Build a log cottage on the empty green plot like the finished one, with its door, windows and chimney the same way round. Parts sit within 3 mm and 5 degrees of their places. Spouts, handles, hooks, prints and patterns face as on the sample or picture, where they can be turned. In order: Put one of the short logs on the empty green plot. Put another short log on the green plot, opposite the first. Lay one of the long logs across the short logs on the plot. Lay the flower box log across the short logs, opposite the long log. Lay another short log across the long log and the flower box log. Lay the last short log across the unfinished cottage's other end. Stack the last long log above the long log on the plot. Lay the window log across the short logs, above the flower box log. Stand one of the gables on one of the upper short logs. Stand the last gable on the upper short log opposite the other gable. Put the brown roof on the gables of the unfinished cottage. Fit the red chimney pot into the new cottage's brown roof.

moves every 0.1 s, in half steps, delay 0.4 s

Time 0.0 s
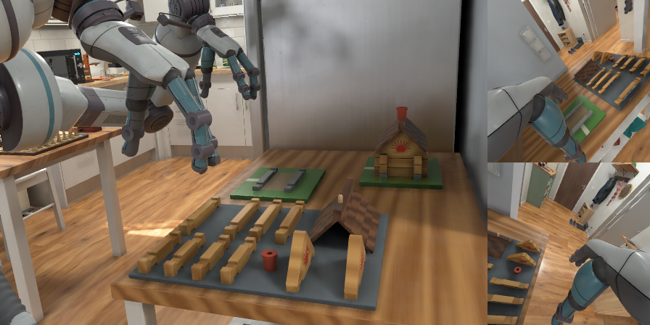C515 R473534396500600500580500440119t521486652i530630654m506630655e368507335 L489533539501600499420501560119t521514652i530370654m506370654e422554626

hold
B499498500
B498492500
B495483500
B493475500
B491470499
B491467499
B491467499
B492471500
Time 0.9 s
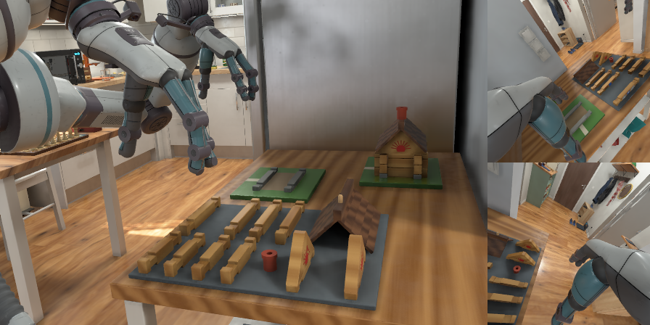C515 R471534395500600500580500440119t521486652i530630654m506630655e366507334 L487533537500600499420501560119t521514652i530370654m506370654e420554625

B493476500
B495484500
B498492500
hold
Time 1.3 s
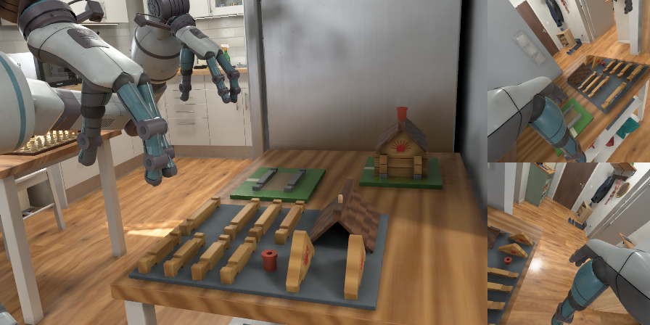C515 R460534385501600500580500439119t521486652i530630654m506630655e355507325 L476533528501600499420501560119t521514652i530370654m506370654e409554616

hold
hold
hold
hold
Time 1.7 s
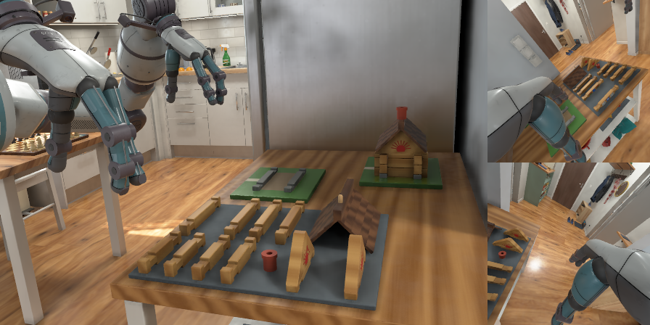C515 R453534380501600500580499439119t521486652i530630654m506630655e349507321 L469532523501600500420501560119t521514652i530370654m506370654e403554612

hold
Li498500500m500515500
Li495500500m500548488
Li493500499m502569459
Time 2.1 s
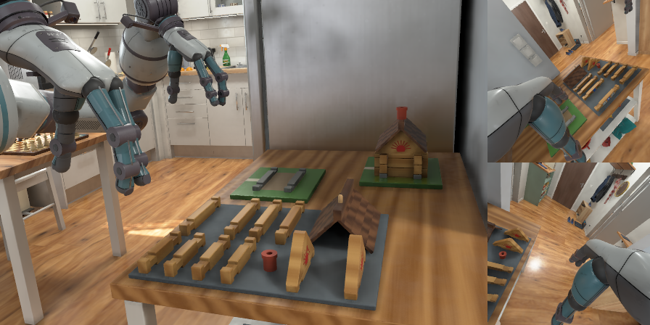C515 R454534381500600500580500439119t521486652i530630654m506630655e349507321 L470533524500600499420501560119t521514652i530370654m506370654e403554612

Li494500499m503557442
Lm503528453
hold
Lm500501493
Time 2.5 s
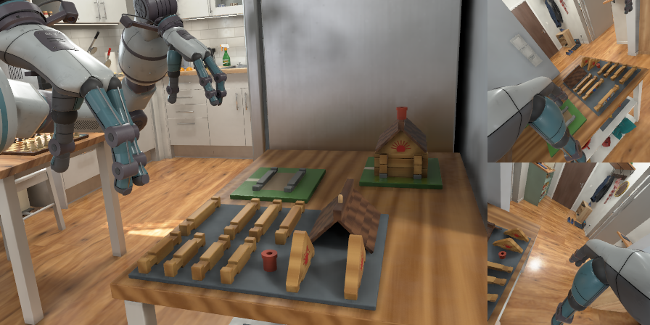C515 R454534381500600500580500439119t521486652i530630654m506630655e349507321 L470533524500600499420501560114t521514652i528371654m506389653e403554612

hold
hold
L500502494t500499500i499508502
L499506486500498500500t500495501i500512502
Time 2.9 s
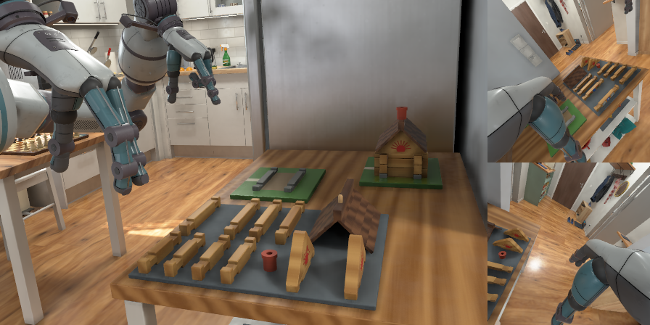C515 R454534381500600500580500439119t521486652i530630654m506630655e349507321 L470533524501600499420501560085t521514652i522371653m509446595e403554612

L498516466500496500500t500492501i500514501
L497524446500494500500t500490501i500512500
L497534424500490500500t500490500i500510500
L496540410500488498500t500490500i500510500
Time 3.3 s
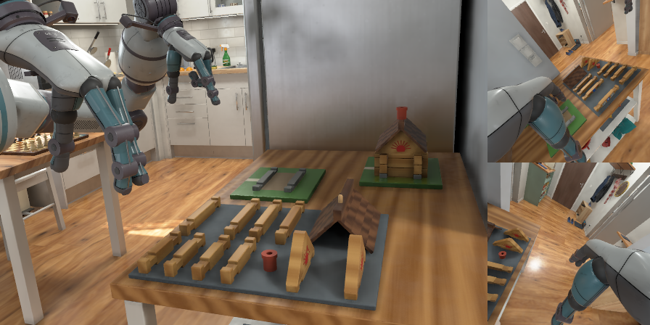C515 R454534381500600500580500439119t521486652i530630654m506630655e349507321 L470533523500600499420501560083t522513652i521375654m508446593e403554612

L492544403498488498500t500489500i500511500
L490544403498490498500t500489500i500511500
L488544403498490500500t500489500i500511500
L488544401498488500500t500489500i501511500
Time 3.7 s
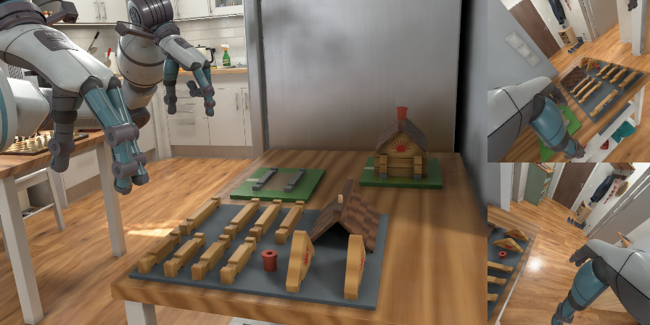C515 R454534381500600500580500439119t521486652i530630654m506630655e349507321 L469539511500600500417500555062t522501653i522391654m508446593e406551611

L488544401498488498500t500489500i501511500
L486544403498488498500t500489500i501511500
L486544403498488498500t500490500i501510500
L484544403498488498500t500490500i500504500
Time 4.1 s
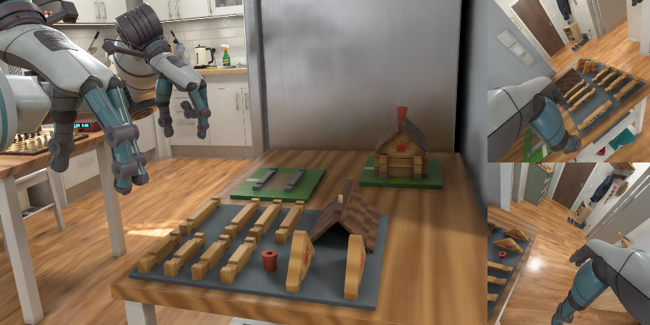C515 R454534381500600500580500439119t521486652i530630654m506630655e349507321 L468547491500600500413501549043t522488653i522404654m508446593e415541608

L482544403498488498500t500490500i500503500
L482542405498488500500t500501500i499500500e580430407
L480544405498488500500t500499499i500505499m500500498e579434397
L480548405498488500500t500499500i500500501m500499500e577442387
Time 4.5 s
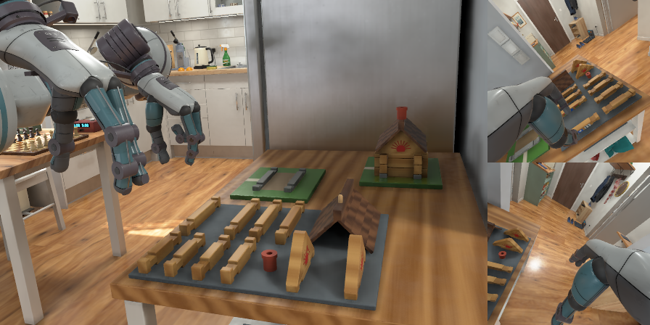C515 R454534381500600500580500439119t521486652i530630654m506630655e349507321 L465557471501600499409501541023t522475653i523417655m508446593e429526599

L482546413498490498500t500495500i500501500
L483546425498492498500m500500501
L487540449498494498500t500499500
L492530471500496500500t500498499i501504499m500500499
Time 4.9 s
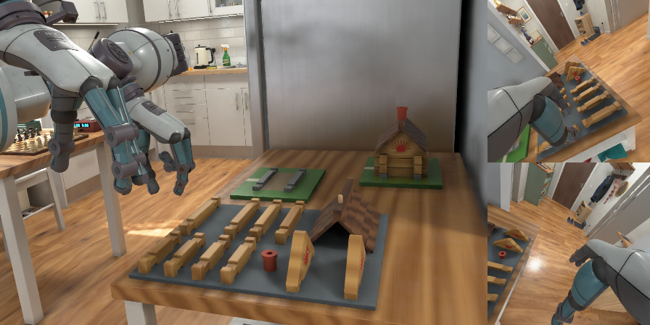C515 R454534381500600500580500439119t521486652i530630654m506630655e349507321 L461566451502600499406502533018t522471653i523420654m508446592e446510580

L497520490t500499500i500499500m500501500
L498512498i500499500m500501500
L500506500t500497500i500502500m500500499
Lt500493499i501507499m500501496
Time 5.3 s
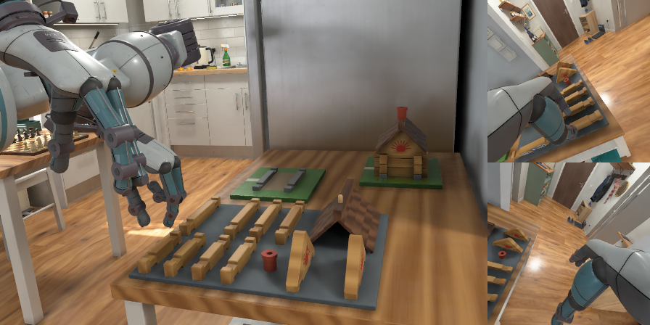C515 R454534381500600500580500439119t521486652i530630654m506630655e349506321 L458575438503600499404503527014t522467653i523420654m508446593e457502559

L500502500t500491498i501509498
Lt499501501i499497501m500500502
Li499493501m500499503
hold
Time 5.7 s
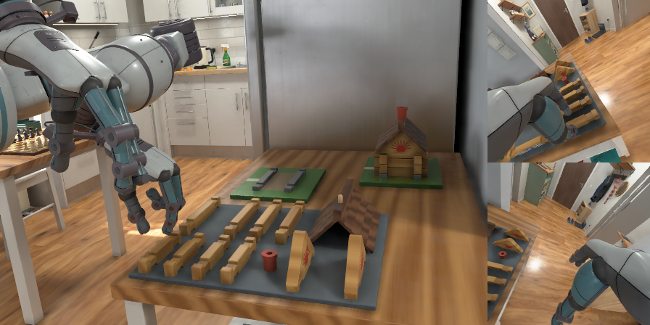C515 R454534381500600500580500439119t521486652i530630654m506630655e349506321 L458577437502600499404503527011t522465653i524421654m509446592e459502556

L500502500t500502500
L502512496498500500500
L502524494
L500534496498500498500
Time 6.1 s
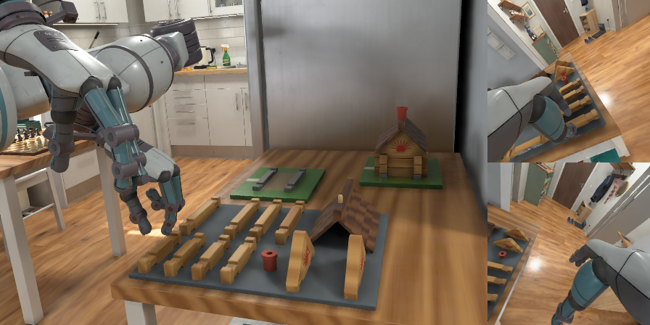C515 R454534381500600500580500439119t521486652i530630654m506630655e349506321 L458577437502600499404503527010t521463653i523421654m509446592e459502556

L500534498t500498500
L500528500t500495500i500503500
L500518500
Lt500496500
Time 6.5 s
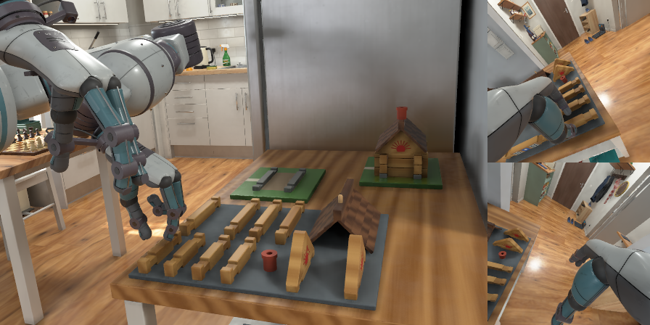C515 R454534381500600500580500439119t521486652i530630654m506630655e349506321 L458581436502600498404503527012t521464653i523419654m509446593e459503555

L500502500t500496500i500503500
Lt500496500i500503500
Lt500499500i500499500
Lt500498499i500502499
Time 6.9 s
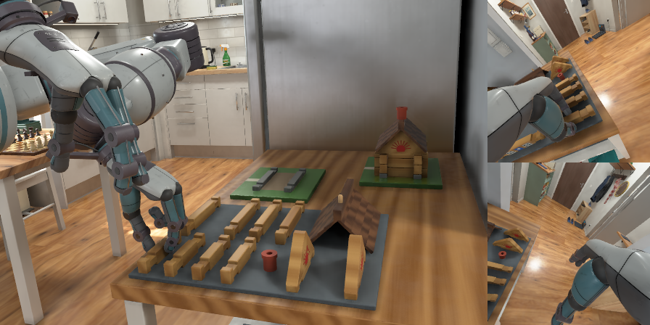C515 R454534381500600500580500439119t521486652i530630654m506630655e349506321 L458586436503600497404504527006t521460653i523422654m509446593e460505554

Lt501495498i501506498m500500496
hold
L500490500i501505499m500500496
L500478500t500497499i500503499m500500496
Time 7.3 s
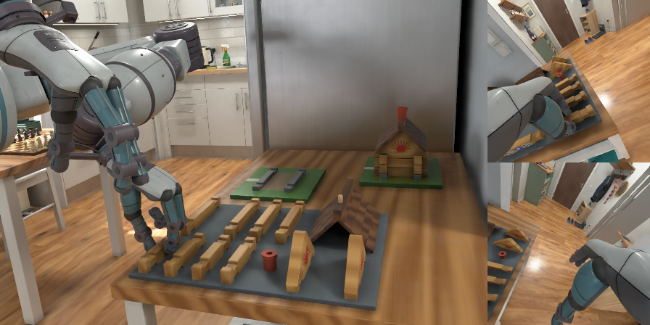C515 R454534381500600500580500439119t521486652i530630654m506630655e349506321 L458586436503600497404504527004t521458653i523422655m509446593e460505554

L504464504500498500500m500500496e493494514
L507458512500496500500m500500496
L518460531500488500500i500503500m500500496
L531468550500478500500t500497500
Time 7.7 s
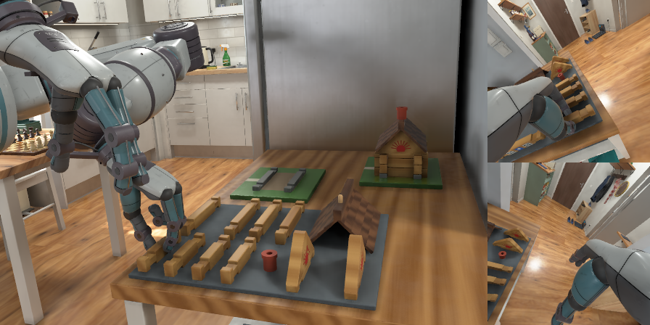C515 R454534381500600500580500439119t521486652i530630654m506630655e349506321 L458585436503600497404504527003t522458653i524423654m509446589e460505554

L544482571500470502500m500500499
L551494583502466500500
L556500590502464500500e468536564
L556500590502462500500t501496499i501504499m500500501
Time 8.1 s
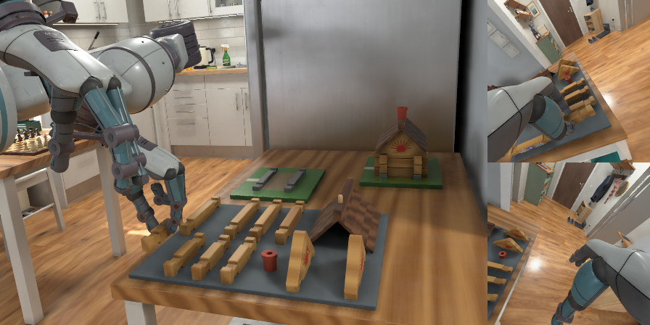C515 R454534381500600500580500439119t521486652i530630654m506630655e349507321 L461577440504600497402504521004t521458653i523423655m509445583e458504558

L556500592502462500500
L556500590502462500500
L556500590502462500500
L556500592502462500500
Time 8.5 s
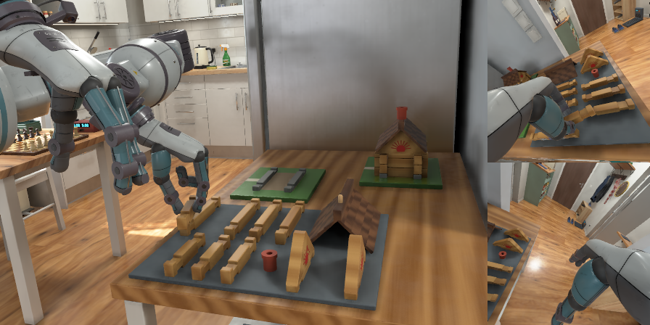C515 R454534381501600500580500439119t521486652i530630654m506630655e349507321 L471575457503600498400503497004t521458653i523423655m509445583e451508571

L556500592502462498500
L556500592502462498500
L556500590502462500500
L556498590502462500500
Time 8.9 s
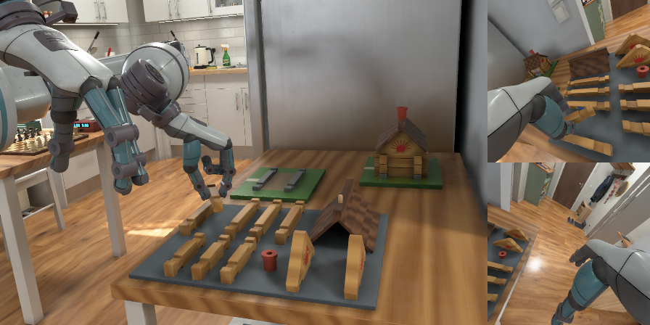C515 R454534381501600500580500439119t521486652i530630654m506630655e349507321 L483575476503600499404502471003t522458653i524423655m509445584e444515583

L556500590502462500500
L558500590502462498500
L558498592502462498500
L558498592502462498500
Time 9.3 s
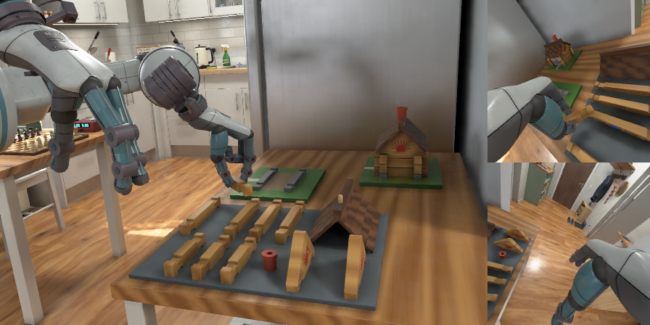C515 R454534381501600500580500439119t521486652i530630654m506630655e349507321 L494575495502600499415502447003t522458653i524423655m509445584e437520591

L556500590502462500500
L558500590502462500500
L558500590502462500500
L556502590502462498500
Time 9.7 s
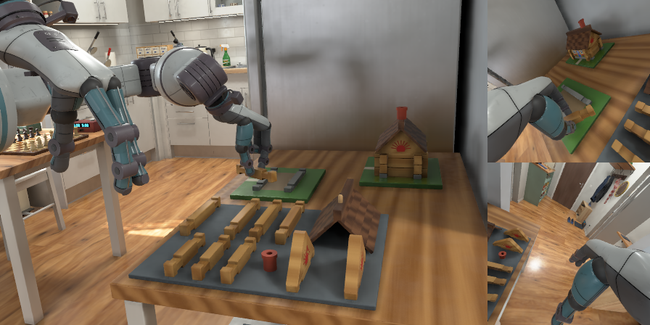C515 R454534381501600500580500439119t521486652i530630654m506630655e349507321 L505575513502600500433501426003t522458653i524423655m509445584e433525595

L553508582502466498500
L546512571502470498500
L533514550502478498500
L518516529502488498500
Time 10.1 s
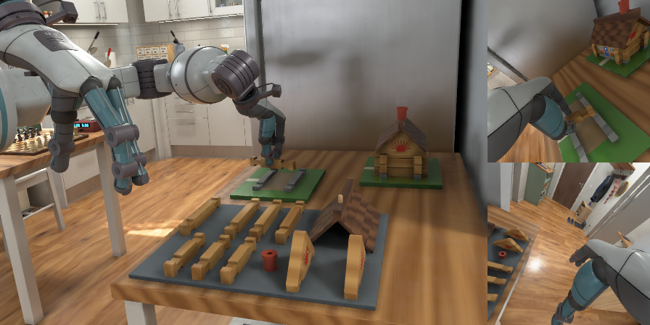C515 R454534381501600500580500439119t521486652i530630654m506630655e349507321 L517575532501600500455501411003t522458653i524423655m509445584e431526597

L509514511
L504510502502498500500
L500506500
hold
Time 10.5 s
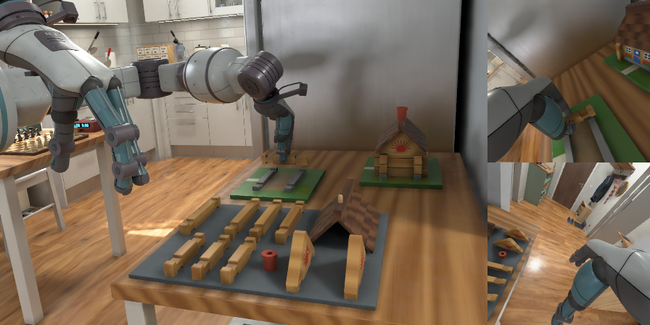C515 R454534381500600500580500439119t521486652i530630654m506630655e349507321 L525577545501600501472501404003t522458653i524423655m509445584e432526596

L500502500
L500502498
hold
hold
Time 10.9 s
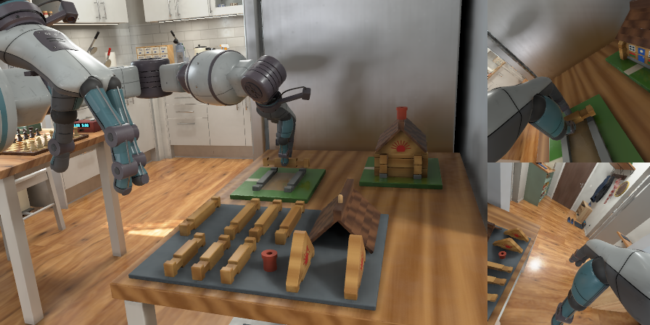C515 R454534381500600500580500439119t521486652i530630654m506630655e349507321 L525579546501600502474502404003t522458653i524423655m509445584e432526596

hold
L500500496502502498500
L501502492504502496500
L500504494504502496500
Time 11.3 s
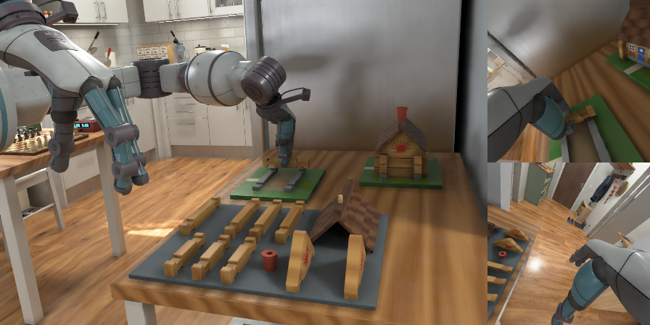C515 R454534381500600500580500439119t521486652i530630654m506630655e349507321 L525580546501600502474502404003t522458653i524423655m509445584e432526596

L502504498
L502508500
L500510500
L500514500
L500514500
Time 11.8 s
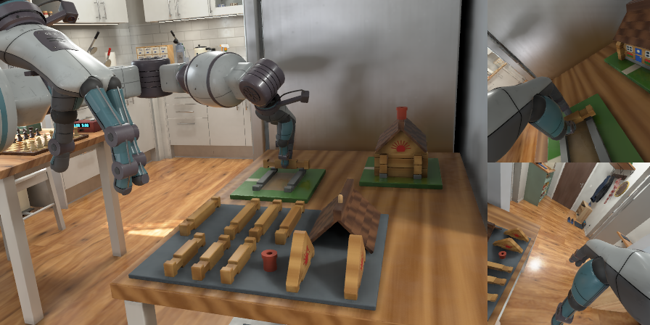C515 R454534381500600500580500439119t521486652i530630654m506630655e349507321 L526580545503600504472504404003t522458653i524423655m509445584e433525595

L500512500
L500508500t501497499i500503499
L500506500t500499500i500501500
Lt500501500i500499500
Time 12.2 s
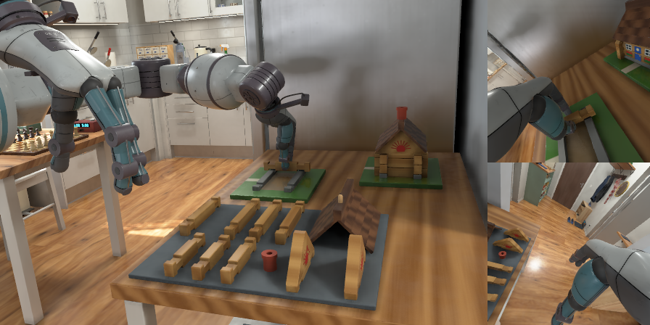C515 R454534381500600500580500439119t521486652i530630654m506630655e349507321 L526582545503600504472505404003t522458653i524423655m509445584e433525595

hold
Lt500501500i500499500
Lt500501500i500499500
Lt500503500i500497500
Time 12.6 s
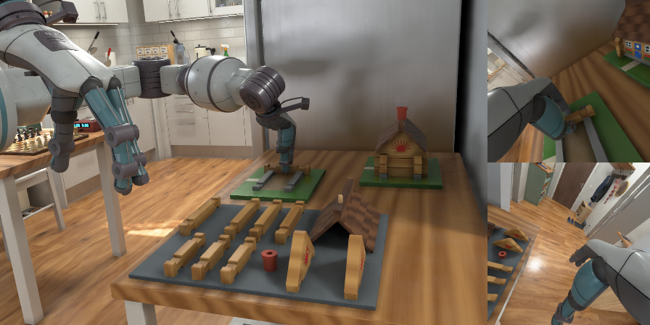C515 R454534381500600500580500439119t521486652i530630654m506630655e349507321 L526584545503600504472505404004t522458653i524423655m509445584e433525595

Lt500504500
Lt500505500i499498500m500500503
Li499500500m500499504
L500494500m500499505
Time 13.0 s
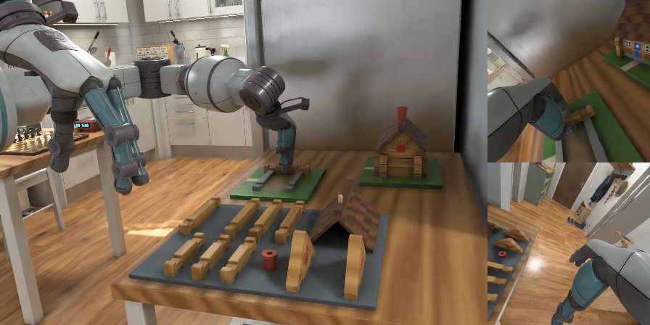C515 R454534381500600500580500439119t521486652i530630654m506630655e349507321 L526584545503600504472505404006t521459653i524421655m509445584e433525595

L500486500m500499504
L498476496
L495470490500504500500m500500502
L486470471500512500500m500500502
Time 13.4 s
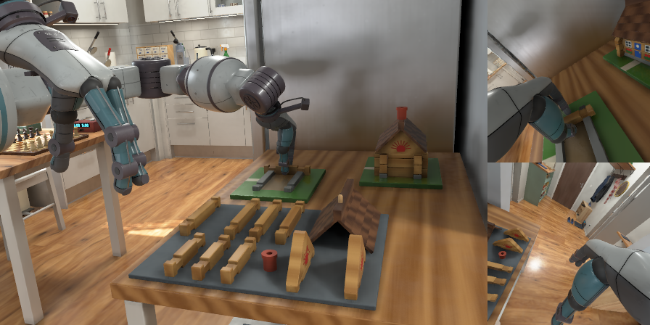C515 R454534381500600500580500439119t521486652i530630654m506630655e349507321 L526584545503600504472505404012t521464653i523419655m509445587e433525595

L473476450500520500500
L463484427500528500500m500501502
L456492409500536500500
L450496401500540502500
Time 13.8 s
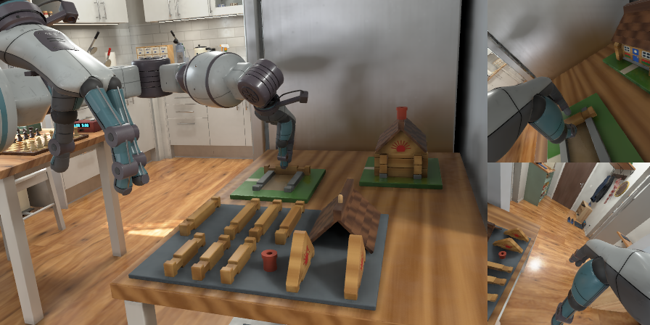C515 R454534381500600500580500439119t521486652i530630654m506630655e349507321 L525579543503600504471505405013t521465653i523419655m509445590e433525595

L448498398500542502500
L448498398498540502500
L449496396498540502500
L449496396498542502500
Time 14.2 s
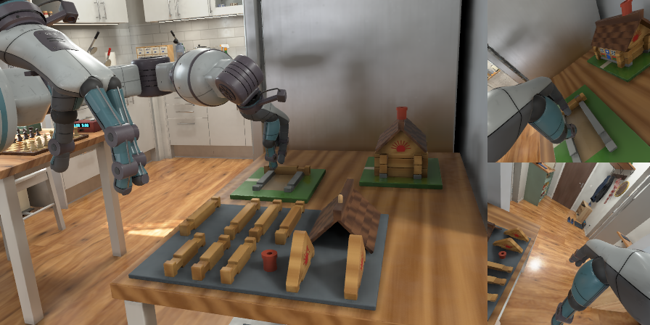C515 R454534381500600500580500439119t521486652i530630654m506630655e349507321 L517576528504600504451505413012t521465653i523419655m509446593e433525595

L449498396498542502500
L451498397498542502500e526478472
L451496397498542500500
L450498399498540502500
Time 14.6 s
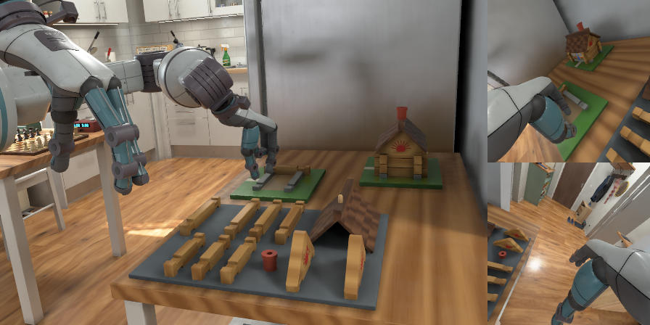C515 R454534381500600500580500439119t521486652i530630654m506630655e349507321 L507576507505600503428505430012t521465653i523419655m509446593e436521592

L448496398498540502500
L449496396498542502500
L451496397498542502500
L451498397498542502500e531468448
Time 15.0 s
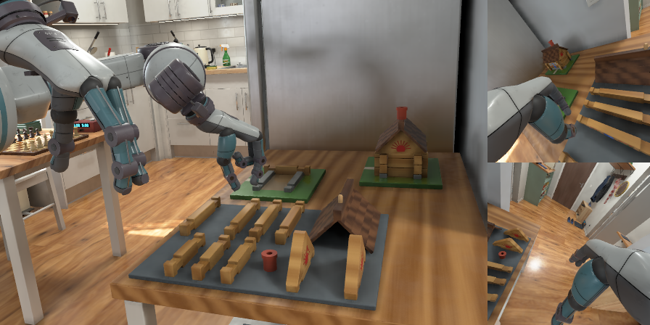C515 R454534381500600500580500439119t521486652i530630654m506630655e349506321 L496575486505600502411505455012t521465653i523419655m509446593e441515586

L451498397498542502500
L451498397498542502500
L451498397496540502500
L454504403496538502500
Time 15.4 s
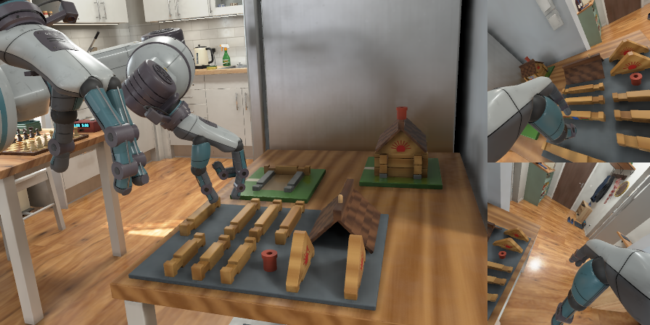C515 R454534381500600500580500439119t521486652i530630654m506630655e349506321 L486575465505600500402505482012t521465653i523419655m509446593e448507576

L460510413498534500500e526484442
L470514436498526500500
L481516459498516502500
L491514481498508502500
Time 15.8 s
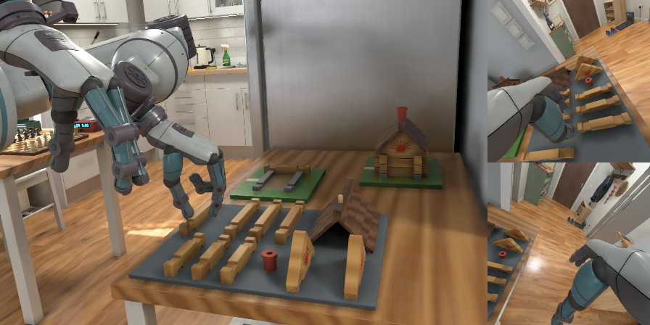C515 R454534381500600500580500439119t521486652i530630654m506630655e349506321 L475574444504600499401504510012t521465653i523419655m509446593e454499563

L498512494
L500508498
hold
L500502500
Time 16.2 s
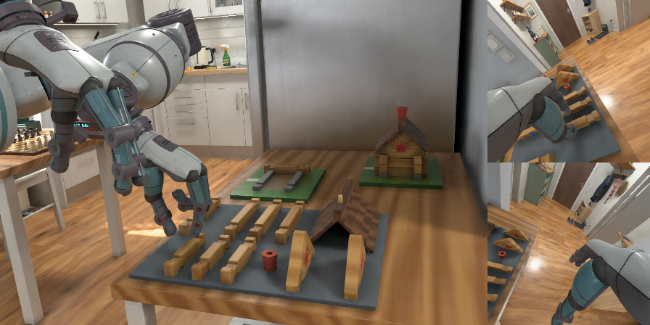C515 R454534381500600500580500439119t521486652i530630654m506630655e349507321 L470577432503600498404504526012t521465653i523419655m509446593e459497553

hold
hold
hold
L500512500500502500500
L500522500
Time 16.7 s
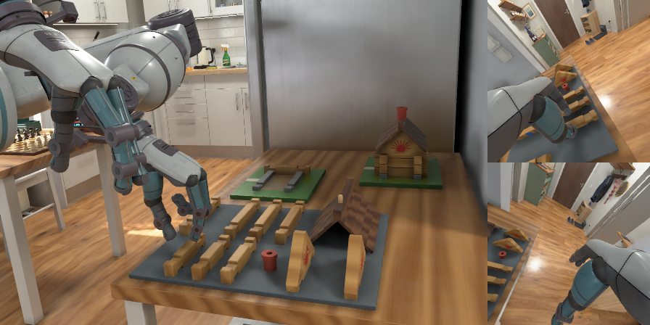C515 R454534381500600500580500439119t521486652i530630654m506630655e349507321 L470579432503600497404504527012t521465653i523419655m509446593e459497552

L500530500
L502528500t500498500i500502500
L500524500t500495500i501505500
L500516500t500495500i501505500
Lt500495500i501505500
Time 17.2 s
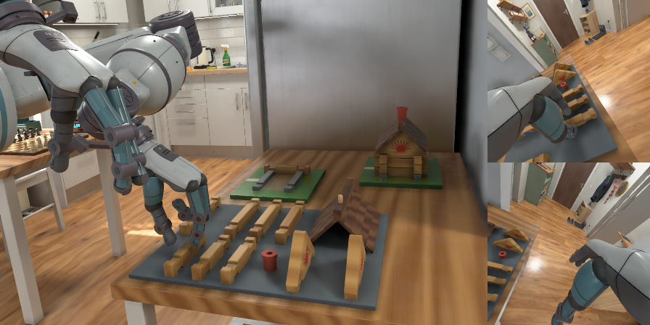C515 R454534381500600500580500439119t521486652i530630654m506630655e349507321 L470582432503600497404504528012t521465653i523419655m509446593e459498552

L500502500t500496500i500505500
Lt500499500i500502500
Lt500496498i500505498m500500499
L500500500t501493498i502509497m500501496
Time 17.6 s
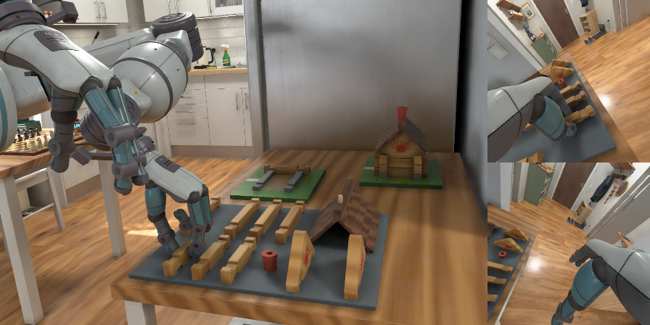C515 R454534381500600500580500439119t521486652i530630654m506630655e349507321 L470586432503600497404504528006t521460653i524423655m509446593e460499551

L500492500i501508498
L500480502i501506498m500500496
L502468504500498500500t501494499m500500496
L505462510500496500500t501495499i501505499m500500496
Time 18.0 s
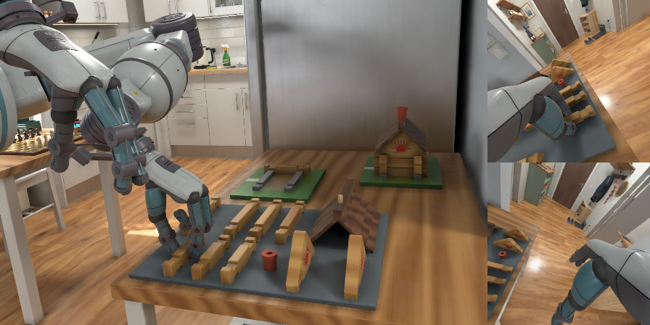C515 R454534381500600500580500439119t521486652i530630654m506630655e349507321 L470586432503600497404504528004t521460653i524425655m509446592e460500551

L513464523500488500500m500500496
L522474539500478500500i500504499m500500497e488504529
L529486554500470500500t500496499m500499498e488512533
L536494564502466500500e488518537
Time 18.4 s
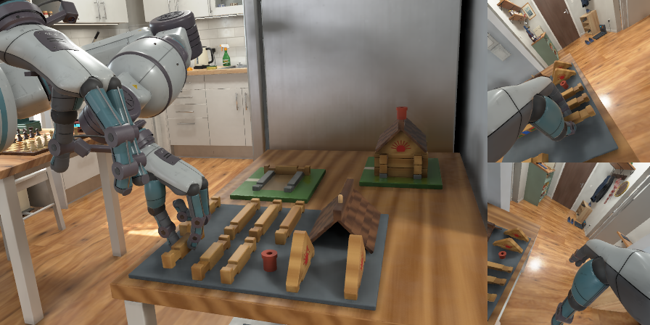C515 R454534381500600500580500439119t521486652i530630654m506630655e349507321 L470581432503600497404504527004t521459653i524425655m509446587e459498552

L538496569502464500500e486514535
L538498571502462500500
L538498571500462500500
L540500571500462500500m500500501
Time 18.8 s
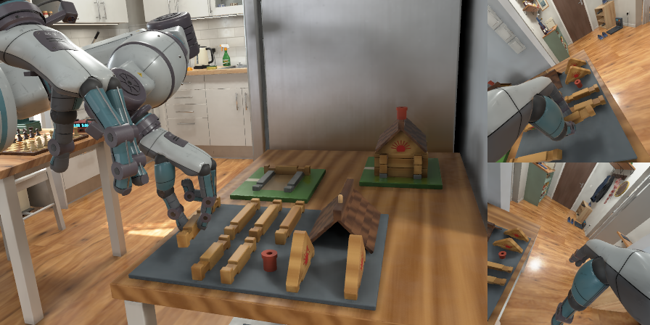C515 R454534381500600500580500439119t521486652i530630654m506630655e349507321 L475577441503600497401504511004t521459653i524425655m509446583e457499558

L540500571502462500500
L538498569502462500500
L538498569502460500500
L538498571502460500500e488522523
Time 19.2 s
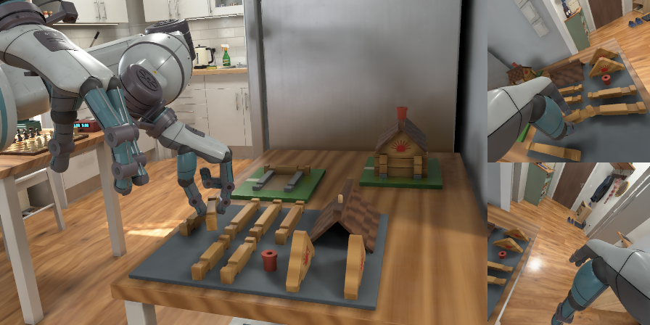C515 R454534381500600500580500439119t521486652i530630654m506630655e349507321 L482576455503600498401503485004t521459653i524425655m509445583e453502566

L538498571502462500500e489522521
L540500571502462500500
L540498569502462498500
L538498569502462498500
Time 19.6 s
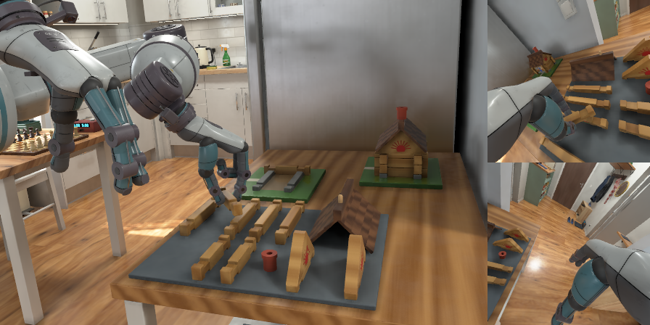C515 R454534381500600500580500439119t521486652i530630654m506630655e349507321 L490576470503600499409502459004t521459653i524425655m509445584e450505572

L538498569502462498500
L540498571502462500500
L540498571502462500500
L538498571502462500500
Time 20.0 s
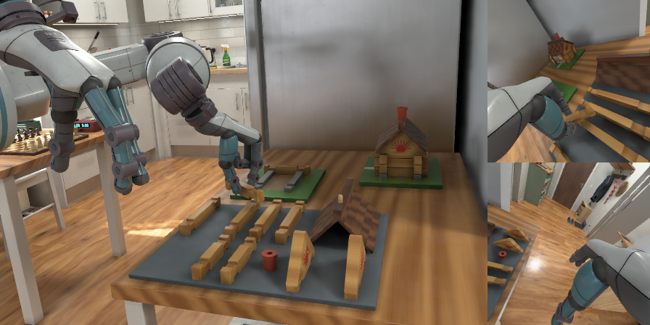C515 R454534381500600500580500439119t521486652i530630654m506630655e349506321 L498576484503600500423502436004t521459653i524425655m509445584e447509577

L538500569502462500500
L538502567500464500500
L534506562500468498500
L529512554502472498500e498516506
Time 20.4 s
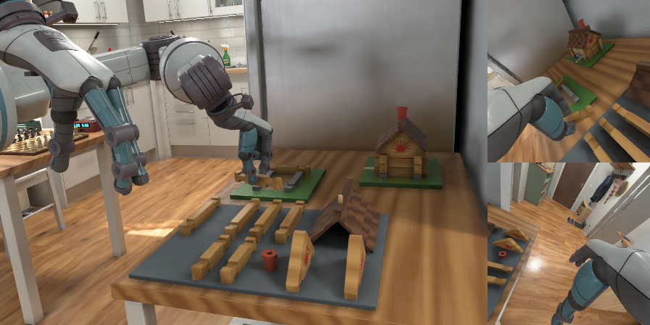C515 R454534381500600500580500439119t521486652i530630654m506630655e349506321 L506575499503600501443502418004t521459653i524425655m509445584e445511581

L520516539502480500500e500514502
L513518523502488500500
L505512508
L502508502500498498500
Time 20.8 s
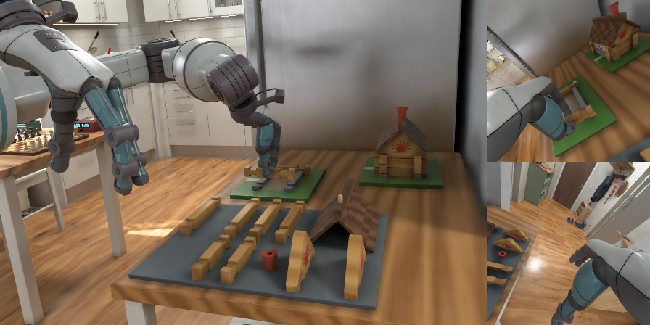C515 R454534381500600500580500439119t521486652i530630654m506630655e349506321 L513576512503600501465502406004t521459653i524425655m509445584e443513584

L500506500
hold
L500504498
hold
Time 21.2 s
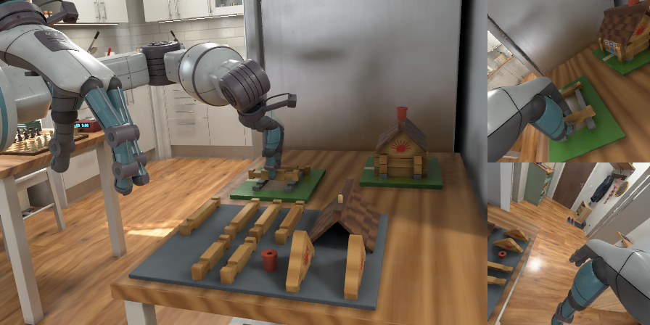C515 R454534381500600500580500439119t521486652i530630654m506630655e349507321 L515579516503600502472503404004t521459653i524425655m509445584e443515584

hold
hold
L498504500500500502500
L498510500500500504500
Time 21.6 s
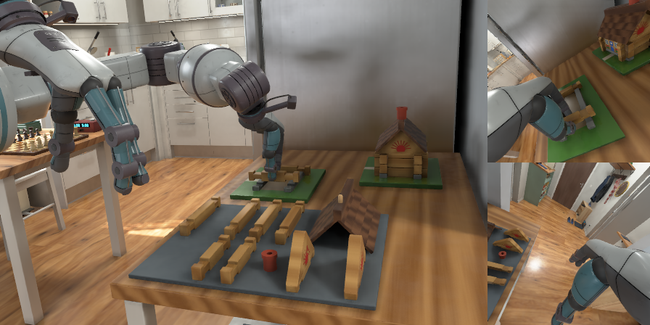C515 R454534381500600500580500439119t521486652i530630654m506630655e349507321 L515580516503600502473502404004t521459653i524425655m509445584e443515584

L498514498
L500514500
L500512500
L500512502
L500512500
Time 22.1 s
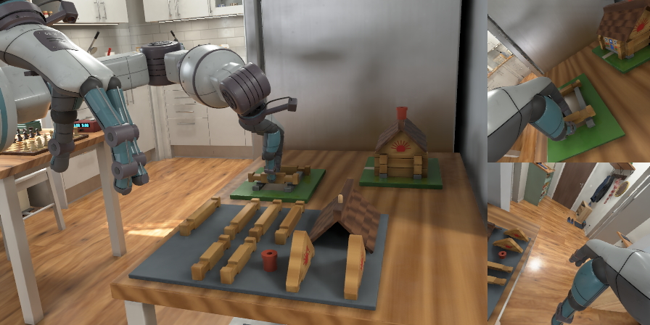C515 R454534381500600500580500439119t521486652i530630654m506630655e349507321 L515581516501600501473502404004t521459653i524425655m509445584e443515583

L500510500t500497499i500503499
L500506500t500499500i500501500
Lt500501500i500499500
hold
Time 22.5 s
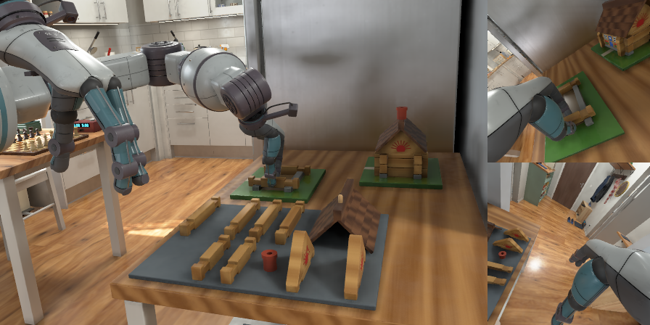C515 R454534381500600500580500439119t521486652i530630654m506630655e349507321 L515584516501600502473502404004t521459653i524425655m509445584e444515583

Lt500501500i500499500
Lt500501500i500499500
Lt500503500i499497500
Lt500504500i499496500
Lm500500502
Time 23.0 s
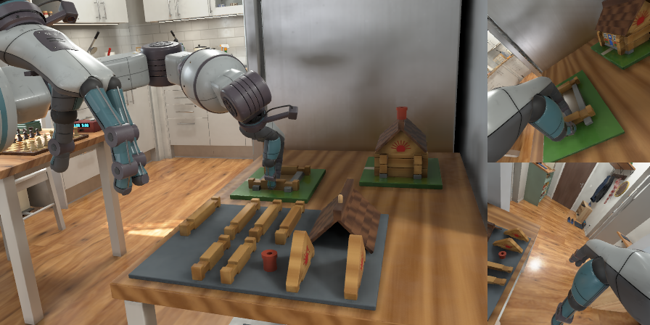C515 R454534381500600500580500439119t521486652i530630654m506630655e349507321 L515585516501600502473502404007t521461653i524423655m509445584e444515583

Lm500500503
L500498500m500499504
L500492500m499499504
L500482498m500500503
L500472496500502500500m500500503
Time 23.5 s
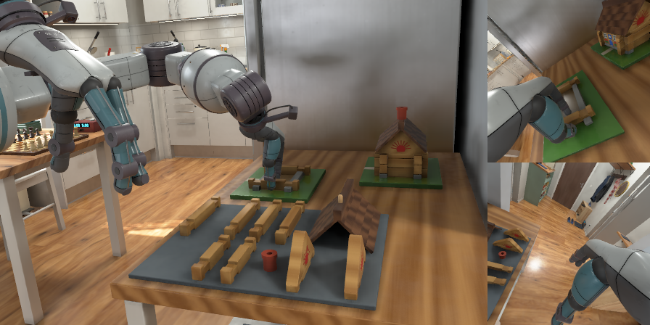C515 R454534381500600500580500439119t521486652i530630654m506630655e349507321 L515585516501600502473502404012t521465653i523420655m509445585e444515583

L501468492500506500500
L501472482500514500500m500500502
L502480472500524500500m500500502
L502488462500532500500m500501502
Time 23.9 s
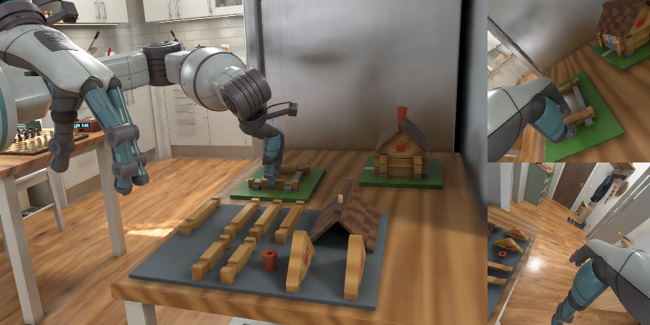C515 R454534381500600500580500439119t521486652i530630654m506630655e349507321 L515582516501600501473502404013t521465653i523419655m509445589e444515583

L503496456500536500500
L503498452500536500500
L503498452500536500500
L505496452500538498500
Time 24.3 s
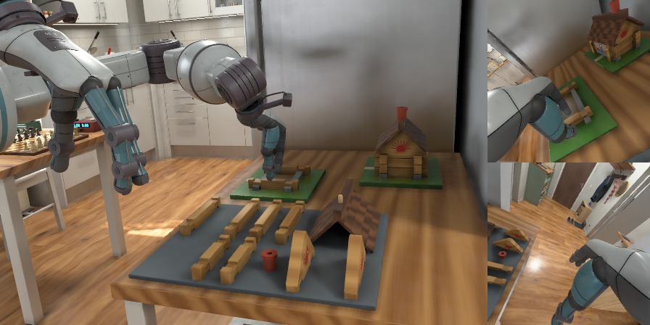C515 R454534381500600500580500439119t521486652i530630654m506630655e349507321 L515577512502600501461502408013t521465653i523419655m509445592e444514583

L503496452498538498500
L503496454498538498500
L503496454498538500500
L505498454498538500500
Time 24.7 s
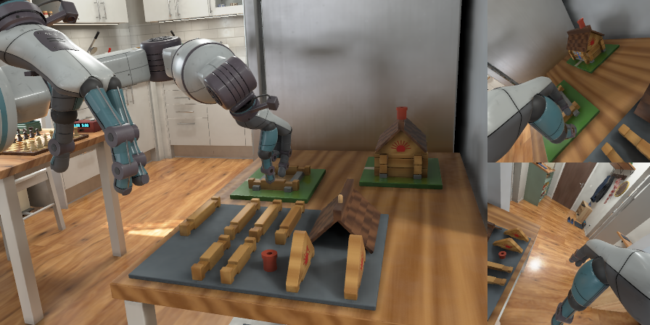C515 R454534381500600500580500439119t521486652i530630654m506630655e349507321 L516577502502600502439503421012t521465653i523419655m509446593e445512581

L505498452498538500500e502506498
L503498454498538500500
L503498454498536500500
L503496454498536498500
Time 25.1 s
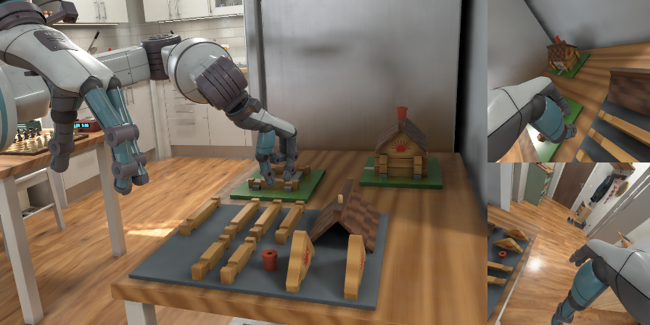C515 R454534381500600500580500439119t521486652i530630654m506630655e349507321 L517576492503600501420503441012t521465653i523419655m509446593e445511581

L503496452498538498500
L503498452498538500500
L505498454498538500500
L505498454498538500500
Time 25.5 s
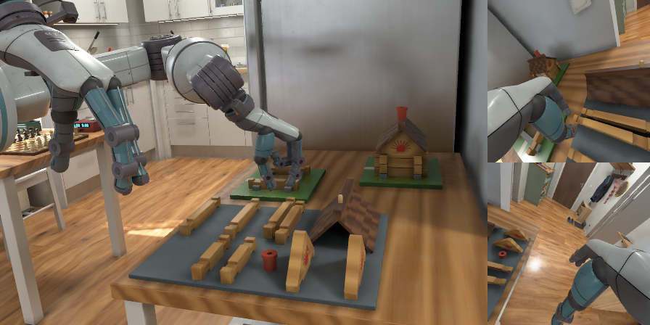C515 R454534381500600500580500439119t521486652i530630654m506630655e349507321 L518575483503600501407503463012t521465653i523419655m509446593e446511580

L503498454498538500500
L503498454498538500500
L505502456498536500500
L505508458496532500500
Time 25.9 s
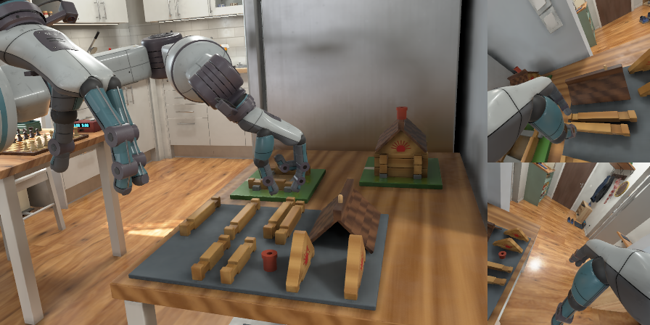C515 R454534381500600500580500439119t521486652i530630654m506630655e349507321 L518575473503600500401503490012t521465653i523419655m509446593e447510579

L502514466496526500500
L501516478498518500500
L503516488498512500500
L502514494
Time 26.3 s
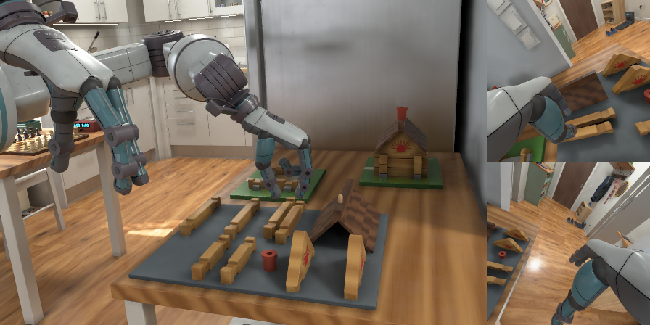C515 R454534381500600500580500439119t521486652i530630654m506630655e349507321 L519575464503600499401504516012t521465653i523419655m509446593e448508577

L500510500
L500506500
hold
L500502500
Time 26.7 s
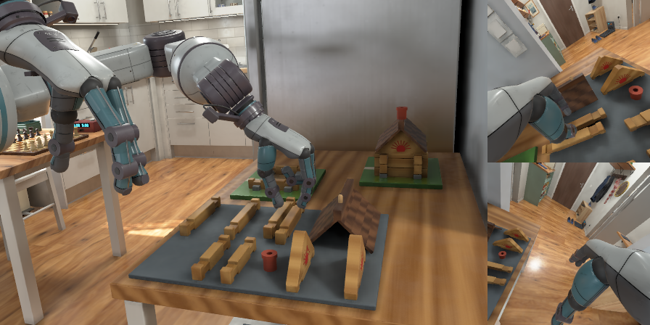C515 R454534381500600500580500439119t521486652i530630654m506630655e349507321 L519578459503600498404504528012t521465653i523419655m509446593e449508575

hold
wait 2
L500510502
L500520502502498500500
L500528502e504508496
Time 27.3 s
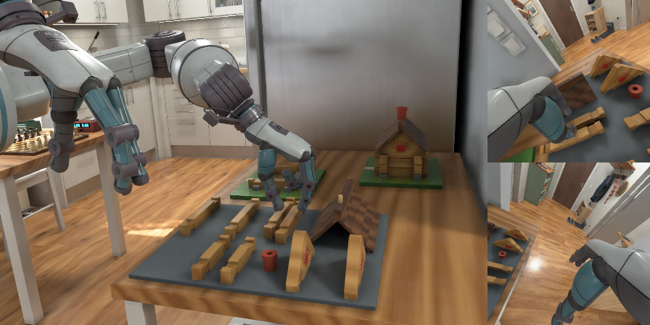C515 R454534381500600500580500439119t521486652i530630654m506630655e349507321 L519579459503600497404504528012t521465653i523419655m509446593e449509575

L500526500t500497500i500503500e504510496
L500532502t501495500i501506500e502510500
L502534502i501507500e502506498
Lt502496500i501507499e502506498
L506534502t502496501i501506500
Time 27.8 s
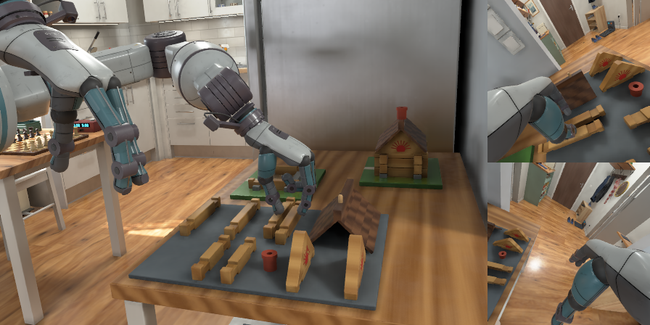C515 R454534381501600500580500439119t521486652i530630654m506630655e349507321 L519581459503600498404504527012t520465653i523419655m509446593e449509575

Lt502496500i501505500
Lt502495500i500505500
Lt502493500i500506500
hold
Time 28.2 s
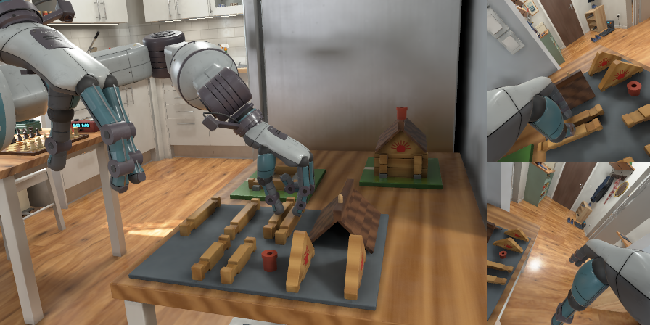C515 R453533381501600500580499439119t521486652i530630654m506630655e349507321 L519581459502600498404503527006t519462653i524426655m509446593e449509574

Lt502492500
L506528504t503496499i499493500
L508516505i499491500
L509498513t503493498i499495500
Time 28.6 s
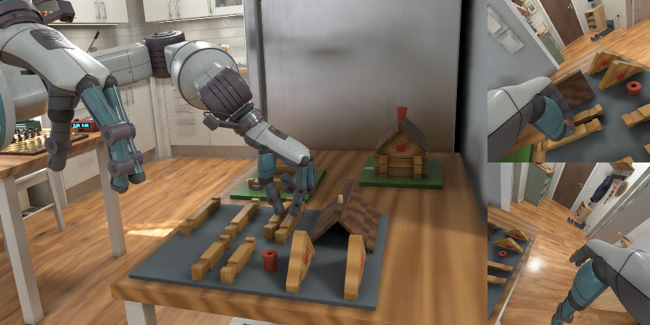C515 R453533381501600500580499439119t521486652i530630654m506630655e349507321 L519581459502600498404502527002t519461654i525432655m509446593e450509574

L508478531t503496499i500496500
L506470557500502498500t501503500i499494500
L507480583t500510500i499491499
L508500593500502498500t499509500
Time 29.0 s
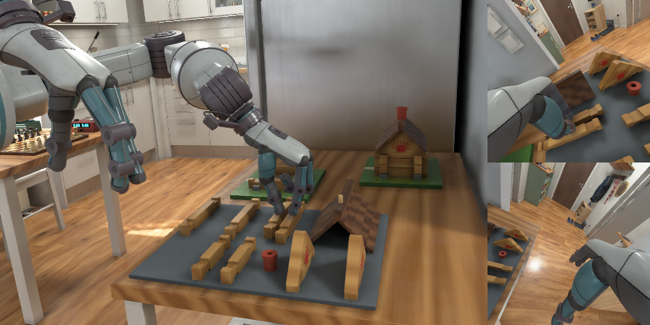C515 R453534381501600500580499439119t521486652i530630654m506630655e349507321 L519581459502600498404502527001t520459654i524430655m509446593e449509575

L509510583t499506500
L508508561500502500500
L503504540
L503502522
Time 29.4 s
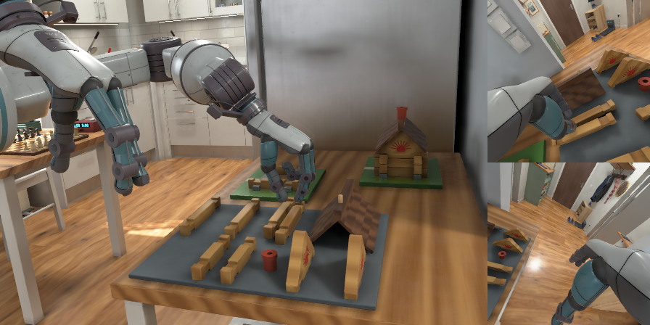C515 R454534381501600500580500439119t521486652i530630654m506630655e349507321 L520577470503600498404503528004t522459653i523423655m509446593e444513583

hold
hold
L500500500
hold
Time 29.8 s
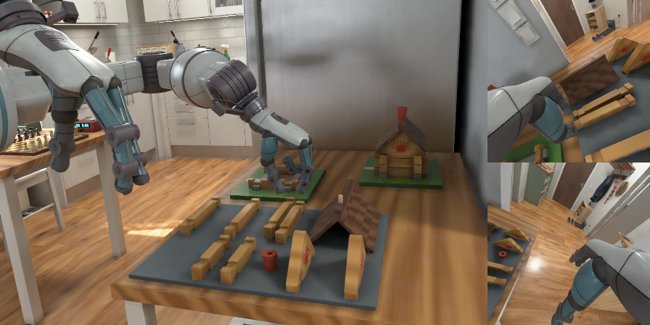C515 R454534381500600500580500439119t521486652i530630654m506630655e349507321 L522578483503600498404504529012t522464653i523419654m509446593e436522593

L500504500
L502516498
L502526496500500502500
L502530498
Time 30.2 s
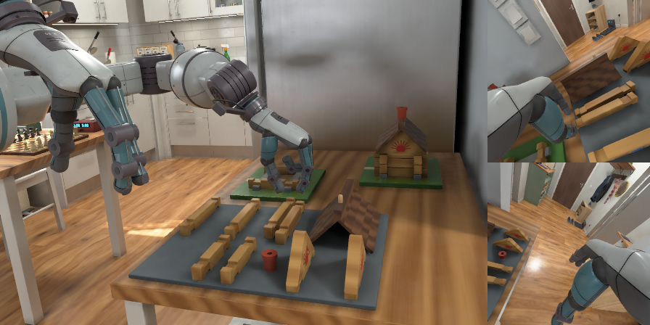C515 R454534381500600500580500439119t521486652i530630654m506630655e349507321 L522579485503600498404503529012t522465653i523419654m509446593e435522593

L500526500t500497500i500501500
L500520500t500495500i500503500
L500510500
L500504500t500496500i501503500
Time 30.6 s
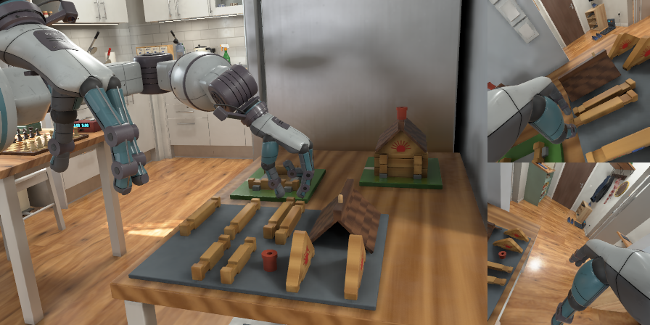C515 R454534381500600500580500439119t521486652i530630654m506630655e349506321 L522582484502600498404503529012t522465653i523419654m509446593e435522593

Lt499496500i500503500
hold
Lt500500499i500499500
L498500502t501496499i501504499m500500499
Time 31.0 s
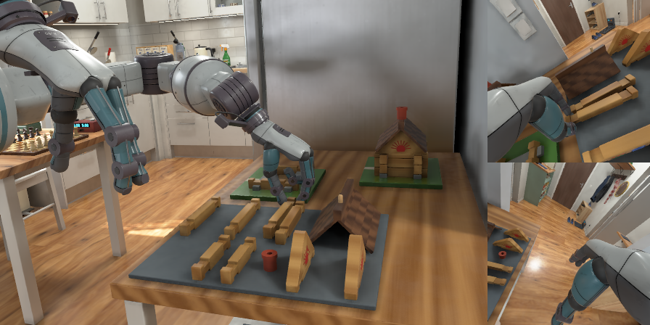C515 R454534381500600500580500439119t521486652i530630654m506630655e349506321 L522585484502600498404503529007t522460653i523422654m509446593e436522592

L492500503t501492498i501508498m500501496
L486500505t501490497i501511497
L477498509m500500496
L475498508500500498500t501490497m500500496
L480498507i502510497m500500496
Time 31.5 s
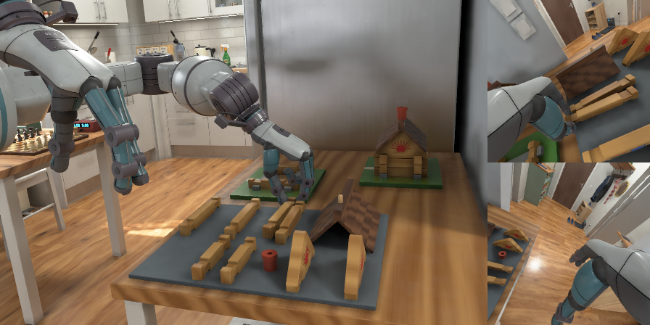C515 R454534381500600500580500439119t521486652i530630654m506630655e349507321 L522585484502600498404503529004t521459653i524422655m509446593e436522593

L488500503m500500496
hold
Lm500500496
hold
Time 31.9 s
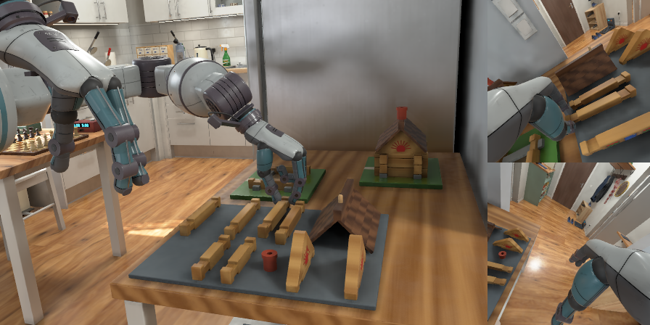C515 R454534381500600500580500439119t521486652i530630654m506630655e349507321 L518585486503600498404503529002t522457652i524424654m509446588e433525595

Lm500500496
Lt500495499i500505499m500500499
Lt500499500i500501500m500500502
Lt500501500i500499500
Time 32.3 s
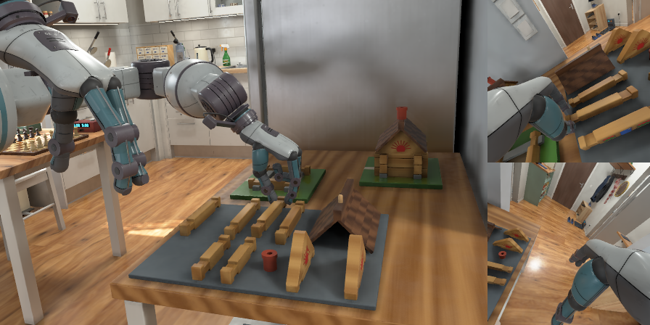C515 R454534381500600500580500439119t521486652i530630654m506630655e349507321 L517585486503600498404504529002t522457653i524424654m509446583e432526596

hold
Lt500501500i500499500
Lt500501500i500499500
Lt501502500i500498500
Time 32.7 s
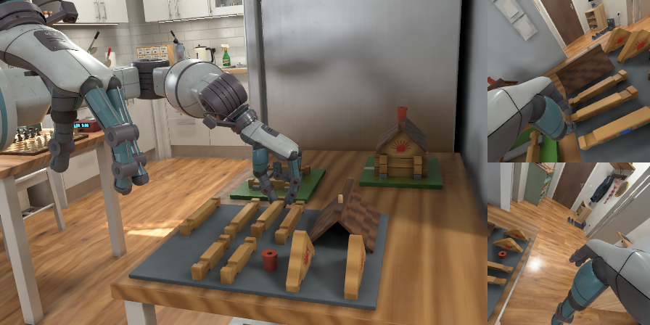C515 R454534381500600500580500439119t521486652i530630654m506630655e349507321 L517585486503600498404504529003t521458653i524423655m509446581e432526596

hold
Lt500503500m500500503
Lt499503500i499499500m500500506
Lt499503500m500500507
Lt500502500m500500503
L500496500m500500503
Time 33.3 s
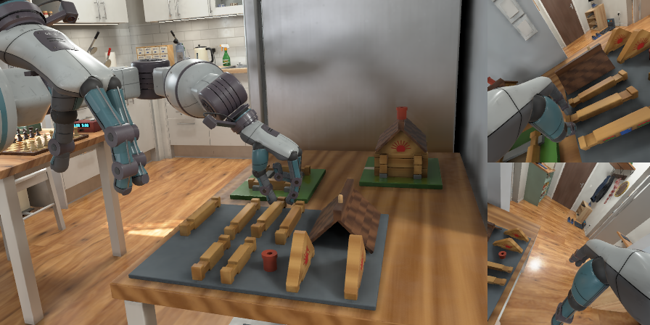C515 R454534381500600500580500439119t521486652i530630654m506630655e349507321 L517585486503600498404504529007t522461653i524420655m509446583e432526596

L500488500t500501500m499500503
L500478498
L501468492
L501466478m500499501
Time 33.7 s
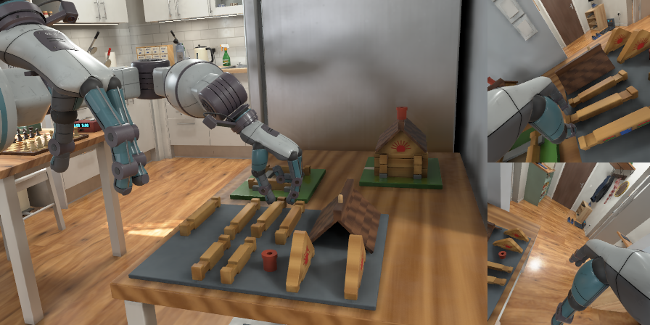C515 R454534381500600500580500439119t521486652i530630654m506630655e349507321 L517585486503600498404504529011t521464653i523420655m509446589e432526596

L505470458
L508478436e545456455
L509486418500498500500
L510494414
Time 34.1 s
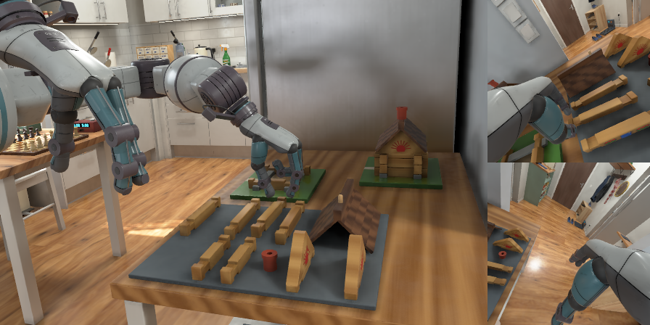C515 R454534381500600500580500439119t521486652i530630654m506630655e349507321 L517580485503600498404504529011t521465653i523420655m508446592e432526596

L509498418500498500500
L506504436500498500500
L503510458
L503510480
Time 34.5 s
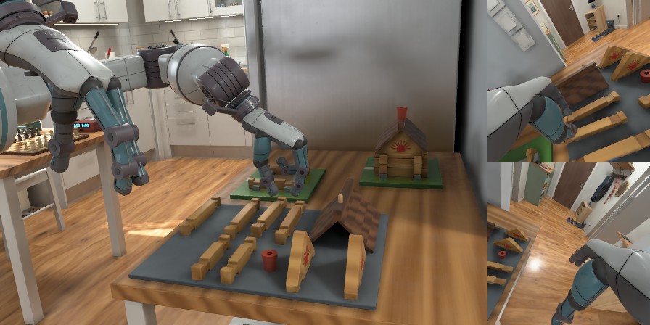C515 R454534381500600500580500439119t521486652i530630654m506630655e349507321 L518576472503600498404503528012t521465653i523420655m508446593e440517588

L503510492
L500508498
hold
hold
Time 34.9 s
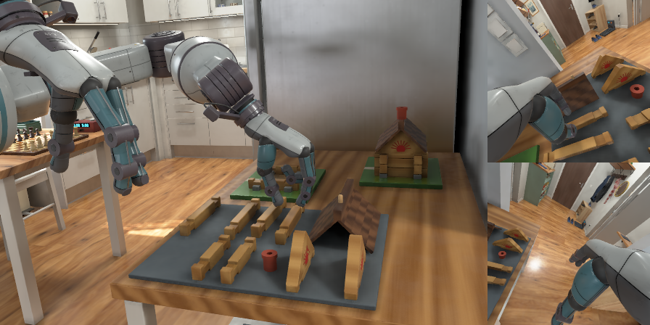C515 R454534381500600500580500439119t521486652i530630654m506630655e349507321 L519577460503600498404503527012t521465653i523420655m508446593e448509576

hold
L500512502
L498524502
L498532500
L500530500498500498500t500499500
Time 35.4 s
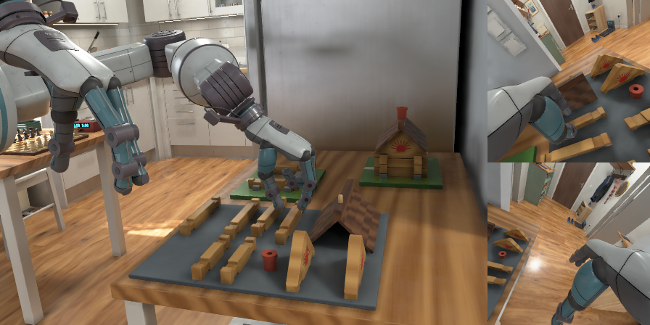C515 R454534381500600500580500439119t521486652i530630654m506630655e349507321 L520578459503600498404503527012t521465653i523420655m508446593e449508575

L500524500t500496500i500504500
L500516500
Lt500496500
L500502500t500496500i500504500
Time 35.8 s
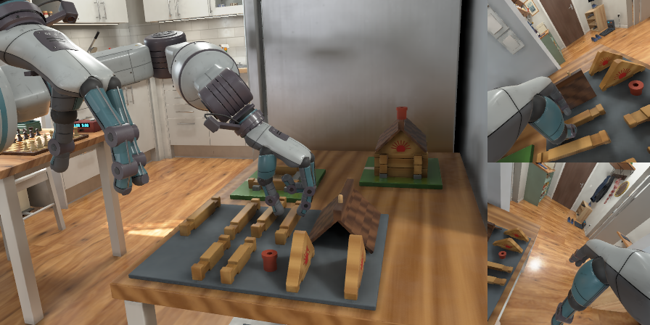C515 R454534381500600500580500439119t521486652i530630654m506630655e349507321 L519582459503600498404503527012t521465653i523420655m508446593e449509575

Li500504500
Lt500501500i500502500
Lt500498499i500503499
Lt501493498i501506498m500500496
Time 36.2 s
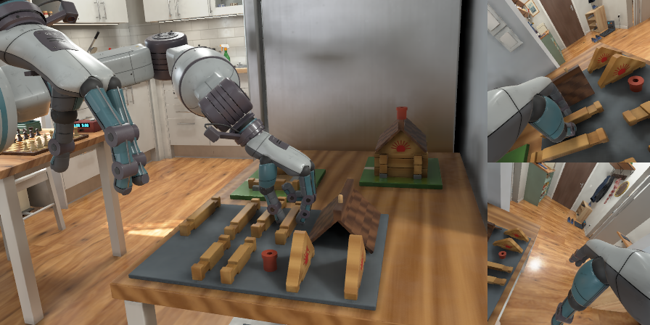C515 R454534381500600500580500439119t521486652i530630654m506630655e349507321 L519586459504600497404504527007t521461653i524423655m508446593e450510574

Lt501489497i501508497
L502502500m500500496
Li501508498m500500496
Lm500500496
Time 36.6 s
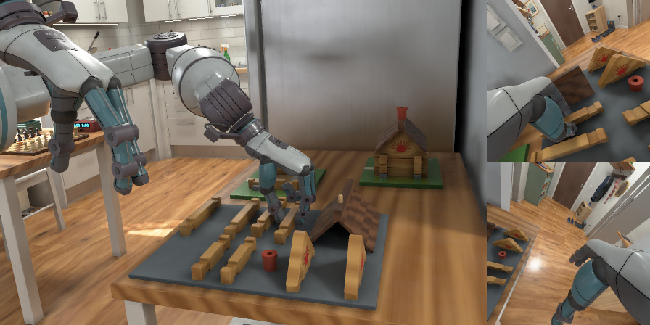C515 R454534381500600500580500439119t521486652i530630654m506630655e349507321 L519586459504600497404504527005t521461653i524425655m508445593e449510575

Lm500500496
Lm500500496
L500496502t501493498i501507498m500500496
L500486502t501494499i501506498m500500496
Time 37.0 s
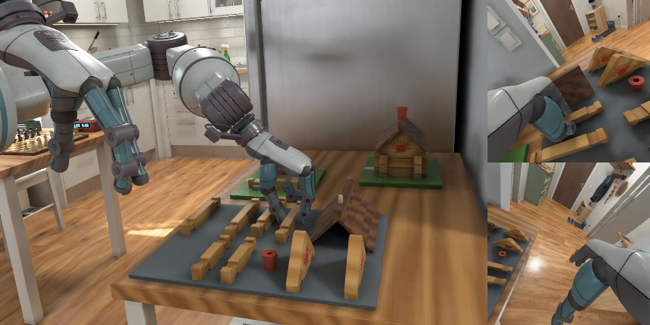C515 R454534381500600500580500439119t521486652i530630654m506630655e349507321 L520586459504600497404505527003t521459653i524425655m508445587e450510575

L500474504t501495499i501505499m500500497e496500506
L499464508i501504499m500499498e493504510
L504460526t501496499
L509464549i500504499m500500501
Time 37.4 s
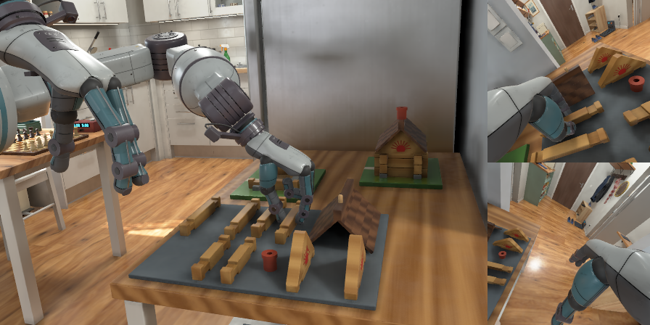C515 R454534381500600500580500439119t521486652i530630654m506630655e349507321 L520586460504600497404504527004t521459653i524425655m509445582e449510575

L513474577m500501502
L514484597500500502500i500503499m500501503
L517488609
L519490613
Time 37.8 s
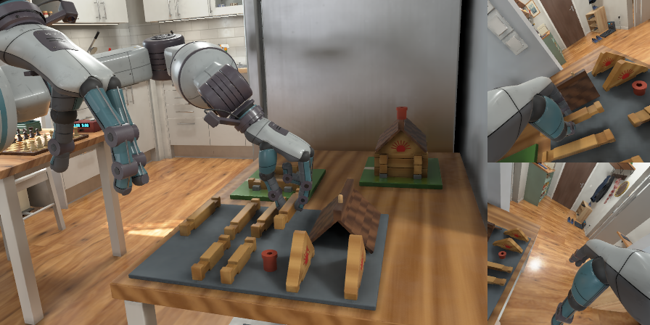C515 R454534381500600500580500439119t521486652i530630654m506630655e349506321 L520579463504600497404505527005t522459653i524425655m509444580e448511577

L519490613t500497499m500500501
L519490613502502500500
L517490613m500500501
L519494613
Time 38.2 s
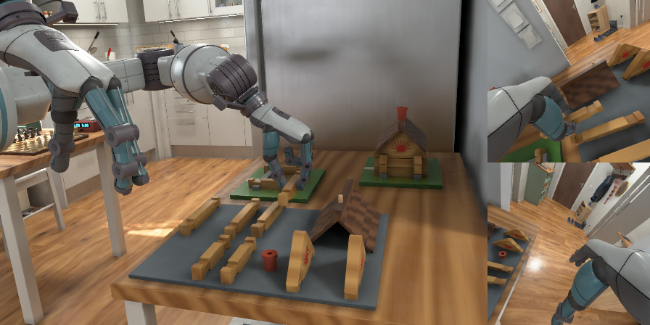C515 R454534381500600500580500439119t521486652i530630654m506630655e349507321 L523575483503600497404504527004t522459653i524425655m509445582e438519590

L517498607e452548531
L516502597e458536525
L511508575
L509512549
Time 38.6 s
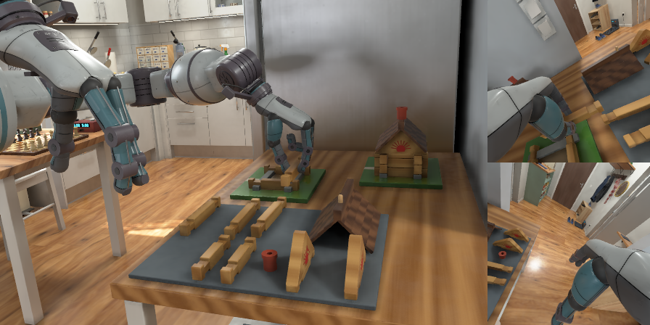C515 R454534381501600500580500439119t521486652i530630654m506630655e349507321 L527573507503600498404504528004t521460653i524425655m509445583e426533601

L504514524
L501512510
L500510502
hold
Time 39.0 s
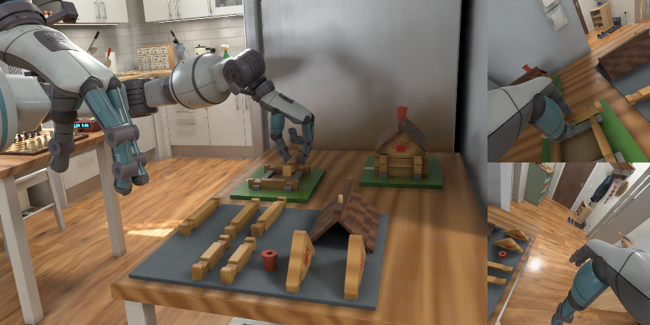C515 R454534381500600500580500439119t521486652i530630654m506630655e349507321 L530574525503600497404504528004t521460653i524425655m509445583e417541607

hold
L500502500
hold
hold
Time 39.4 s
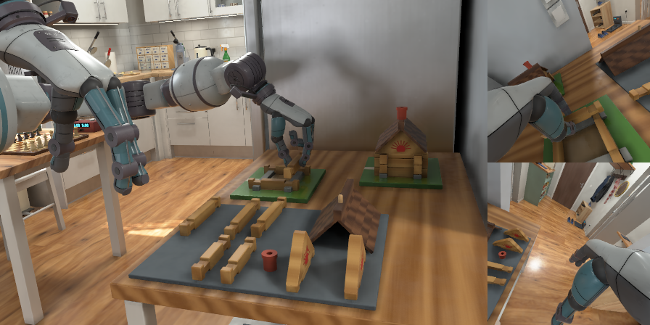C515 R454534381500600500580500439119t521486652i530630654m506630655e349507321 L530576527503600498404504528004t521460653i524425655m509445583e415543608

hold
L498506504498500498500
L496512506496502494500
L496516504
L498512500
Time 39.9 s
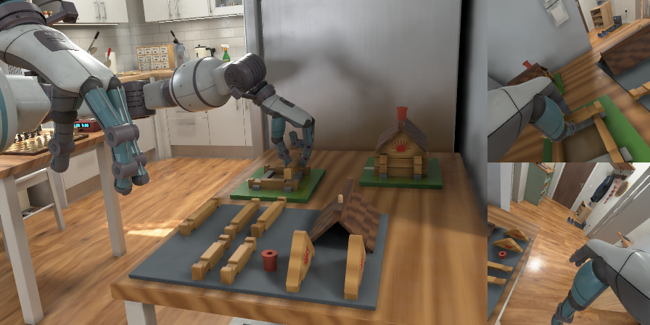C515 R454534381500600500580500439119t521486652i530630654m506630655e349507321 L530577527503600498404504528004t521460653i524425655m509445583e415543608

L500512500
L500514500
L500512500
L500508500500498500500i500503499
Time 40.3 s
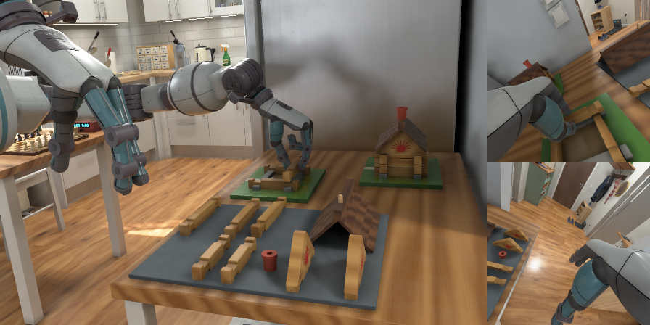C515 R454534381500600500580500439119t521486652i530630654m506630655e349507321 L530579527506600496404507529004t521460653i524425655m509445583e413545609

L500506500t500499500i500501500
Lt500501500i500499500
hold
Lt500501500i500499500
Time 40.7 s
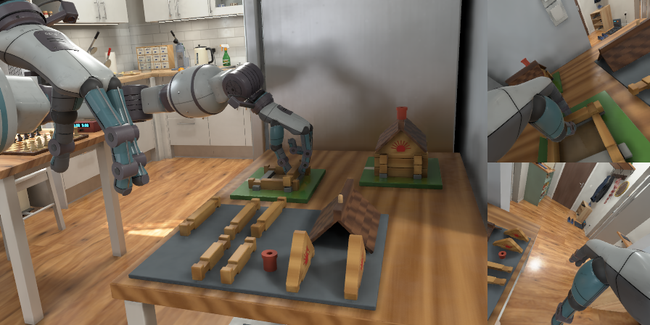C515 R454534381500600500580500439119t521486652i530630654m506630655e349507321 L530581527506600496404507529004t521460653i524425655m509445583e412546609

Lt500501500i500499500
Lt500503500i499497500
hold
Li499497500m500500503
L500494500i500498500m500502504
L500486500t500501500m500502505
L498474498m500501504
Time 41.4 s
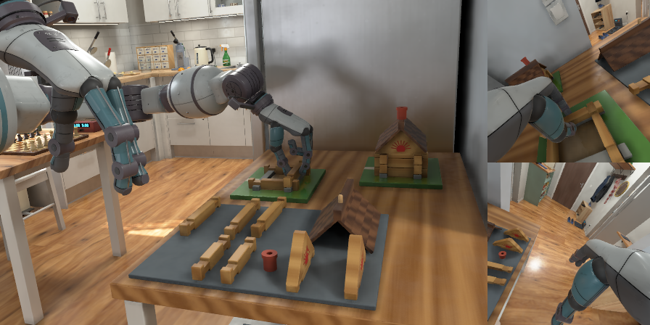C515 R454534381500600500580500439119t521486652i530630654m506630655e349507321 L530582527506600497404507528008t521462653i524423655m509445584e412546609

L495464492
L486462475m500499503
L473470452
L460484429m500499502
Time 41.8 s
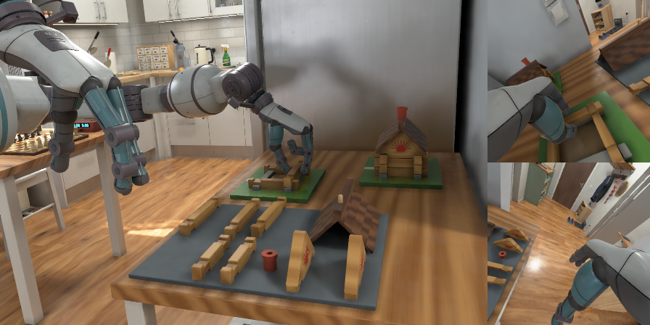C515 R454534381500600500580500439119t521486652i530630654m506630655e349507321 L530581527506600497404507528010t521464653i523419655m509447587e412546609

L450494413502500502500m500499502
L444500404
L442500400e535460480
L442502400500500502500e537452480
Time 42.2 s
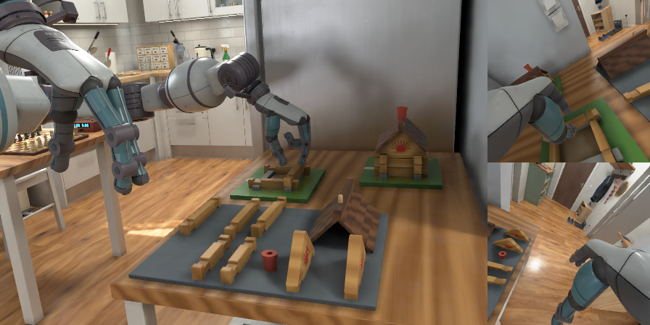C515 R454534381500600500580500439119t521486652i530630654m506630655e349507321 L527574523506600496404507528011t521464653i523419655m509447591e414544608

L442500400
L442504400500500502500
L442502400500500502500
L446508406
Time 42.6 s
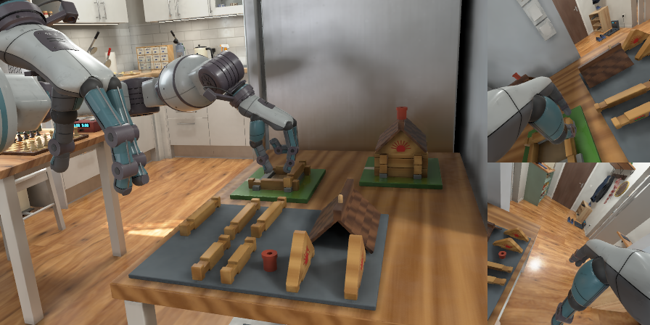C515 R454534381500600500580500439119t521486652i530630654m506630655e349507321 L516573504506600497404506528012t521464653i523419655m509446593e419539605

L451512417500500502500
L462516435
L475518458
L489516479
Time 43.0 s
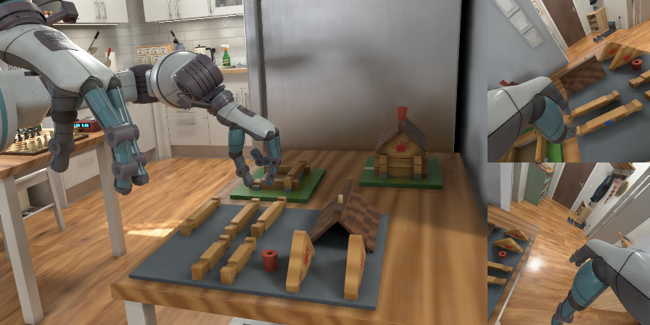C515 R454534381500600500580500439119t521486652i530630654m506630655e349507321 L504574483505600498404505527012t521464653i523419655m509446593e429529599

L496512494
L500508500
hold
L500502500
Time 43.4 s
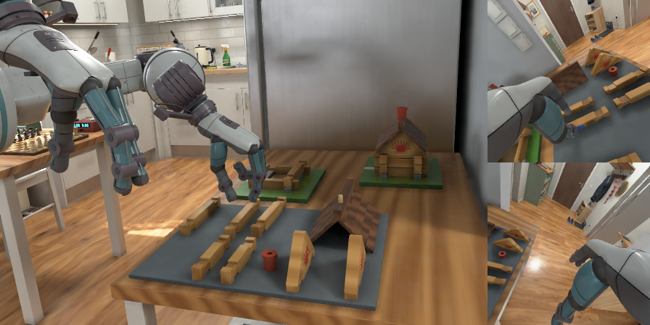C515 R454534381500600500580500439119t521486652i530630654m506630655e349507321 L496577469504600498404504527012t521464653i523419655m509446593e437520591

hold
hold
L500502500
L500510500
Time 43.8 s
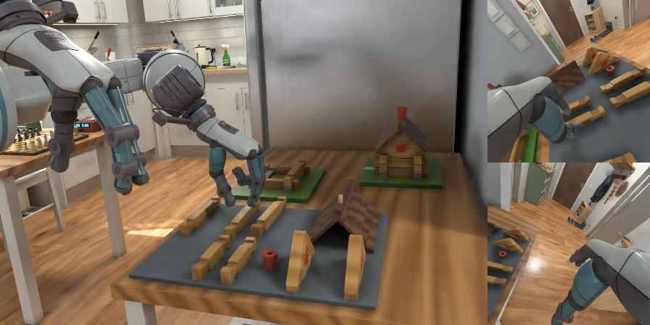C515 R454534381500600500580500439119t521486652i530630654m506630655e349507321 L495579468504600498404504527012t521464653i523419655m509446593e438519590

L500520500
L500528498
L500528498500500502500t500499500i500502500
L500522500t500496500i500505500
L500514500
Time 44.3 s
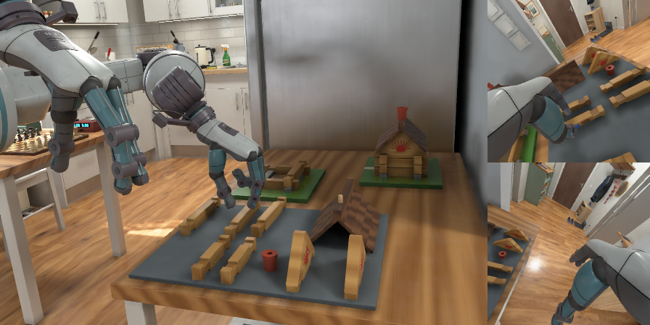C515 R454534381500600500580500439119t521486652i530630654m506630655e349507321 L495580468504600498404504527012t521464653i523419655m509446593e438520590

Lt500496500i500505500
Lt500497500i501506500
Lt500497501i500501500
Lt501498500i501504499m500500499
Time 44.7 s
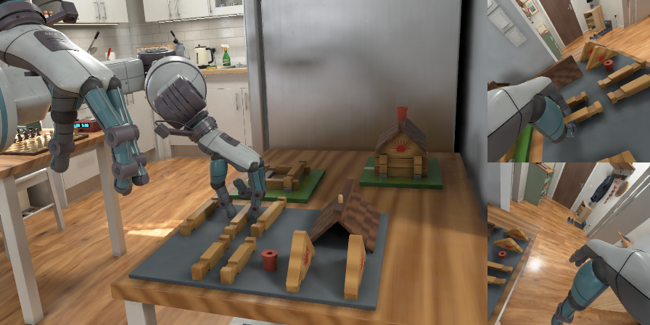C515 R454534381500600500580500439119t521486652i530630654m506630655e349507321 L495585468503600498404503527008t521462653i523422655m509446593e439520589

Lt501494498i501507497m500500497
L500492500t501494497i501508497m500501496
L500480502t500493498i501508498m500500496
L502466506t500494499i501506499m500500496
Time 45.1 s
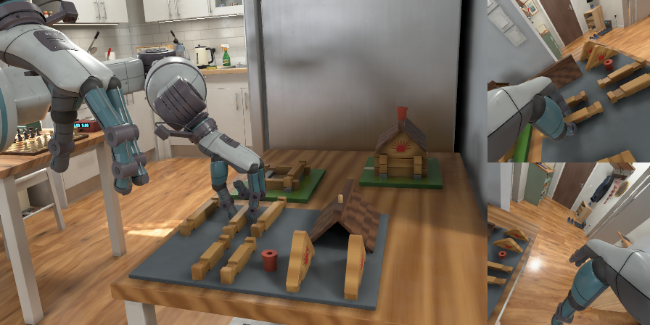C515 R454534381500600500580500439119t521486652i530630654m506630655e349507321 L495586468503600498404503527005t521460654i524424656m509446593e439520589

L503460516m500500496
L510464539t501495499m500500496
L516470561i501505499m500500496
L520480587
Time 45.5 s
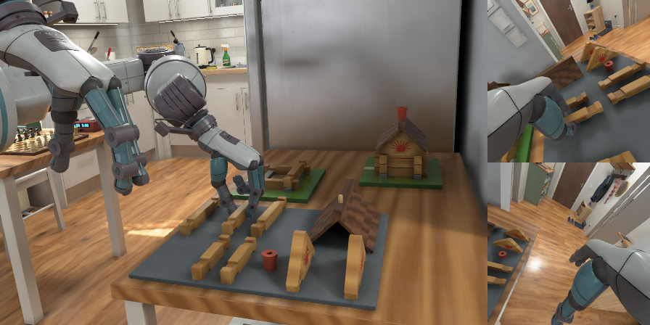C515 R454534381500600500580500439119t521486652i530630654m506630655e349507321 L495583468503600497404503527004t521460653i524426655m509446589e438520590

L523488602
L527494610e424576555
L529492612
L527492612m500500501
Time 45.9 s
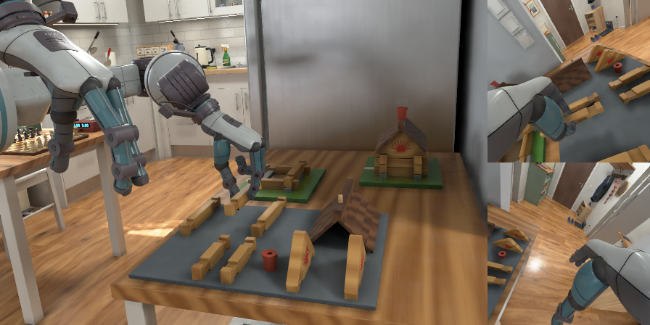C515 R454534381500600500580500439119t521486652i530630654m506630655e349507321 L498576478503600498404504527004t521460653i524426655m509446584e433524595

L527490612
L527492612
L527496610e445544520
L524502600502502500500e453532517
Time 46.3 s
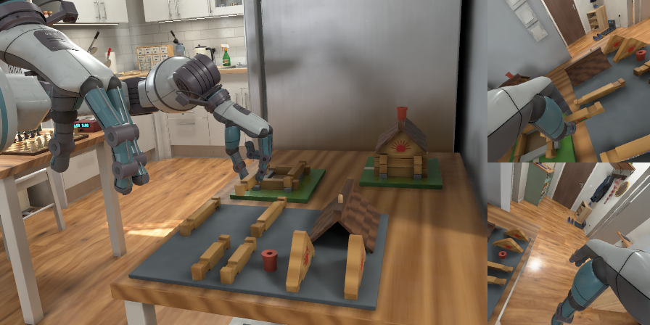C515 R454534381501600500580500439119t521486652i530630654m506630655e349507321 L503574500503600497404503527004t521460653i524426655m509446583e418540606

L520506587
L514512561
L510512537
L505512514
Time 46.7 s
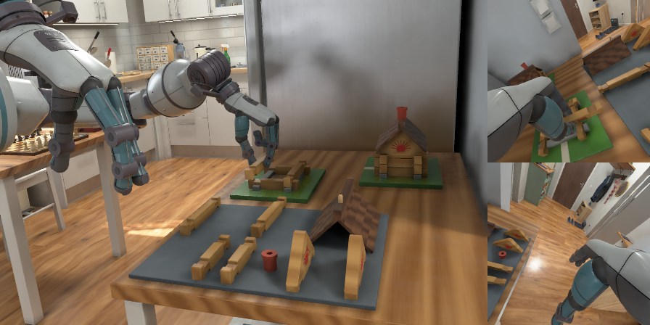C515 R454534381500600500580500439119t521486652i530630654m506630655e349507321 L508573523503600497404504527004t521460653i524426655m509446584e406552611

L502510504
L500506500
L500504500
hold
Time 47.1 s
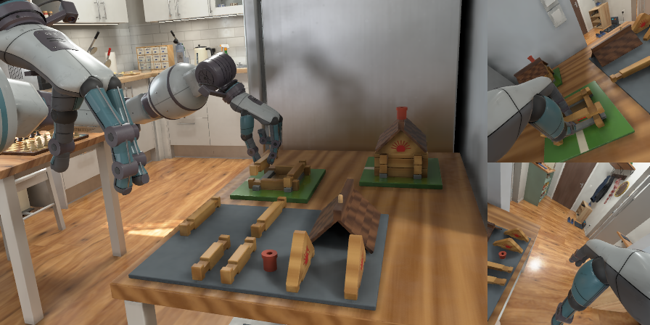C515 R454534381500600500580500439119t521486652i530630654m506630655e349507321 L511575534503600498404503528004t521460653i524426655m509446584e400557613

L500504498
hold
hold
hold
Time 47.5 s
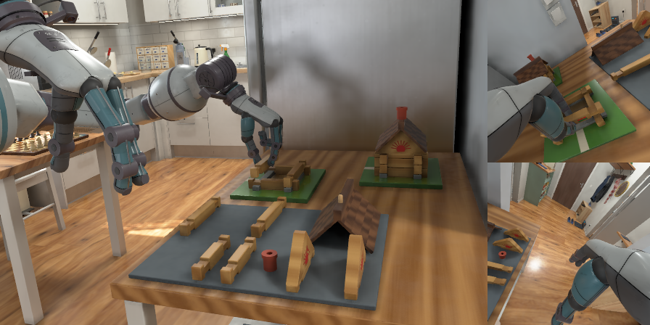C515 R454534381500600500580500439119t521486652i530630654m506630655e349507321 L511577535503600498404503528004t521460653i524426655m509446584e399557613

L498502500500498500500
L498506500500496500500
L498510500
L498512500
L500514500
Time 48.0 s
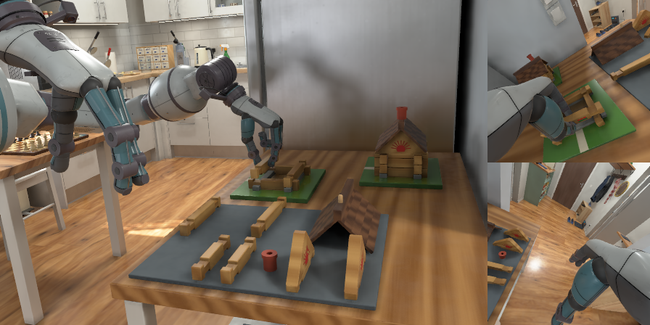C515 R454534381500600500580500439119t521486652i530630654m506630655e349507321 L511577534503600498404503528004t521460653i524426655m509446584e399557613

L500514500
L500512500
L500508500t501497499i500504499
L500506500498498500500t500499500i500501500
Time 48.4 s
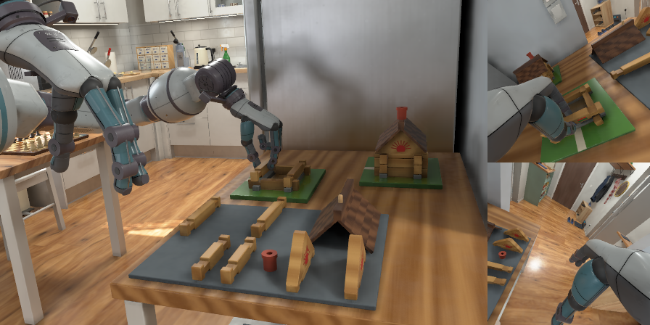C515 R454534381500600500580500439119t521486652i530630654m506630655e349507321 L511579534503600498404503527004t521460653i524426655m509446584e398557613

Lt500501500i500499500
hold
Lt500501500i500499500
Lt500501500i500499500
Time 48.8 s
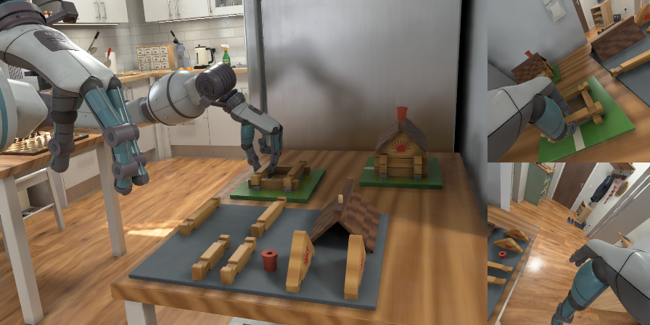C515 R454534381500600500580500439119t521486652i530630654m506630655e349507321 L511581534503600498404503526004t521460653i524425655m509446584e398558613

Lt500503500i500497500
Lt500505500i499494499m500500503
Lt500504500i499495499m500500506
Lt500501500m500500506
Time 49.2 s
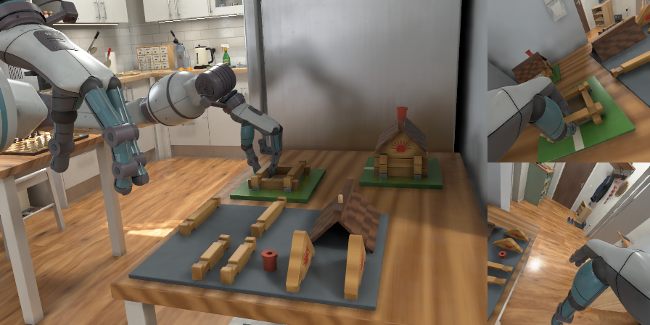C515 R454534381500600500580500439119t521486652i530630654m506630655e349507321 L511582534503600497403503526006t521461653i524424656m509446584e397558613

L500498500i499500500m500501504
L500490500m500500503
L500480498i500501500m500500503
L498468494
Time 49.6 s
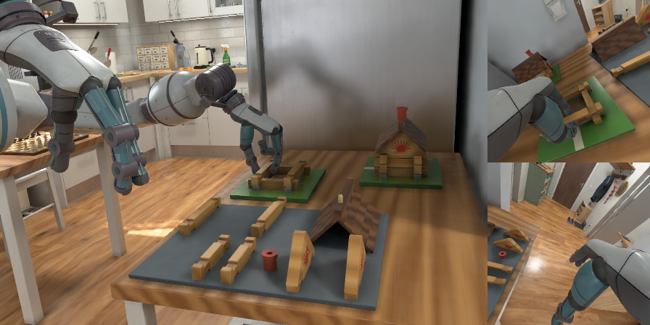C515 R454534381500600500580500439119t521486652i530630654m506630655e349507321 L511582534503600497403503526013t521466653i523419655m509446588e397558613

L495462484
L490466461
L484478437e530470494
L477490414502502500500e537464492
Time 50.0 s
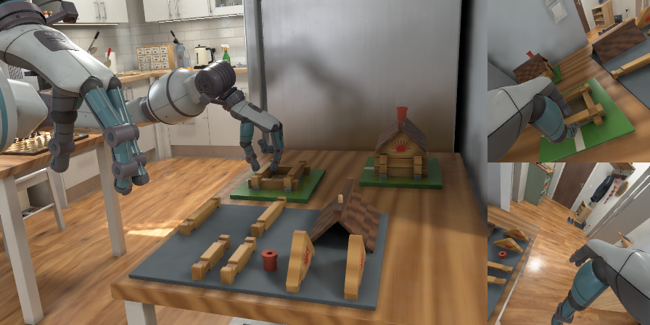C515 R454534381500600500580500439119t521486652i530630654m506630655e349507321 L511579534503600497403504526012t521465653i523419655m509446592e398558613

L472498402e545458487
L471500394e551454483
L471502394e558446478
L471500392
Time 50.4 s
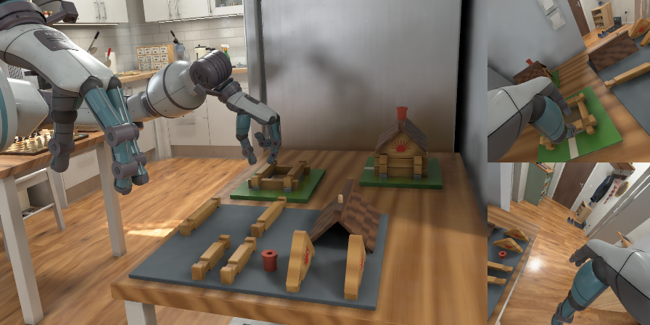C515 R454534381500600500580500439119t521486652i530630654m506630655e349507321 L508573525503600497403504526012t521465653i523419655m509446593e402555612

L471500394
L471500394
L471502394
L471502394
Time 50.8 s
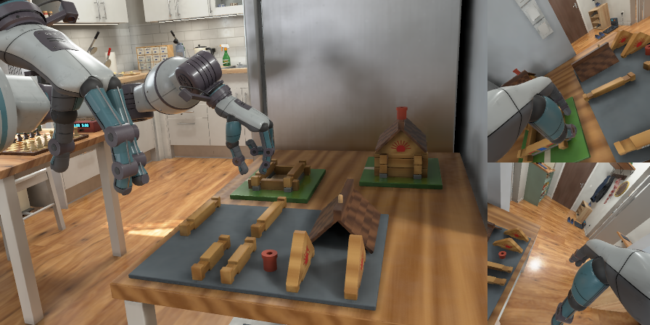C515 R454534381500600500580500439119t521486652i530630654m506630655e349506321 L502573503503600498404503526012t521465653i523419655m509446593e413545609

L471500394
L471500392
L471500392498502500500e570422416
L471502394e566430408
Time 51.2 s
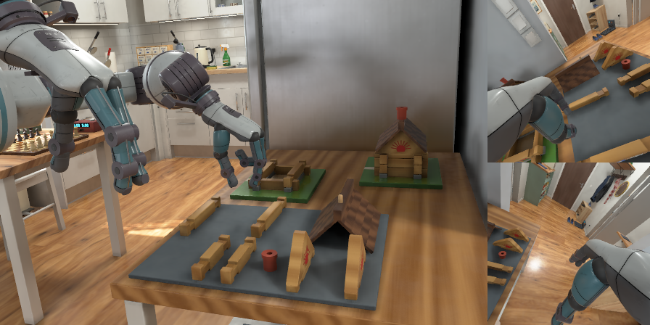C515 R454534381500600500580500439119t521486652i530630654m506630655e349507321 L496573482503600498404503526012t521465653i523419655m509446593e427531600

L471502396e562436402
L473502394
L473504396
L474508404
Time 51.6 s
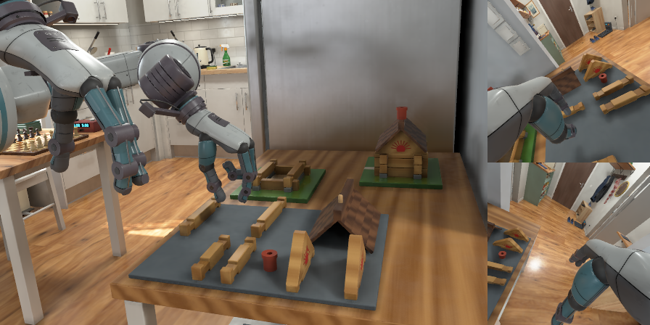C515 R454534381500600500580500439119t521486652i530630654m506630655e349507321 L490574459503600498404504527012t521465653i523419655m509446593e442513585

L477514420
L486516445
L492516469
L497514488
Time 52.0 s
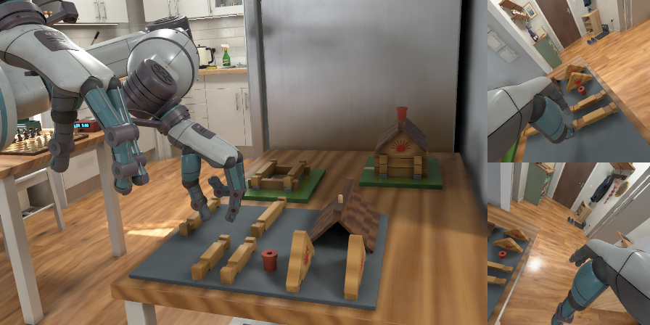C515 R454534381500600500580500439119t521486652i530630654m506630655e349506321 L485574438503600498404503527012t521465653i523419655m509446593e454500564

L498510498
L500506500
L500504500
hold
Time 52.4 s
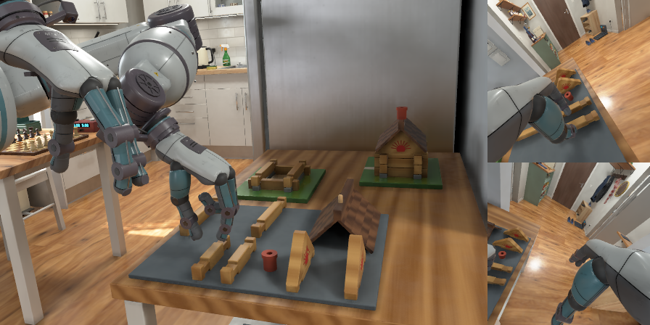C515 R454534381500600500580500439119t521486652i530630654m506630655e349506321 L482578427503600498404503527012t521465653i523419655m509446593e460495550

hold
L500502500
L500510500e502508500
L498520500e504514496
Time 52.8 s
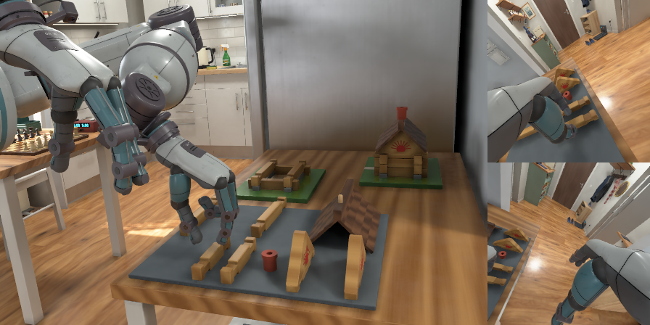C515 R454534381500600500580500439119t521486652i530630654m506630655e349506321 L482579427503600497404504527012t521465653i523419655m509446593e460495549

L498528500
L500526500500502500500t500498500i500501500
L500522500t500495500i500505500
L500514500t500495500
Lt500495500i500505500
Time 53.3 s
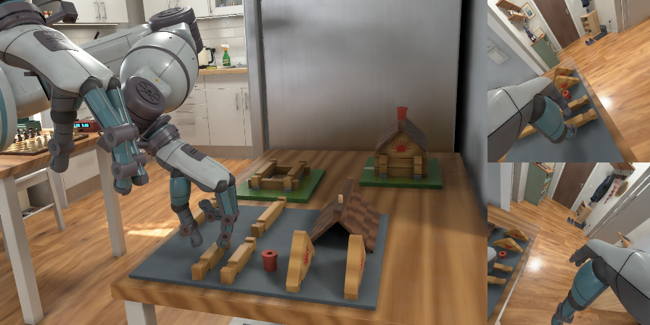C515 R454534381500600500580500439119t521486652i530630654m506630655e349507321 L481581427503600497404504527012t521465653i523419655m509446593e460497549

L500502500t500495500i500505500
Lt500498500i500501500
Lt501497499i501504499m500500499
L500498500t501494497i501508497m500500497
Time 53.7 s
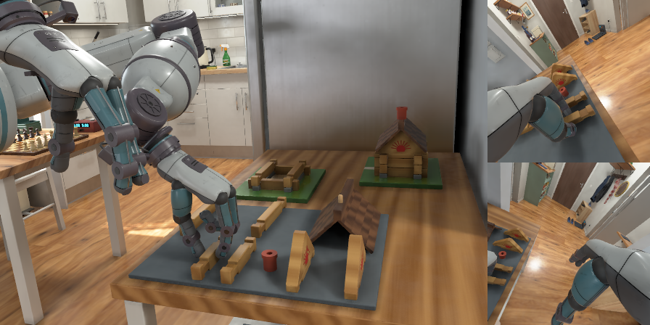C515 R454534381500600500580500439119t521486652i530630654m506630655e349507321 L481586427503600497404504528007t521461653i523423655m509446593e461498548

L500492500t501493497i501509497m500501496
L500480500t501493498m500500496
L502468506502498500500t501494499i501506499m500500496
L505460514502494500500i501505499m500500496
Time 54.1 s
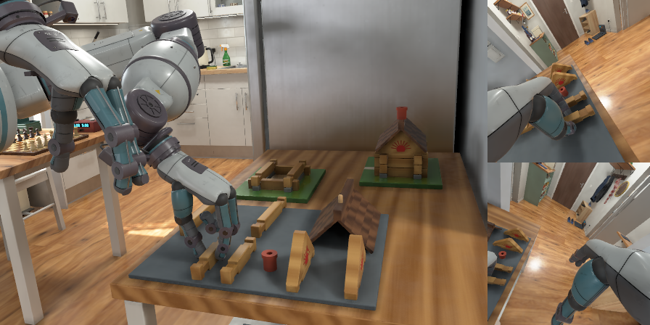C515 R454534381500600500580500439119t521486652i530630654m506630655e349507321 L481586427503600497404504528004t521459654i524424655m509446593e461498548

L514462533500486500500m500500496
L521472553500478500500t500495499m500500496
L529482578500470500500i500505499m500499497e480520557
L534490590500466500500
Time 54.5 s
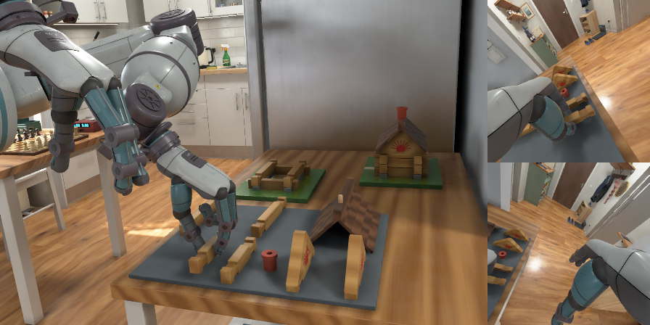C515 R454534381500600500580500439119t521486652i530630654m506630655e349507321 L481582428503600498404503528003t521459653i524425655m509446588e460497549

L538494597500464500500m500499500
L538494597502462500500t501496499
L538492597502462500500
L538494599502462500500m500500501
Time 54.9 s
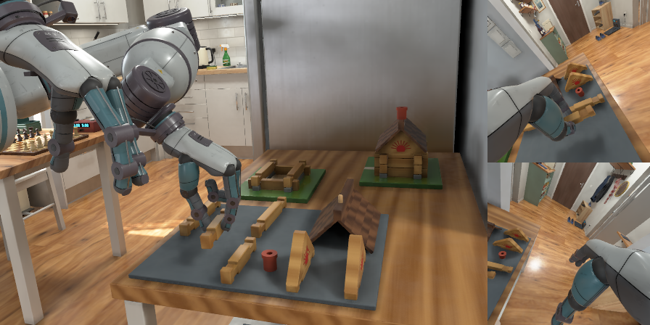C515 R454534381500600500580500439119t521486652i530630654m506630655e349507321 L485576438503600498401503514004t521459653i524425655m509446583e457497557

L538494599502462500500
L538494599502462500500e473534546
L538494599502462500500e473534542
L538496599502460500500e473534542
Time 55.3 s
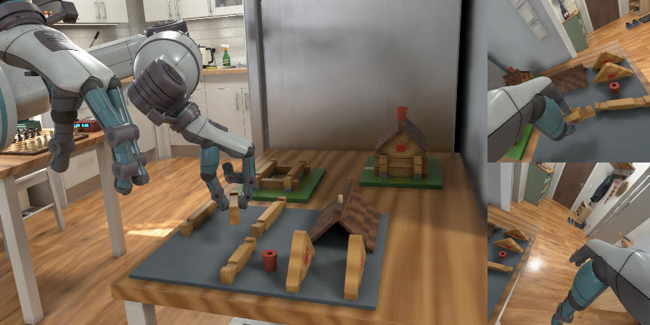C515 R454534381500600500580500439119t521486652i530630654m506630655e349506321 L493575458503600498401503488004t521459653i524425655m509445583e451503570

L538492597502462498500
L538494599502462498500
L538494599502462500500
L538494599502460500500
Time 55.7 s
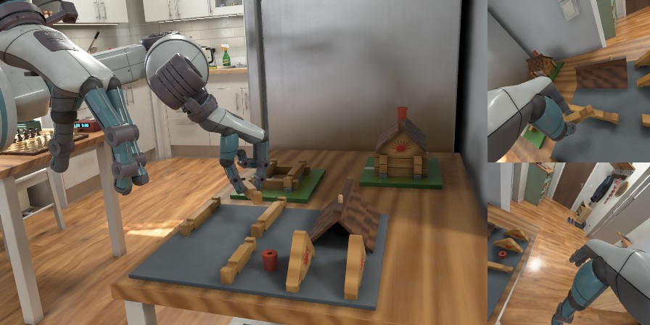C515 R454534381500600500580500439119t521486652i530630654m506630655e349507321 L500573478503600498407502462004t521459653i524425655m509445584e445510581

L540492597502462500500
L540494599504462500500
L540494599502462500500
L538494599502462498500
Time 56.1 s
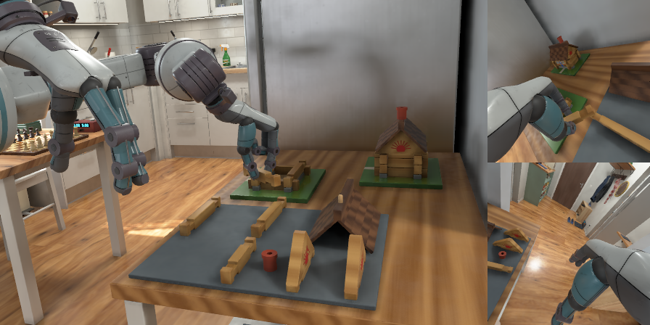C515 R454534381501600500580500439119t521486652i530630654m506630655e349507321 L508572498503600499421502439004t521459653i524425655m509445584e439516588

L538494599502462498500
L538496597502462500500
L534502588502464500500
L531510576502470500500
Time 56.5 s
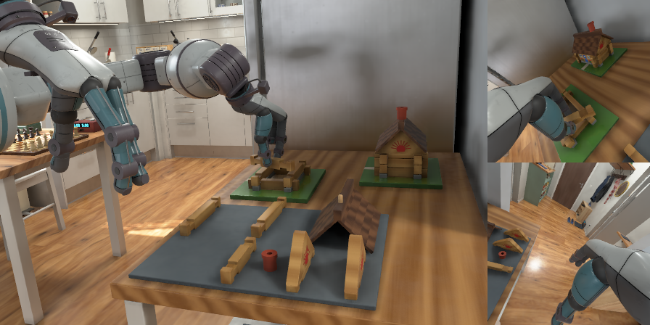C515 R454534381501600500580500439119t521486652i530630654m506630655e349507321 L516571518503600500440502420004t521459653i524425655m509445584e435521593

L523514554502480498500
L514514531502488498500
L505512512
L502508504502498500500
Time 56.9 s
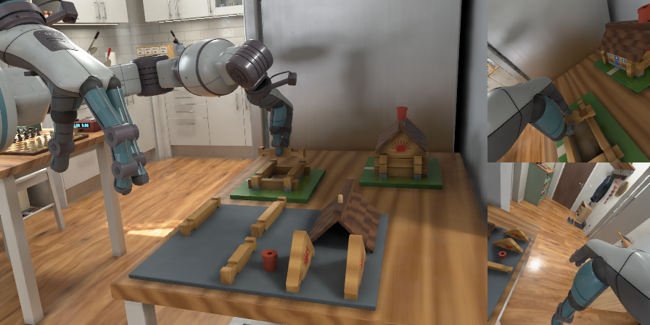C515 R454534381501600500580500439119t521486652i530630654m506630655e349507321 L523570538502600500463501407004t521459653i524425655m509445584e433524596

L500506500
hold
L500504498
hold
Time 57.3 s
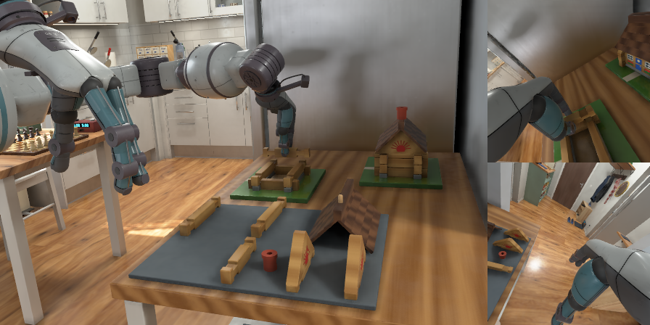C515 R454534381500600500580500439119t521486652i530630654m506630655e349507321 L526573546503600501473502404004t521459653i524425655m509445584e432525596

L500502500
hold
hold
L498504500502500498500
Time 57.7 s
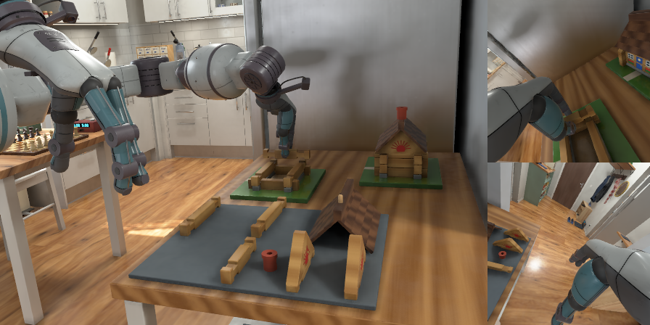C515 R454534381500600500580500439119t521486652i530630654m506630655e349507321 L526574546503600502473502404004t521459653i524425655m509445584e432525596

L498506498502502498500
L498510498
L500512500
L500514502
L500514500
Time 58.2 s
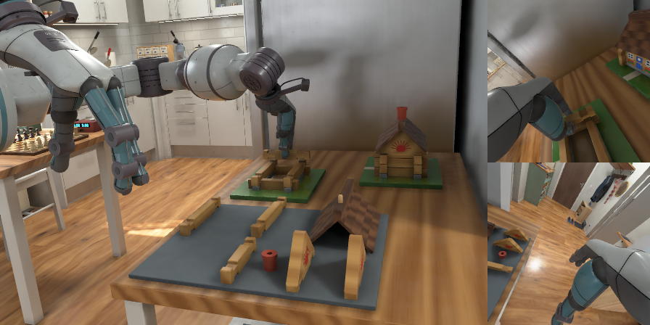C515 R454534381500600500580500439119t521486652i530630654m506630655e349507321 L526574546503600503473503404004t521459653i524425655m509445584e432525596

L500510500
L500508500t501497500i501504499
L500506500t500499500i500501500
Lt500500499i500499500
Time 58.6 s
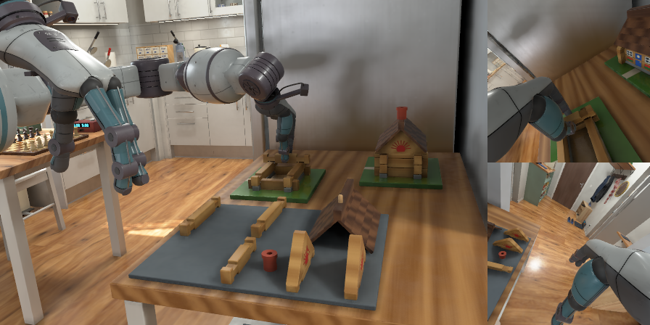C515 R454534381500600500580500439119t521486652i530630654m506630655e349507321 L526577546503600503472504404004t521459653i524425655m509445584e432525596

Lt500501500
Lt500501500i500499500
Lt500501500i500499500
Lt500503500i499497500
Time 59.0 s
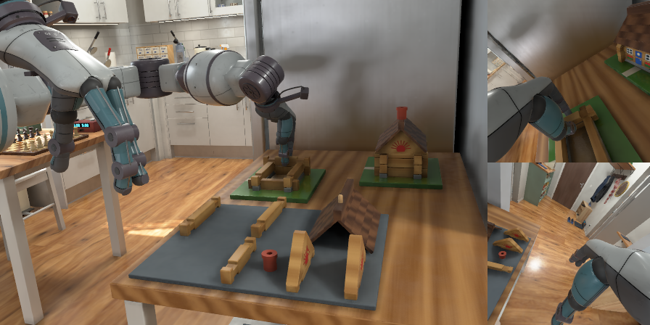C515 R454534381500600500580500439119t521486652i530630654m506630655e349507321 L526579545503600503472504404005t521460654i524424656m509445584e432526596

Lt500505500i499495500m500500502
Lt500504500m500500503
Lt500501500i500498499m499499504
L500498500m499499504
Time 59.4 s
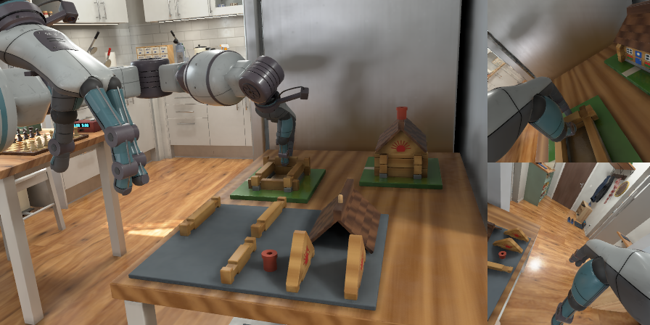C515 R454534381500600500580500439119t521486652i530630654m506630655e349507321 L526579545503600503472503404007t521461653i524423656m509445584e432526596

L500490500m500500503
L500480498m500500503
L498468494500502500500
L495462482500508500500m500500502
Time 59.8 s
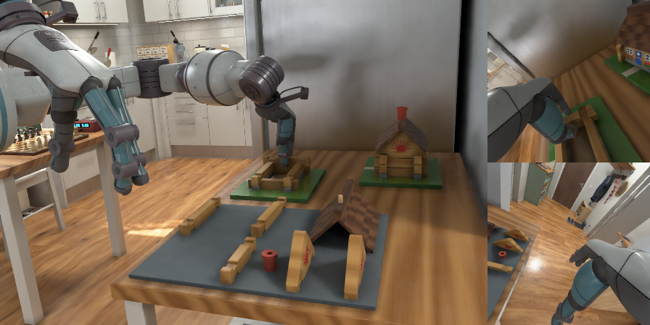C515 R454534381500600500580500439119t521486652i530630654m506630655e349507321 L526579545503600503472503404013t521465653i523419655m509445587e432526596

L489468459500516500500
L482478433500524500500m500501502
L476492408500532500500
L471500394500538502500
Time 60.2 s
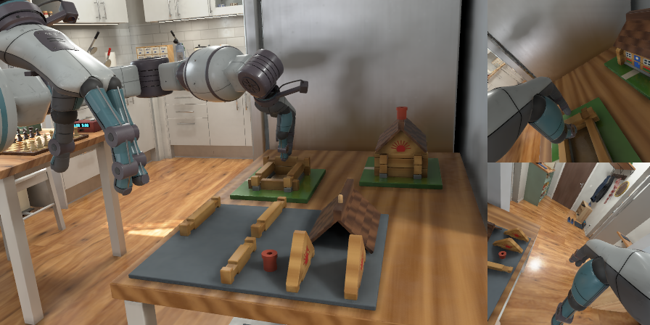C515 R454534381500600500580500439119t521486652i530630654m506630655e349507321 L526574545503600502471503404013t521465653i523419655m508445591e432525596

L469504388500540502500e523478477
L469502386500540500500e526478474
L469504386500542500500
L469504386498542502500
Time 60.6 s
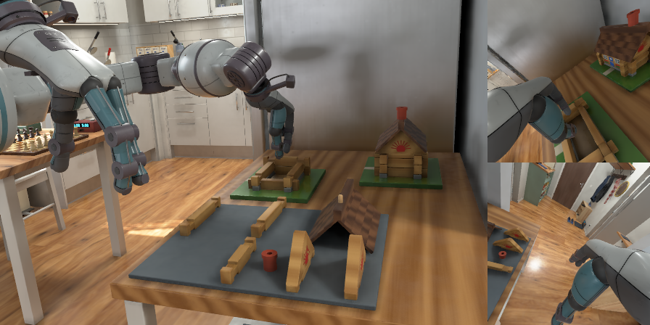C515 R454534381500600500580500439119t521486652i530630654m506630655e349507321 L522570530504600502454504411012t521465653i523419655m509446592e434522594

L467504386498542502500
L469504384498542500500
L469504384498542500500
L469504386498540502500e531470454
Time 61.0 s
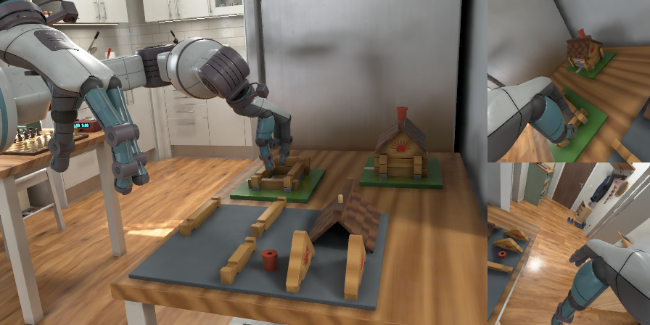C515 R454534381500600500580500439119t521486652i530630654m506630655e349507321 L516571507504600503431505428012t521465653i523419655m509446593e439517589

L469504386498540502500
L471504386498542502500
L471502384498542500500
L469502386496542500500
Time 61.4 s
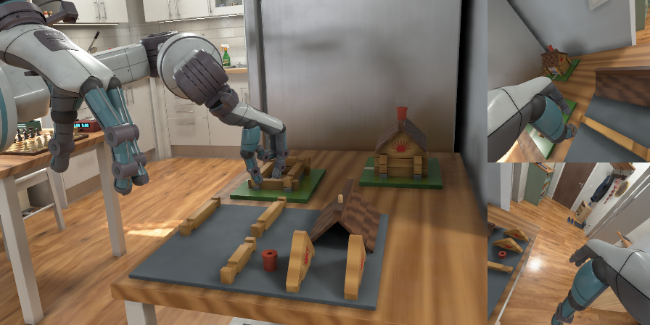C515 R454534381500600500580500439119t521486652i530630654m506630655e349507321 L509572483505600501413505451012t521465653i523419655m509446593e445509580

L469504384496542500500e528476440
L469504386498542502500e528480436
L471504384498542502500e529482430
L473508388498540500500
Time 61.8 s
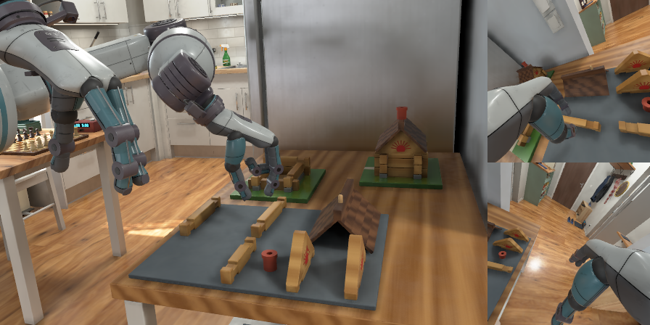C515 R454534381500600500580500439119t521486652i530630654m506630655e349507321 L503572460504600501403504478012t521465653i523419655m509446593e452502568

L475512396498536500500
L478516412498532500500
L486518439496522500500
L492518465496514500500
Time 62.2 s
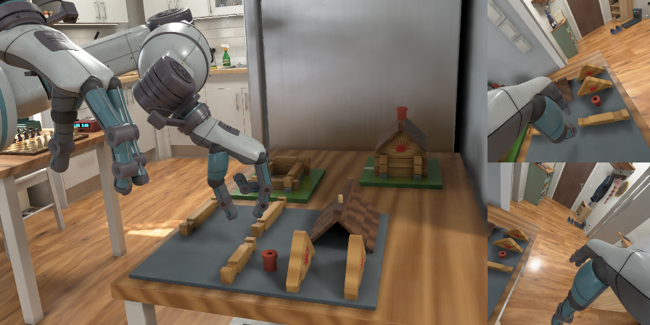C515 R454534381500600500580500439119t521486652i530630654m506630655e349506321 L496573436503600499400503507012t521465653i523419655m509446593e458496554

L499514486
L500510496
hold
L500504500
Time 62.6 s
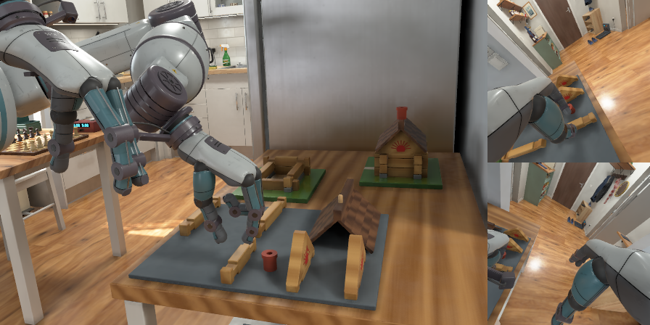C515 R454534381500600500580500439119t521486652i530630654m506630655e349506321 L492577420504600499404504526012t521465653i523419655m509446593e462493542

hold
hold
hold
L500510500
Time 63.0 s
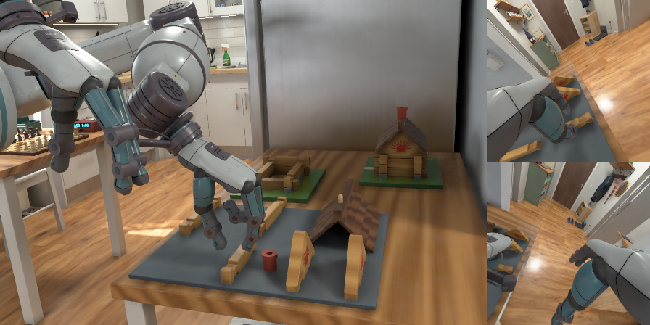C515 R454534381500600500580500439119t521486652i530630654m506630655e349506321 L492579419503600498404504528012t521465653i523419655m509446593e462494541

L500520500
L500530500
L500528500t500498500
L500522500t500495500i500504500
L500514500t500495500
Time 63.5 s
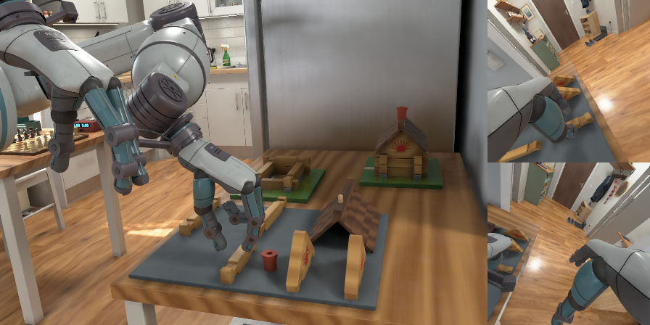C515 R454534381500600500580500439119t521486652i530630654m506630655e349506321 L492579419503600497404504528012t521465653i523419655m509446593e463495541

L500508500t500495500
Lt500495500i500504500
Li500504500
Lt500498499i500502499
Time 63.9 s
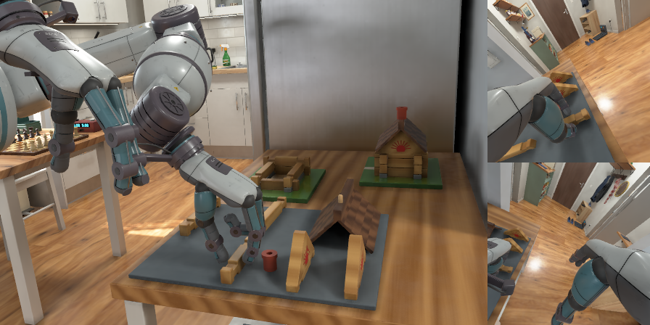C515 R454534381500600500580500439119t521486652i530630654m506630655e349506321 L492585419503600497404504528010t521463653i523420655m509446593e463496540

L500498500t501495498i501505498m500500498
L500492500t501491497i501508497m500501496
L500480500e498500504
L502468504500496500500i501508498m500500496
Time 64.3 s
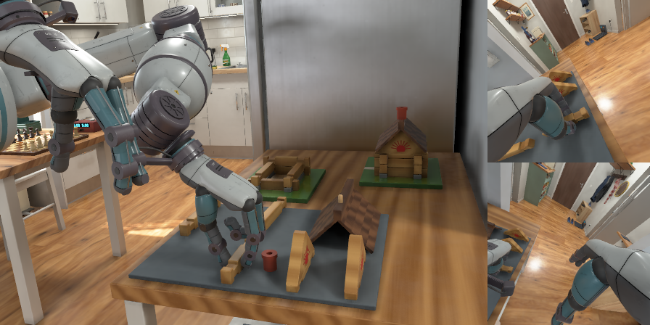C515 R454534381500600500580500439119t521486652i530630654m506630655e349506321 L492586419503600497404504528004t521458654i523423655m509446593e464497539

L503462512502494502500m500500496
L506462526500488500500m500500496
L511470545500480500500m500500496
L516482561500470500500
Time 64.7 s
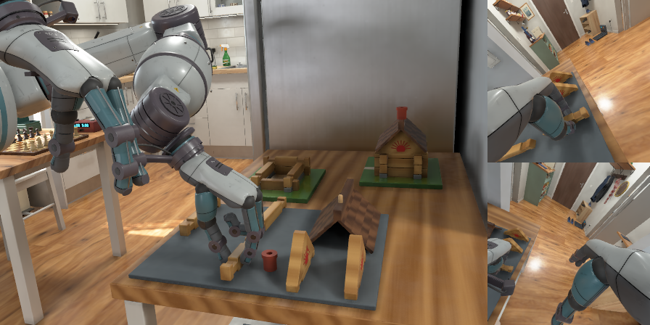C515 R454534381500600500580500439119t521486652i530630654m506630655e349506321 L492584419503600497404504528002t521458653i524424654m509446589e463496540

L521488572502464500500m500500496
L521494578502462500500
L523494580502462500500m500500497e487512541
L523494580502462500500m500499498e487514541
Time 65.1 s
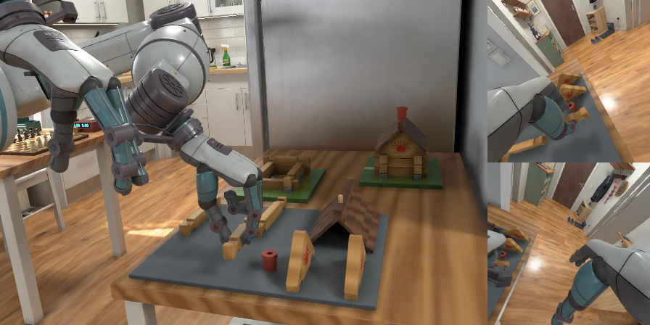C515 R454534381500600500580500439119t521486652i530630654m506630655e349507321 L493577424503600498402504519002t521458653i524424654m509446585e461495544

L523494580502462500500e488514537
L521494580502462500500
L521494580502462500500
L523494580502462500500
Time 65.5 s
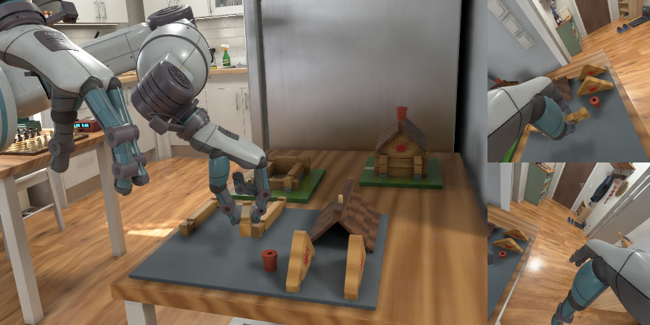C515 R454534381500600500580500439119t521486652i530630654m506630655e349507321 L498575440504600498400503494003t521458653i524424654m509446581e459496552

L523494580502462500500
L523494580502460500500m500499499
L523494580502460500500
L523494580502462500500e486518531
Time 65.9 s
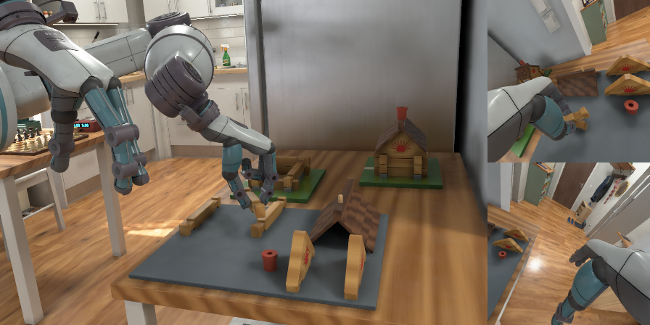C515 R454534381500600500580500439119t521486652i530630654m506630655e349507321 L502574456503600499405503468003t521458653i524424654m509445580e456499560

L523494582502462500500e486522531
L523494580502462500500
L523494580502462500500
L523494580502462500500
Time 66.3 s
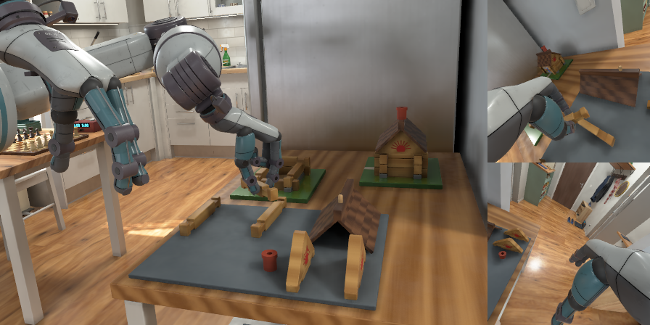C515 R454534381500600500580500439119t521486652i530630654m506630655e349507321 L507572472503600500417503444003t521458653i524424654m509444579e452501567

L523494580502462500500
L523496580502462500500
L523498578502462500500
L521502572502466500500
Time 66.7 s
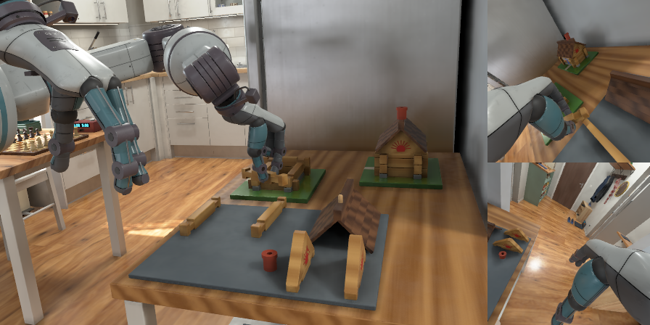C515 R454534381500600500580500439119t521486652i530630654m506630655e349507321 L511571489503600501435502424003t521458653i524424654m509444579e449505574

L516508561502470500500
L511512543502480500500
L506514524502488500500
L503514510
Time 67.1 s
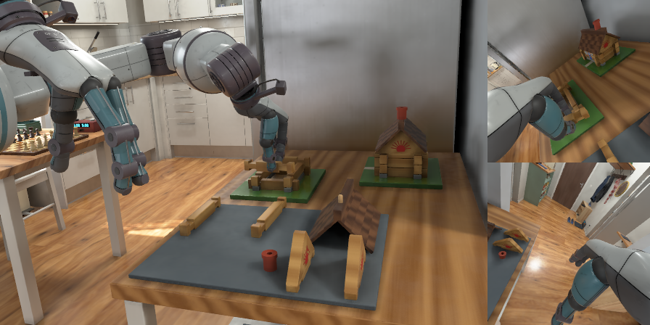C515 R454534381500600500580500439119t521486652i530630654m506630655e349507321 L516570505502600501458502409003t521458653i524424654m509444579e446508579

L502512504
L500506500
L500502500
L500502500
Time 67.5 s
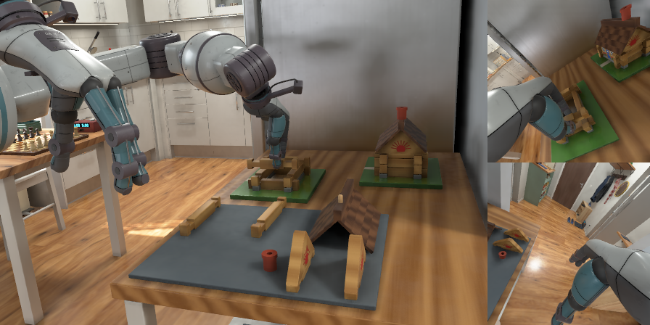C515 R454534381500600500580500439119t521486652i530630654m506630655e349507321 L518572515502600502472502404003t521458653i524424654m509444579e445510581

hold
L500502498
hold
hold
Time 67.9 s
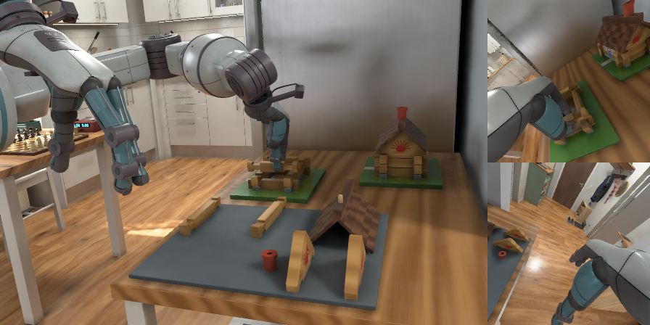C515 R454534381500600500580500439119t521486652i530630654m506630655e349506321 L519574515502600503473503404003t521458653i524424654m509444579e445510581

hold
L500502498502500498500
L498506496504502498500e504502494
L498510496504502498500e507506492
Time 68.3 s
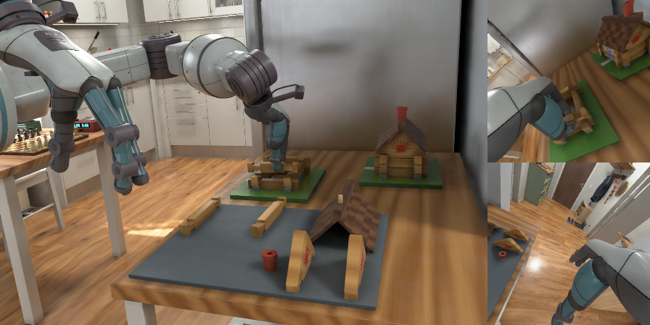C515 R454534381500600500580500439119t521486652i530630654m506630655e349506321 L519574515502600503473503404003t521458653i524424654m509444579e445510581

L500512498
L500514500
L500514500
L500512500
L500510500t501494498i501506498
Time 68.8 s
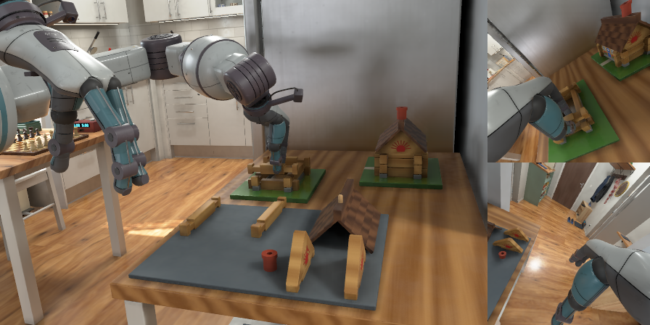C515 R454534381500600500580500439119t521486652i530630654m506630655e349507321 L518575514503600505472505404003t521458653i524424654m509444579e446511580

L500506500t500498499i500502499
L500504500t500501500i500499500
hold
Lt500501500i500499500
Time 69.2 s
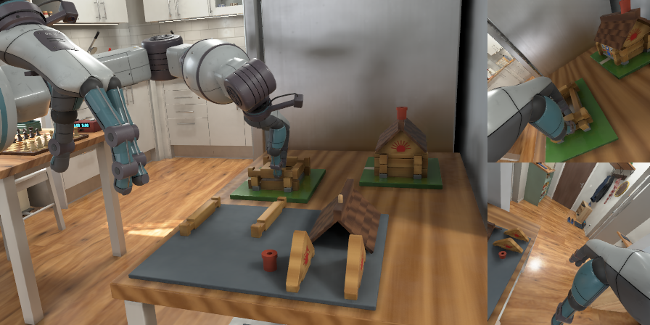C515 R454534381500600500580500439119t521486652i530630654m506630655e349507321 L519578514503600505472505404003t521458653i524424654m509444579e446511580

Lt500501500i500499500
Lt500503500i499497500
Lt500499500i500500501m500502514
Lt500496500i500503500
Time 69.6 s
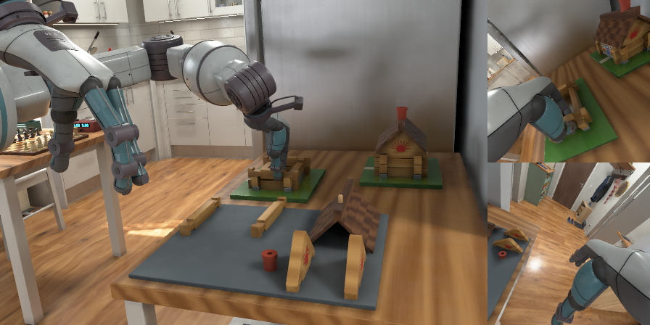C515 R454534381500600500580500439119t521486652i530630654m506630655e349507321 L519579514503600505472505404006t521459653i524422654m509444579e446511579

Lt500496500
Lt500496500i500506500
Lt500499499i500503499
Lt501495498i501506498m500500498
Lt501491497i501509497m500501496
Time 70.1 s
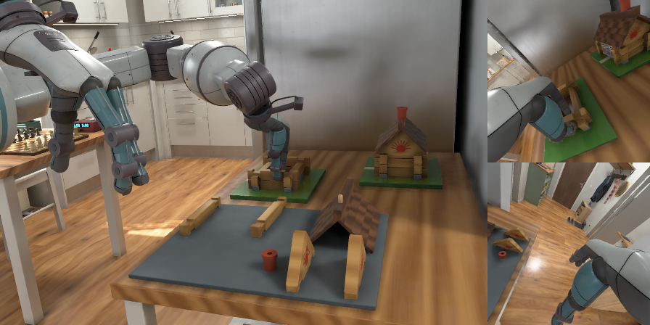C515 R454534381500600500580500439119t521486652i530630654m506630655e349507321 L519579514503600505472505404005t521459653i523421655m509446589e446511579

hold
Li501508498m500500496
Lm500500496
Lm500500496
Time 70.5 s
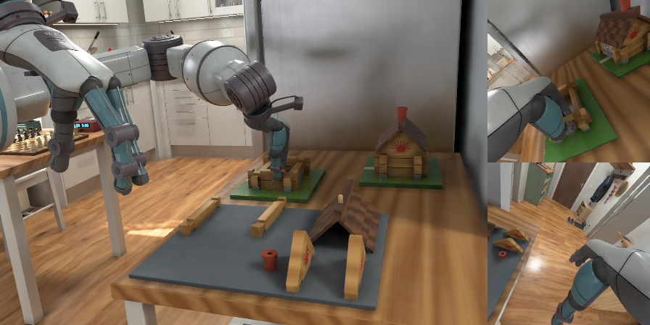C515 R454534381500600500580500439119t521486652i530630654m506630655e349507321 L519579514503600505472505404004t521459653i524424655m509446592e446511579

Lm500500496
hold
Lm500500496
L498500500
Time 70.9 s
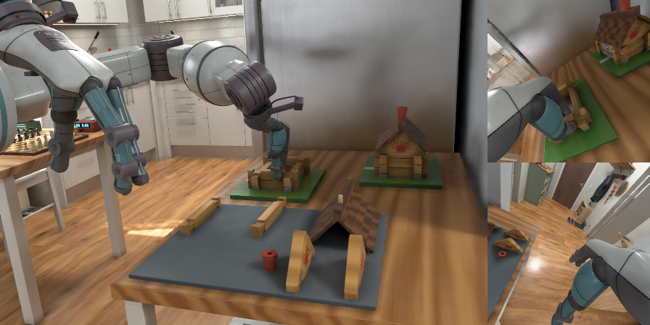C515 R454534381500600500580500439119t521486652i530630654m506630655e349507321 L519579514503600505472505404002t521458653i524424655m509446587e446511579

L498500502500502498500
L498502502498502496500m500499498
L498504500498500494500
L498504500
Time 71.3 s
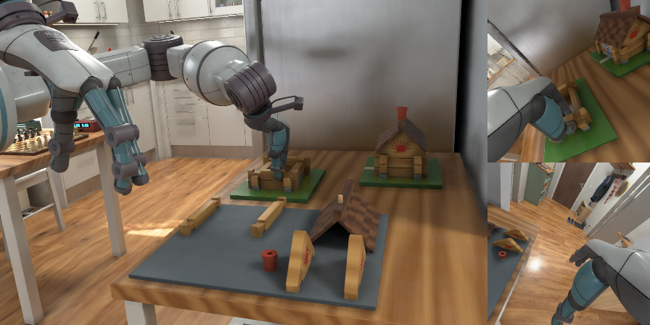C515 R454534381500600500580500439119t521486652i530630654m506630655e349507321 L519579514503600505472505404002t521458653i524424655m509446583e446511579

L500504500498500498500m500499499
Lt501494498i501506498
Lt500498500i500502500
Lt500501500i500499500m500501501
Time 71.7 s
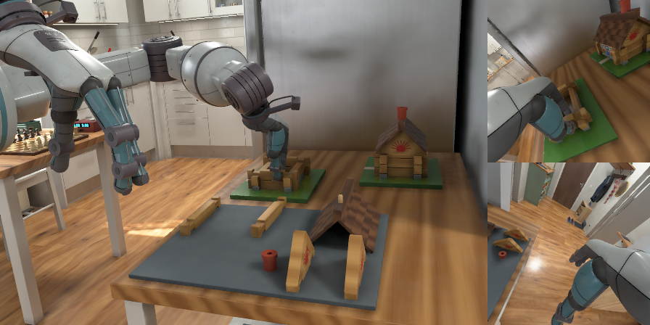C515 R454534381500600500580500439119t521486652i530630654m506630655e349507321 L518579514506600504472505404003t521458653i524424655m509446580e445512581

hold
Lt500501500i500499500
Lt500501500
Lt500503500i499497500
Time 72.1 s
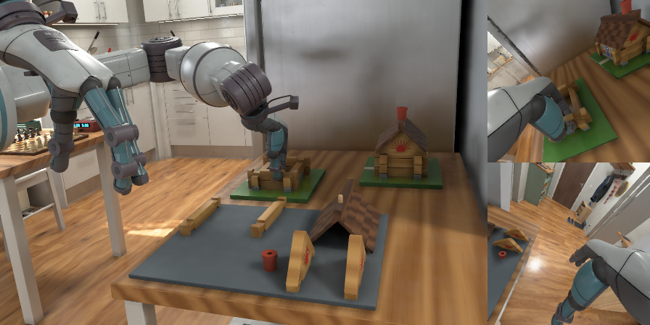C515 R454534381500600500580500439119t521486652i530630654m506630655e349507321 L518579514507600503472505404003t521458652i524424655m509445579e445512581

hold
Lt501503500i500498500m500500501
Lt500503500m500500503
Lm500500508
Lm500500506
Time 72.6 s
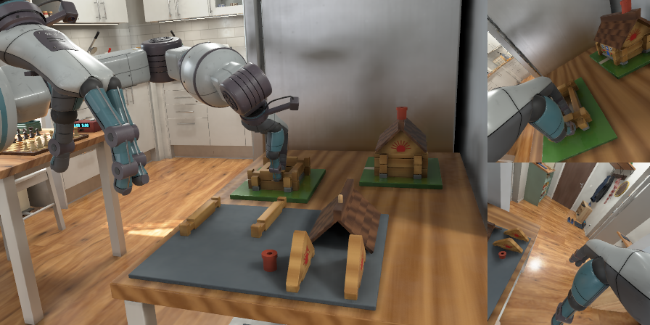C515 R454534381500600500580500439119t521486652i530630654m506630655e349507321 L518580514506600503472505404006t521460653i523421655m509446580e445512581

hold
Lm500500503
Lt500501501
L500498500m500500503
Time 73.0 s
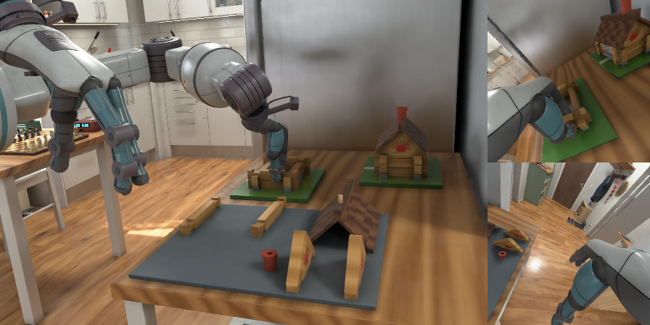C515 R454534381500600500580500439119t521486652i530630654m506630655e349507321 L518580514506600503472505404011t521464653i523419655m509446583e445512581

L500490500m500500503
L500482500
L500470498500502500500m499500503
L498464494500504500500
L497466486500512500500
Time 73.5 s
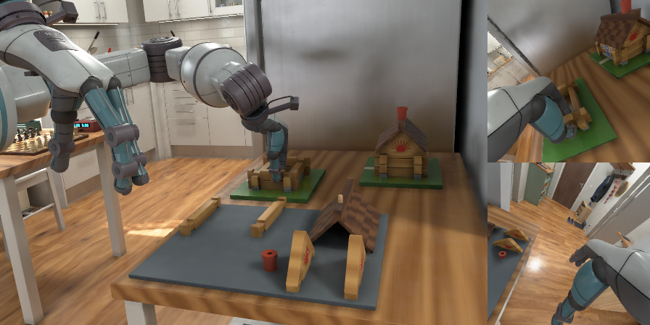C515 R454534381500600500580500439119t521486652i530630654m506630655e349507321 L518579514507600503472505404012t521465653i523419655m509446589e445512581

L495476478500522500500
L496488472500530500500
L494496466500536502500
L492500463500538502500
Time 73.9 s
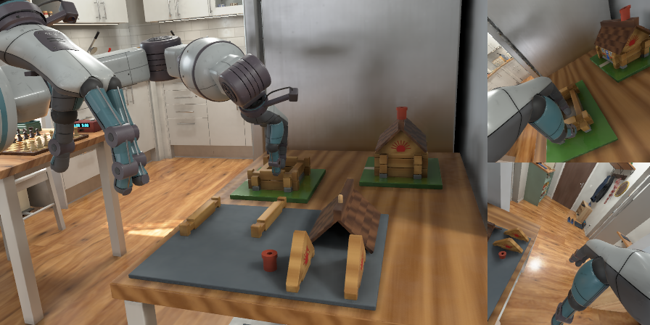C515 R454534381500600500580500439119t521486652i530630654m506630655e349507321 L518574514507600503470505405012t521465654i523419655m508446593e444511582

L492502461500538500500
L492502461500538500500
L492502461500538500500
L492500463498538502500
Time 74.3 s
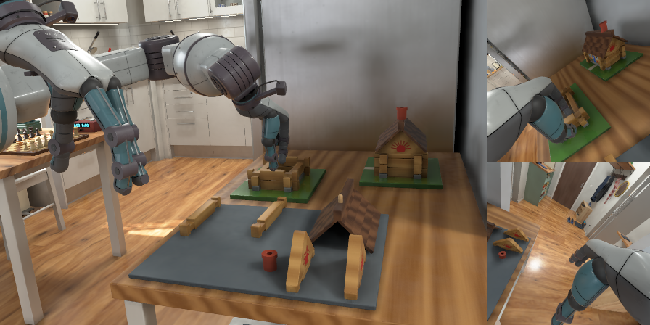C515 R454534381500600500580500439119t521486652i530630654m506630655e349507321 L517571508507600502452505412012t521465654i523419655m508446593e444511583

L492502463498538502500
L492502463498538500500
L492502461498538500500
L492500461500540502500
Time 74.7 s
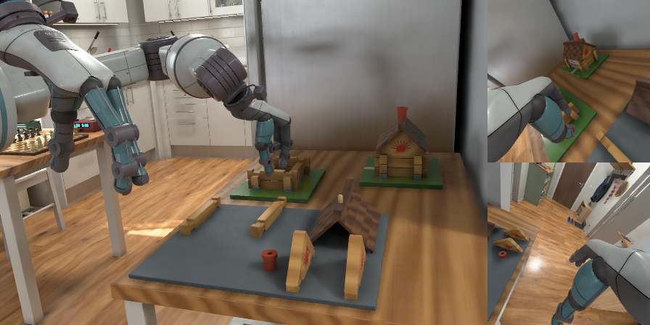C515 R454534381500600500580500439119t521486652i530630654m506630655e349507321 L516571500507600502431506428012t521465654i523419655m508446593e443511584

L494500464500540500500
L494502464498538500500e493516510
L492502463498538500500e493518510
L492502463500538502500
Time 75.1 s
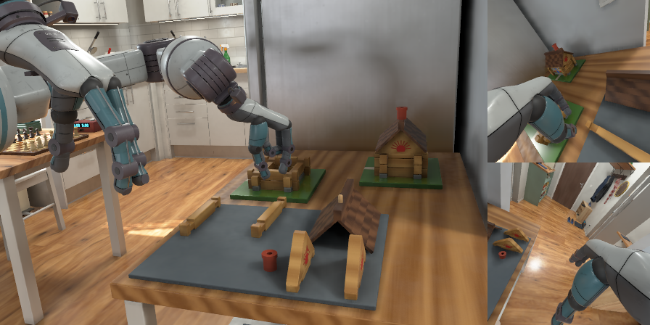C515 R454534381500600500580500439119t521486652i530630654m506630655e349507321 L514571493506600500414505449012t521465654i523419655m508446593e441513586

L492500461500538502500
L494502462498538502500
L494502462498538500500
L494504464498538500500
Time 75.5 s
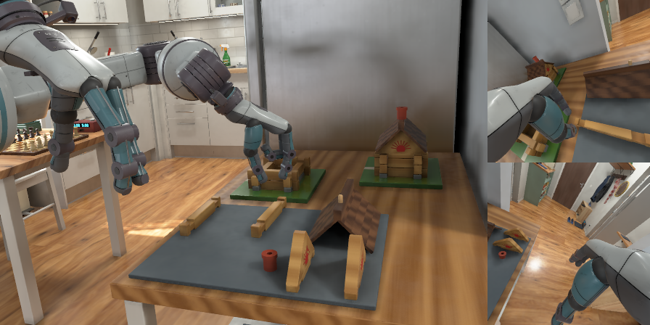C515 R454534381500600500580500439119t521486652i530630654m506630655e349506321 L513572485505600499403505475012t521465654i523419655m508446593e440515587

L492506463500538500500
L494512466500534500500
L494518470498530500500
L495522480498522502500
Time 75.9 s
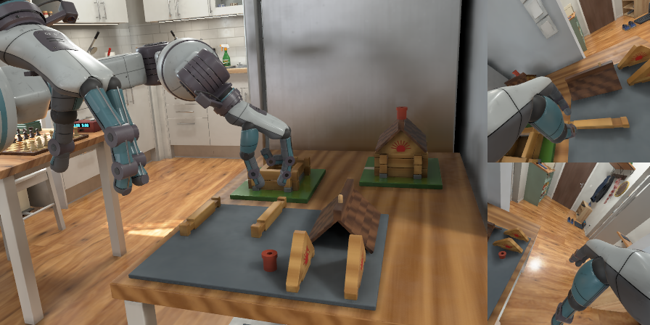C515 R454534381500600500580500439119t521486652i530630654m506630655e349507321 L511572477504600499400504502012t521465654i523419655m508446593e440515587

L497524490498512502500
L500520496
L500516498500502500500
L500508500
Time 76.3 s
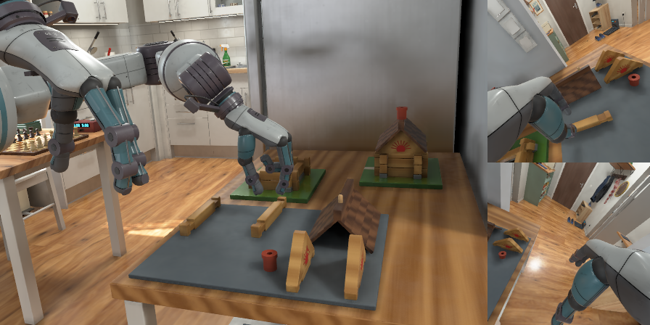C515 R454534381500600500580500439119t521486652i530630654m506630655e349506321 L510574470504600498404504526012t521465654i523419655m508446593e441515587

L500504500
hold
hold
hold
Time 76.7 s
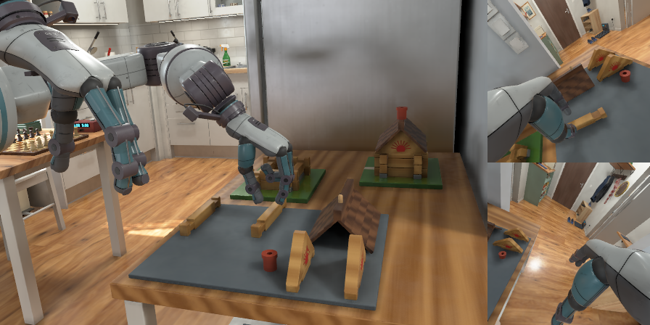C515 R454534381500600500580500439119t521486652i530630654m506630655e349507321 L510578468503600498405504532012t521465654i523419655m508446593e441515586

L500510502
L500520502
L498528502498500500500
L500528500t501497500i500502500
L500524500t500493500i500505500
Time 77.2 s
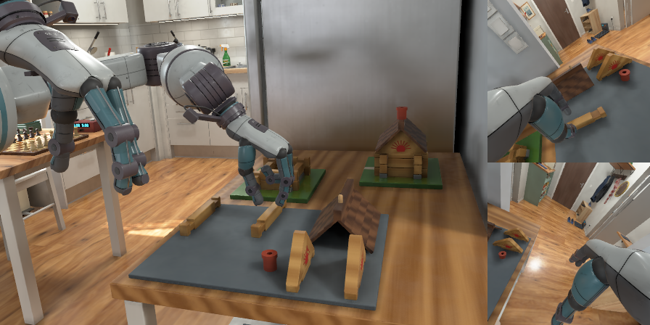C515 R454534381500600500580500439119t521486652i530630654m506630655e349507321 L510579468503600498405504532012t521465654i523419655m508446593e441515586

L500514500i500505500
L500506500t500494500i500506500
L500502500t500499500i500503500
Lt501495499i501504499m500500499
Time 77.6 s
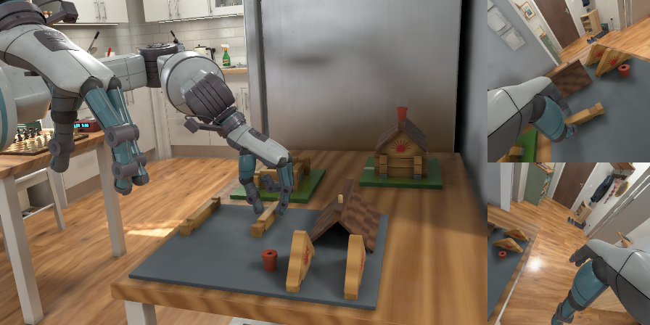C515 R454534381500600500580500439119t521486652i530630654m506630655e349507321 L510584469503600497405504532010t521464654i523420655m508446593e441516587

Lt501491497i501507497m501500497
L500498500t501489497i501509497m501501496
L500486500t501492497i501507497m500500496
L500470500t501494498i501507498m500500496
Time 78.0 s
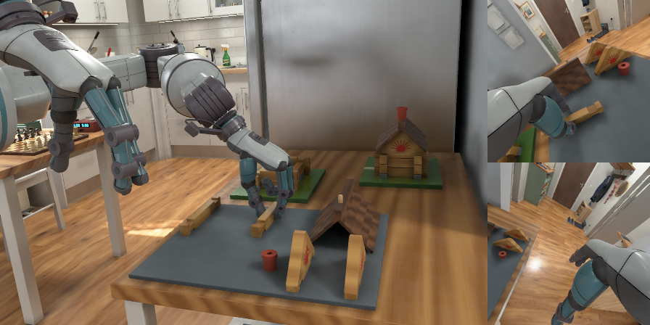C515 R454534381500600500580500439119t521486652i530630654m506630655e349507321 L510585468503600497405504532004t521460654i524424656m508446593e441517587

L502450504i501506498m500500496
L505438512t501495499i501505499m500500496
L512436533500498500500m500500496
L518444555
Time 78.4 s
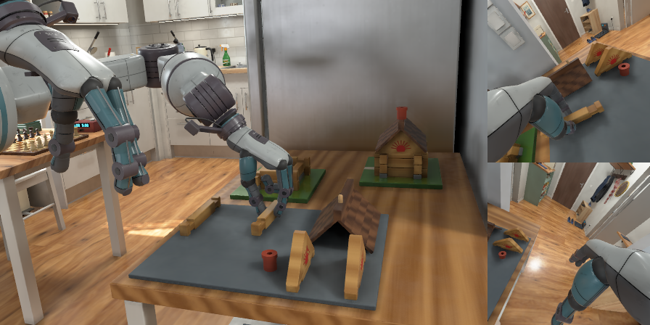C515 R454534381500600500580500439119t521486652i530630654m506630655e349507321 L510584468503600497405504532003t521458653i524425655m509446589e441517587

L527462578i500504499m500499498
L532480592
L534492600502498500500t500495499m500499500
L534494600m500500501
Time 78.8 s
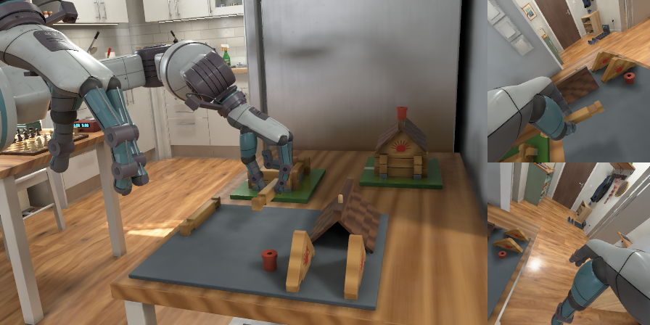C515 R454534381500600500580500439119t521486652i530630654m506630655e349507321 L511572473503600497405504531003t521459653i524424655m509446584e439517589

L534494598502498500500
L534496598500498500500t501496499e462544526
L536496601500496500500
L534498600
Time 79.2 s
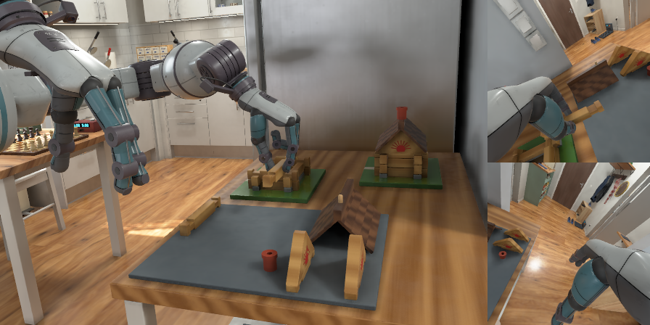C515 R454534381500600500580500439119t521486652i530630654m506630655e349507321 L518568492503600497405504531004t521459653i524424655m509445583e430527598

L530502590
L527510578
L521514553502498500500
L512514531
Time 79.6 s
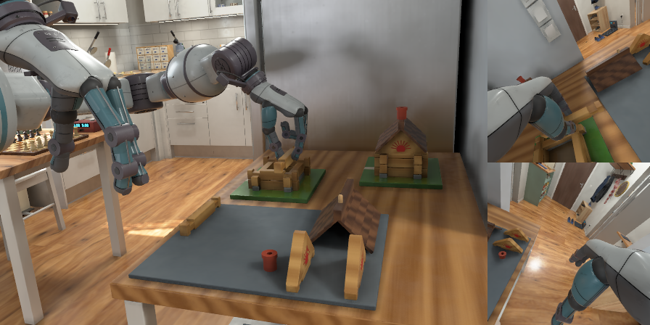C515 R454534381501600500580500439119t521486652i530630654m506630655e349507321 L525567512503600497404504529004t521459653i524424655m509445583e421537604

L505514512
L502512504
hold
L498502500
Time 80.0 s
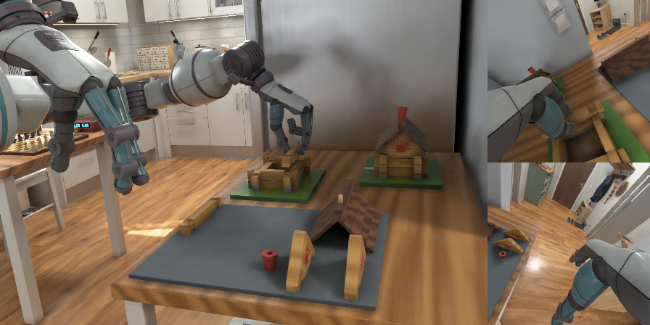C515 R454534381500600500580500439119t521486652i530630654m506630655e349507321 L530569526503600497404504528004t521459653i524424655m509445583e417544606

L498502500
L500502500
hold
hold
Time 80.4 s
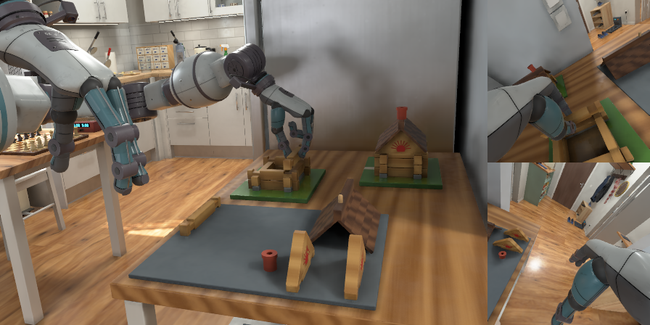C515 R454534381500600500580500439119t521486652i530630654m506630655e349507321 L530571528503600498404503528004t521459653i524424655m509445583e416545607

L500500500
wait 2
L498504500500502498500
L496506500
L498510502
L500510500
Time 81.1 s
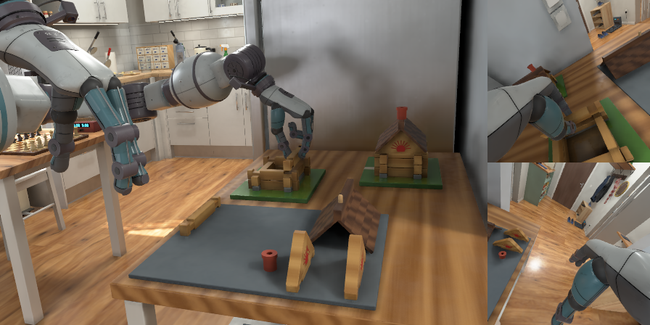C515 R454534381500600500580500439119t521486652i530630654m506630655e349506321 L530571528503600498404504528004t521459653i524424655m509445583e416545607

L500514500
L500514500
L500512500e496496504
L500508500t500497499i500503499
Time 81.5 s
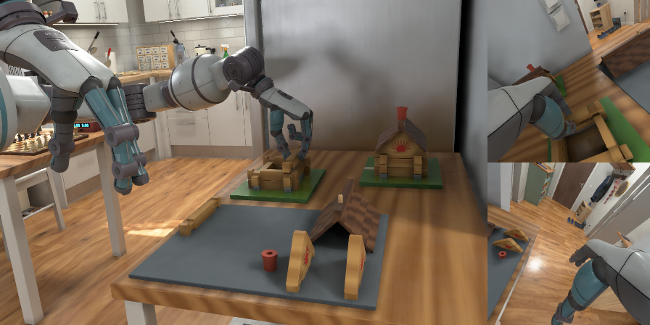C515 R454534381500600500580500439119t521486652i530630654m506630655e349506321 L530572528504600498404504529004t521459653i524424655m509445583e415546607

L500506500500498500500t500499500i500501500
Lt500501500i500499500
L500502500
Lt500501500i500499500
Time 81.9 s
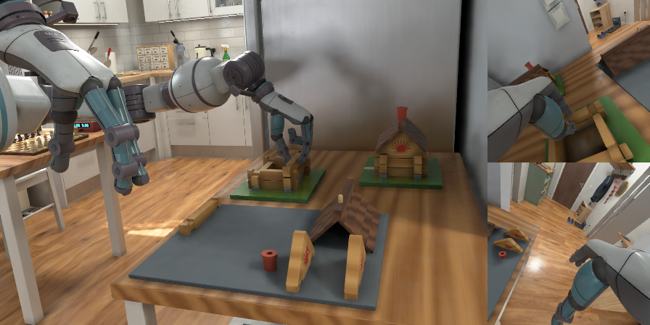C515 R454534381500600500580500439119t521486652i530630654m506630655e349507321 L530575528504600498404504529004t521459653i524424655m509445583e414546607

Lt500501500i500499500
Lt500503500i499497500
Lt500504500i499496500
Lt500504500m500500502
Li500499500m500501506
L500496500m500500507
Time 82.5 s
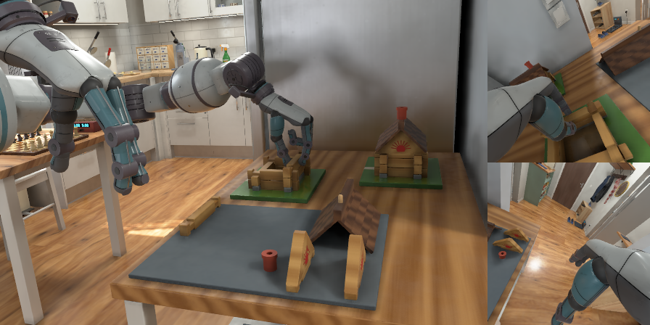C515 R454534381500600500580500439119t521486652i530630654m506630655e349507321 L530576528504600498404504528006t521460654i524423655m509445583e414546607

L500488500m500500506
L498476498
L494464496m500500502
L487458487m500500502
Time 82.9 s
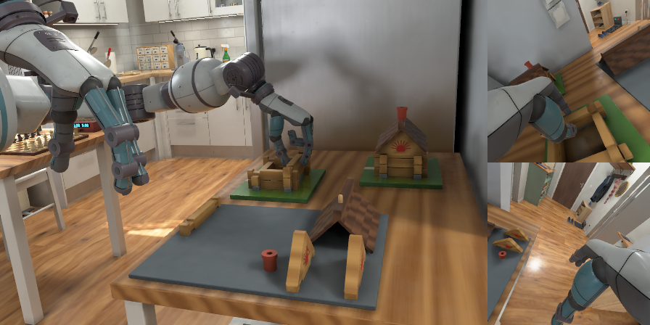C515 R454534381500600500580500439119t521486652i530630654m506630655e349507321 L530576528504600498404504528012t521465654i523419655m509446586e414546607

L470464472
L451478455
L434494440
L424504431
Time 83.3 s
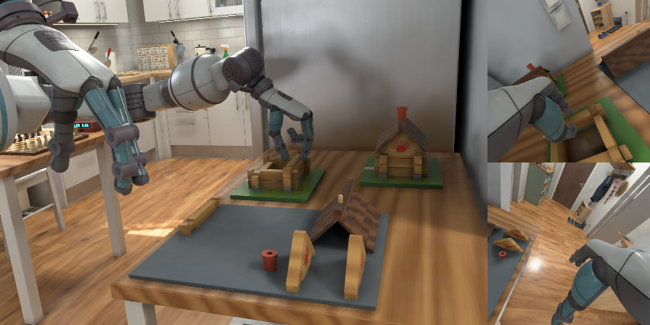C515 R454534381500600500580500439119t521486652i530630654m506630655e349507321 L529571527504600498404505528012t521465654i523419655m509446591e415545607

L421510427e500496500
L421510427e504492498
L421510425e510486495
L419510425e514480493
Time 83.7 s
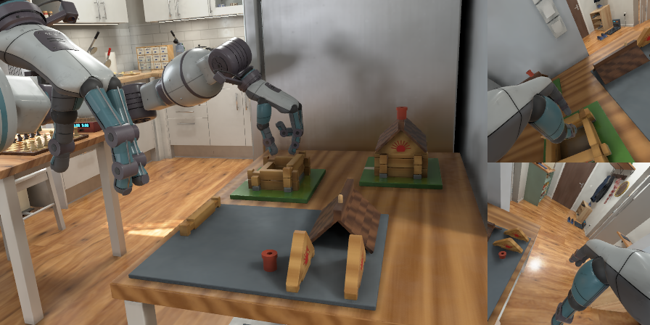C515 R454534381500600500580500439119t521486652i530630654m506630655e349507321 L520566519504600498404505528012t521465654i523419655m509446593e415546607

L419510427500500502500
L419512427
L421512427
L422516429
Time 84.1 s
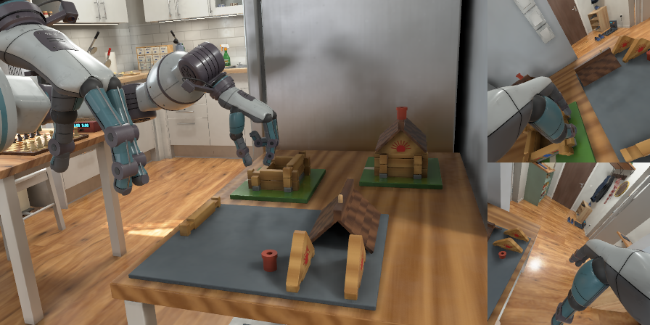C515 R454534381500600500580500439119t521486652i530630654m506630655e349507321 L504568504504600498404505528012t521465654i523419655m509446593e415545607

L430522435500498502500
L441526446
L460528461
L475524478
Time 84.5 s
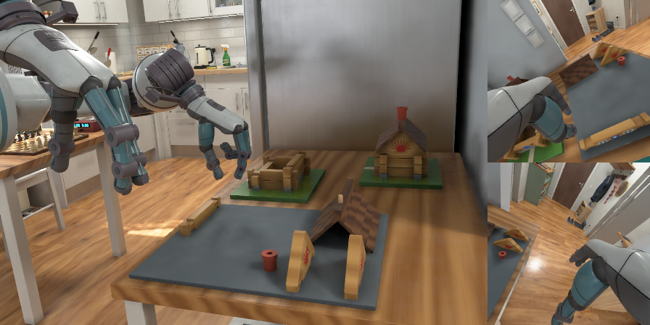C515 R454534381500600500580500439119t521486652i530630654m506630655e349507321 L487571489504600498404505527012t521465654i523419655m509446593e420539605

L491518491
L498512498
L500508500
hold
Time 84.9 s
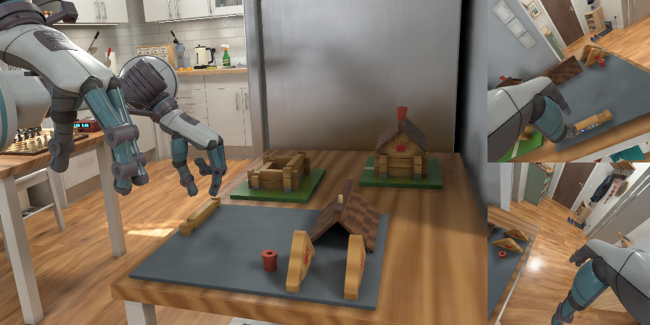C515 R454534381500600500580500439119t521486652i530630654m506630655e349507321 L475576477504600498404504526012t521465654i523419655m509446593e427532600

hold
hold
L500512502
L500522502
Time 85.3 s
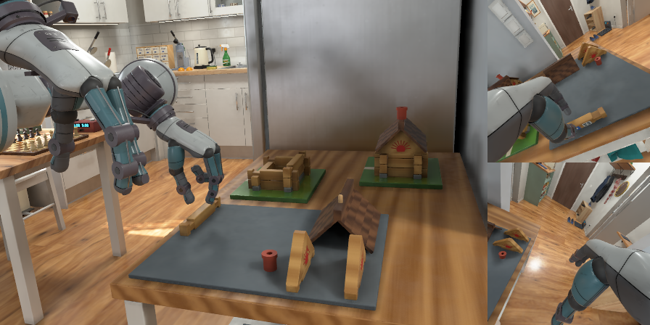C515 R454534381500600500580500439119t521486652i530630654m506630655e349507321 L474579476503600498404504527012t521465654i523419655m509446593e428531600

L500530500498502500500
L500528500t500497500i500502500
L500524500t501494500i501506500
L500514500500500500500
Lt500494500i500506500
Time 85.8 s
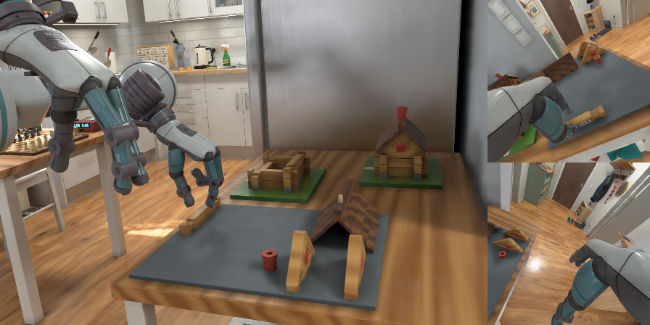C515 R454534381500600500580500439119t521486652i530630654m506630655e349507321 L474581477503600498404504527012t521465654i523419655m509446593e427531600

L500502500t500499500i500501500
Lt500496499i500504499m500500499
Lt501492497i502508497m500500496
L500498500t501490497i502510497
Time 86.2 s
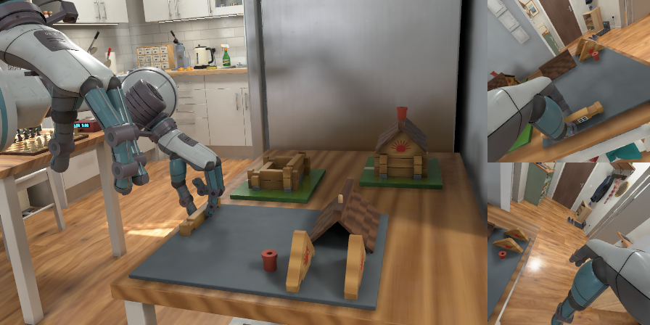C515 R454534381500600500580500439119t521486652i530630654m506630655e349507321 L474586476503600497404504528006t521460654i524424655m509446593e427532600

L500486500t501492498i501508498m500500496
L502470500t500494498i500506498m500500496
L504452504i500505498m500500496
L509438513t501495499m500500496
L520436533m500500496
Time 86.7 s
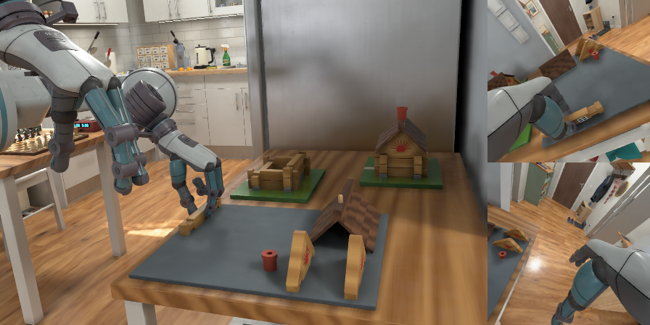C515 R454534381500600500580500439119t521486652i530630654m506630655e349507321 L474586476503600497404504527003t521459653i524425655m509446590e427532600

L535442554t501496499i501504499e464536524
L549462577
L558482592
L564492598
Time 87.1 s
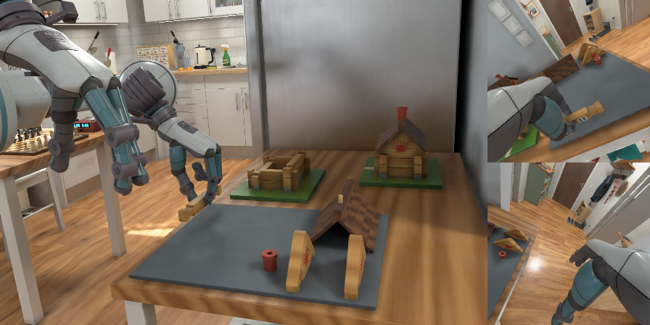C515 R454534381500600500580500439119t521486652i530630654m506630655e349507321 L475577478503600497404504527004t521459653i524425655m509446585e426533601

L564494598i500504499m500500501
L564494596e455542517
L564496596e461532514
L564496598e467526510
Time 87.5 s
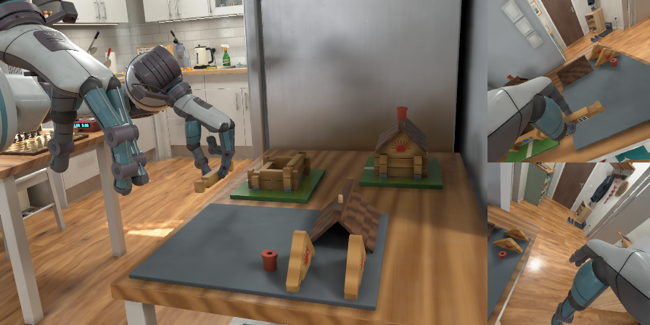C515 R454534381500600500580500439119t521486652i530630654m506630655e349507321 L483568492503600497404504528004t521459653i524425655m509446582e416543606

L562498596
L556504588502500498500
L549508575
L535512554
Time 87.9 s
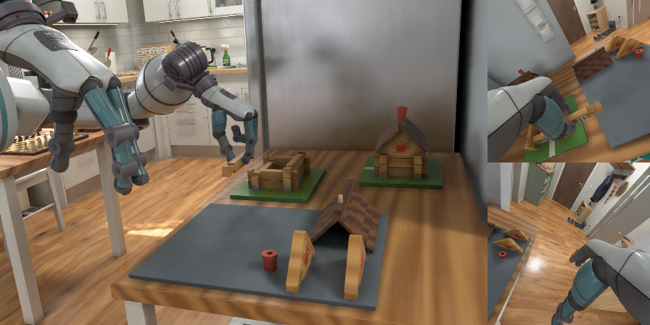C515 R454534381501600500580500439119t521486652i530630654m506630655e349507321 L497567512503600497404504528004t522459653i524425655m509446583e407553610

L520514531
L509514513
L504510504
L500506500
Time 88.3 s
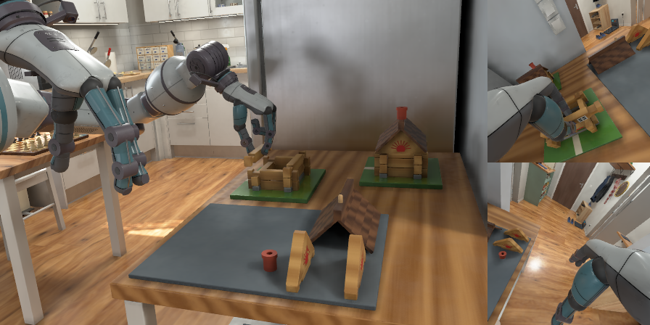C515 R454534381500600500580500439119t521486652i530630654m506630655e349507321 L508568530503600497404504528004t522459653i524425655m509446583e402558611

hold
L498502500
L500502500
hold
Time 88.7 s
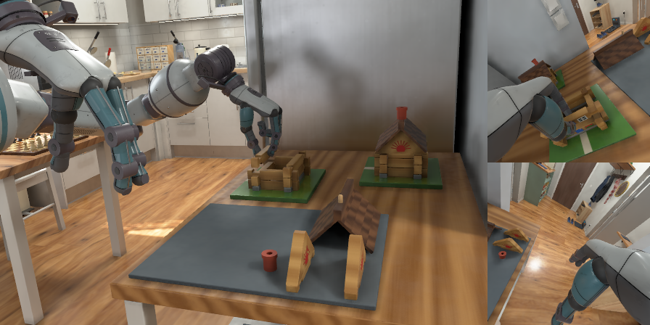C515 R454534381500600500580500439119t521486652i530630654m506630655e349507321 L511570535503600498404504528004t522459653i524425655m509446583e401559611

hold
hold
L498504500498502498500
L498508500
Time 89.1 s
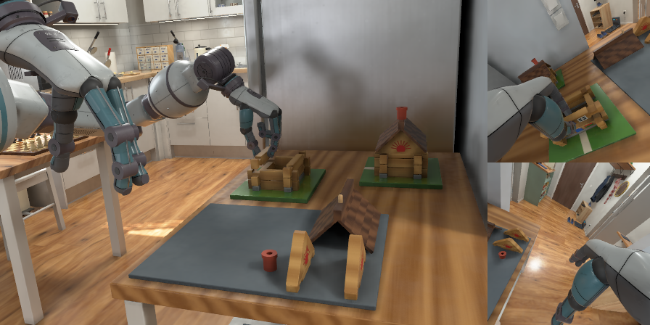C515 R454534381500600500580500439119t521486652i530630654m506630655e349506321 L511571535504600498404504528004t522459653i524425655m509446583e401560611

L498510500498502498500
L500510500
L500512500
L500514500
L500512500
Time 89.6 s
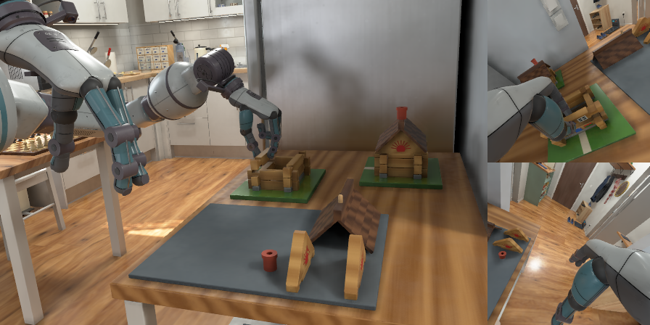C515 R454534381500600500580500439119t521486652i530630654m506630655e349507321 L511572534505600497404505528004t522459653i524425655m509446583e400561611

L500510500500498500500t500497499i500503499
L500508500t500499500i500501500
Lt501500500i500499500
Lt500501500e498492504
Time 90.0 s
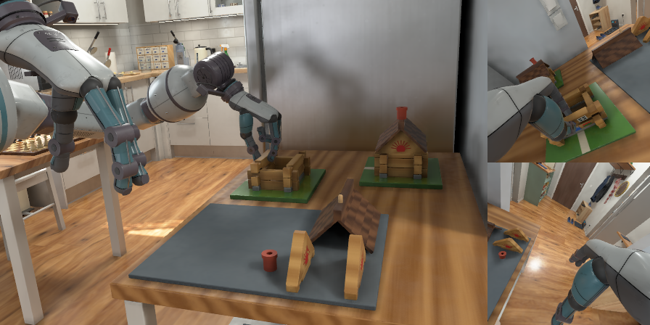C515 R454534381500600500580500439119t521486652i530630654m506630655e349506321 L511574534505600497404506529004t522459653i524425655m509446583e399562611

Lt500501500i500499500
Lt500501500i500499500
Lt500503500i499497500
Lt500503500i499497500
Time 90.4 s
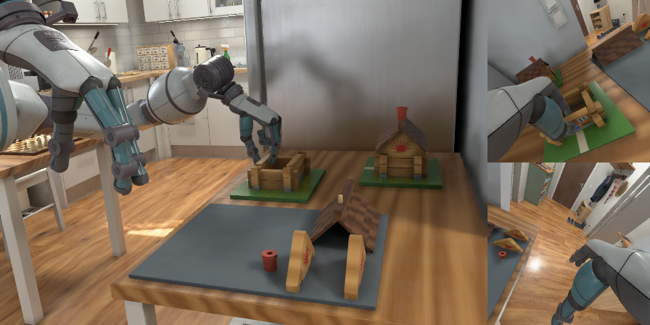C515 R454534381500600500580500439119t521486652i530630654m506630655e349507321 L511576534505600497404506528005t521460653i524424655m509446583e398562612

Lt500503500m500500503
Li500498500
L500496500
L500490500m500500503
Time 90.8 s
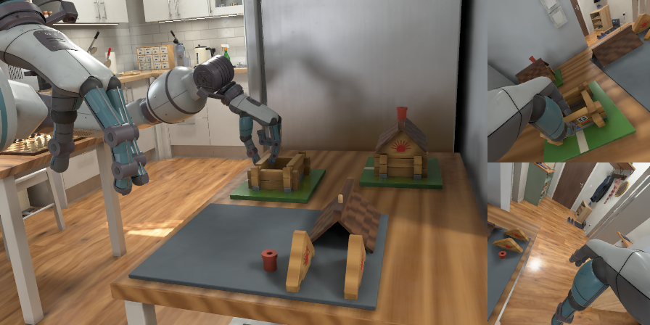C515 R454534381500600500580500439119t521486652i530630654m506630655e349507321 L511576534505600497404506528007t521462653i524423655m509446583e398561612

L500480498
L501470492m500500503
L502466476t500501500m499500503
L503472452
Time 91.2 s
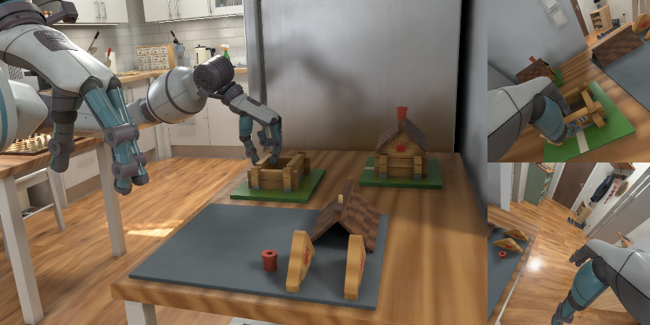C515 R454534381500600500580500439119t521486652i530630654m506630655e349507321 L511576534505600497404506528011t521464653i523419655m509446586e398561612

L505482428m500500503
L506488406m500500503
L507492394
L507494390502500500500
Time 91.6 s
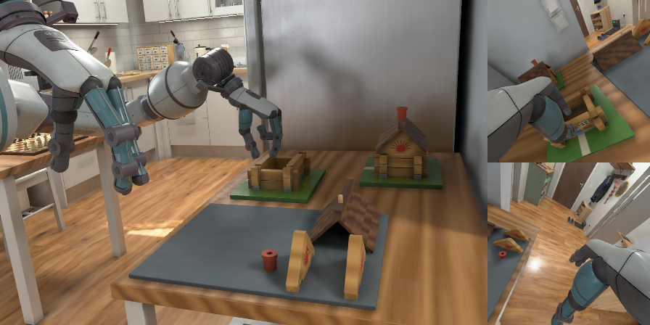C515 R454534381500600500580500439119t521486652i530630654m506630655e349507321 L511570532505600497404506528012t521464653i523419655m509446589e401559611

L507496390
L507496390500500502500
L507496390
L507494390
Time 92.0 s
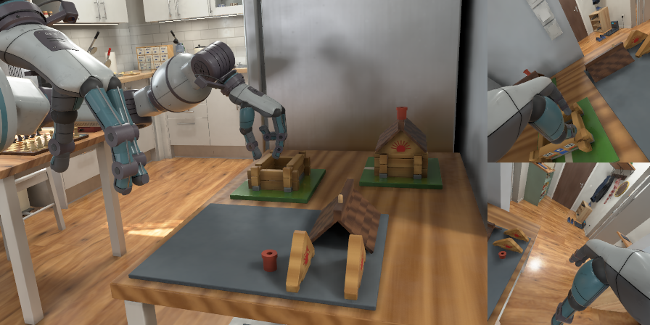C515 R454534381500600500580500439119t521486652i530630654m506630655e349506321 L512567515505600497404506528012t521465653i523419655m508446593e412549608

L507494392
L507494392e565414432
L507494390e563422424
L507496390
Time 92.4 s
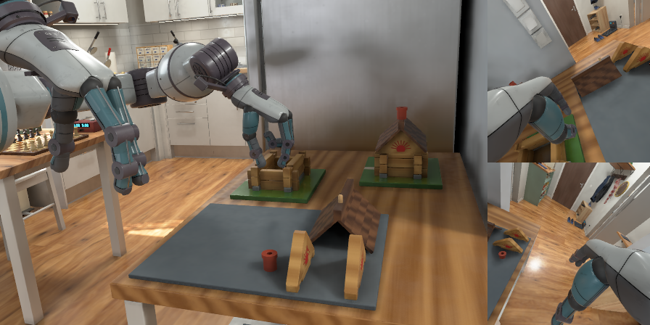C515 R454534381500600500580500439119t521486652i530630654m506630655e349506321 L514566492504600498404504528012t521465653i523419655m508446593e427531600

L509494390500498500500
L507496392
L507494390
L507494392
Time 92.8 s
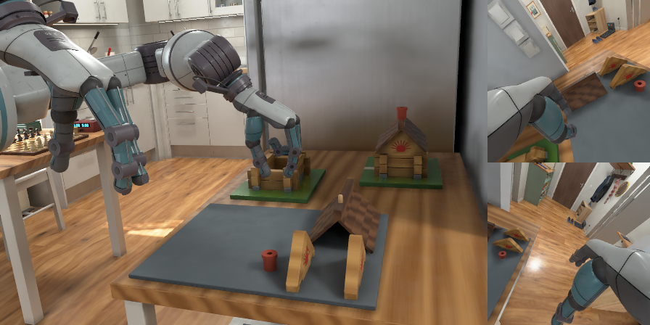C515 R454534381500600500580500439119t521486652i530630654m506630655e349506321 L515565470504600498404504528012t521465653i523419655m508446593e441512586

L507494390e541462398
L507496392
L509500396498500500500
L508504406
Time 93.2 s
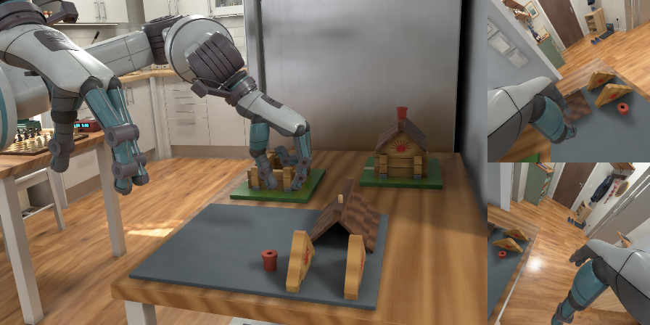C515 R454534381500600500580500439119t521486652i530630654m506630655e349506321 L516564447503600498404503527012t521465653i523419655m508446593e452498566

L505512426500500500500
L503514450
L502514474
L501510492
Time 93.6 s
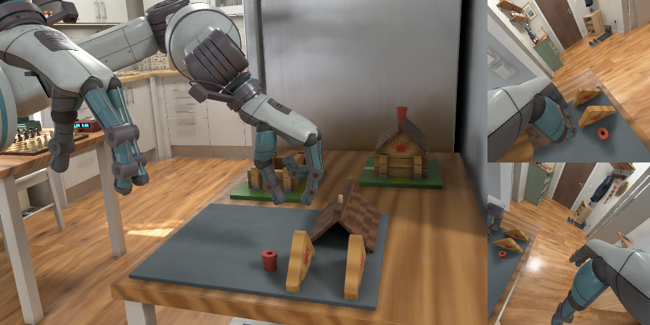C515 R454534381500600500580500439119t521486652i530630654m506630655e349506321 L518564425503600498404503527012t521465653i523419655m508446593e460490545

L500508500
L500506502
hold
L500502500
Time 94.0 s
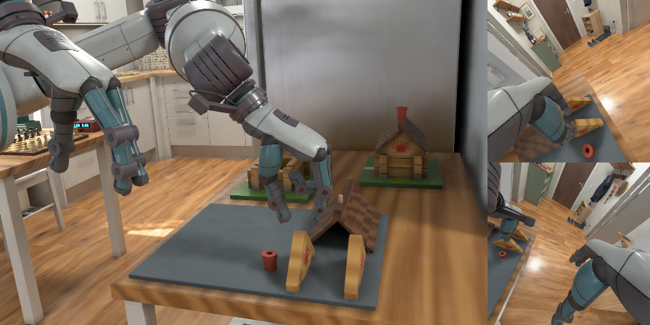C515 R454534381500600500580500439119t521486652i530630654m506630655e349507321 L519566413503600499404503527012t521465653i523419655m508446593e463488532

hold
hold
L500514502
L500528502
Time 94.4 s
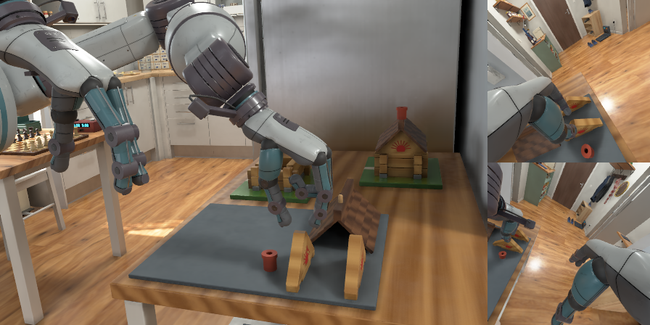C515 R454534381500600500580500439119t521486652i530630654m506630655e349507321 L519568413503600498404503527012t521465653i523419655m508446593e463489532

L500538502
L500534500498500500500t500498500i500502500
L500526500t500495500i500505500
L500518500
Lt500495500i500505500
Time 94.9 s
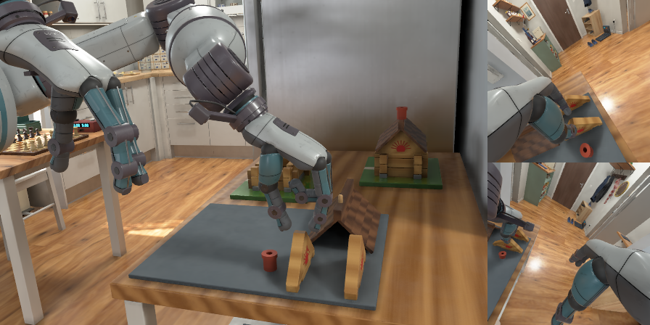C515 R454534381500600500580500439119t521486652i530630654m506630655e349507321 L518570414503600498404503527012t521465653i523419655m508446593e463490532

Lt500496500i501505500
L500500500t500501500i500501500
Lt501497499i501504499m500500499
L500498500t501493498i501507498m500500496
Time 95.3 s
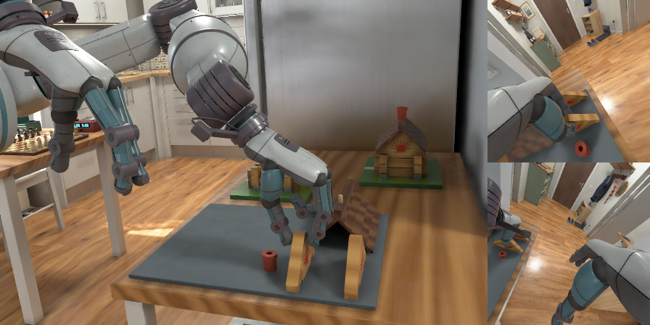C515 R454534381500600500580500439119t521486652i530630654m506630655e349507321 L519576414503600497404503527007t521461653i523423655m508446593e464492532

L500486500t501492498i501507498
L500470500m500500496e498496506
L500450506500498500500m500500496
L501438516500494500500t500494499i500505499m500500496
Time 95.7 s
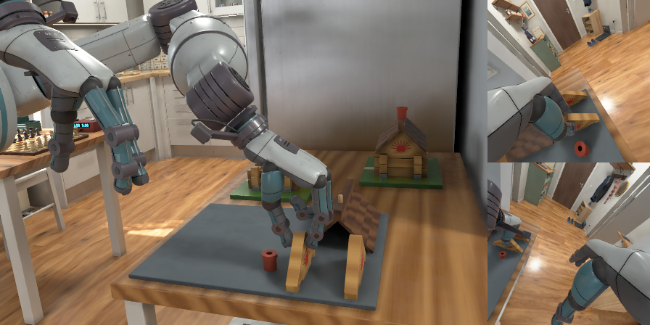C515 R454534381500600500580500439119t521486652i530630654m506630655e349507321 L518576413503600497404503527005t521461653i524425655m508446593e464492532

L502434538500486500500t500495499m500500496
L504442560500480500500i501504499m500500496
L505462584500472502500
L506482601502466502500
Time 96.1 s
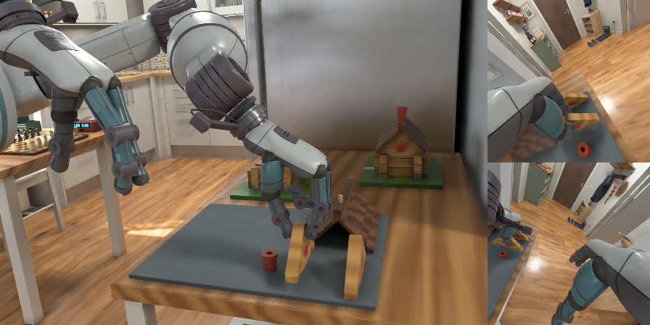C515 R454534381500600500580500439119t521486652i530630654m506630655e349506321 L519571414503600497404503527004t522460653i524426655m508446588e463491533

L507492609502462500500e482516565
L505494609502462500500t501496499e480518565
L505496611502462500500m500500501
L505494611502462500500
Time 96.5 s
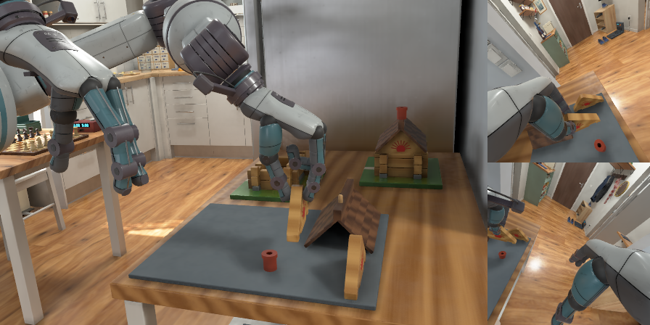C515 R454534381500600500580500439119t521486652i530630654m506630655e349507321 L519560425503600497401503514004t521460653i524425655m509446583e460487542

L507494611502462500500
L507496611502462502500
L507496609502462502500
L507496609502462500500
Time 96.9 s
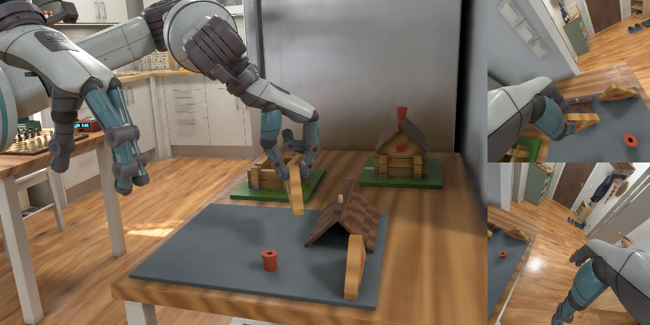C515 R454534381500600500580500439119t521486652i530630654m506630655e349507321 L520558447503600498401503487004t521460653i524425655m509446583e455490555

L505496611502462500500e477534551
L505496611504460500500e479538547
L507496611504460500500
L507494611502462500500
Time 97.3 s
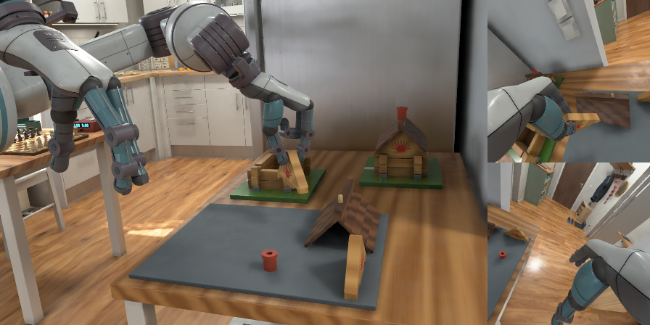C515 R454534381500600500580500439119t521486652i530630654m506630655e349507321 L522557470503600498408502462004t522460653i524425655m509446584e450495568

L507494611502462500500
L507496611502462500500
L509496611502462500500
L509496611502462500500
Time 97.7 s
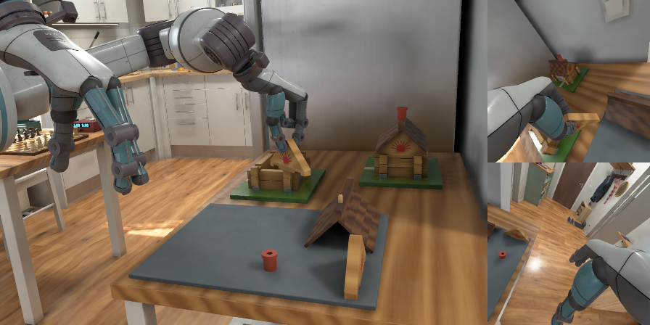C515 R454534381501600500580500439119t521486652i530630654m506630655e349507321 L523556492504600500421503438004t522460653i524425655m509446584e445502578

L507496611502462500500
L505498605502462500500
L505502580502470502500
L505504554504480500500
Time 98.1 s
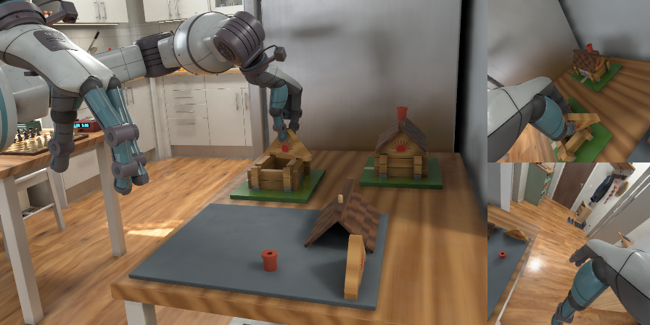C515 R454534381501600500580500439119t521486652i530630654m506630655e349507321 L524555515504600500440502420004t522460653i524425655m509446584e439510587

L504506536504488500500
L504506534502488500500e492500505
L504508532500488500500
L502510528500490500500
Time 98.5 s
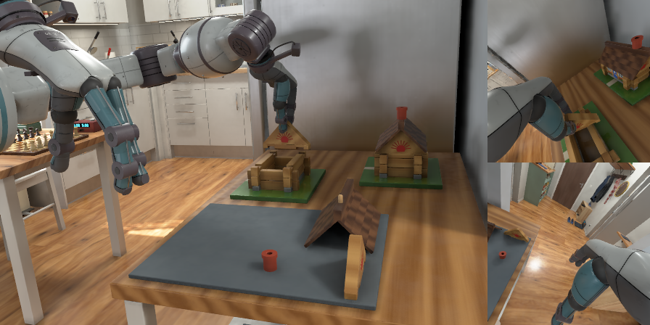C515 R454534381501600500580500439119t521486652i530630654m506630655e349507321 L525554535503600500461501408004t522460653i524425655m509446584e435518593

L501516520502494500500
L501512510502496500500
L500508502
L500504500
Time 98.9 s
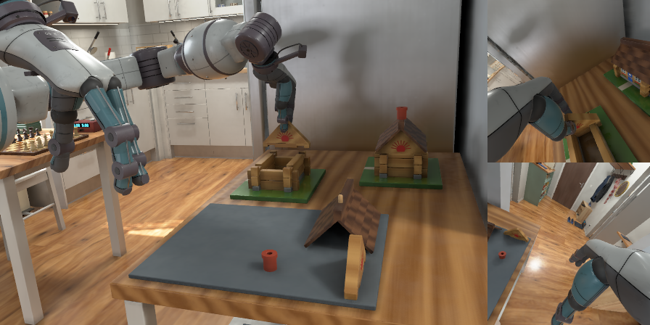C515 R454534381501600500580500439119t521486652i530630654m506630655e349506321 L526555543503600501470502405004t522460653i524425655m509446584e434518594

L500502500
L500502500
hold
hold
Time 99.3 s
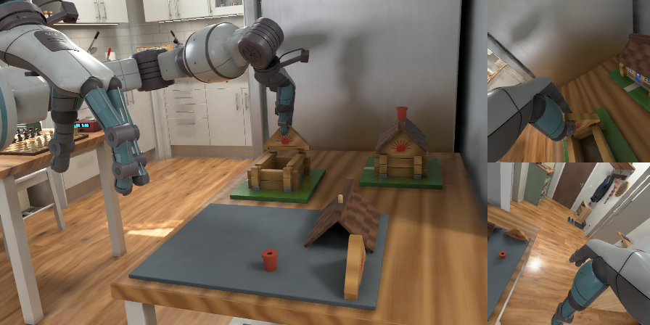C515 R454534381500600500580500439119t521486652i530630654m506630655e349506321 L526558545502600502473503404004t522460653i524425655m509446584e433520595

L500500500
hold
hold
hold
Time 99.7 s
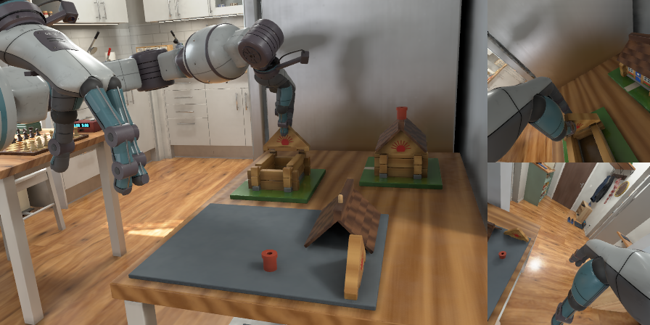C515 R454534381500600500580500439119t521486652i530630654m506630655e349506321 L526559545503600502473503404004t522460653i524425655m509446584e433520595

hold
L500498502
Le496494504
Le496490504
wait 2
L498504500
L496508500502498500500
L498510500
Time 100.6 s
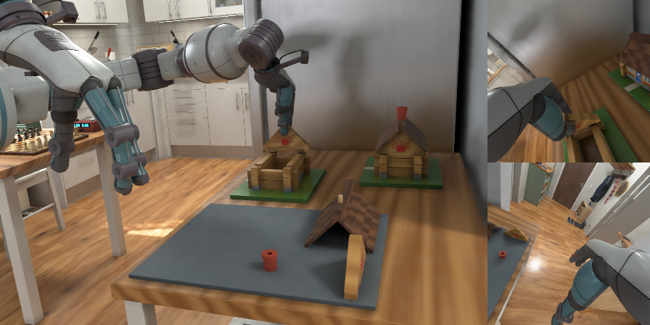C515 R454534381500600500580500439119t521486652i530630654m506630655e349506321 L526559546503600502473503404004t522460653i524425655m509446584e433520595

L500510500
L500512500
L500514500
L500512500
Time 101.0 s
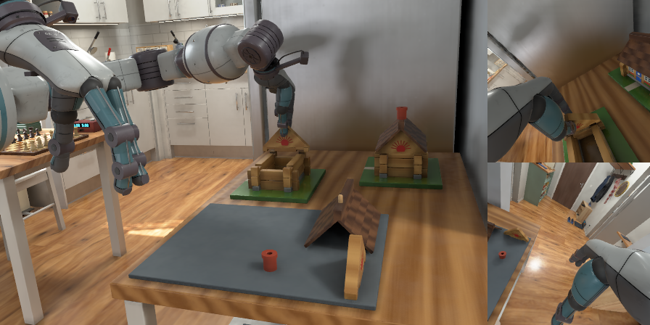C515 R454534381500600500580500439119t521486652i530630654m506630655e349506321 L526559546503600502473503404004t522460653i524425655m509446584e433520595

L498508500t501497499i500503499
L498504500t500499500i500501500
L500502500t500501500i500499500
L500502500
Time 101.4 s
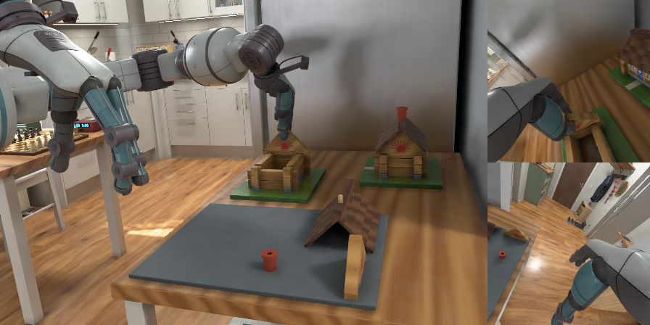C515 R454534381500600500580500439119t521486652i530630654m506630655e349506321 L526562546502600503474504404004t522460653i524425655m509446584e433520595

Lt500501500i500499500
Lt500501500i500499500
Lt500503500i500497500
Lt500505500i499495500m500500503
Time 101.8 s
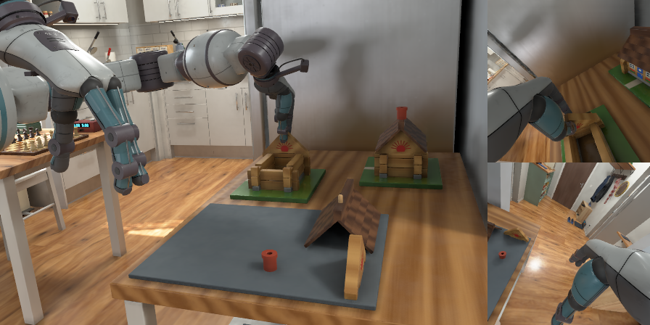C515 R454534381500600500580500439119t521486652i530630654m506630655e349506321 L526563546503600503474504404005t522461653i524424655m509446584e433521595

Lt500504500m500499504
Lt500502500m500499505
L500498500m500499504
L500488500
L500476498m500500503
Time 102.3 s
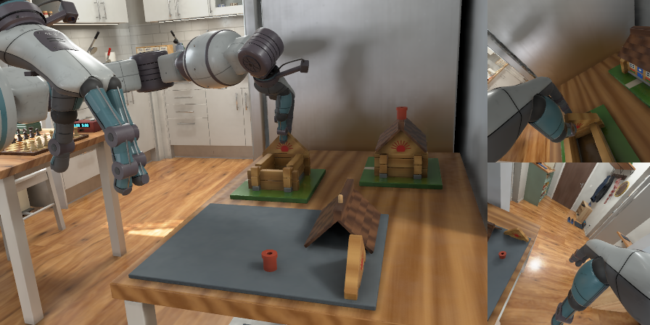C515 R454534381500600500580500439119t521486652i530630654m506630655e349506321 L526563546502600503474503404010t521464653i524421655m509446584e433521595

L501464492500502500500e502480494
L503458482500506500500e505466492
L505462458500514500500m500501502e509452487
L506476432500522500500e513442479
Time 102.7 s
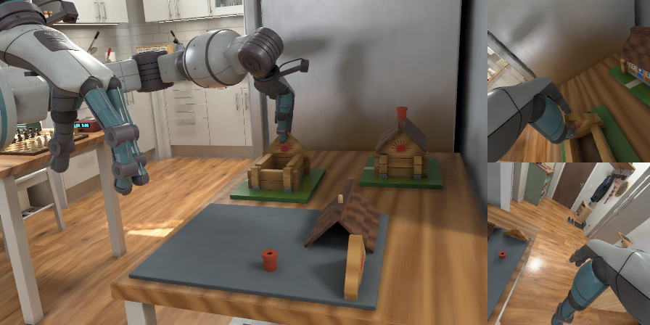C515 R454534381500600500580500439119t521486652i530630654m506630655e349506321 L526563546502600503474503404014t521466653i523419655m509445590e433521595

L508492408500530500500
L509502394500536500500
L509506386498538500500
L509508384498538500500
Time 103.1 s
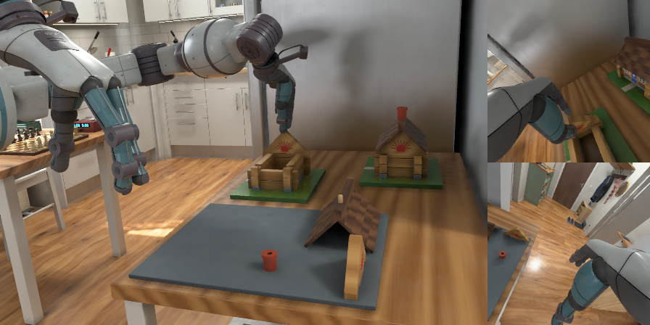C515 R454534381500600500580500439119t521486652i530630654m506630655e349506321 L526555542503600503469503405014t521466653i523419655m509445592e434514594

L511508384498538500500
L512508383498538500500
L512508383498538500500
L509508384496538500500
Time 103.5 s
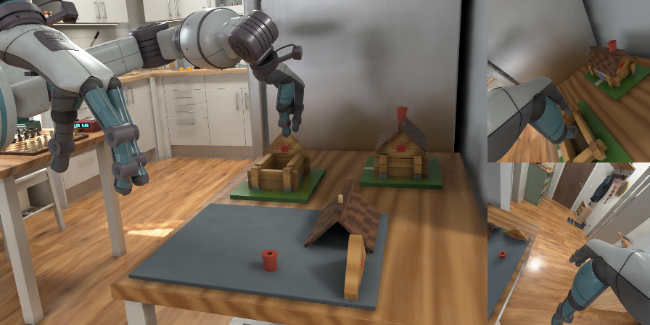C515 R454534381500600500580500439119t521486652i530630654m506630655e349506321 L528554521503600503448504415013t521466653i523419655m509446593e439501586

L511506384496538500500
L511506384496538500500e528480442
L512506383498540500500
L511510384498540500500
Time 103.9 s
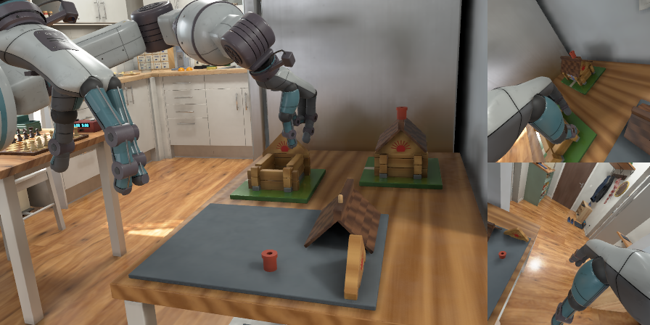C515 R454534381500600500580500439119t521486652i530630654m506630655e349506321 L530556498503600502428504431013t521466653i523419655m509446593e445489573

L511508384498538500500
L511506384496538500500
L512506383496538498500
L512508383496538498500
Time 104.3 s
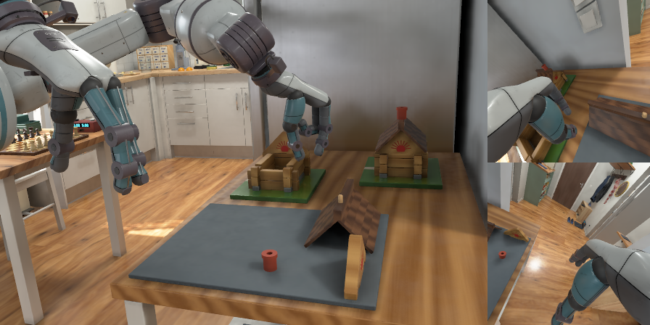C515 R454534381500600500580500439119t521486652i530630654m506630655e349506321 L532558474503600501412503453013t521466653i523419655m509446593e450483560

L511508384498538500500
L513508385498540500500
L513508385498540500500
L513512387496538500500
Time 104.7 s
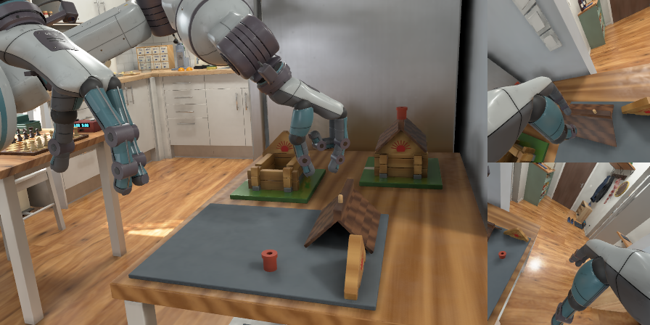C515 R454534381500600500580500439119t521486652i530630654m506630655e349506321 L534559450503600500403503478013t521466653i523419655m509446593e455479546

L511516396496534498500
L510520412496528498500
L508520440498520500500
L506518464498512500500
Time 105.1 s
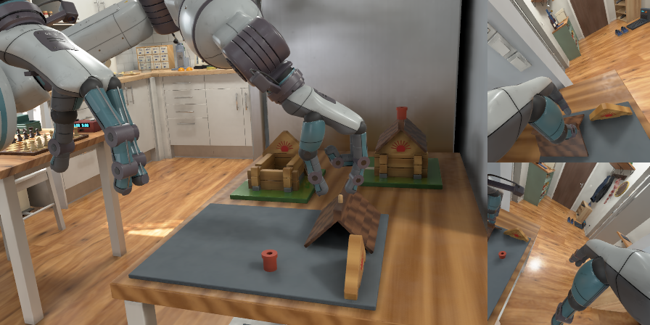C515 R454534381500600500580500439119t521486652i530630654m506630655e349506321 L536561426502600500400502505013t521466653i523419655m509446593e460479530

L503516484
L502510496
L500506502
L500504502
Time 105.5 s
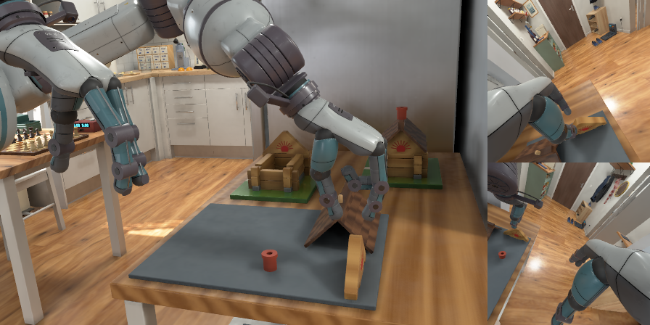C515 R454534381500600500580500439119t521486652i530630654m506630655e349506321 L538565408502600499403502525013t521466653i523419655m509446593e463481518

hold
hold
hold
hold
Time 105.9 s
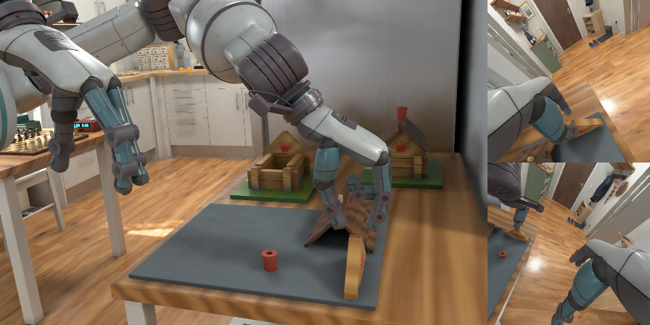C515 R454534381500600500580500439119t521486652i530630654m506630655e349506321 L538567406502600498404503527013t521466653i523419655m509446593e463483516

hold
hold
L500500498
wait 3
L500514500e504512502
L500528500500502498500
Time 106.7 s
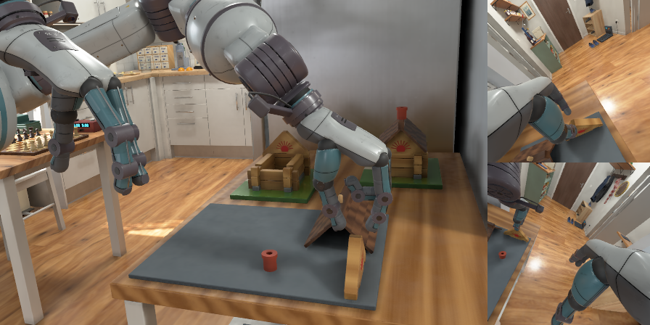C515 R454534381500600500580500439119t521486652i530630654m506630655e349506321 L538567406502600498404503527013t521466653i523419655m509446593e463483516

L500538500
L500534500t500497500i500504500
L498528500t500494500i501507500
L500518500i501507500
Lt500495500i501507500
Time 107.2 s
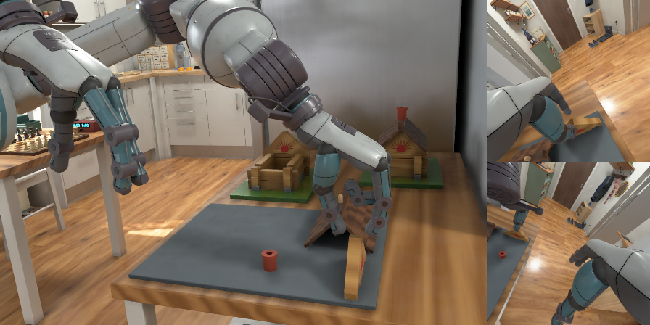C515 R454534381500600500580500439119t521486652i530630654m506630655e349506321 L538570406503600498404503527013t521466653i523419655m509446593e464485516

L500502500t500498500
Lt500496499i500505498m500500499
Lt501492498i501508497m500500496
L500498500t501490497i501509497
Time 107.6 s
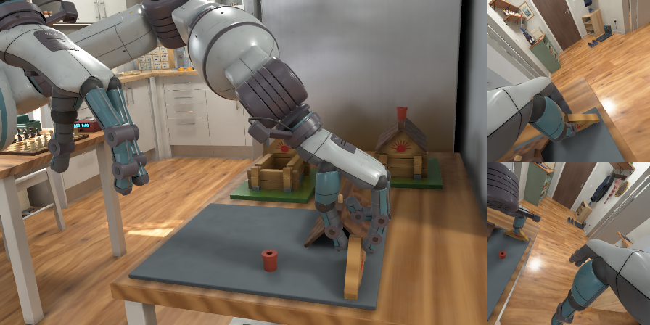C515 R454534381500600500580500439119t521486652i530630654m506630655e349506321 L538576406503600498404504528006t521461654i524424656m509446593e465487515

L500486500t501492498i501508498m500500496
L500466500t501494498i501507498m500500496
L500440504500498500500i501506498m500500496
L497422514500494500500t501495498m500500496
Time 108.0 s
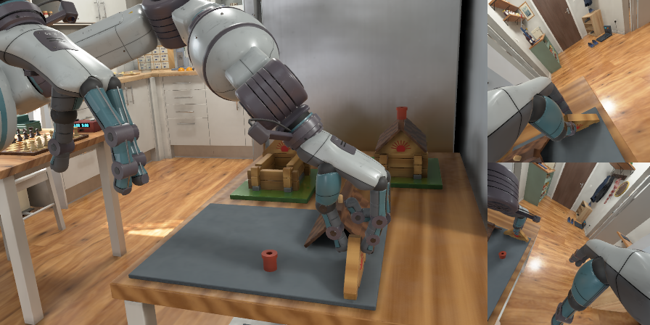C515 R454534381500600500580500439119t521486652i530630654m506630655e349506321 L538576406503600498404504528004t521461654i524426655m509446592e465487516

L492412532500486500500i501505499m500500496
L489414551500478500500t501495499i501504499
L485424571500472500500t500496499m500499498
L482442585502466502500
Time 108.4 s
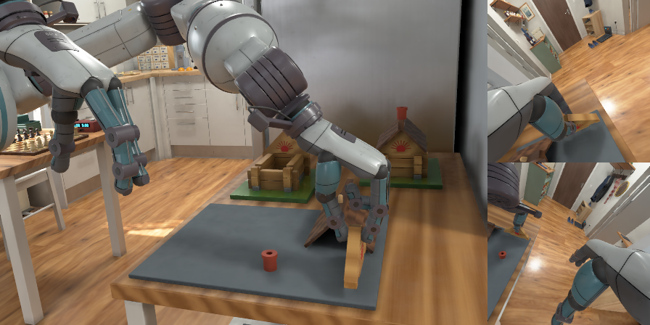C515 R454534381500600500580500439119t521486652i530630654m506630655e349506321 L538570406503600498404504527004t521461653i524427655m509446586e464484517

L480468591502462502500
L480492593502460502500m500500501e485492553
L480504591502462500500e489502551
L482508593502462502500t501496499
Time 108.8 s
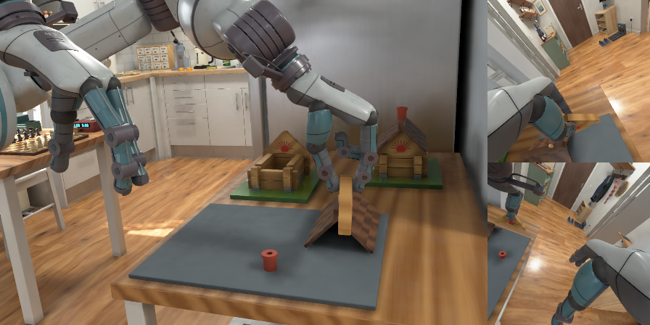C515 R454534381500600500580500439119t521486652i530630654m506630655e349506321 L536553416504600497401504514005t521461653i524426655m509445583e459476525

L482506593502462502500
L480506593502462502500
L480506593502460500500
L480508593502460500500
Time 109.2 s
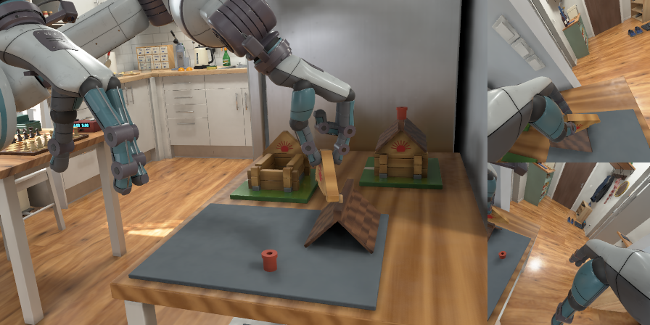C515 R454534381500600500580500439119t521486652i530630654m506630655e349506321 L532549434504600498401504487005t521461653i524426655m509445583e456474536

L480506591502462502500
L482506593502462502500
L480506593502462502500
L480506593502460502500
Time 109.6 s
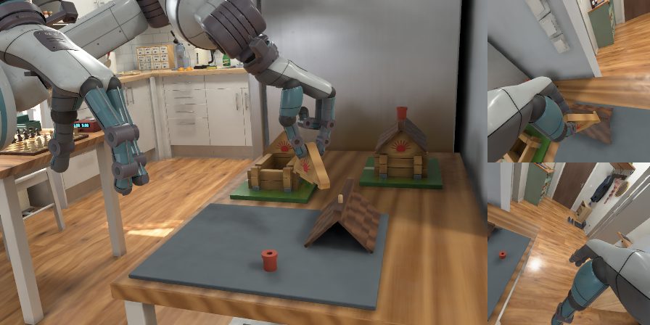C515 R454534381500600500580500439119t521486652i530630654m506630655e349506321 L528550453504600498408503462005t521461653i524426655m509445583e453475547

L480506593504460502500
L482508593504462502500
L482506591502462500500
L480508593502462500500
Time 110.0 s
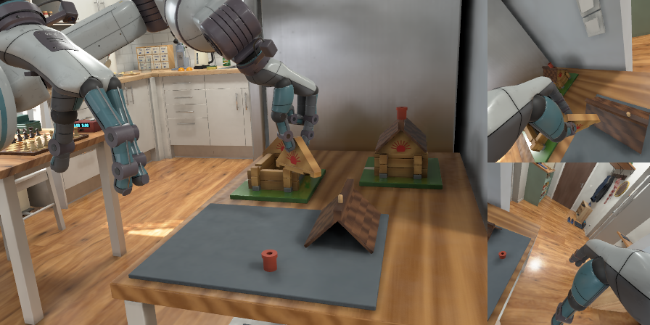C515 R454534381500600500580500439119t521486652i530630654m506630655e349506321 L525551472504600499421502439005t521461653i524426655m509445583e449477557

L480508593502462502500e475508540
L480510591502462502500e470480528
L483512581502464502500e469464518
L485516571502470500500e471460510
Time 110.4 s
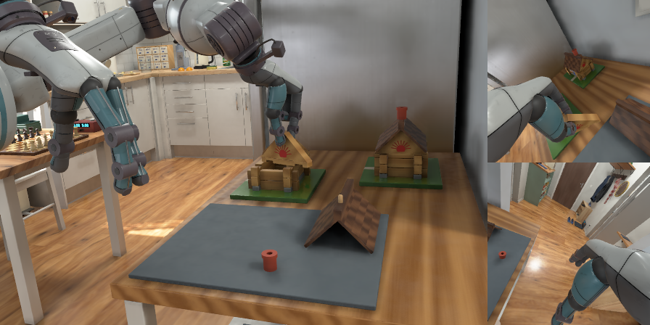C515 R454534381500600500580500439119t521486652i530630654m506630655e349506321 L521552490504600500440502420005t521461653i524426655m509445583e445482567

L491520552502478500500e480468503
L494518532502486500500e490478497
L497516514e498490494
L500512504
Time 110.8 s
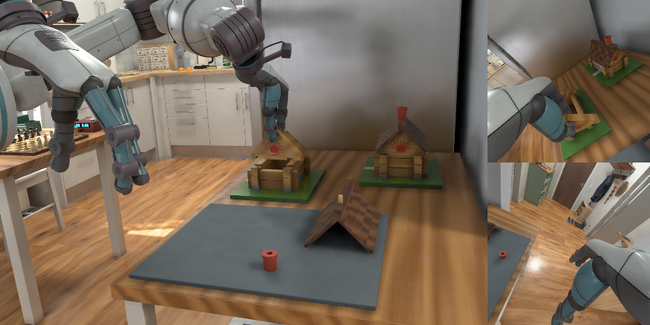C515 R454534381501600500580500439119t521486652i530630654m506630655e349506321 L517554508503600500463501407005t521461653i524426655m509445583e440481575

L500508500
hold
L500502502
hold
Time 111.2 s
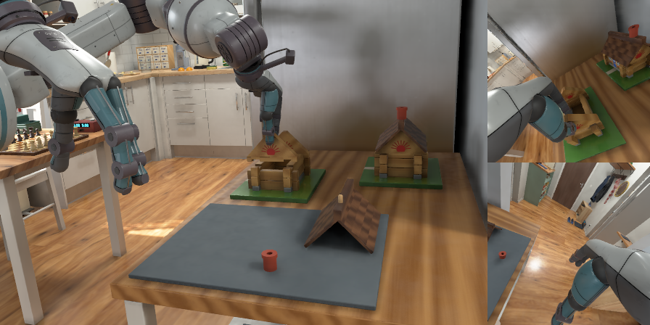C515 R454534381500600500580500439119t521486652i530630654m506630655e349506321 L515557516503600501473502404005t521461653i524426655m509445583e437476575

L500502500
hold
hold
hold
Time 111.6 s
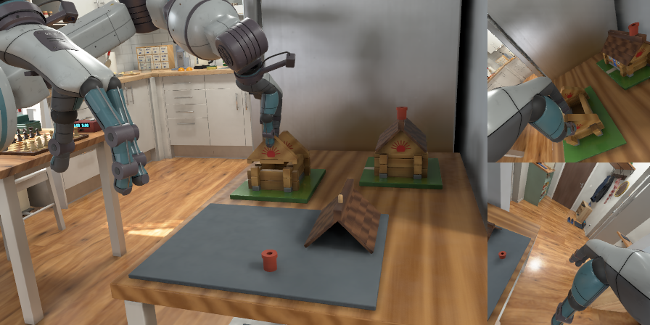C515 R454534381500600500580500439119t521486652i530630654m506630655e349506321 L515558516503600501473502404005t521461653i524426655m509445583e437476575

L500502502502498502500
L500506504506498502500
L502508502
L500510500
L500512500
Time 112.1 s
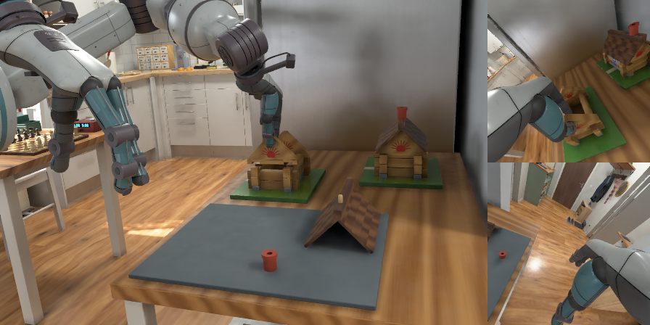C515 R454534381500600500580500439119t521486652i530630654m506630655e349506321 L515559516503600502473502404005t521461653i524426655m509445583e437476575

L500514502
L500512500
L500510500t501497500i500503499m500500501
Lt500499500i500501500
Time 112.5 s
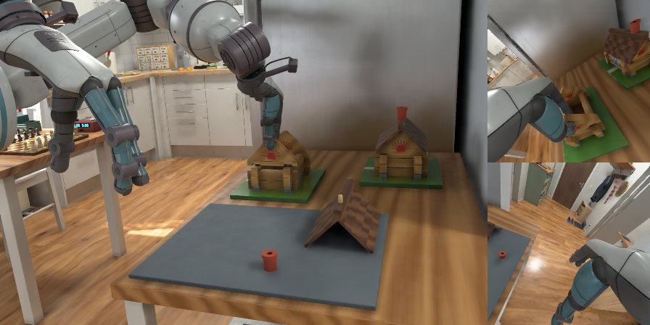C515 R454534381500600500580500439119t521486652i530630654m506630655e349506321 L515560517502600504474504404005t521461653i524426655m509445583e438476573

L500502500t500501500i500499500m500500499
Lm500500499
Lt500501500i500499500
Lt500501500i500499500
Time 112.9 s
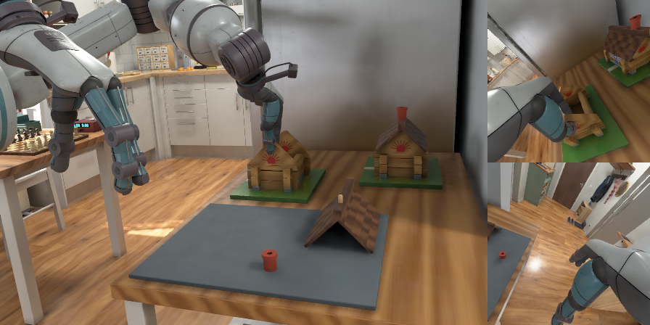C515 R454534381500600500580500439119t521486652i530630654m506630655e349506321 L515563517502600504474504404005t522461653i524426655m509445583e439477573

Lt500503500i500497500
Lt500505500i499494500m500500503
Lt500503500m500499504
Lt500501500m500498505
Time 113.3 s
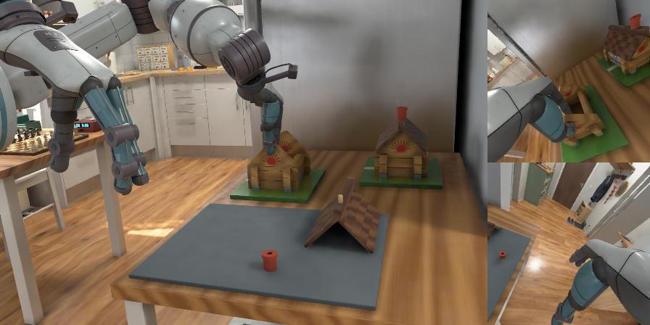C515 R454534381500600500580500439119t521486652i530630654m506630655e349506321 L515563517502600504474504404007t521462653i524425655m509445583e439477573

Lt500499500m500500503
L500492500m500500503
L500482500i500500499
L502472496500502500500m500500502
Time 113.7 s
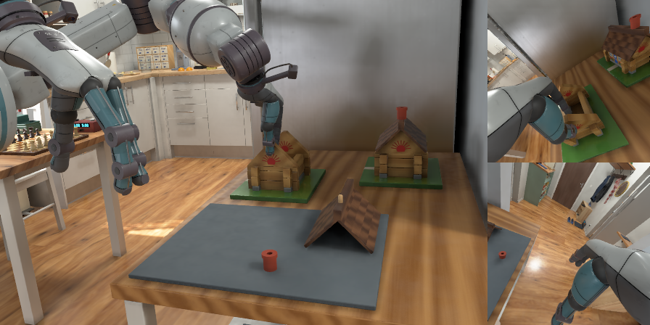C515 R454534381500600500580500439119t521486652i530630654m506630655e349506321 L515563517502600504474504404014t521466653i524420655m509445585e439477573

L505468490500506500500t500498500i500502500m500501504
L509474481500514500500t500497499i500504499m500502503
L514484469500524500500t501492498i501509498m500501499
L519494455500530500500t500499500i500501500m500500501
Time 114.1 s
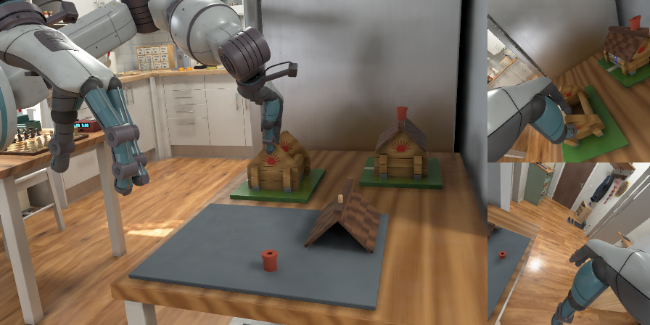C515 R454534381500600500580500439119t521486652i530630654m506630655e349506321 L515561517502600504474504404014t521466653i523419655m509444589e438476573

L521500447500536500500t500495499i500504499m500500499
L522504445500538498500t499503501i499496501m500500502
L524504445500538498500
L523504447498538498500
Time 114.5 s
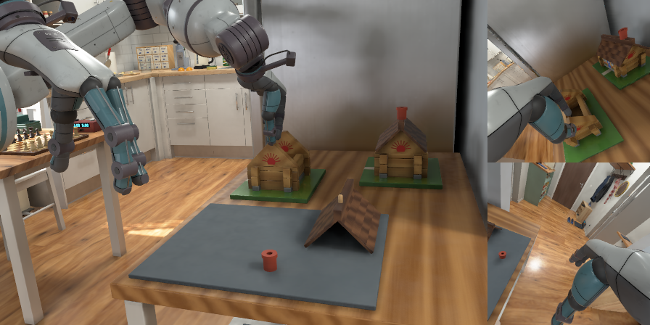C515 R454534381500600500580500439119t521486652i530630654m506630655e349506321 L517556513502600504465504406007t522462652i524423654m509446592e438474572

L524502445498538498500
L524504445498540498500
L526504446498540498500
L526502446498538498500
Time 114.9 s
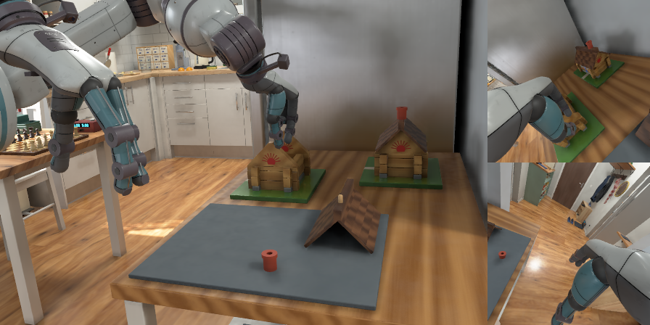C515 R454534381500600500580500439119t521486652i530630654m506630655e349506321 L522557502503600505442506419007t521462653i524423654m509446593e440472568

L526502446498538498500
L524502445498538498500
L524504445498540500500
L524504445498540500500
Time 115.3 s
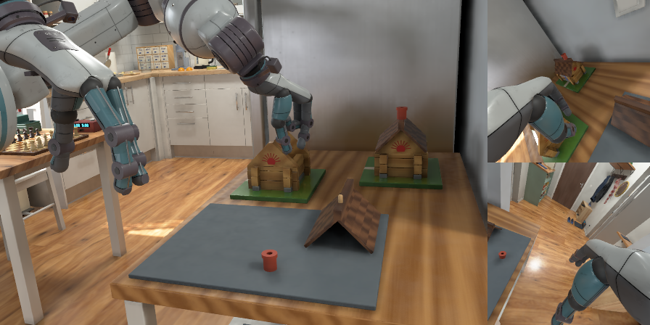C515 R454534381500600500580500439119t521486652i530630654m506630655e349506321 L527557491505600504422506437009t521463653i523421654m509446593e442472565

L526504446496538498500
L525504448496538498500
L525504448498538498500
L525502448498538498500
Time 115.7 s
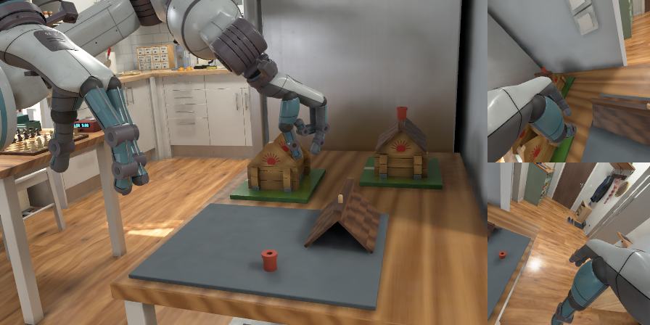C515 R454534381500600500580500439119t521486652i530630654m506630655e349506321 L531558479506600503408506461009t521463653i523421654m509446593e444472562

L524502445496538498500
L524506445496540500500
L523508447498538500500
L523516453498534498500
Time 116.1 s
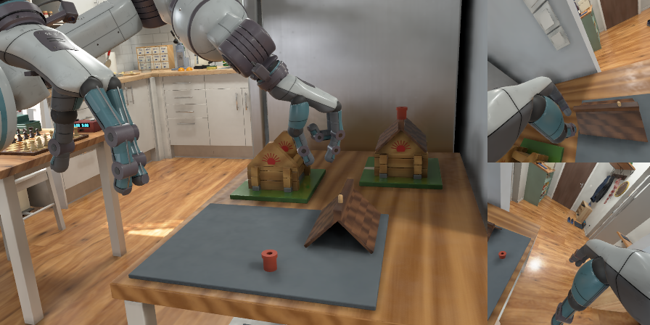C515 R454534381500600500580500439119t521486652i530630654m506630655e349506321 L536559468506600501401506486009t521463653i523421654m509446593e446474559

L521520459496530498500
L514524473496520500500
L509522485498512500500
L503518492
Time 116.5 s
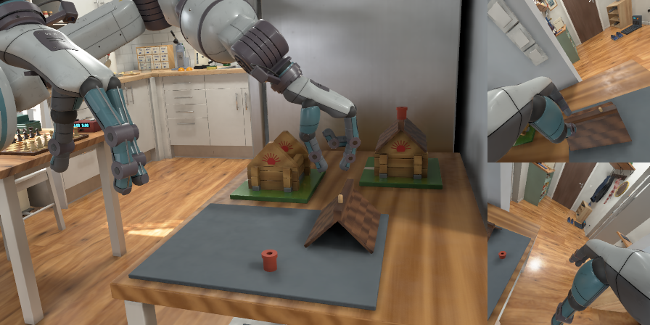C515 R454534381500600500580500439119t521486652i530630654m506630655e349506321 L541560457507600499401507514009t521463653i523421655m509446593e449476555

L502512498
L500508500
hold
hold
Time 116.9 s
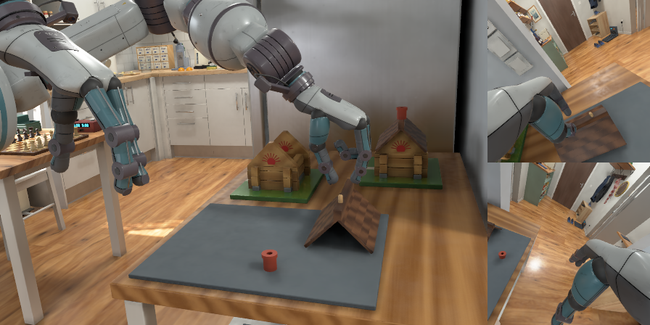C515 R454534381500600500580500439119t521486652i530630654m506630655e349506321 L544564451507600497404507529009t521463653i523421655m509446593e452478552

hold
L498510502
L496518502498500500500
L496526502
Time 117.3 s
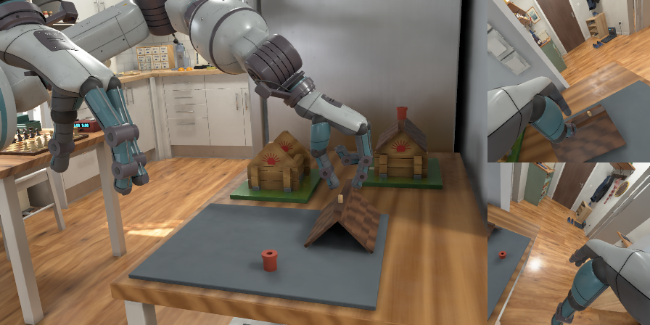C515 R454534381500600500580500439119t521486652i530630654m506630655e349506321 L544566450507600497405508529009t521463653i523421655m509446593e453479551

L500524500t500499500
L500520500t500495500i500503500
L500512500
Li500504500
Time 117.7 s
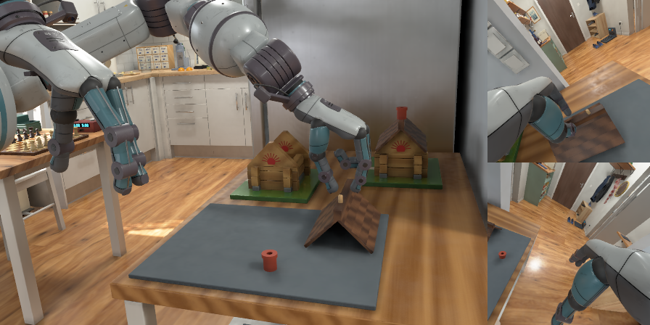C515 R454534381500600500580500439119t521486652i530630654m506630655e349506321 L544568450507600496405508529009t521463653i523421655m509446593e453480552

Lt500496500i500504500
Li500504500
Lt500499500i500499500
Lt501496498i501505498m500500499
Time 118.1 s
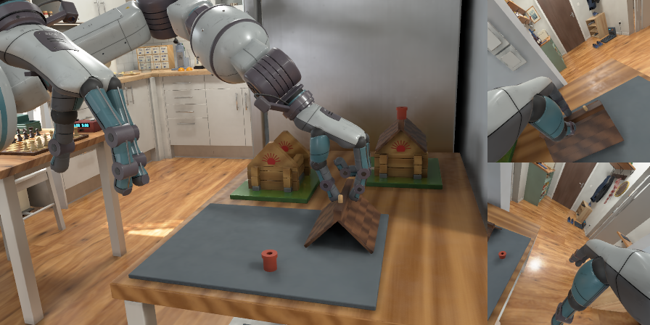C515 R454534381500600500580500439119t521486652i530630654m506630655e349506321 L544572450507600496405508529004t521459653i524424655m509446593e454481551

Lt501490497i502510497m500501496
L500498500t501488496i502513496
L500482500t501489497i502511497m500500496
L500464500t501490497m500500496
L500438504i501509497m500500496
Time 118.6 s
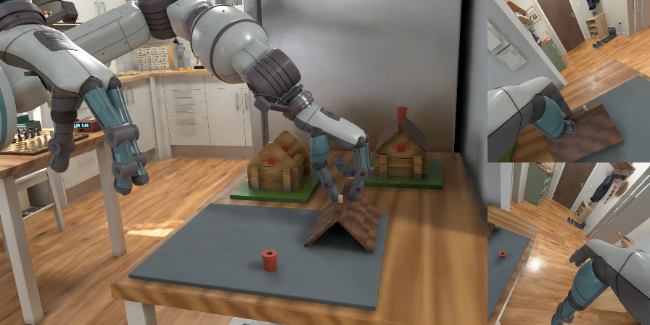C515 R454534381500600500580500439119t521486652i530630654m506630655e349506321 L544572450507600496405508529001t521457653i524426654m509446593e454481551

L495420514m500500496
L490410533m500500496
L482412555t502491497m500500496
L477430579m500500496
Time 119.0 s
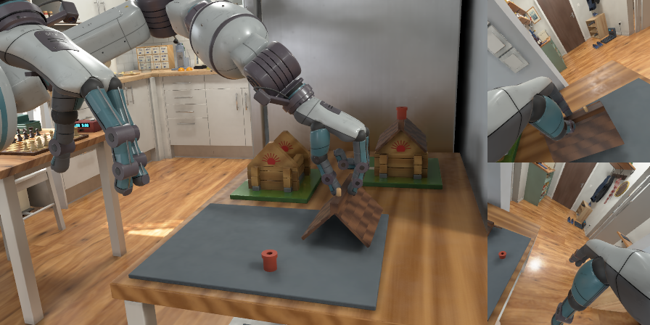C515 R454534381500600500580500439119t521486652i530630654m506630655e349506321 L544567451507600496405508529000t521456653i525427654m509446587e453480552

L474452593
L471470600m500499498
L471476600
L471480600
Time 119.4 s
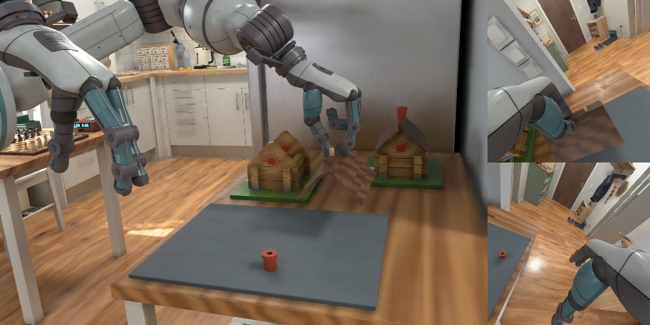C515 R454534381500600500580500439119t521486652i530630654m506630655e349506321 L541550459508600495405509529000t521456653i524427654m509446582e447477560

L471482600i501508498m500499499
L472482594
L474484591502502502500
L474484585
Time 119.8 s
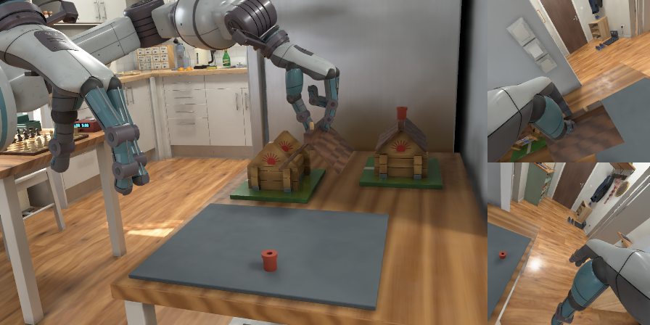C515 R454534381500600500580500439119t521486652i530630654m506630655e349506321 L536543479508600495405509529000t521457652i524427654m509445580e438487580

L477484583e493662514
L476488587e492650499
L474500595
L472514596
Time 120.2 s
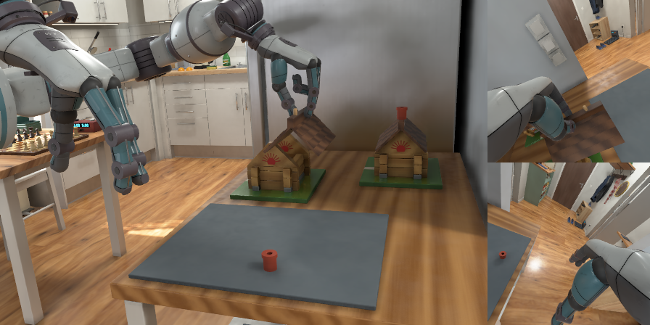C515 R454534381501600500580500439119t521486652i530630654m506630655e349506321 L530539499507600495405509530000t521456652i524427655m509444579e431512596

L474528593e470600496
L479538577e466576502
L487542551504498502500e472554502
L492540530
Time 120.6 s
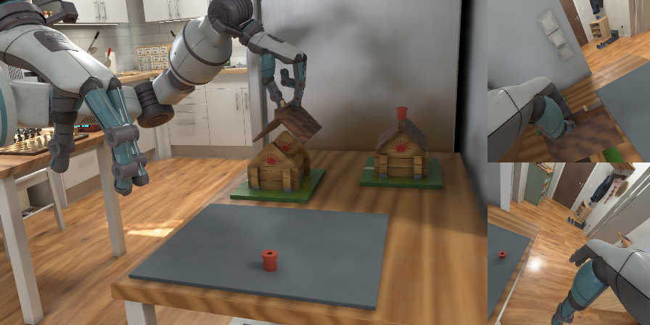C515 R454534381500600500580500439119t521486652i530630654m506630655e349506321 L525538516507600495405509530000t521456652i524427655m509444579e429546596

L497534512
L500526504
L500514500
hold
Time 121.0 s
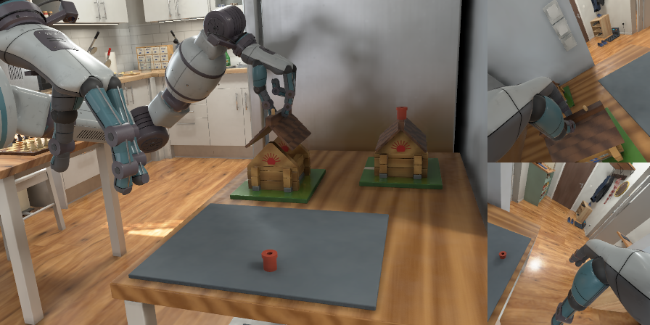C515 R454534381500600500580500439119t521486652i530630654m506630655e349506321 L521545530507600495405508529000t521456652i524427655m509444579e423564595

L500502500
L500502500
hold
hold
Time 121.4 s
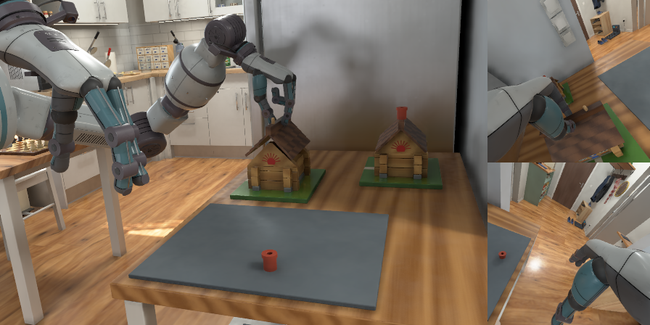C515 R454534381500600500580500439119t521486652i530630654m506630655e349506321 L521550531506600496405507529000t521456652i524427655m509444579e421568595

hold
L496500504498498494500
L492502507497498490500
L492504507497498492500
L496506504
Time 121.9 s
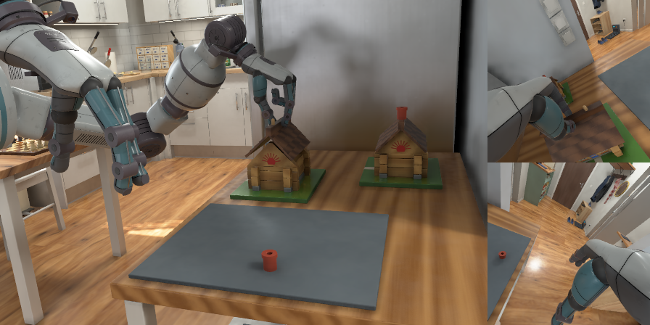C515 R454534381500600500580500439119t521486652i530630654m506630655e349506321 L521551531506600496405507529000t521456652i524427655m509444579e421569595

L500508500
L500514498
L500514500
L500512500t501494499i501507498
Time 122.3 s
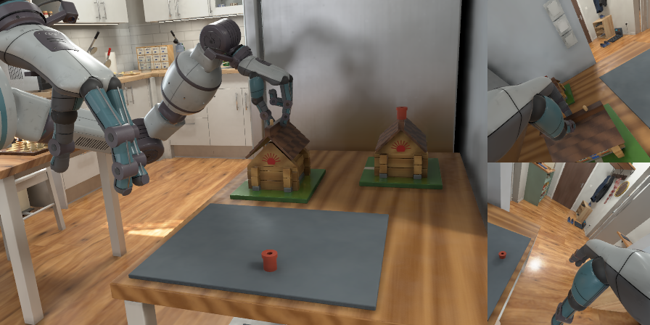C515 R454534381500600500580500439119t521486652i530630654m506630655e349506321 L520551532511599495405512528000t521456652i524427655m509444579e418574594

L500506500t500498499i500502499
Lt500501500i500499500
hold
Lt500501500i500499500
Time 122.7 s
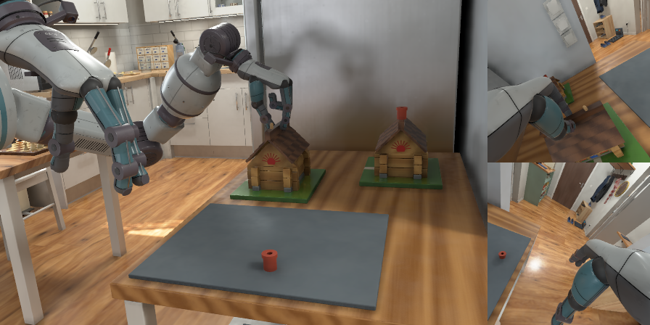C515 R454534381500600500580500439119t521486652i530630654m506630655e349506321 L520554532511599495405512528000t521456652i524427655m509444579e417576594

Li500499500
Lt500503500i499497500
hold
Li499497500m500500502
L500494500t501502500i500498500m500499505
L500480500m500500506
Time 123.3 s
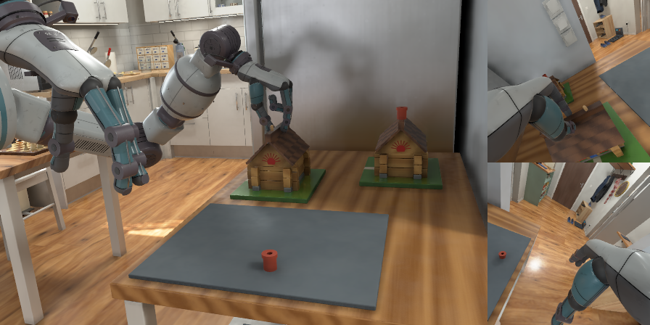C515 R454534381500600500580500439119t521486652i530630654m506630655e349506321 L520554532511599495405512528004t521458653i524425655m509444579e417576594

L500462498t500502501m500501509
L499446492500498500500m500502507
L496446474500494500500t500504501i500496500m499500504
L493456447500490500500t500506500i499494500m499500503
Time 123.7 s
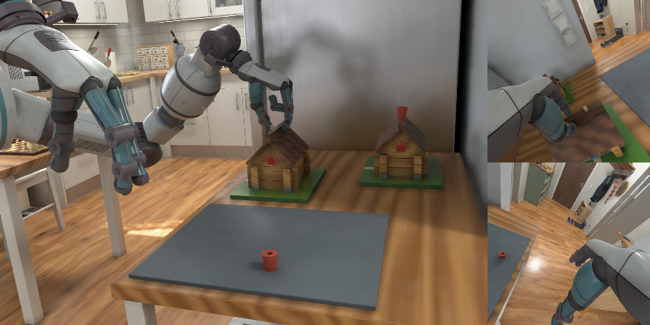C515 R454534381500600500580500439119t521486652i530630654m506630655e349506321 L520554532511599495405512528009t521461653i523421655m509444582e417576594

L491480421502484502500m500500503
L488506401502480502500m500500502
L487524393500480502500m500500502
L487530397498480500500t500501500
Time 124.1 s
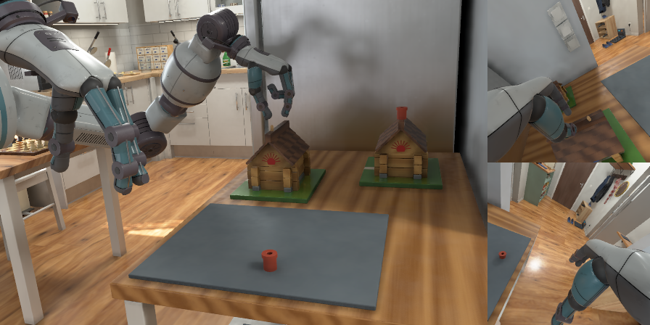C515 R454534381500600500580500439119t521486652i530630654m506630655e349506321 L519544528511599495404512525012t521464654i523419655m509445590e421568595

L488528405498482500500
L489524421498484500500
L492518437498486500500
L492518443498488502500e509344487
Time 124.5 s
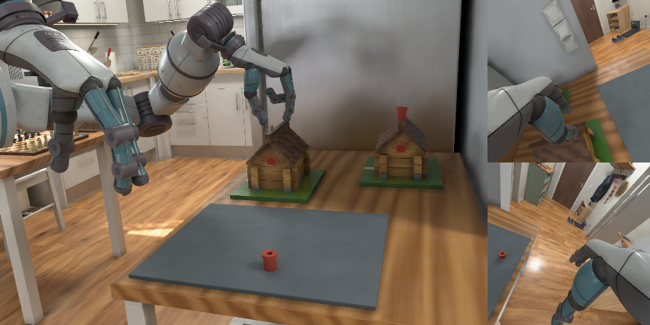C515 R454534381500600500580500439119t521486652i530630654m506630655e349506321 L517545508510599497401511512018t521469653i523415655m508445593e427553596

L492518441498488502500
L493522429498488502500
L491522421498486500500
L490526411500482500500
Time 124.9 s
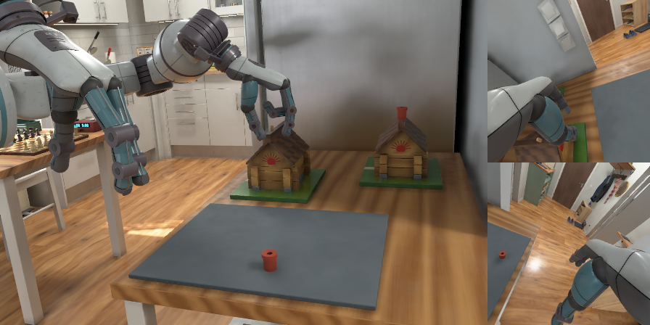C515 R454534381500600500580500439119t521486652i530630654m506630655e349506321 L515550494511599499401511500019t521469653i523415655m508445593e431523597

L488530399500478502500
L487532389500478502500
L487534385498478502500
L487534387498478502500
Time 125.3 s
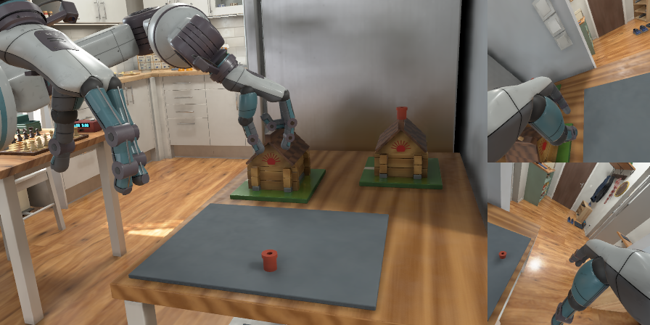C515 R454534381500600500580500439119t521486652i530630654m506630655e349506321 L513554479510600499401510491019t521469653i523415655m508445593e435492586

L487534387498476502500e548474353
L487534387500476500500e545494357
L487536387500478500500e550528371
L487536391500480500500e553560391
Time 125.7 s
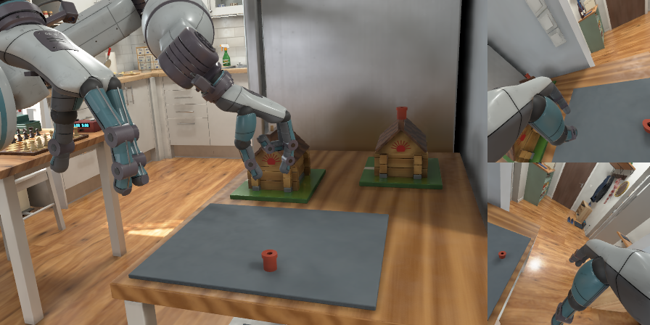C515 R454534381500600500580500439119t521486652i530630654m506630655e349506321 L510561456508600500404508475019t521469653i523415655m508445593e446472558

L490540403498480502500e552580409
L493540425498484502500e539572424
L495532450498490500500e527558456
L496524474e517544479
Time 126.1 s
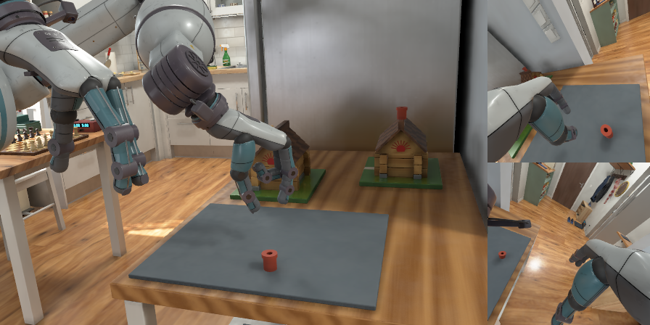C515 R454534381500600500580500439119t521486652i530630654m506630655e349506321 L507568433507600502409507460019t521469653i523415655m508445593e456470528

L499514490498498500500
L500510500
L500504502500500500500
L500502500
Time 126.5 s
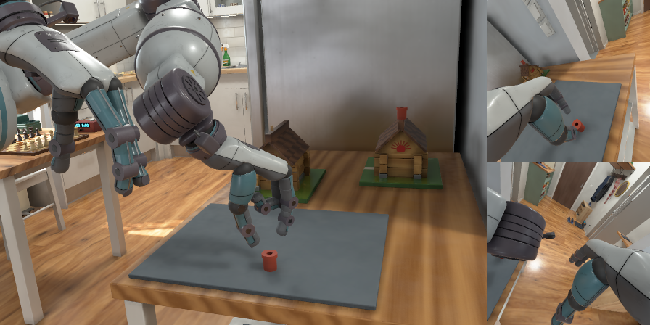C515 R454534381500600500580500439119t521486652i530630654m506630655e349506321 L506576418506600502413506450019t521469653i523415655m508445593e464484513

hold
hold
hold
L500514500
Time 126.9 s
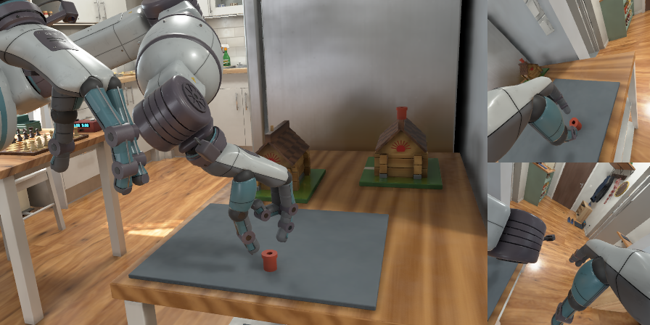C515 R454534381500600500580500439119t521486652i530630654m506630655e349506321 L506578418506600501414506450019t521469653i523415655m508445593e465487512

L500526498
L500534498500500498500
L500532498t500498500i500502500
L500526500t500494500i500506500
L500518502
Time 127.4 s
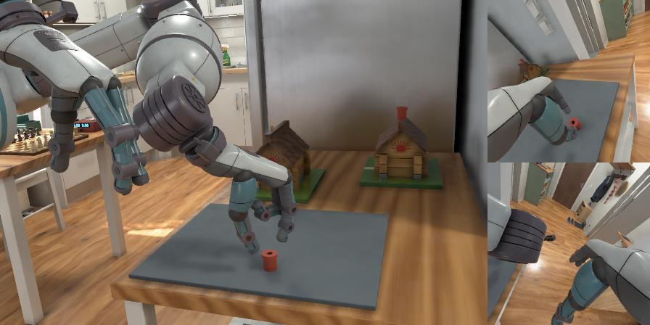C515 R454534381500600500580500439119t521486652i530630654m506630655e349506321 L506578418506600501414506450019t521469653i523415655m508445593e465487511

Lt500495500i501506500
Lt500496500i501506500
Lt500496500i501506500
Lt500500499i500501500
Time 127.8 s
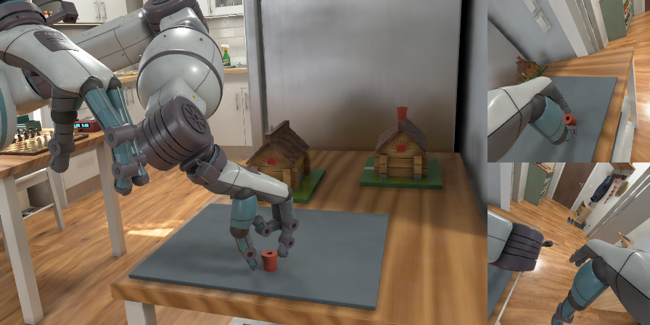C515 R454534381500600500580500439119t521486652i530630654m506630655e349506321 L506585417507600502414507450016t521467653i523417655m508445593e466490509

Lt500496498i500505498m500500499
Lt501492497i501508497m500501496
Lt501490498i501509497
L500492500t501492498i501507498m500500496
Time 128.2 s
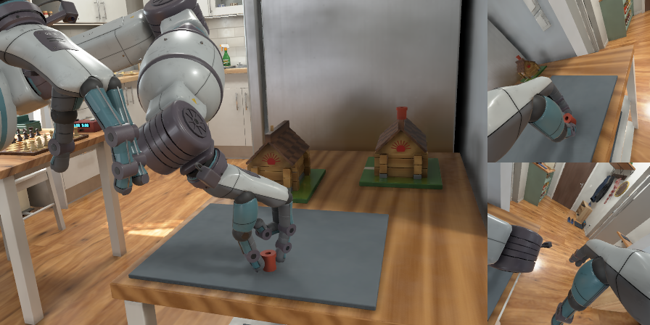C515 R454534381500600500580500439119t521486652i530630654m506630655e349506321 L506586418507600501414507450008t521463654i524423655m508445593e466490509

L500482500t501493499m500500496
L502470504i501506499m500500496
L501464514500498500500m500500496
L504458534500494500500m500500496
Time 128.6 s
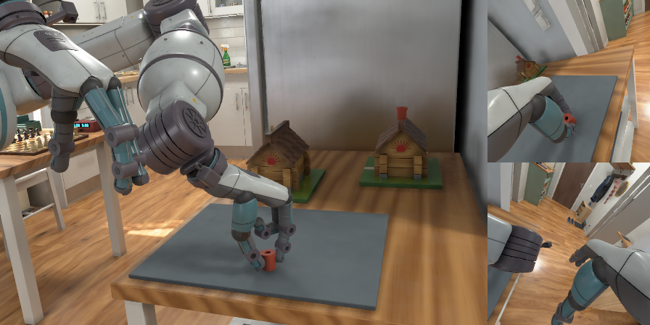C515 R454534381500600500580500439119t521486652i530630654m506630655e349506321 L506586418507600501414507450006t521462653i524425654m508446590e466490509

L506458557500490500500i501506498m500500496e492490556
L509458581500488500500m500500496
L508462595500486502500m500500496
L510460601502486502500
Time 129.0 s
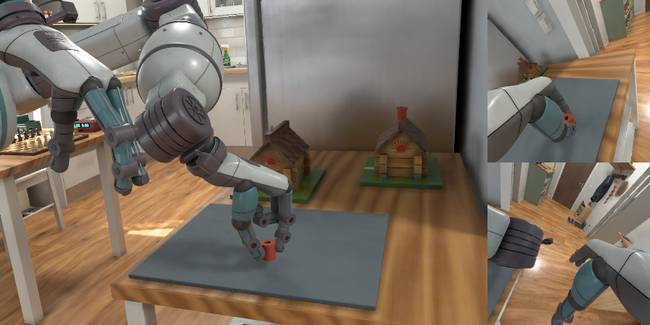C515 R454534381500600500580500439119t521486652i530630654m506630655e349506321 L506581419507600501414507450006t522462653i524424655m509446585e466488511

L510460599502486500500m500499498
L510460599502484500500
L510460601500484500500e476510589
L511460603500484500500e474516589
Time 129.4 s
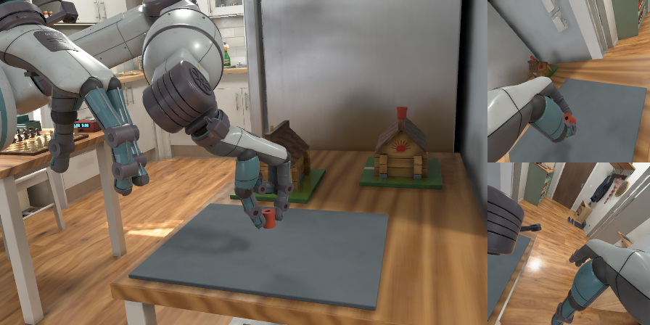C515 R454534381500600500580500439119t521486652i530630654m506630655e349506321 L507572434507600502418507443006t522462653i524424655m509445580e463486526

L511460603502486500500e473518584
L512462601502486500500
L510460599502484500500e465506574
L510462599502484500500e458486565
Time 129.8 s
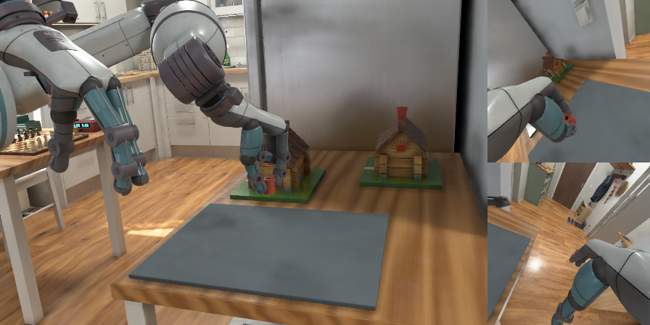C515 R454534381500600500580500439119t521486652i530630654m506630655e349506321 L509564454507600502425507435007t522461653i524424655m509445579e459486544

L510460599502484500500e456484563
L510460601502484500500e460506566
L512460601502484500500
L512464601502486502500
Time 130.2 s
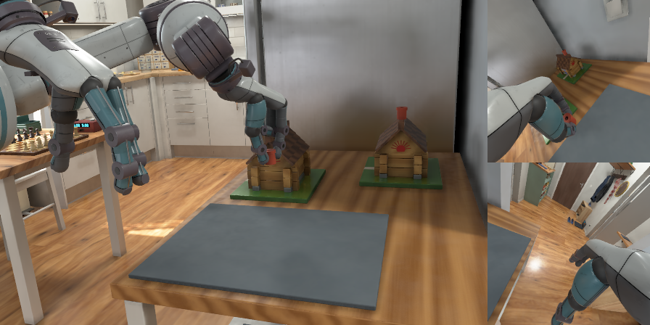C515 R454534381500600500580500439119t521486652i530630654m506630655e349506321 L512556475507600503432506427007t522461653i524424655m509445579e452489562

L512464599502486500500
L510472591502486500500e469530550
L509482579502488500500e469514540
L506494555502492500500e478504525
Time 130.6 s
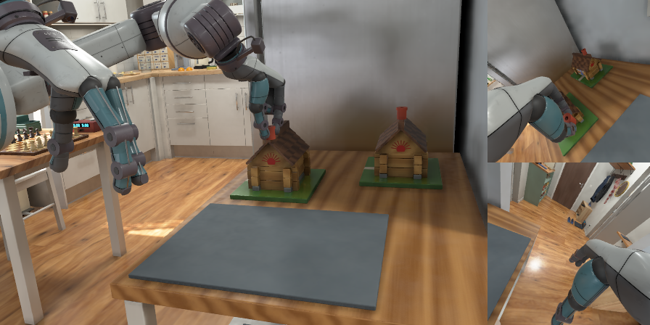C515 R454534381501600500580500439119t521486652i530630654m506630655e349506321 L513548496506600503440506420007t522461653i524424655m509445579e444491576

L504504532502494500500e487500513
L503508512e496494502
L502508502e496488500
L500506498e498488498
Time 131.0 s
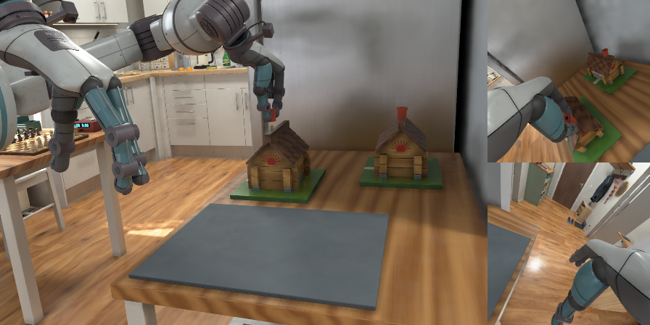C515 R454534381501600500580500439119t521486652i530630654m506630655e349506321 L515542515505600504448506415007t522461653i524424655m509445579e437497586

Le496482498
L500502500e494480500
L500502500e494482500
L500502500e496492502
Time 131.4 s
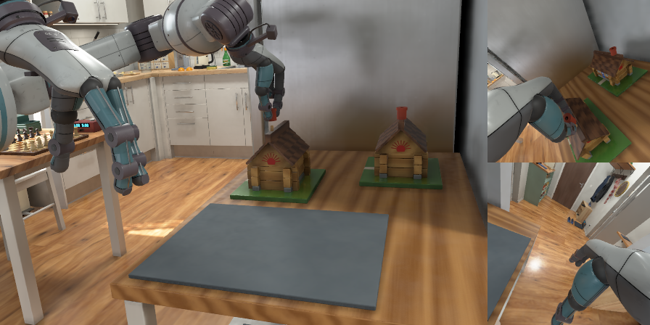C515 R454534381500600500580500439119t521486652i530630654m506630655e349506321 L516543519505600504450506414007t522461653i524424655m509445579e435497588

hold
hold
L500502500500500502500
L502504502501500510500e501474488
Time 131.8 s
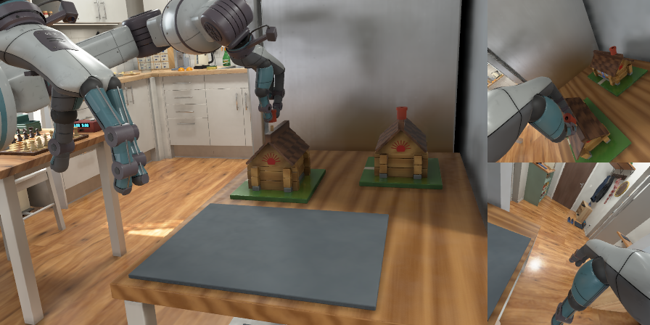C515 R454534381500600500580500439119t521486652i530630654m506630655e349506321 L516544519505600505450507414007t522461653i524424655m509445579e434494588

L502506502503500512500
L502506500e499470488
L500510500e496480494
L500510500e494480496
L500510500e496482496
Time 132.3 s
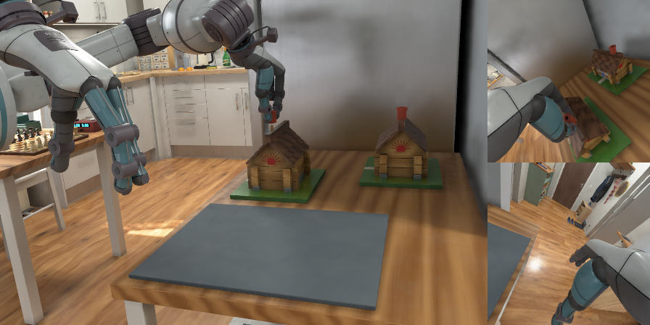C515 R454534381500600500580500439119t521486652i530630654m506630655e349506321 L516544519502600505450505414007t522461653i524424655m509445579e434492587

L500512500e496482496
L500512500e496484496
R500502500 L500514500e496482494
L500508500e496484496
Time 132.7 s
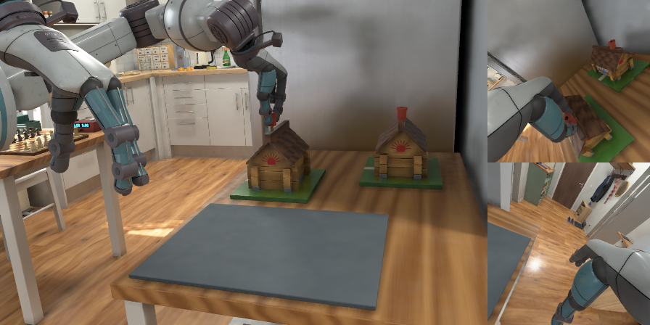C515 R454534381500600500580500439119t521486652i530630654m506630655e349506321 L516546519499600506450505414007t522461653i524424655m509445579e434487585

hold
L500500500
hold
hold
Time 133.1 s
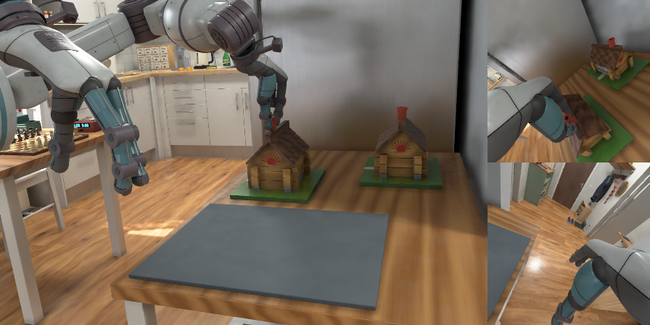C515 R454534381500600500580500439119t521486652i530630654m506630655e349506321 L516549519499600506450505414007t522461653i524424655m509445579e433483584

L500500500t500497499i500503499
Lt499500500i500501500
Lt500501500i500499500
hold
Lt500501500i500499500
Li500499500
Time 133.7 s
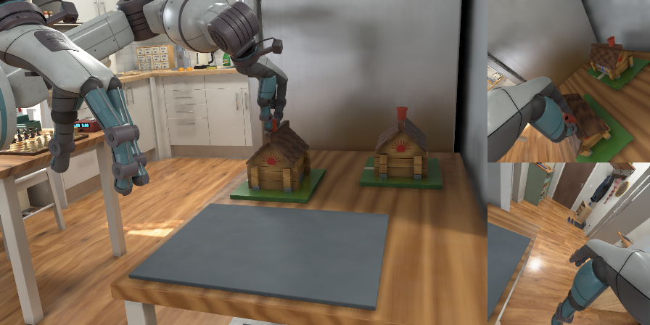C515 R454534381500600500580500439119t521486652i530630654m506630655e349506321 L516549519500600506450505414007t522461653i524424655m509445579e433482583

Lt500505500i499495500m500500501
Lt500507500i499493500m500500502
Lt500505500m500501509
Lm500500507
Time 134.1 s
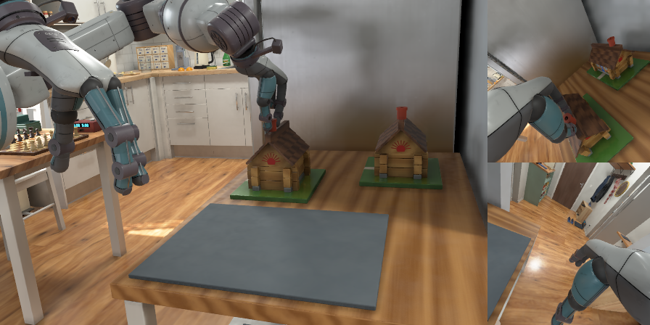C515 R454534381500600500580500439119t521486652i530630654m506630655e349506321 L516549519500600506450505414009t521463653i524422655m509445579e433482583

Lm500501505
Lm500500503
L500492500e496488496
L500480500m500500503e489464489
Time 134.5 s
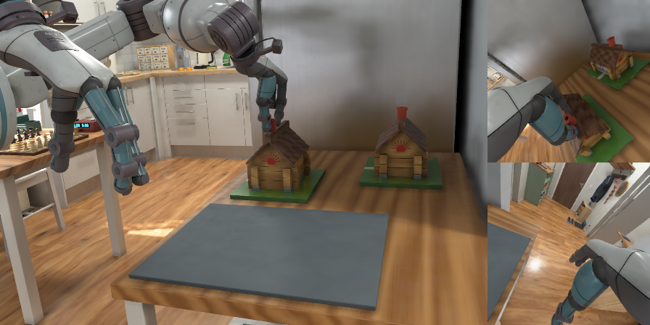C515 R454534381500600500580500439119t521486652i530630654m506630655e349506321 L516549519500600506450505414018t521469653i523416655m509445582e433482583

L498458496m500500503e483446483
L495434488e481440479
L488430467m500500503e482422461
L476448436e492420441
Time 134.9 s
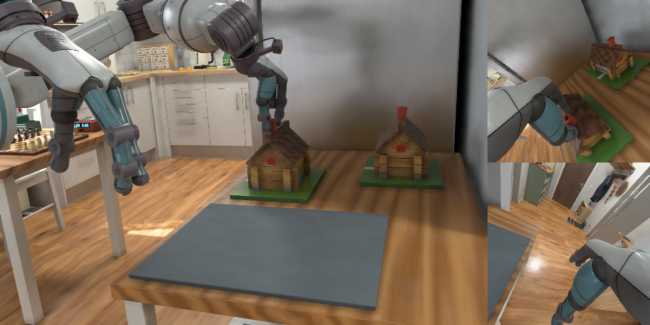C515 R454534381500600500580500439119t521486652i530630654m506630655e349506321 L516549519499600506450505414019t521469653i523415655m509446588e433481583

L468472412m500500502e506434432
L464490401
L470498410
L473502426
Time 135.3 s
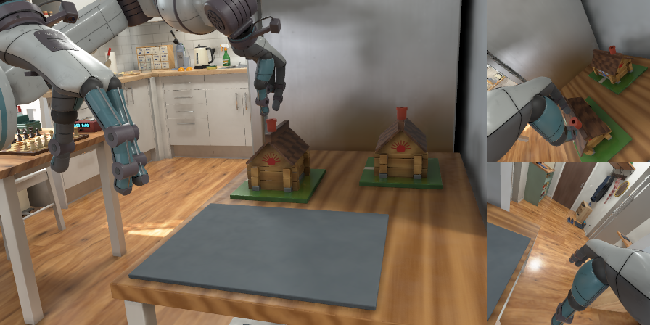C515 R454534381500600500580500439119t521486652i530630654m506630655e349506321 L515538517500600506450505414019t521469653i523415655m509446591e429469578

L478500444
L484500463
L491500477
hold
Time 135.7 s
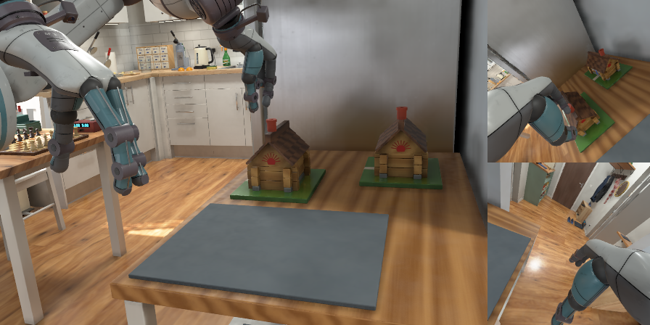C515 R454534381500600500580500439119t521486652i530630654m506630655e349506321 L508534498500600507450506414019t521469653i523415655m509446593e432457564

hold
hold
hold
hold
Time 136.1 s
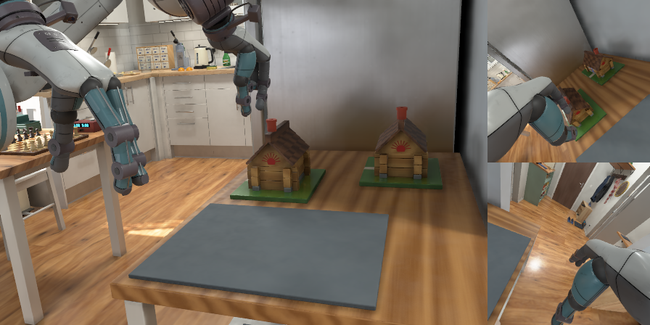C515 R454534381500600500580500439119t521486652i530630654m506630655e349506321 L505534489500600506450505414019t521469653i523415655m509446593e433454558

hold
hold
hold
hold
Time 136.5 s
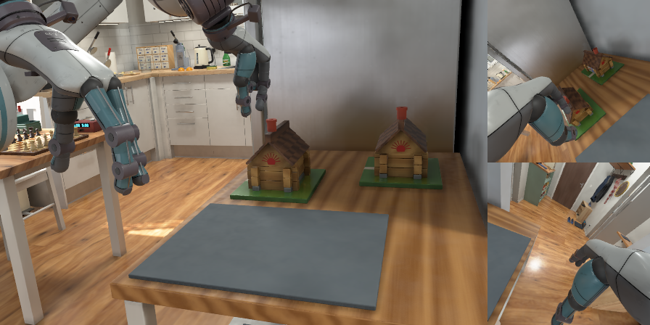C515 R454534381500600500580500439119t521486652i530630654m506630655e349506321 L505534489500600506450505414019t521469653i523415655m509446593e433454558

hold
hold
hold
hold
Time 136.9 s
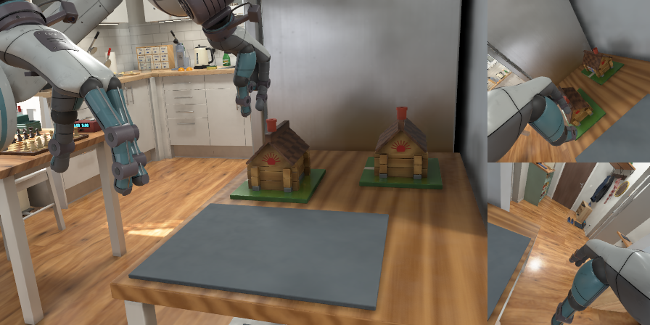C515 R454534381500600500580500439119t521486652i530630654m506630655e349506321 L505534489500600506450505414019t521469653i523415655m509446593e433454558

hold
hold
hold
hold
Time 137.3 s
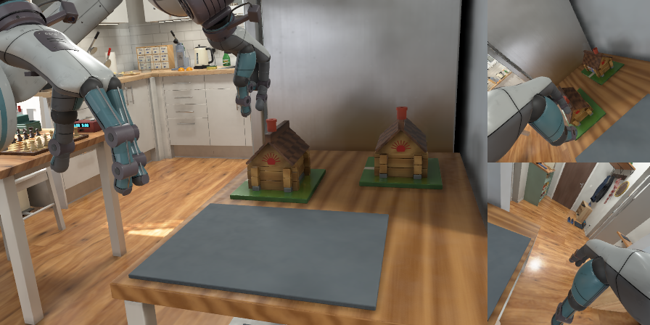C515 R454534381500600500580500439119t521486652i530630654m506630655e349506321 L505534489500600506450505414019t521469653i523415655m509446593e433454558

done
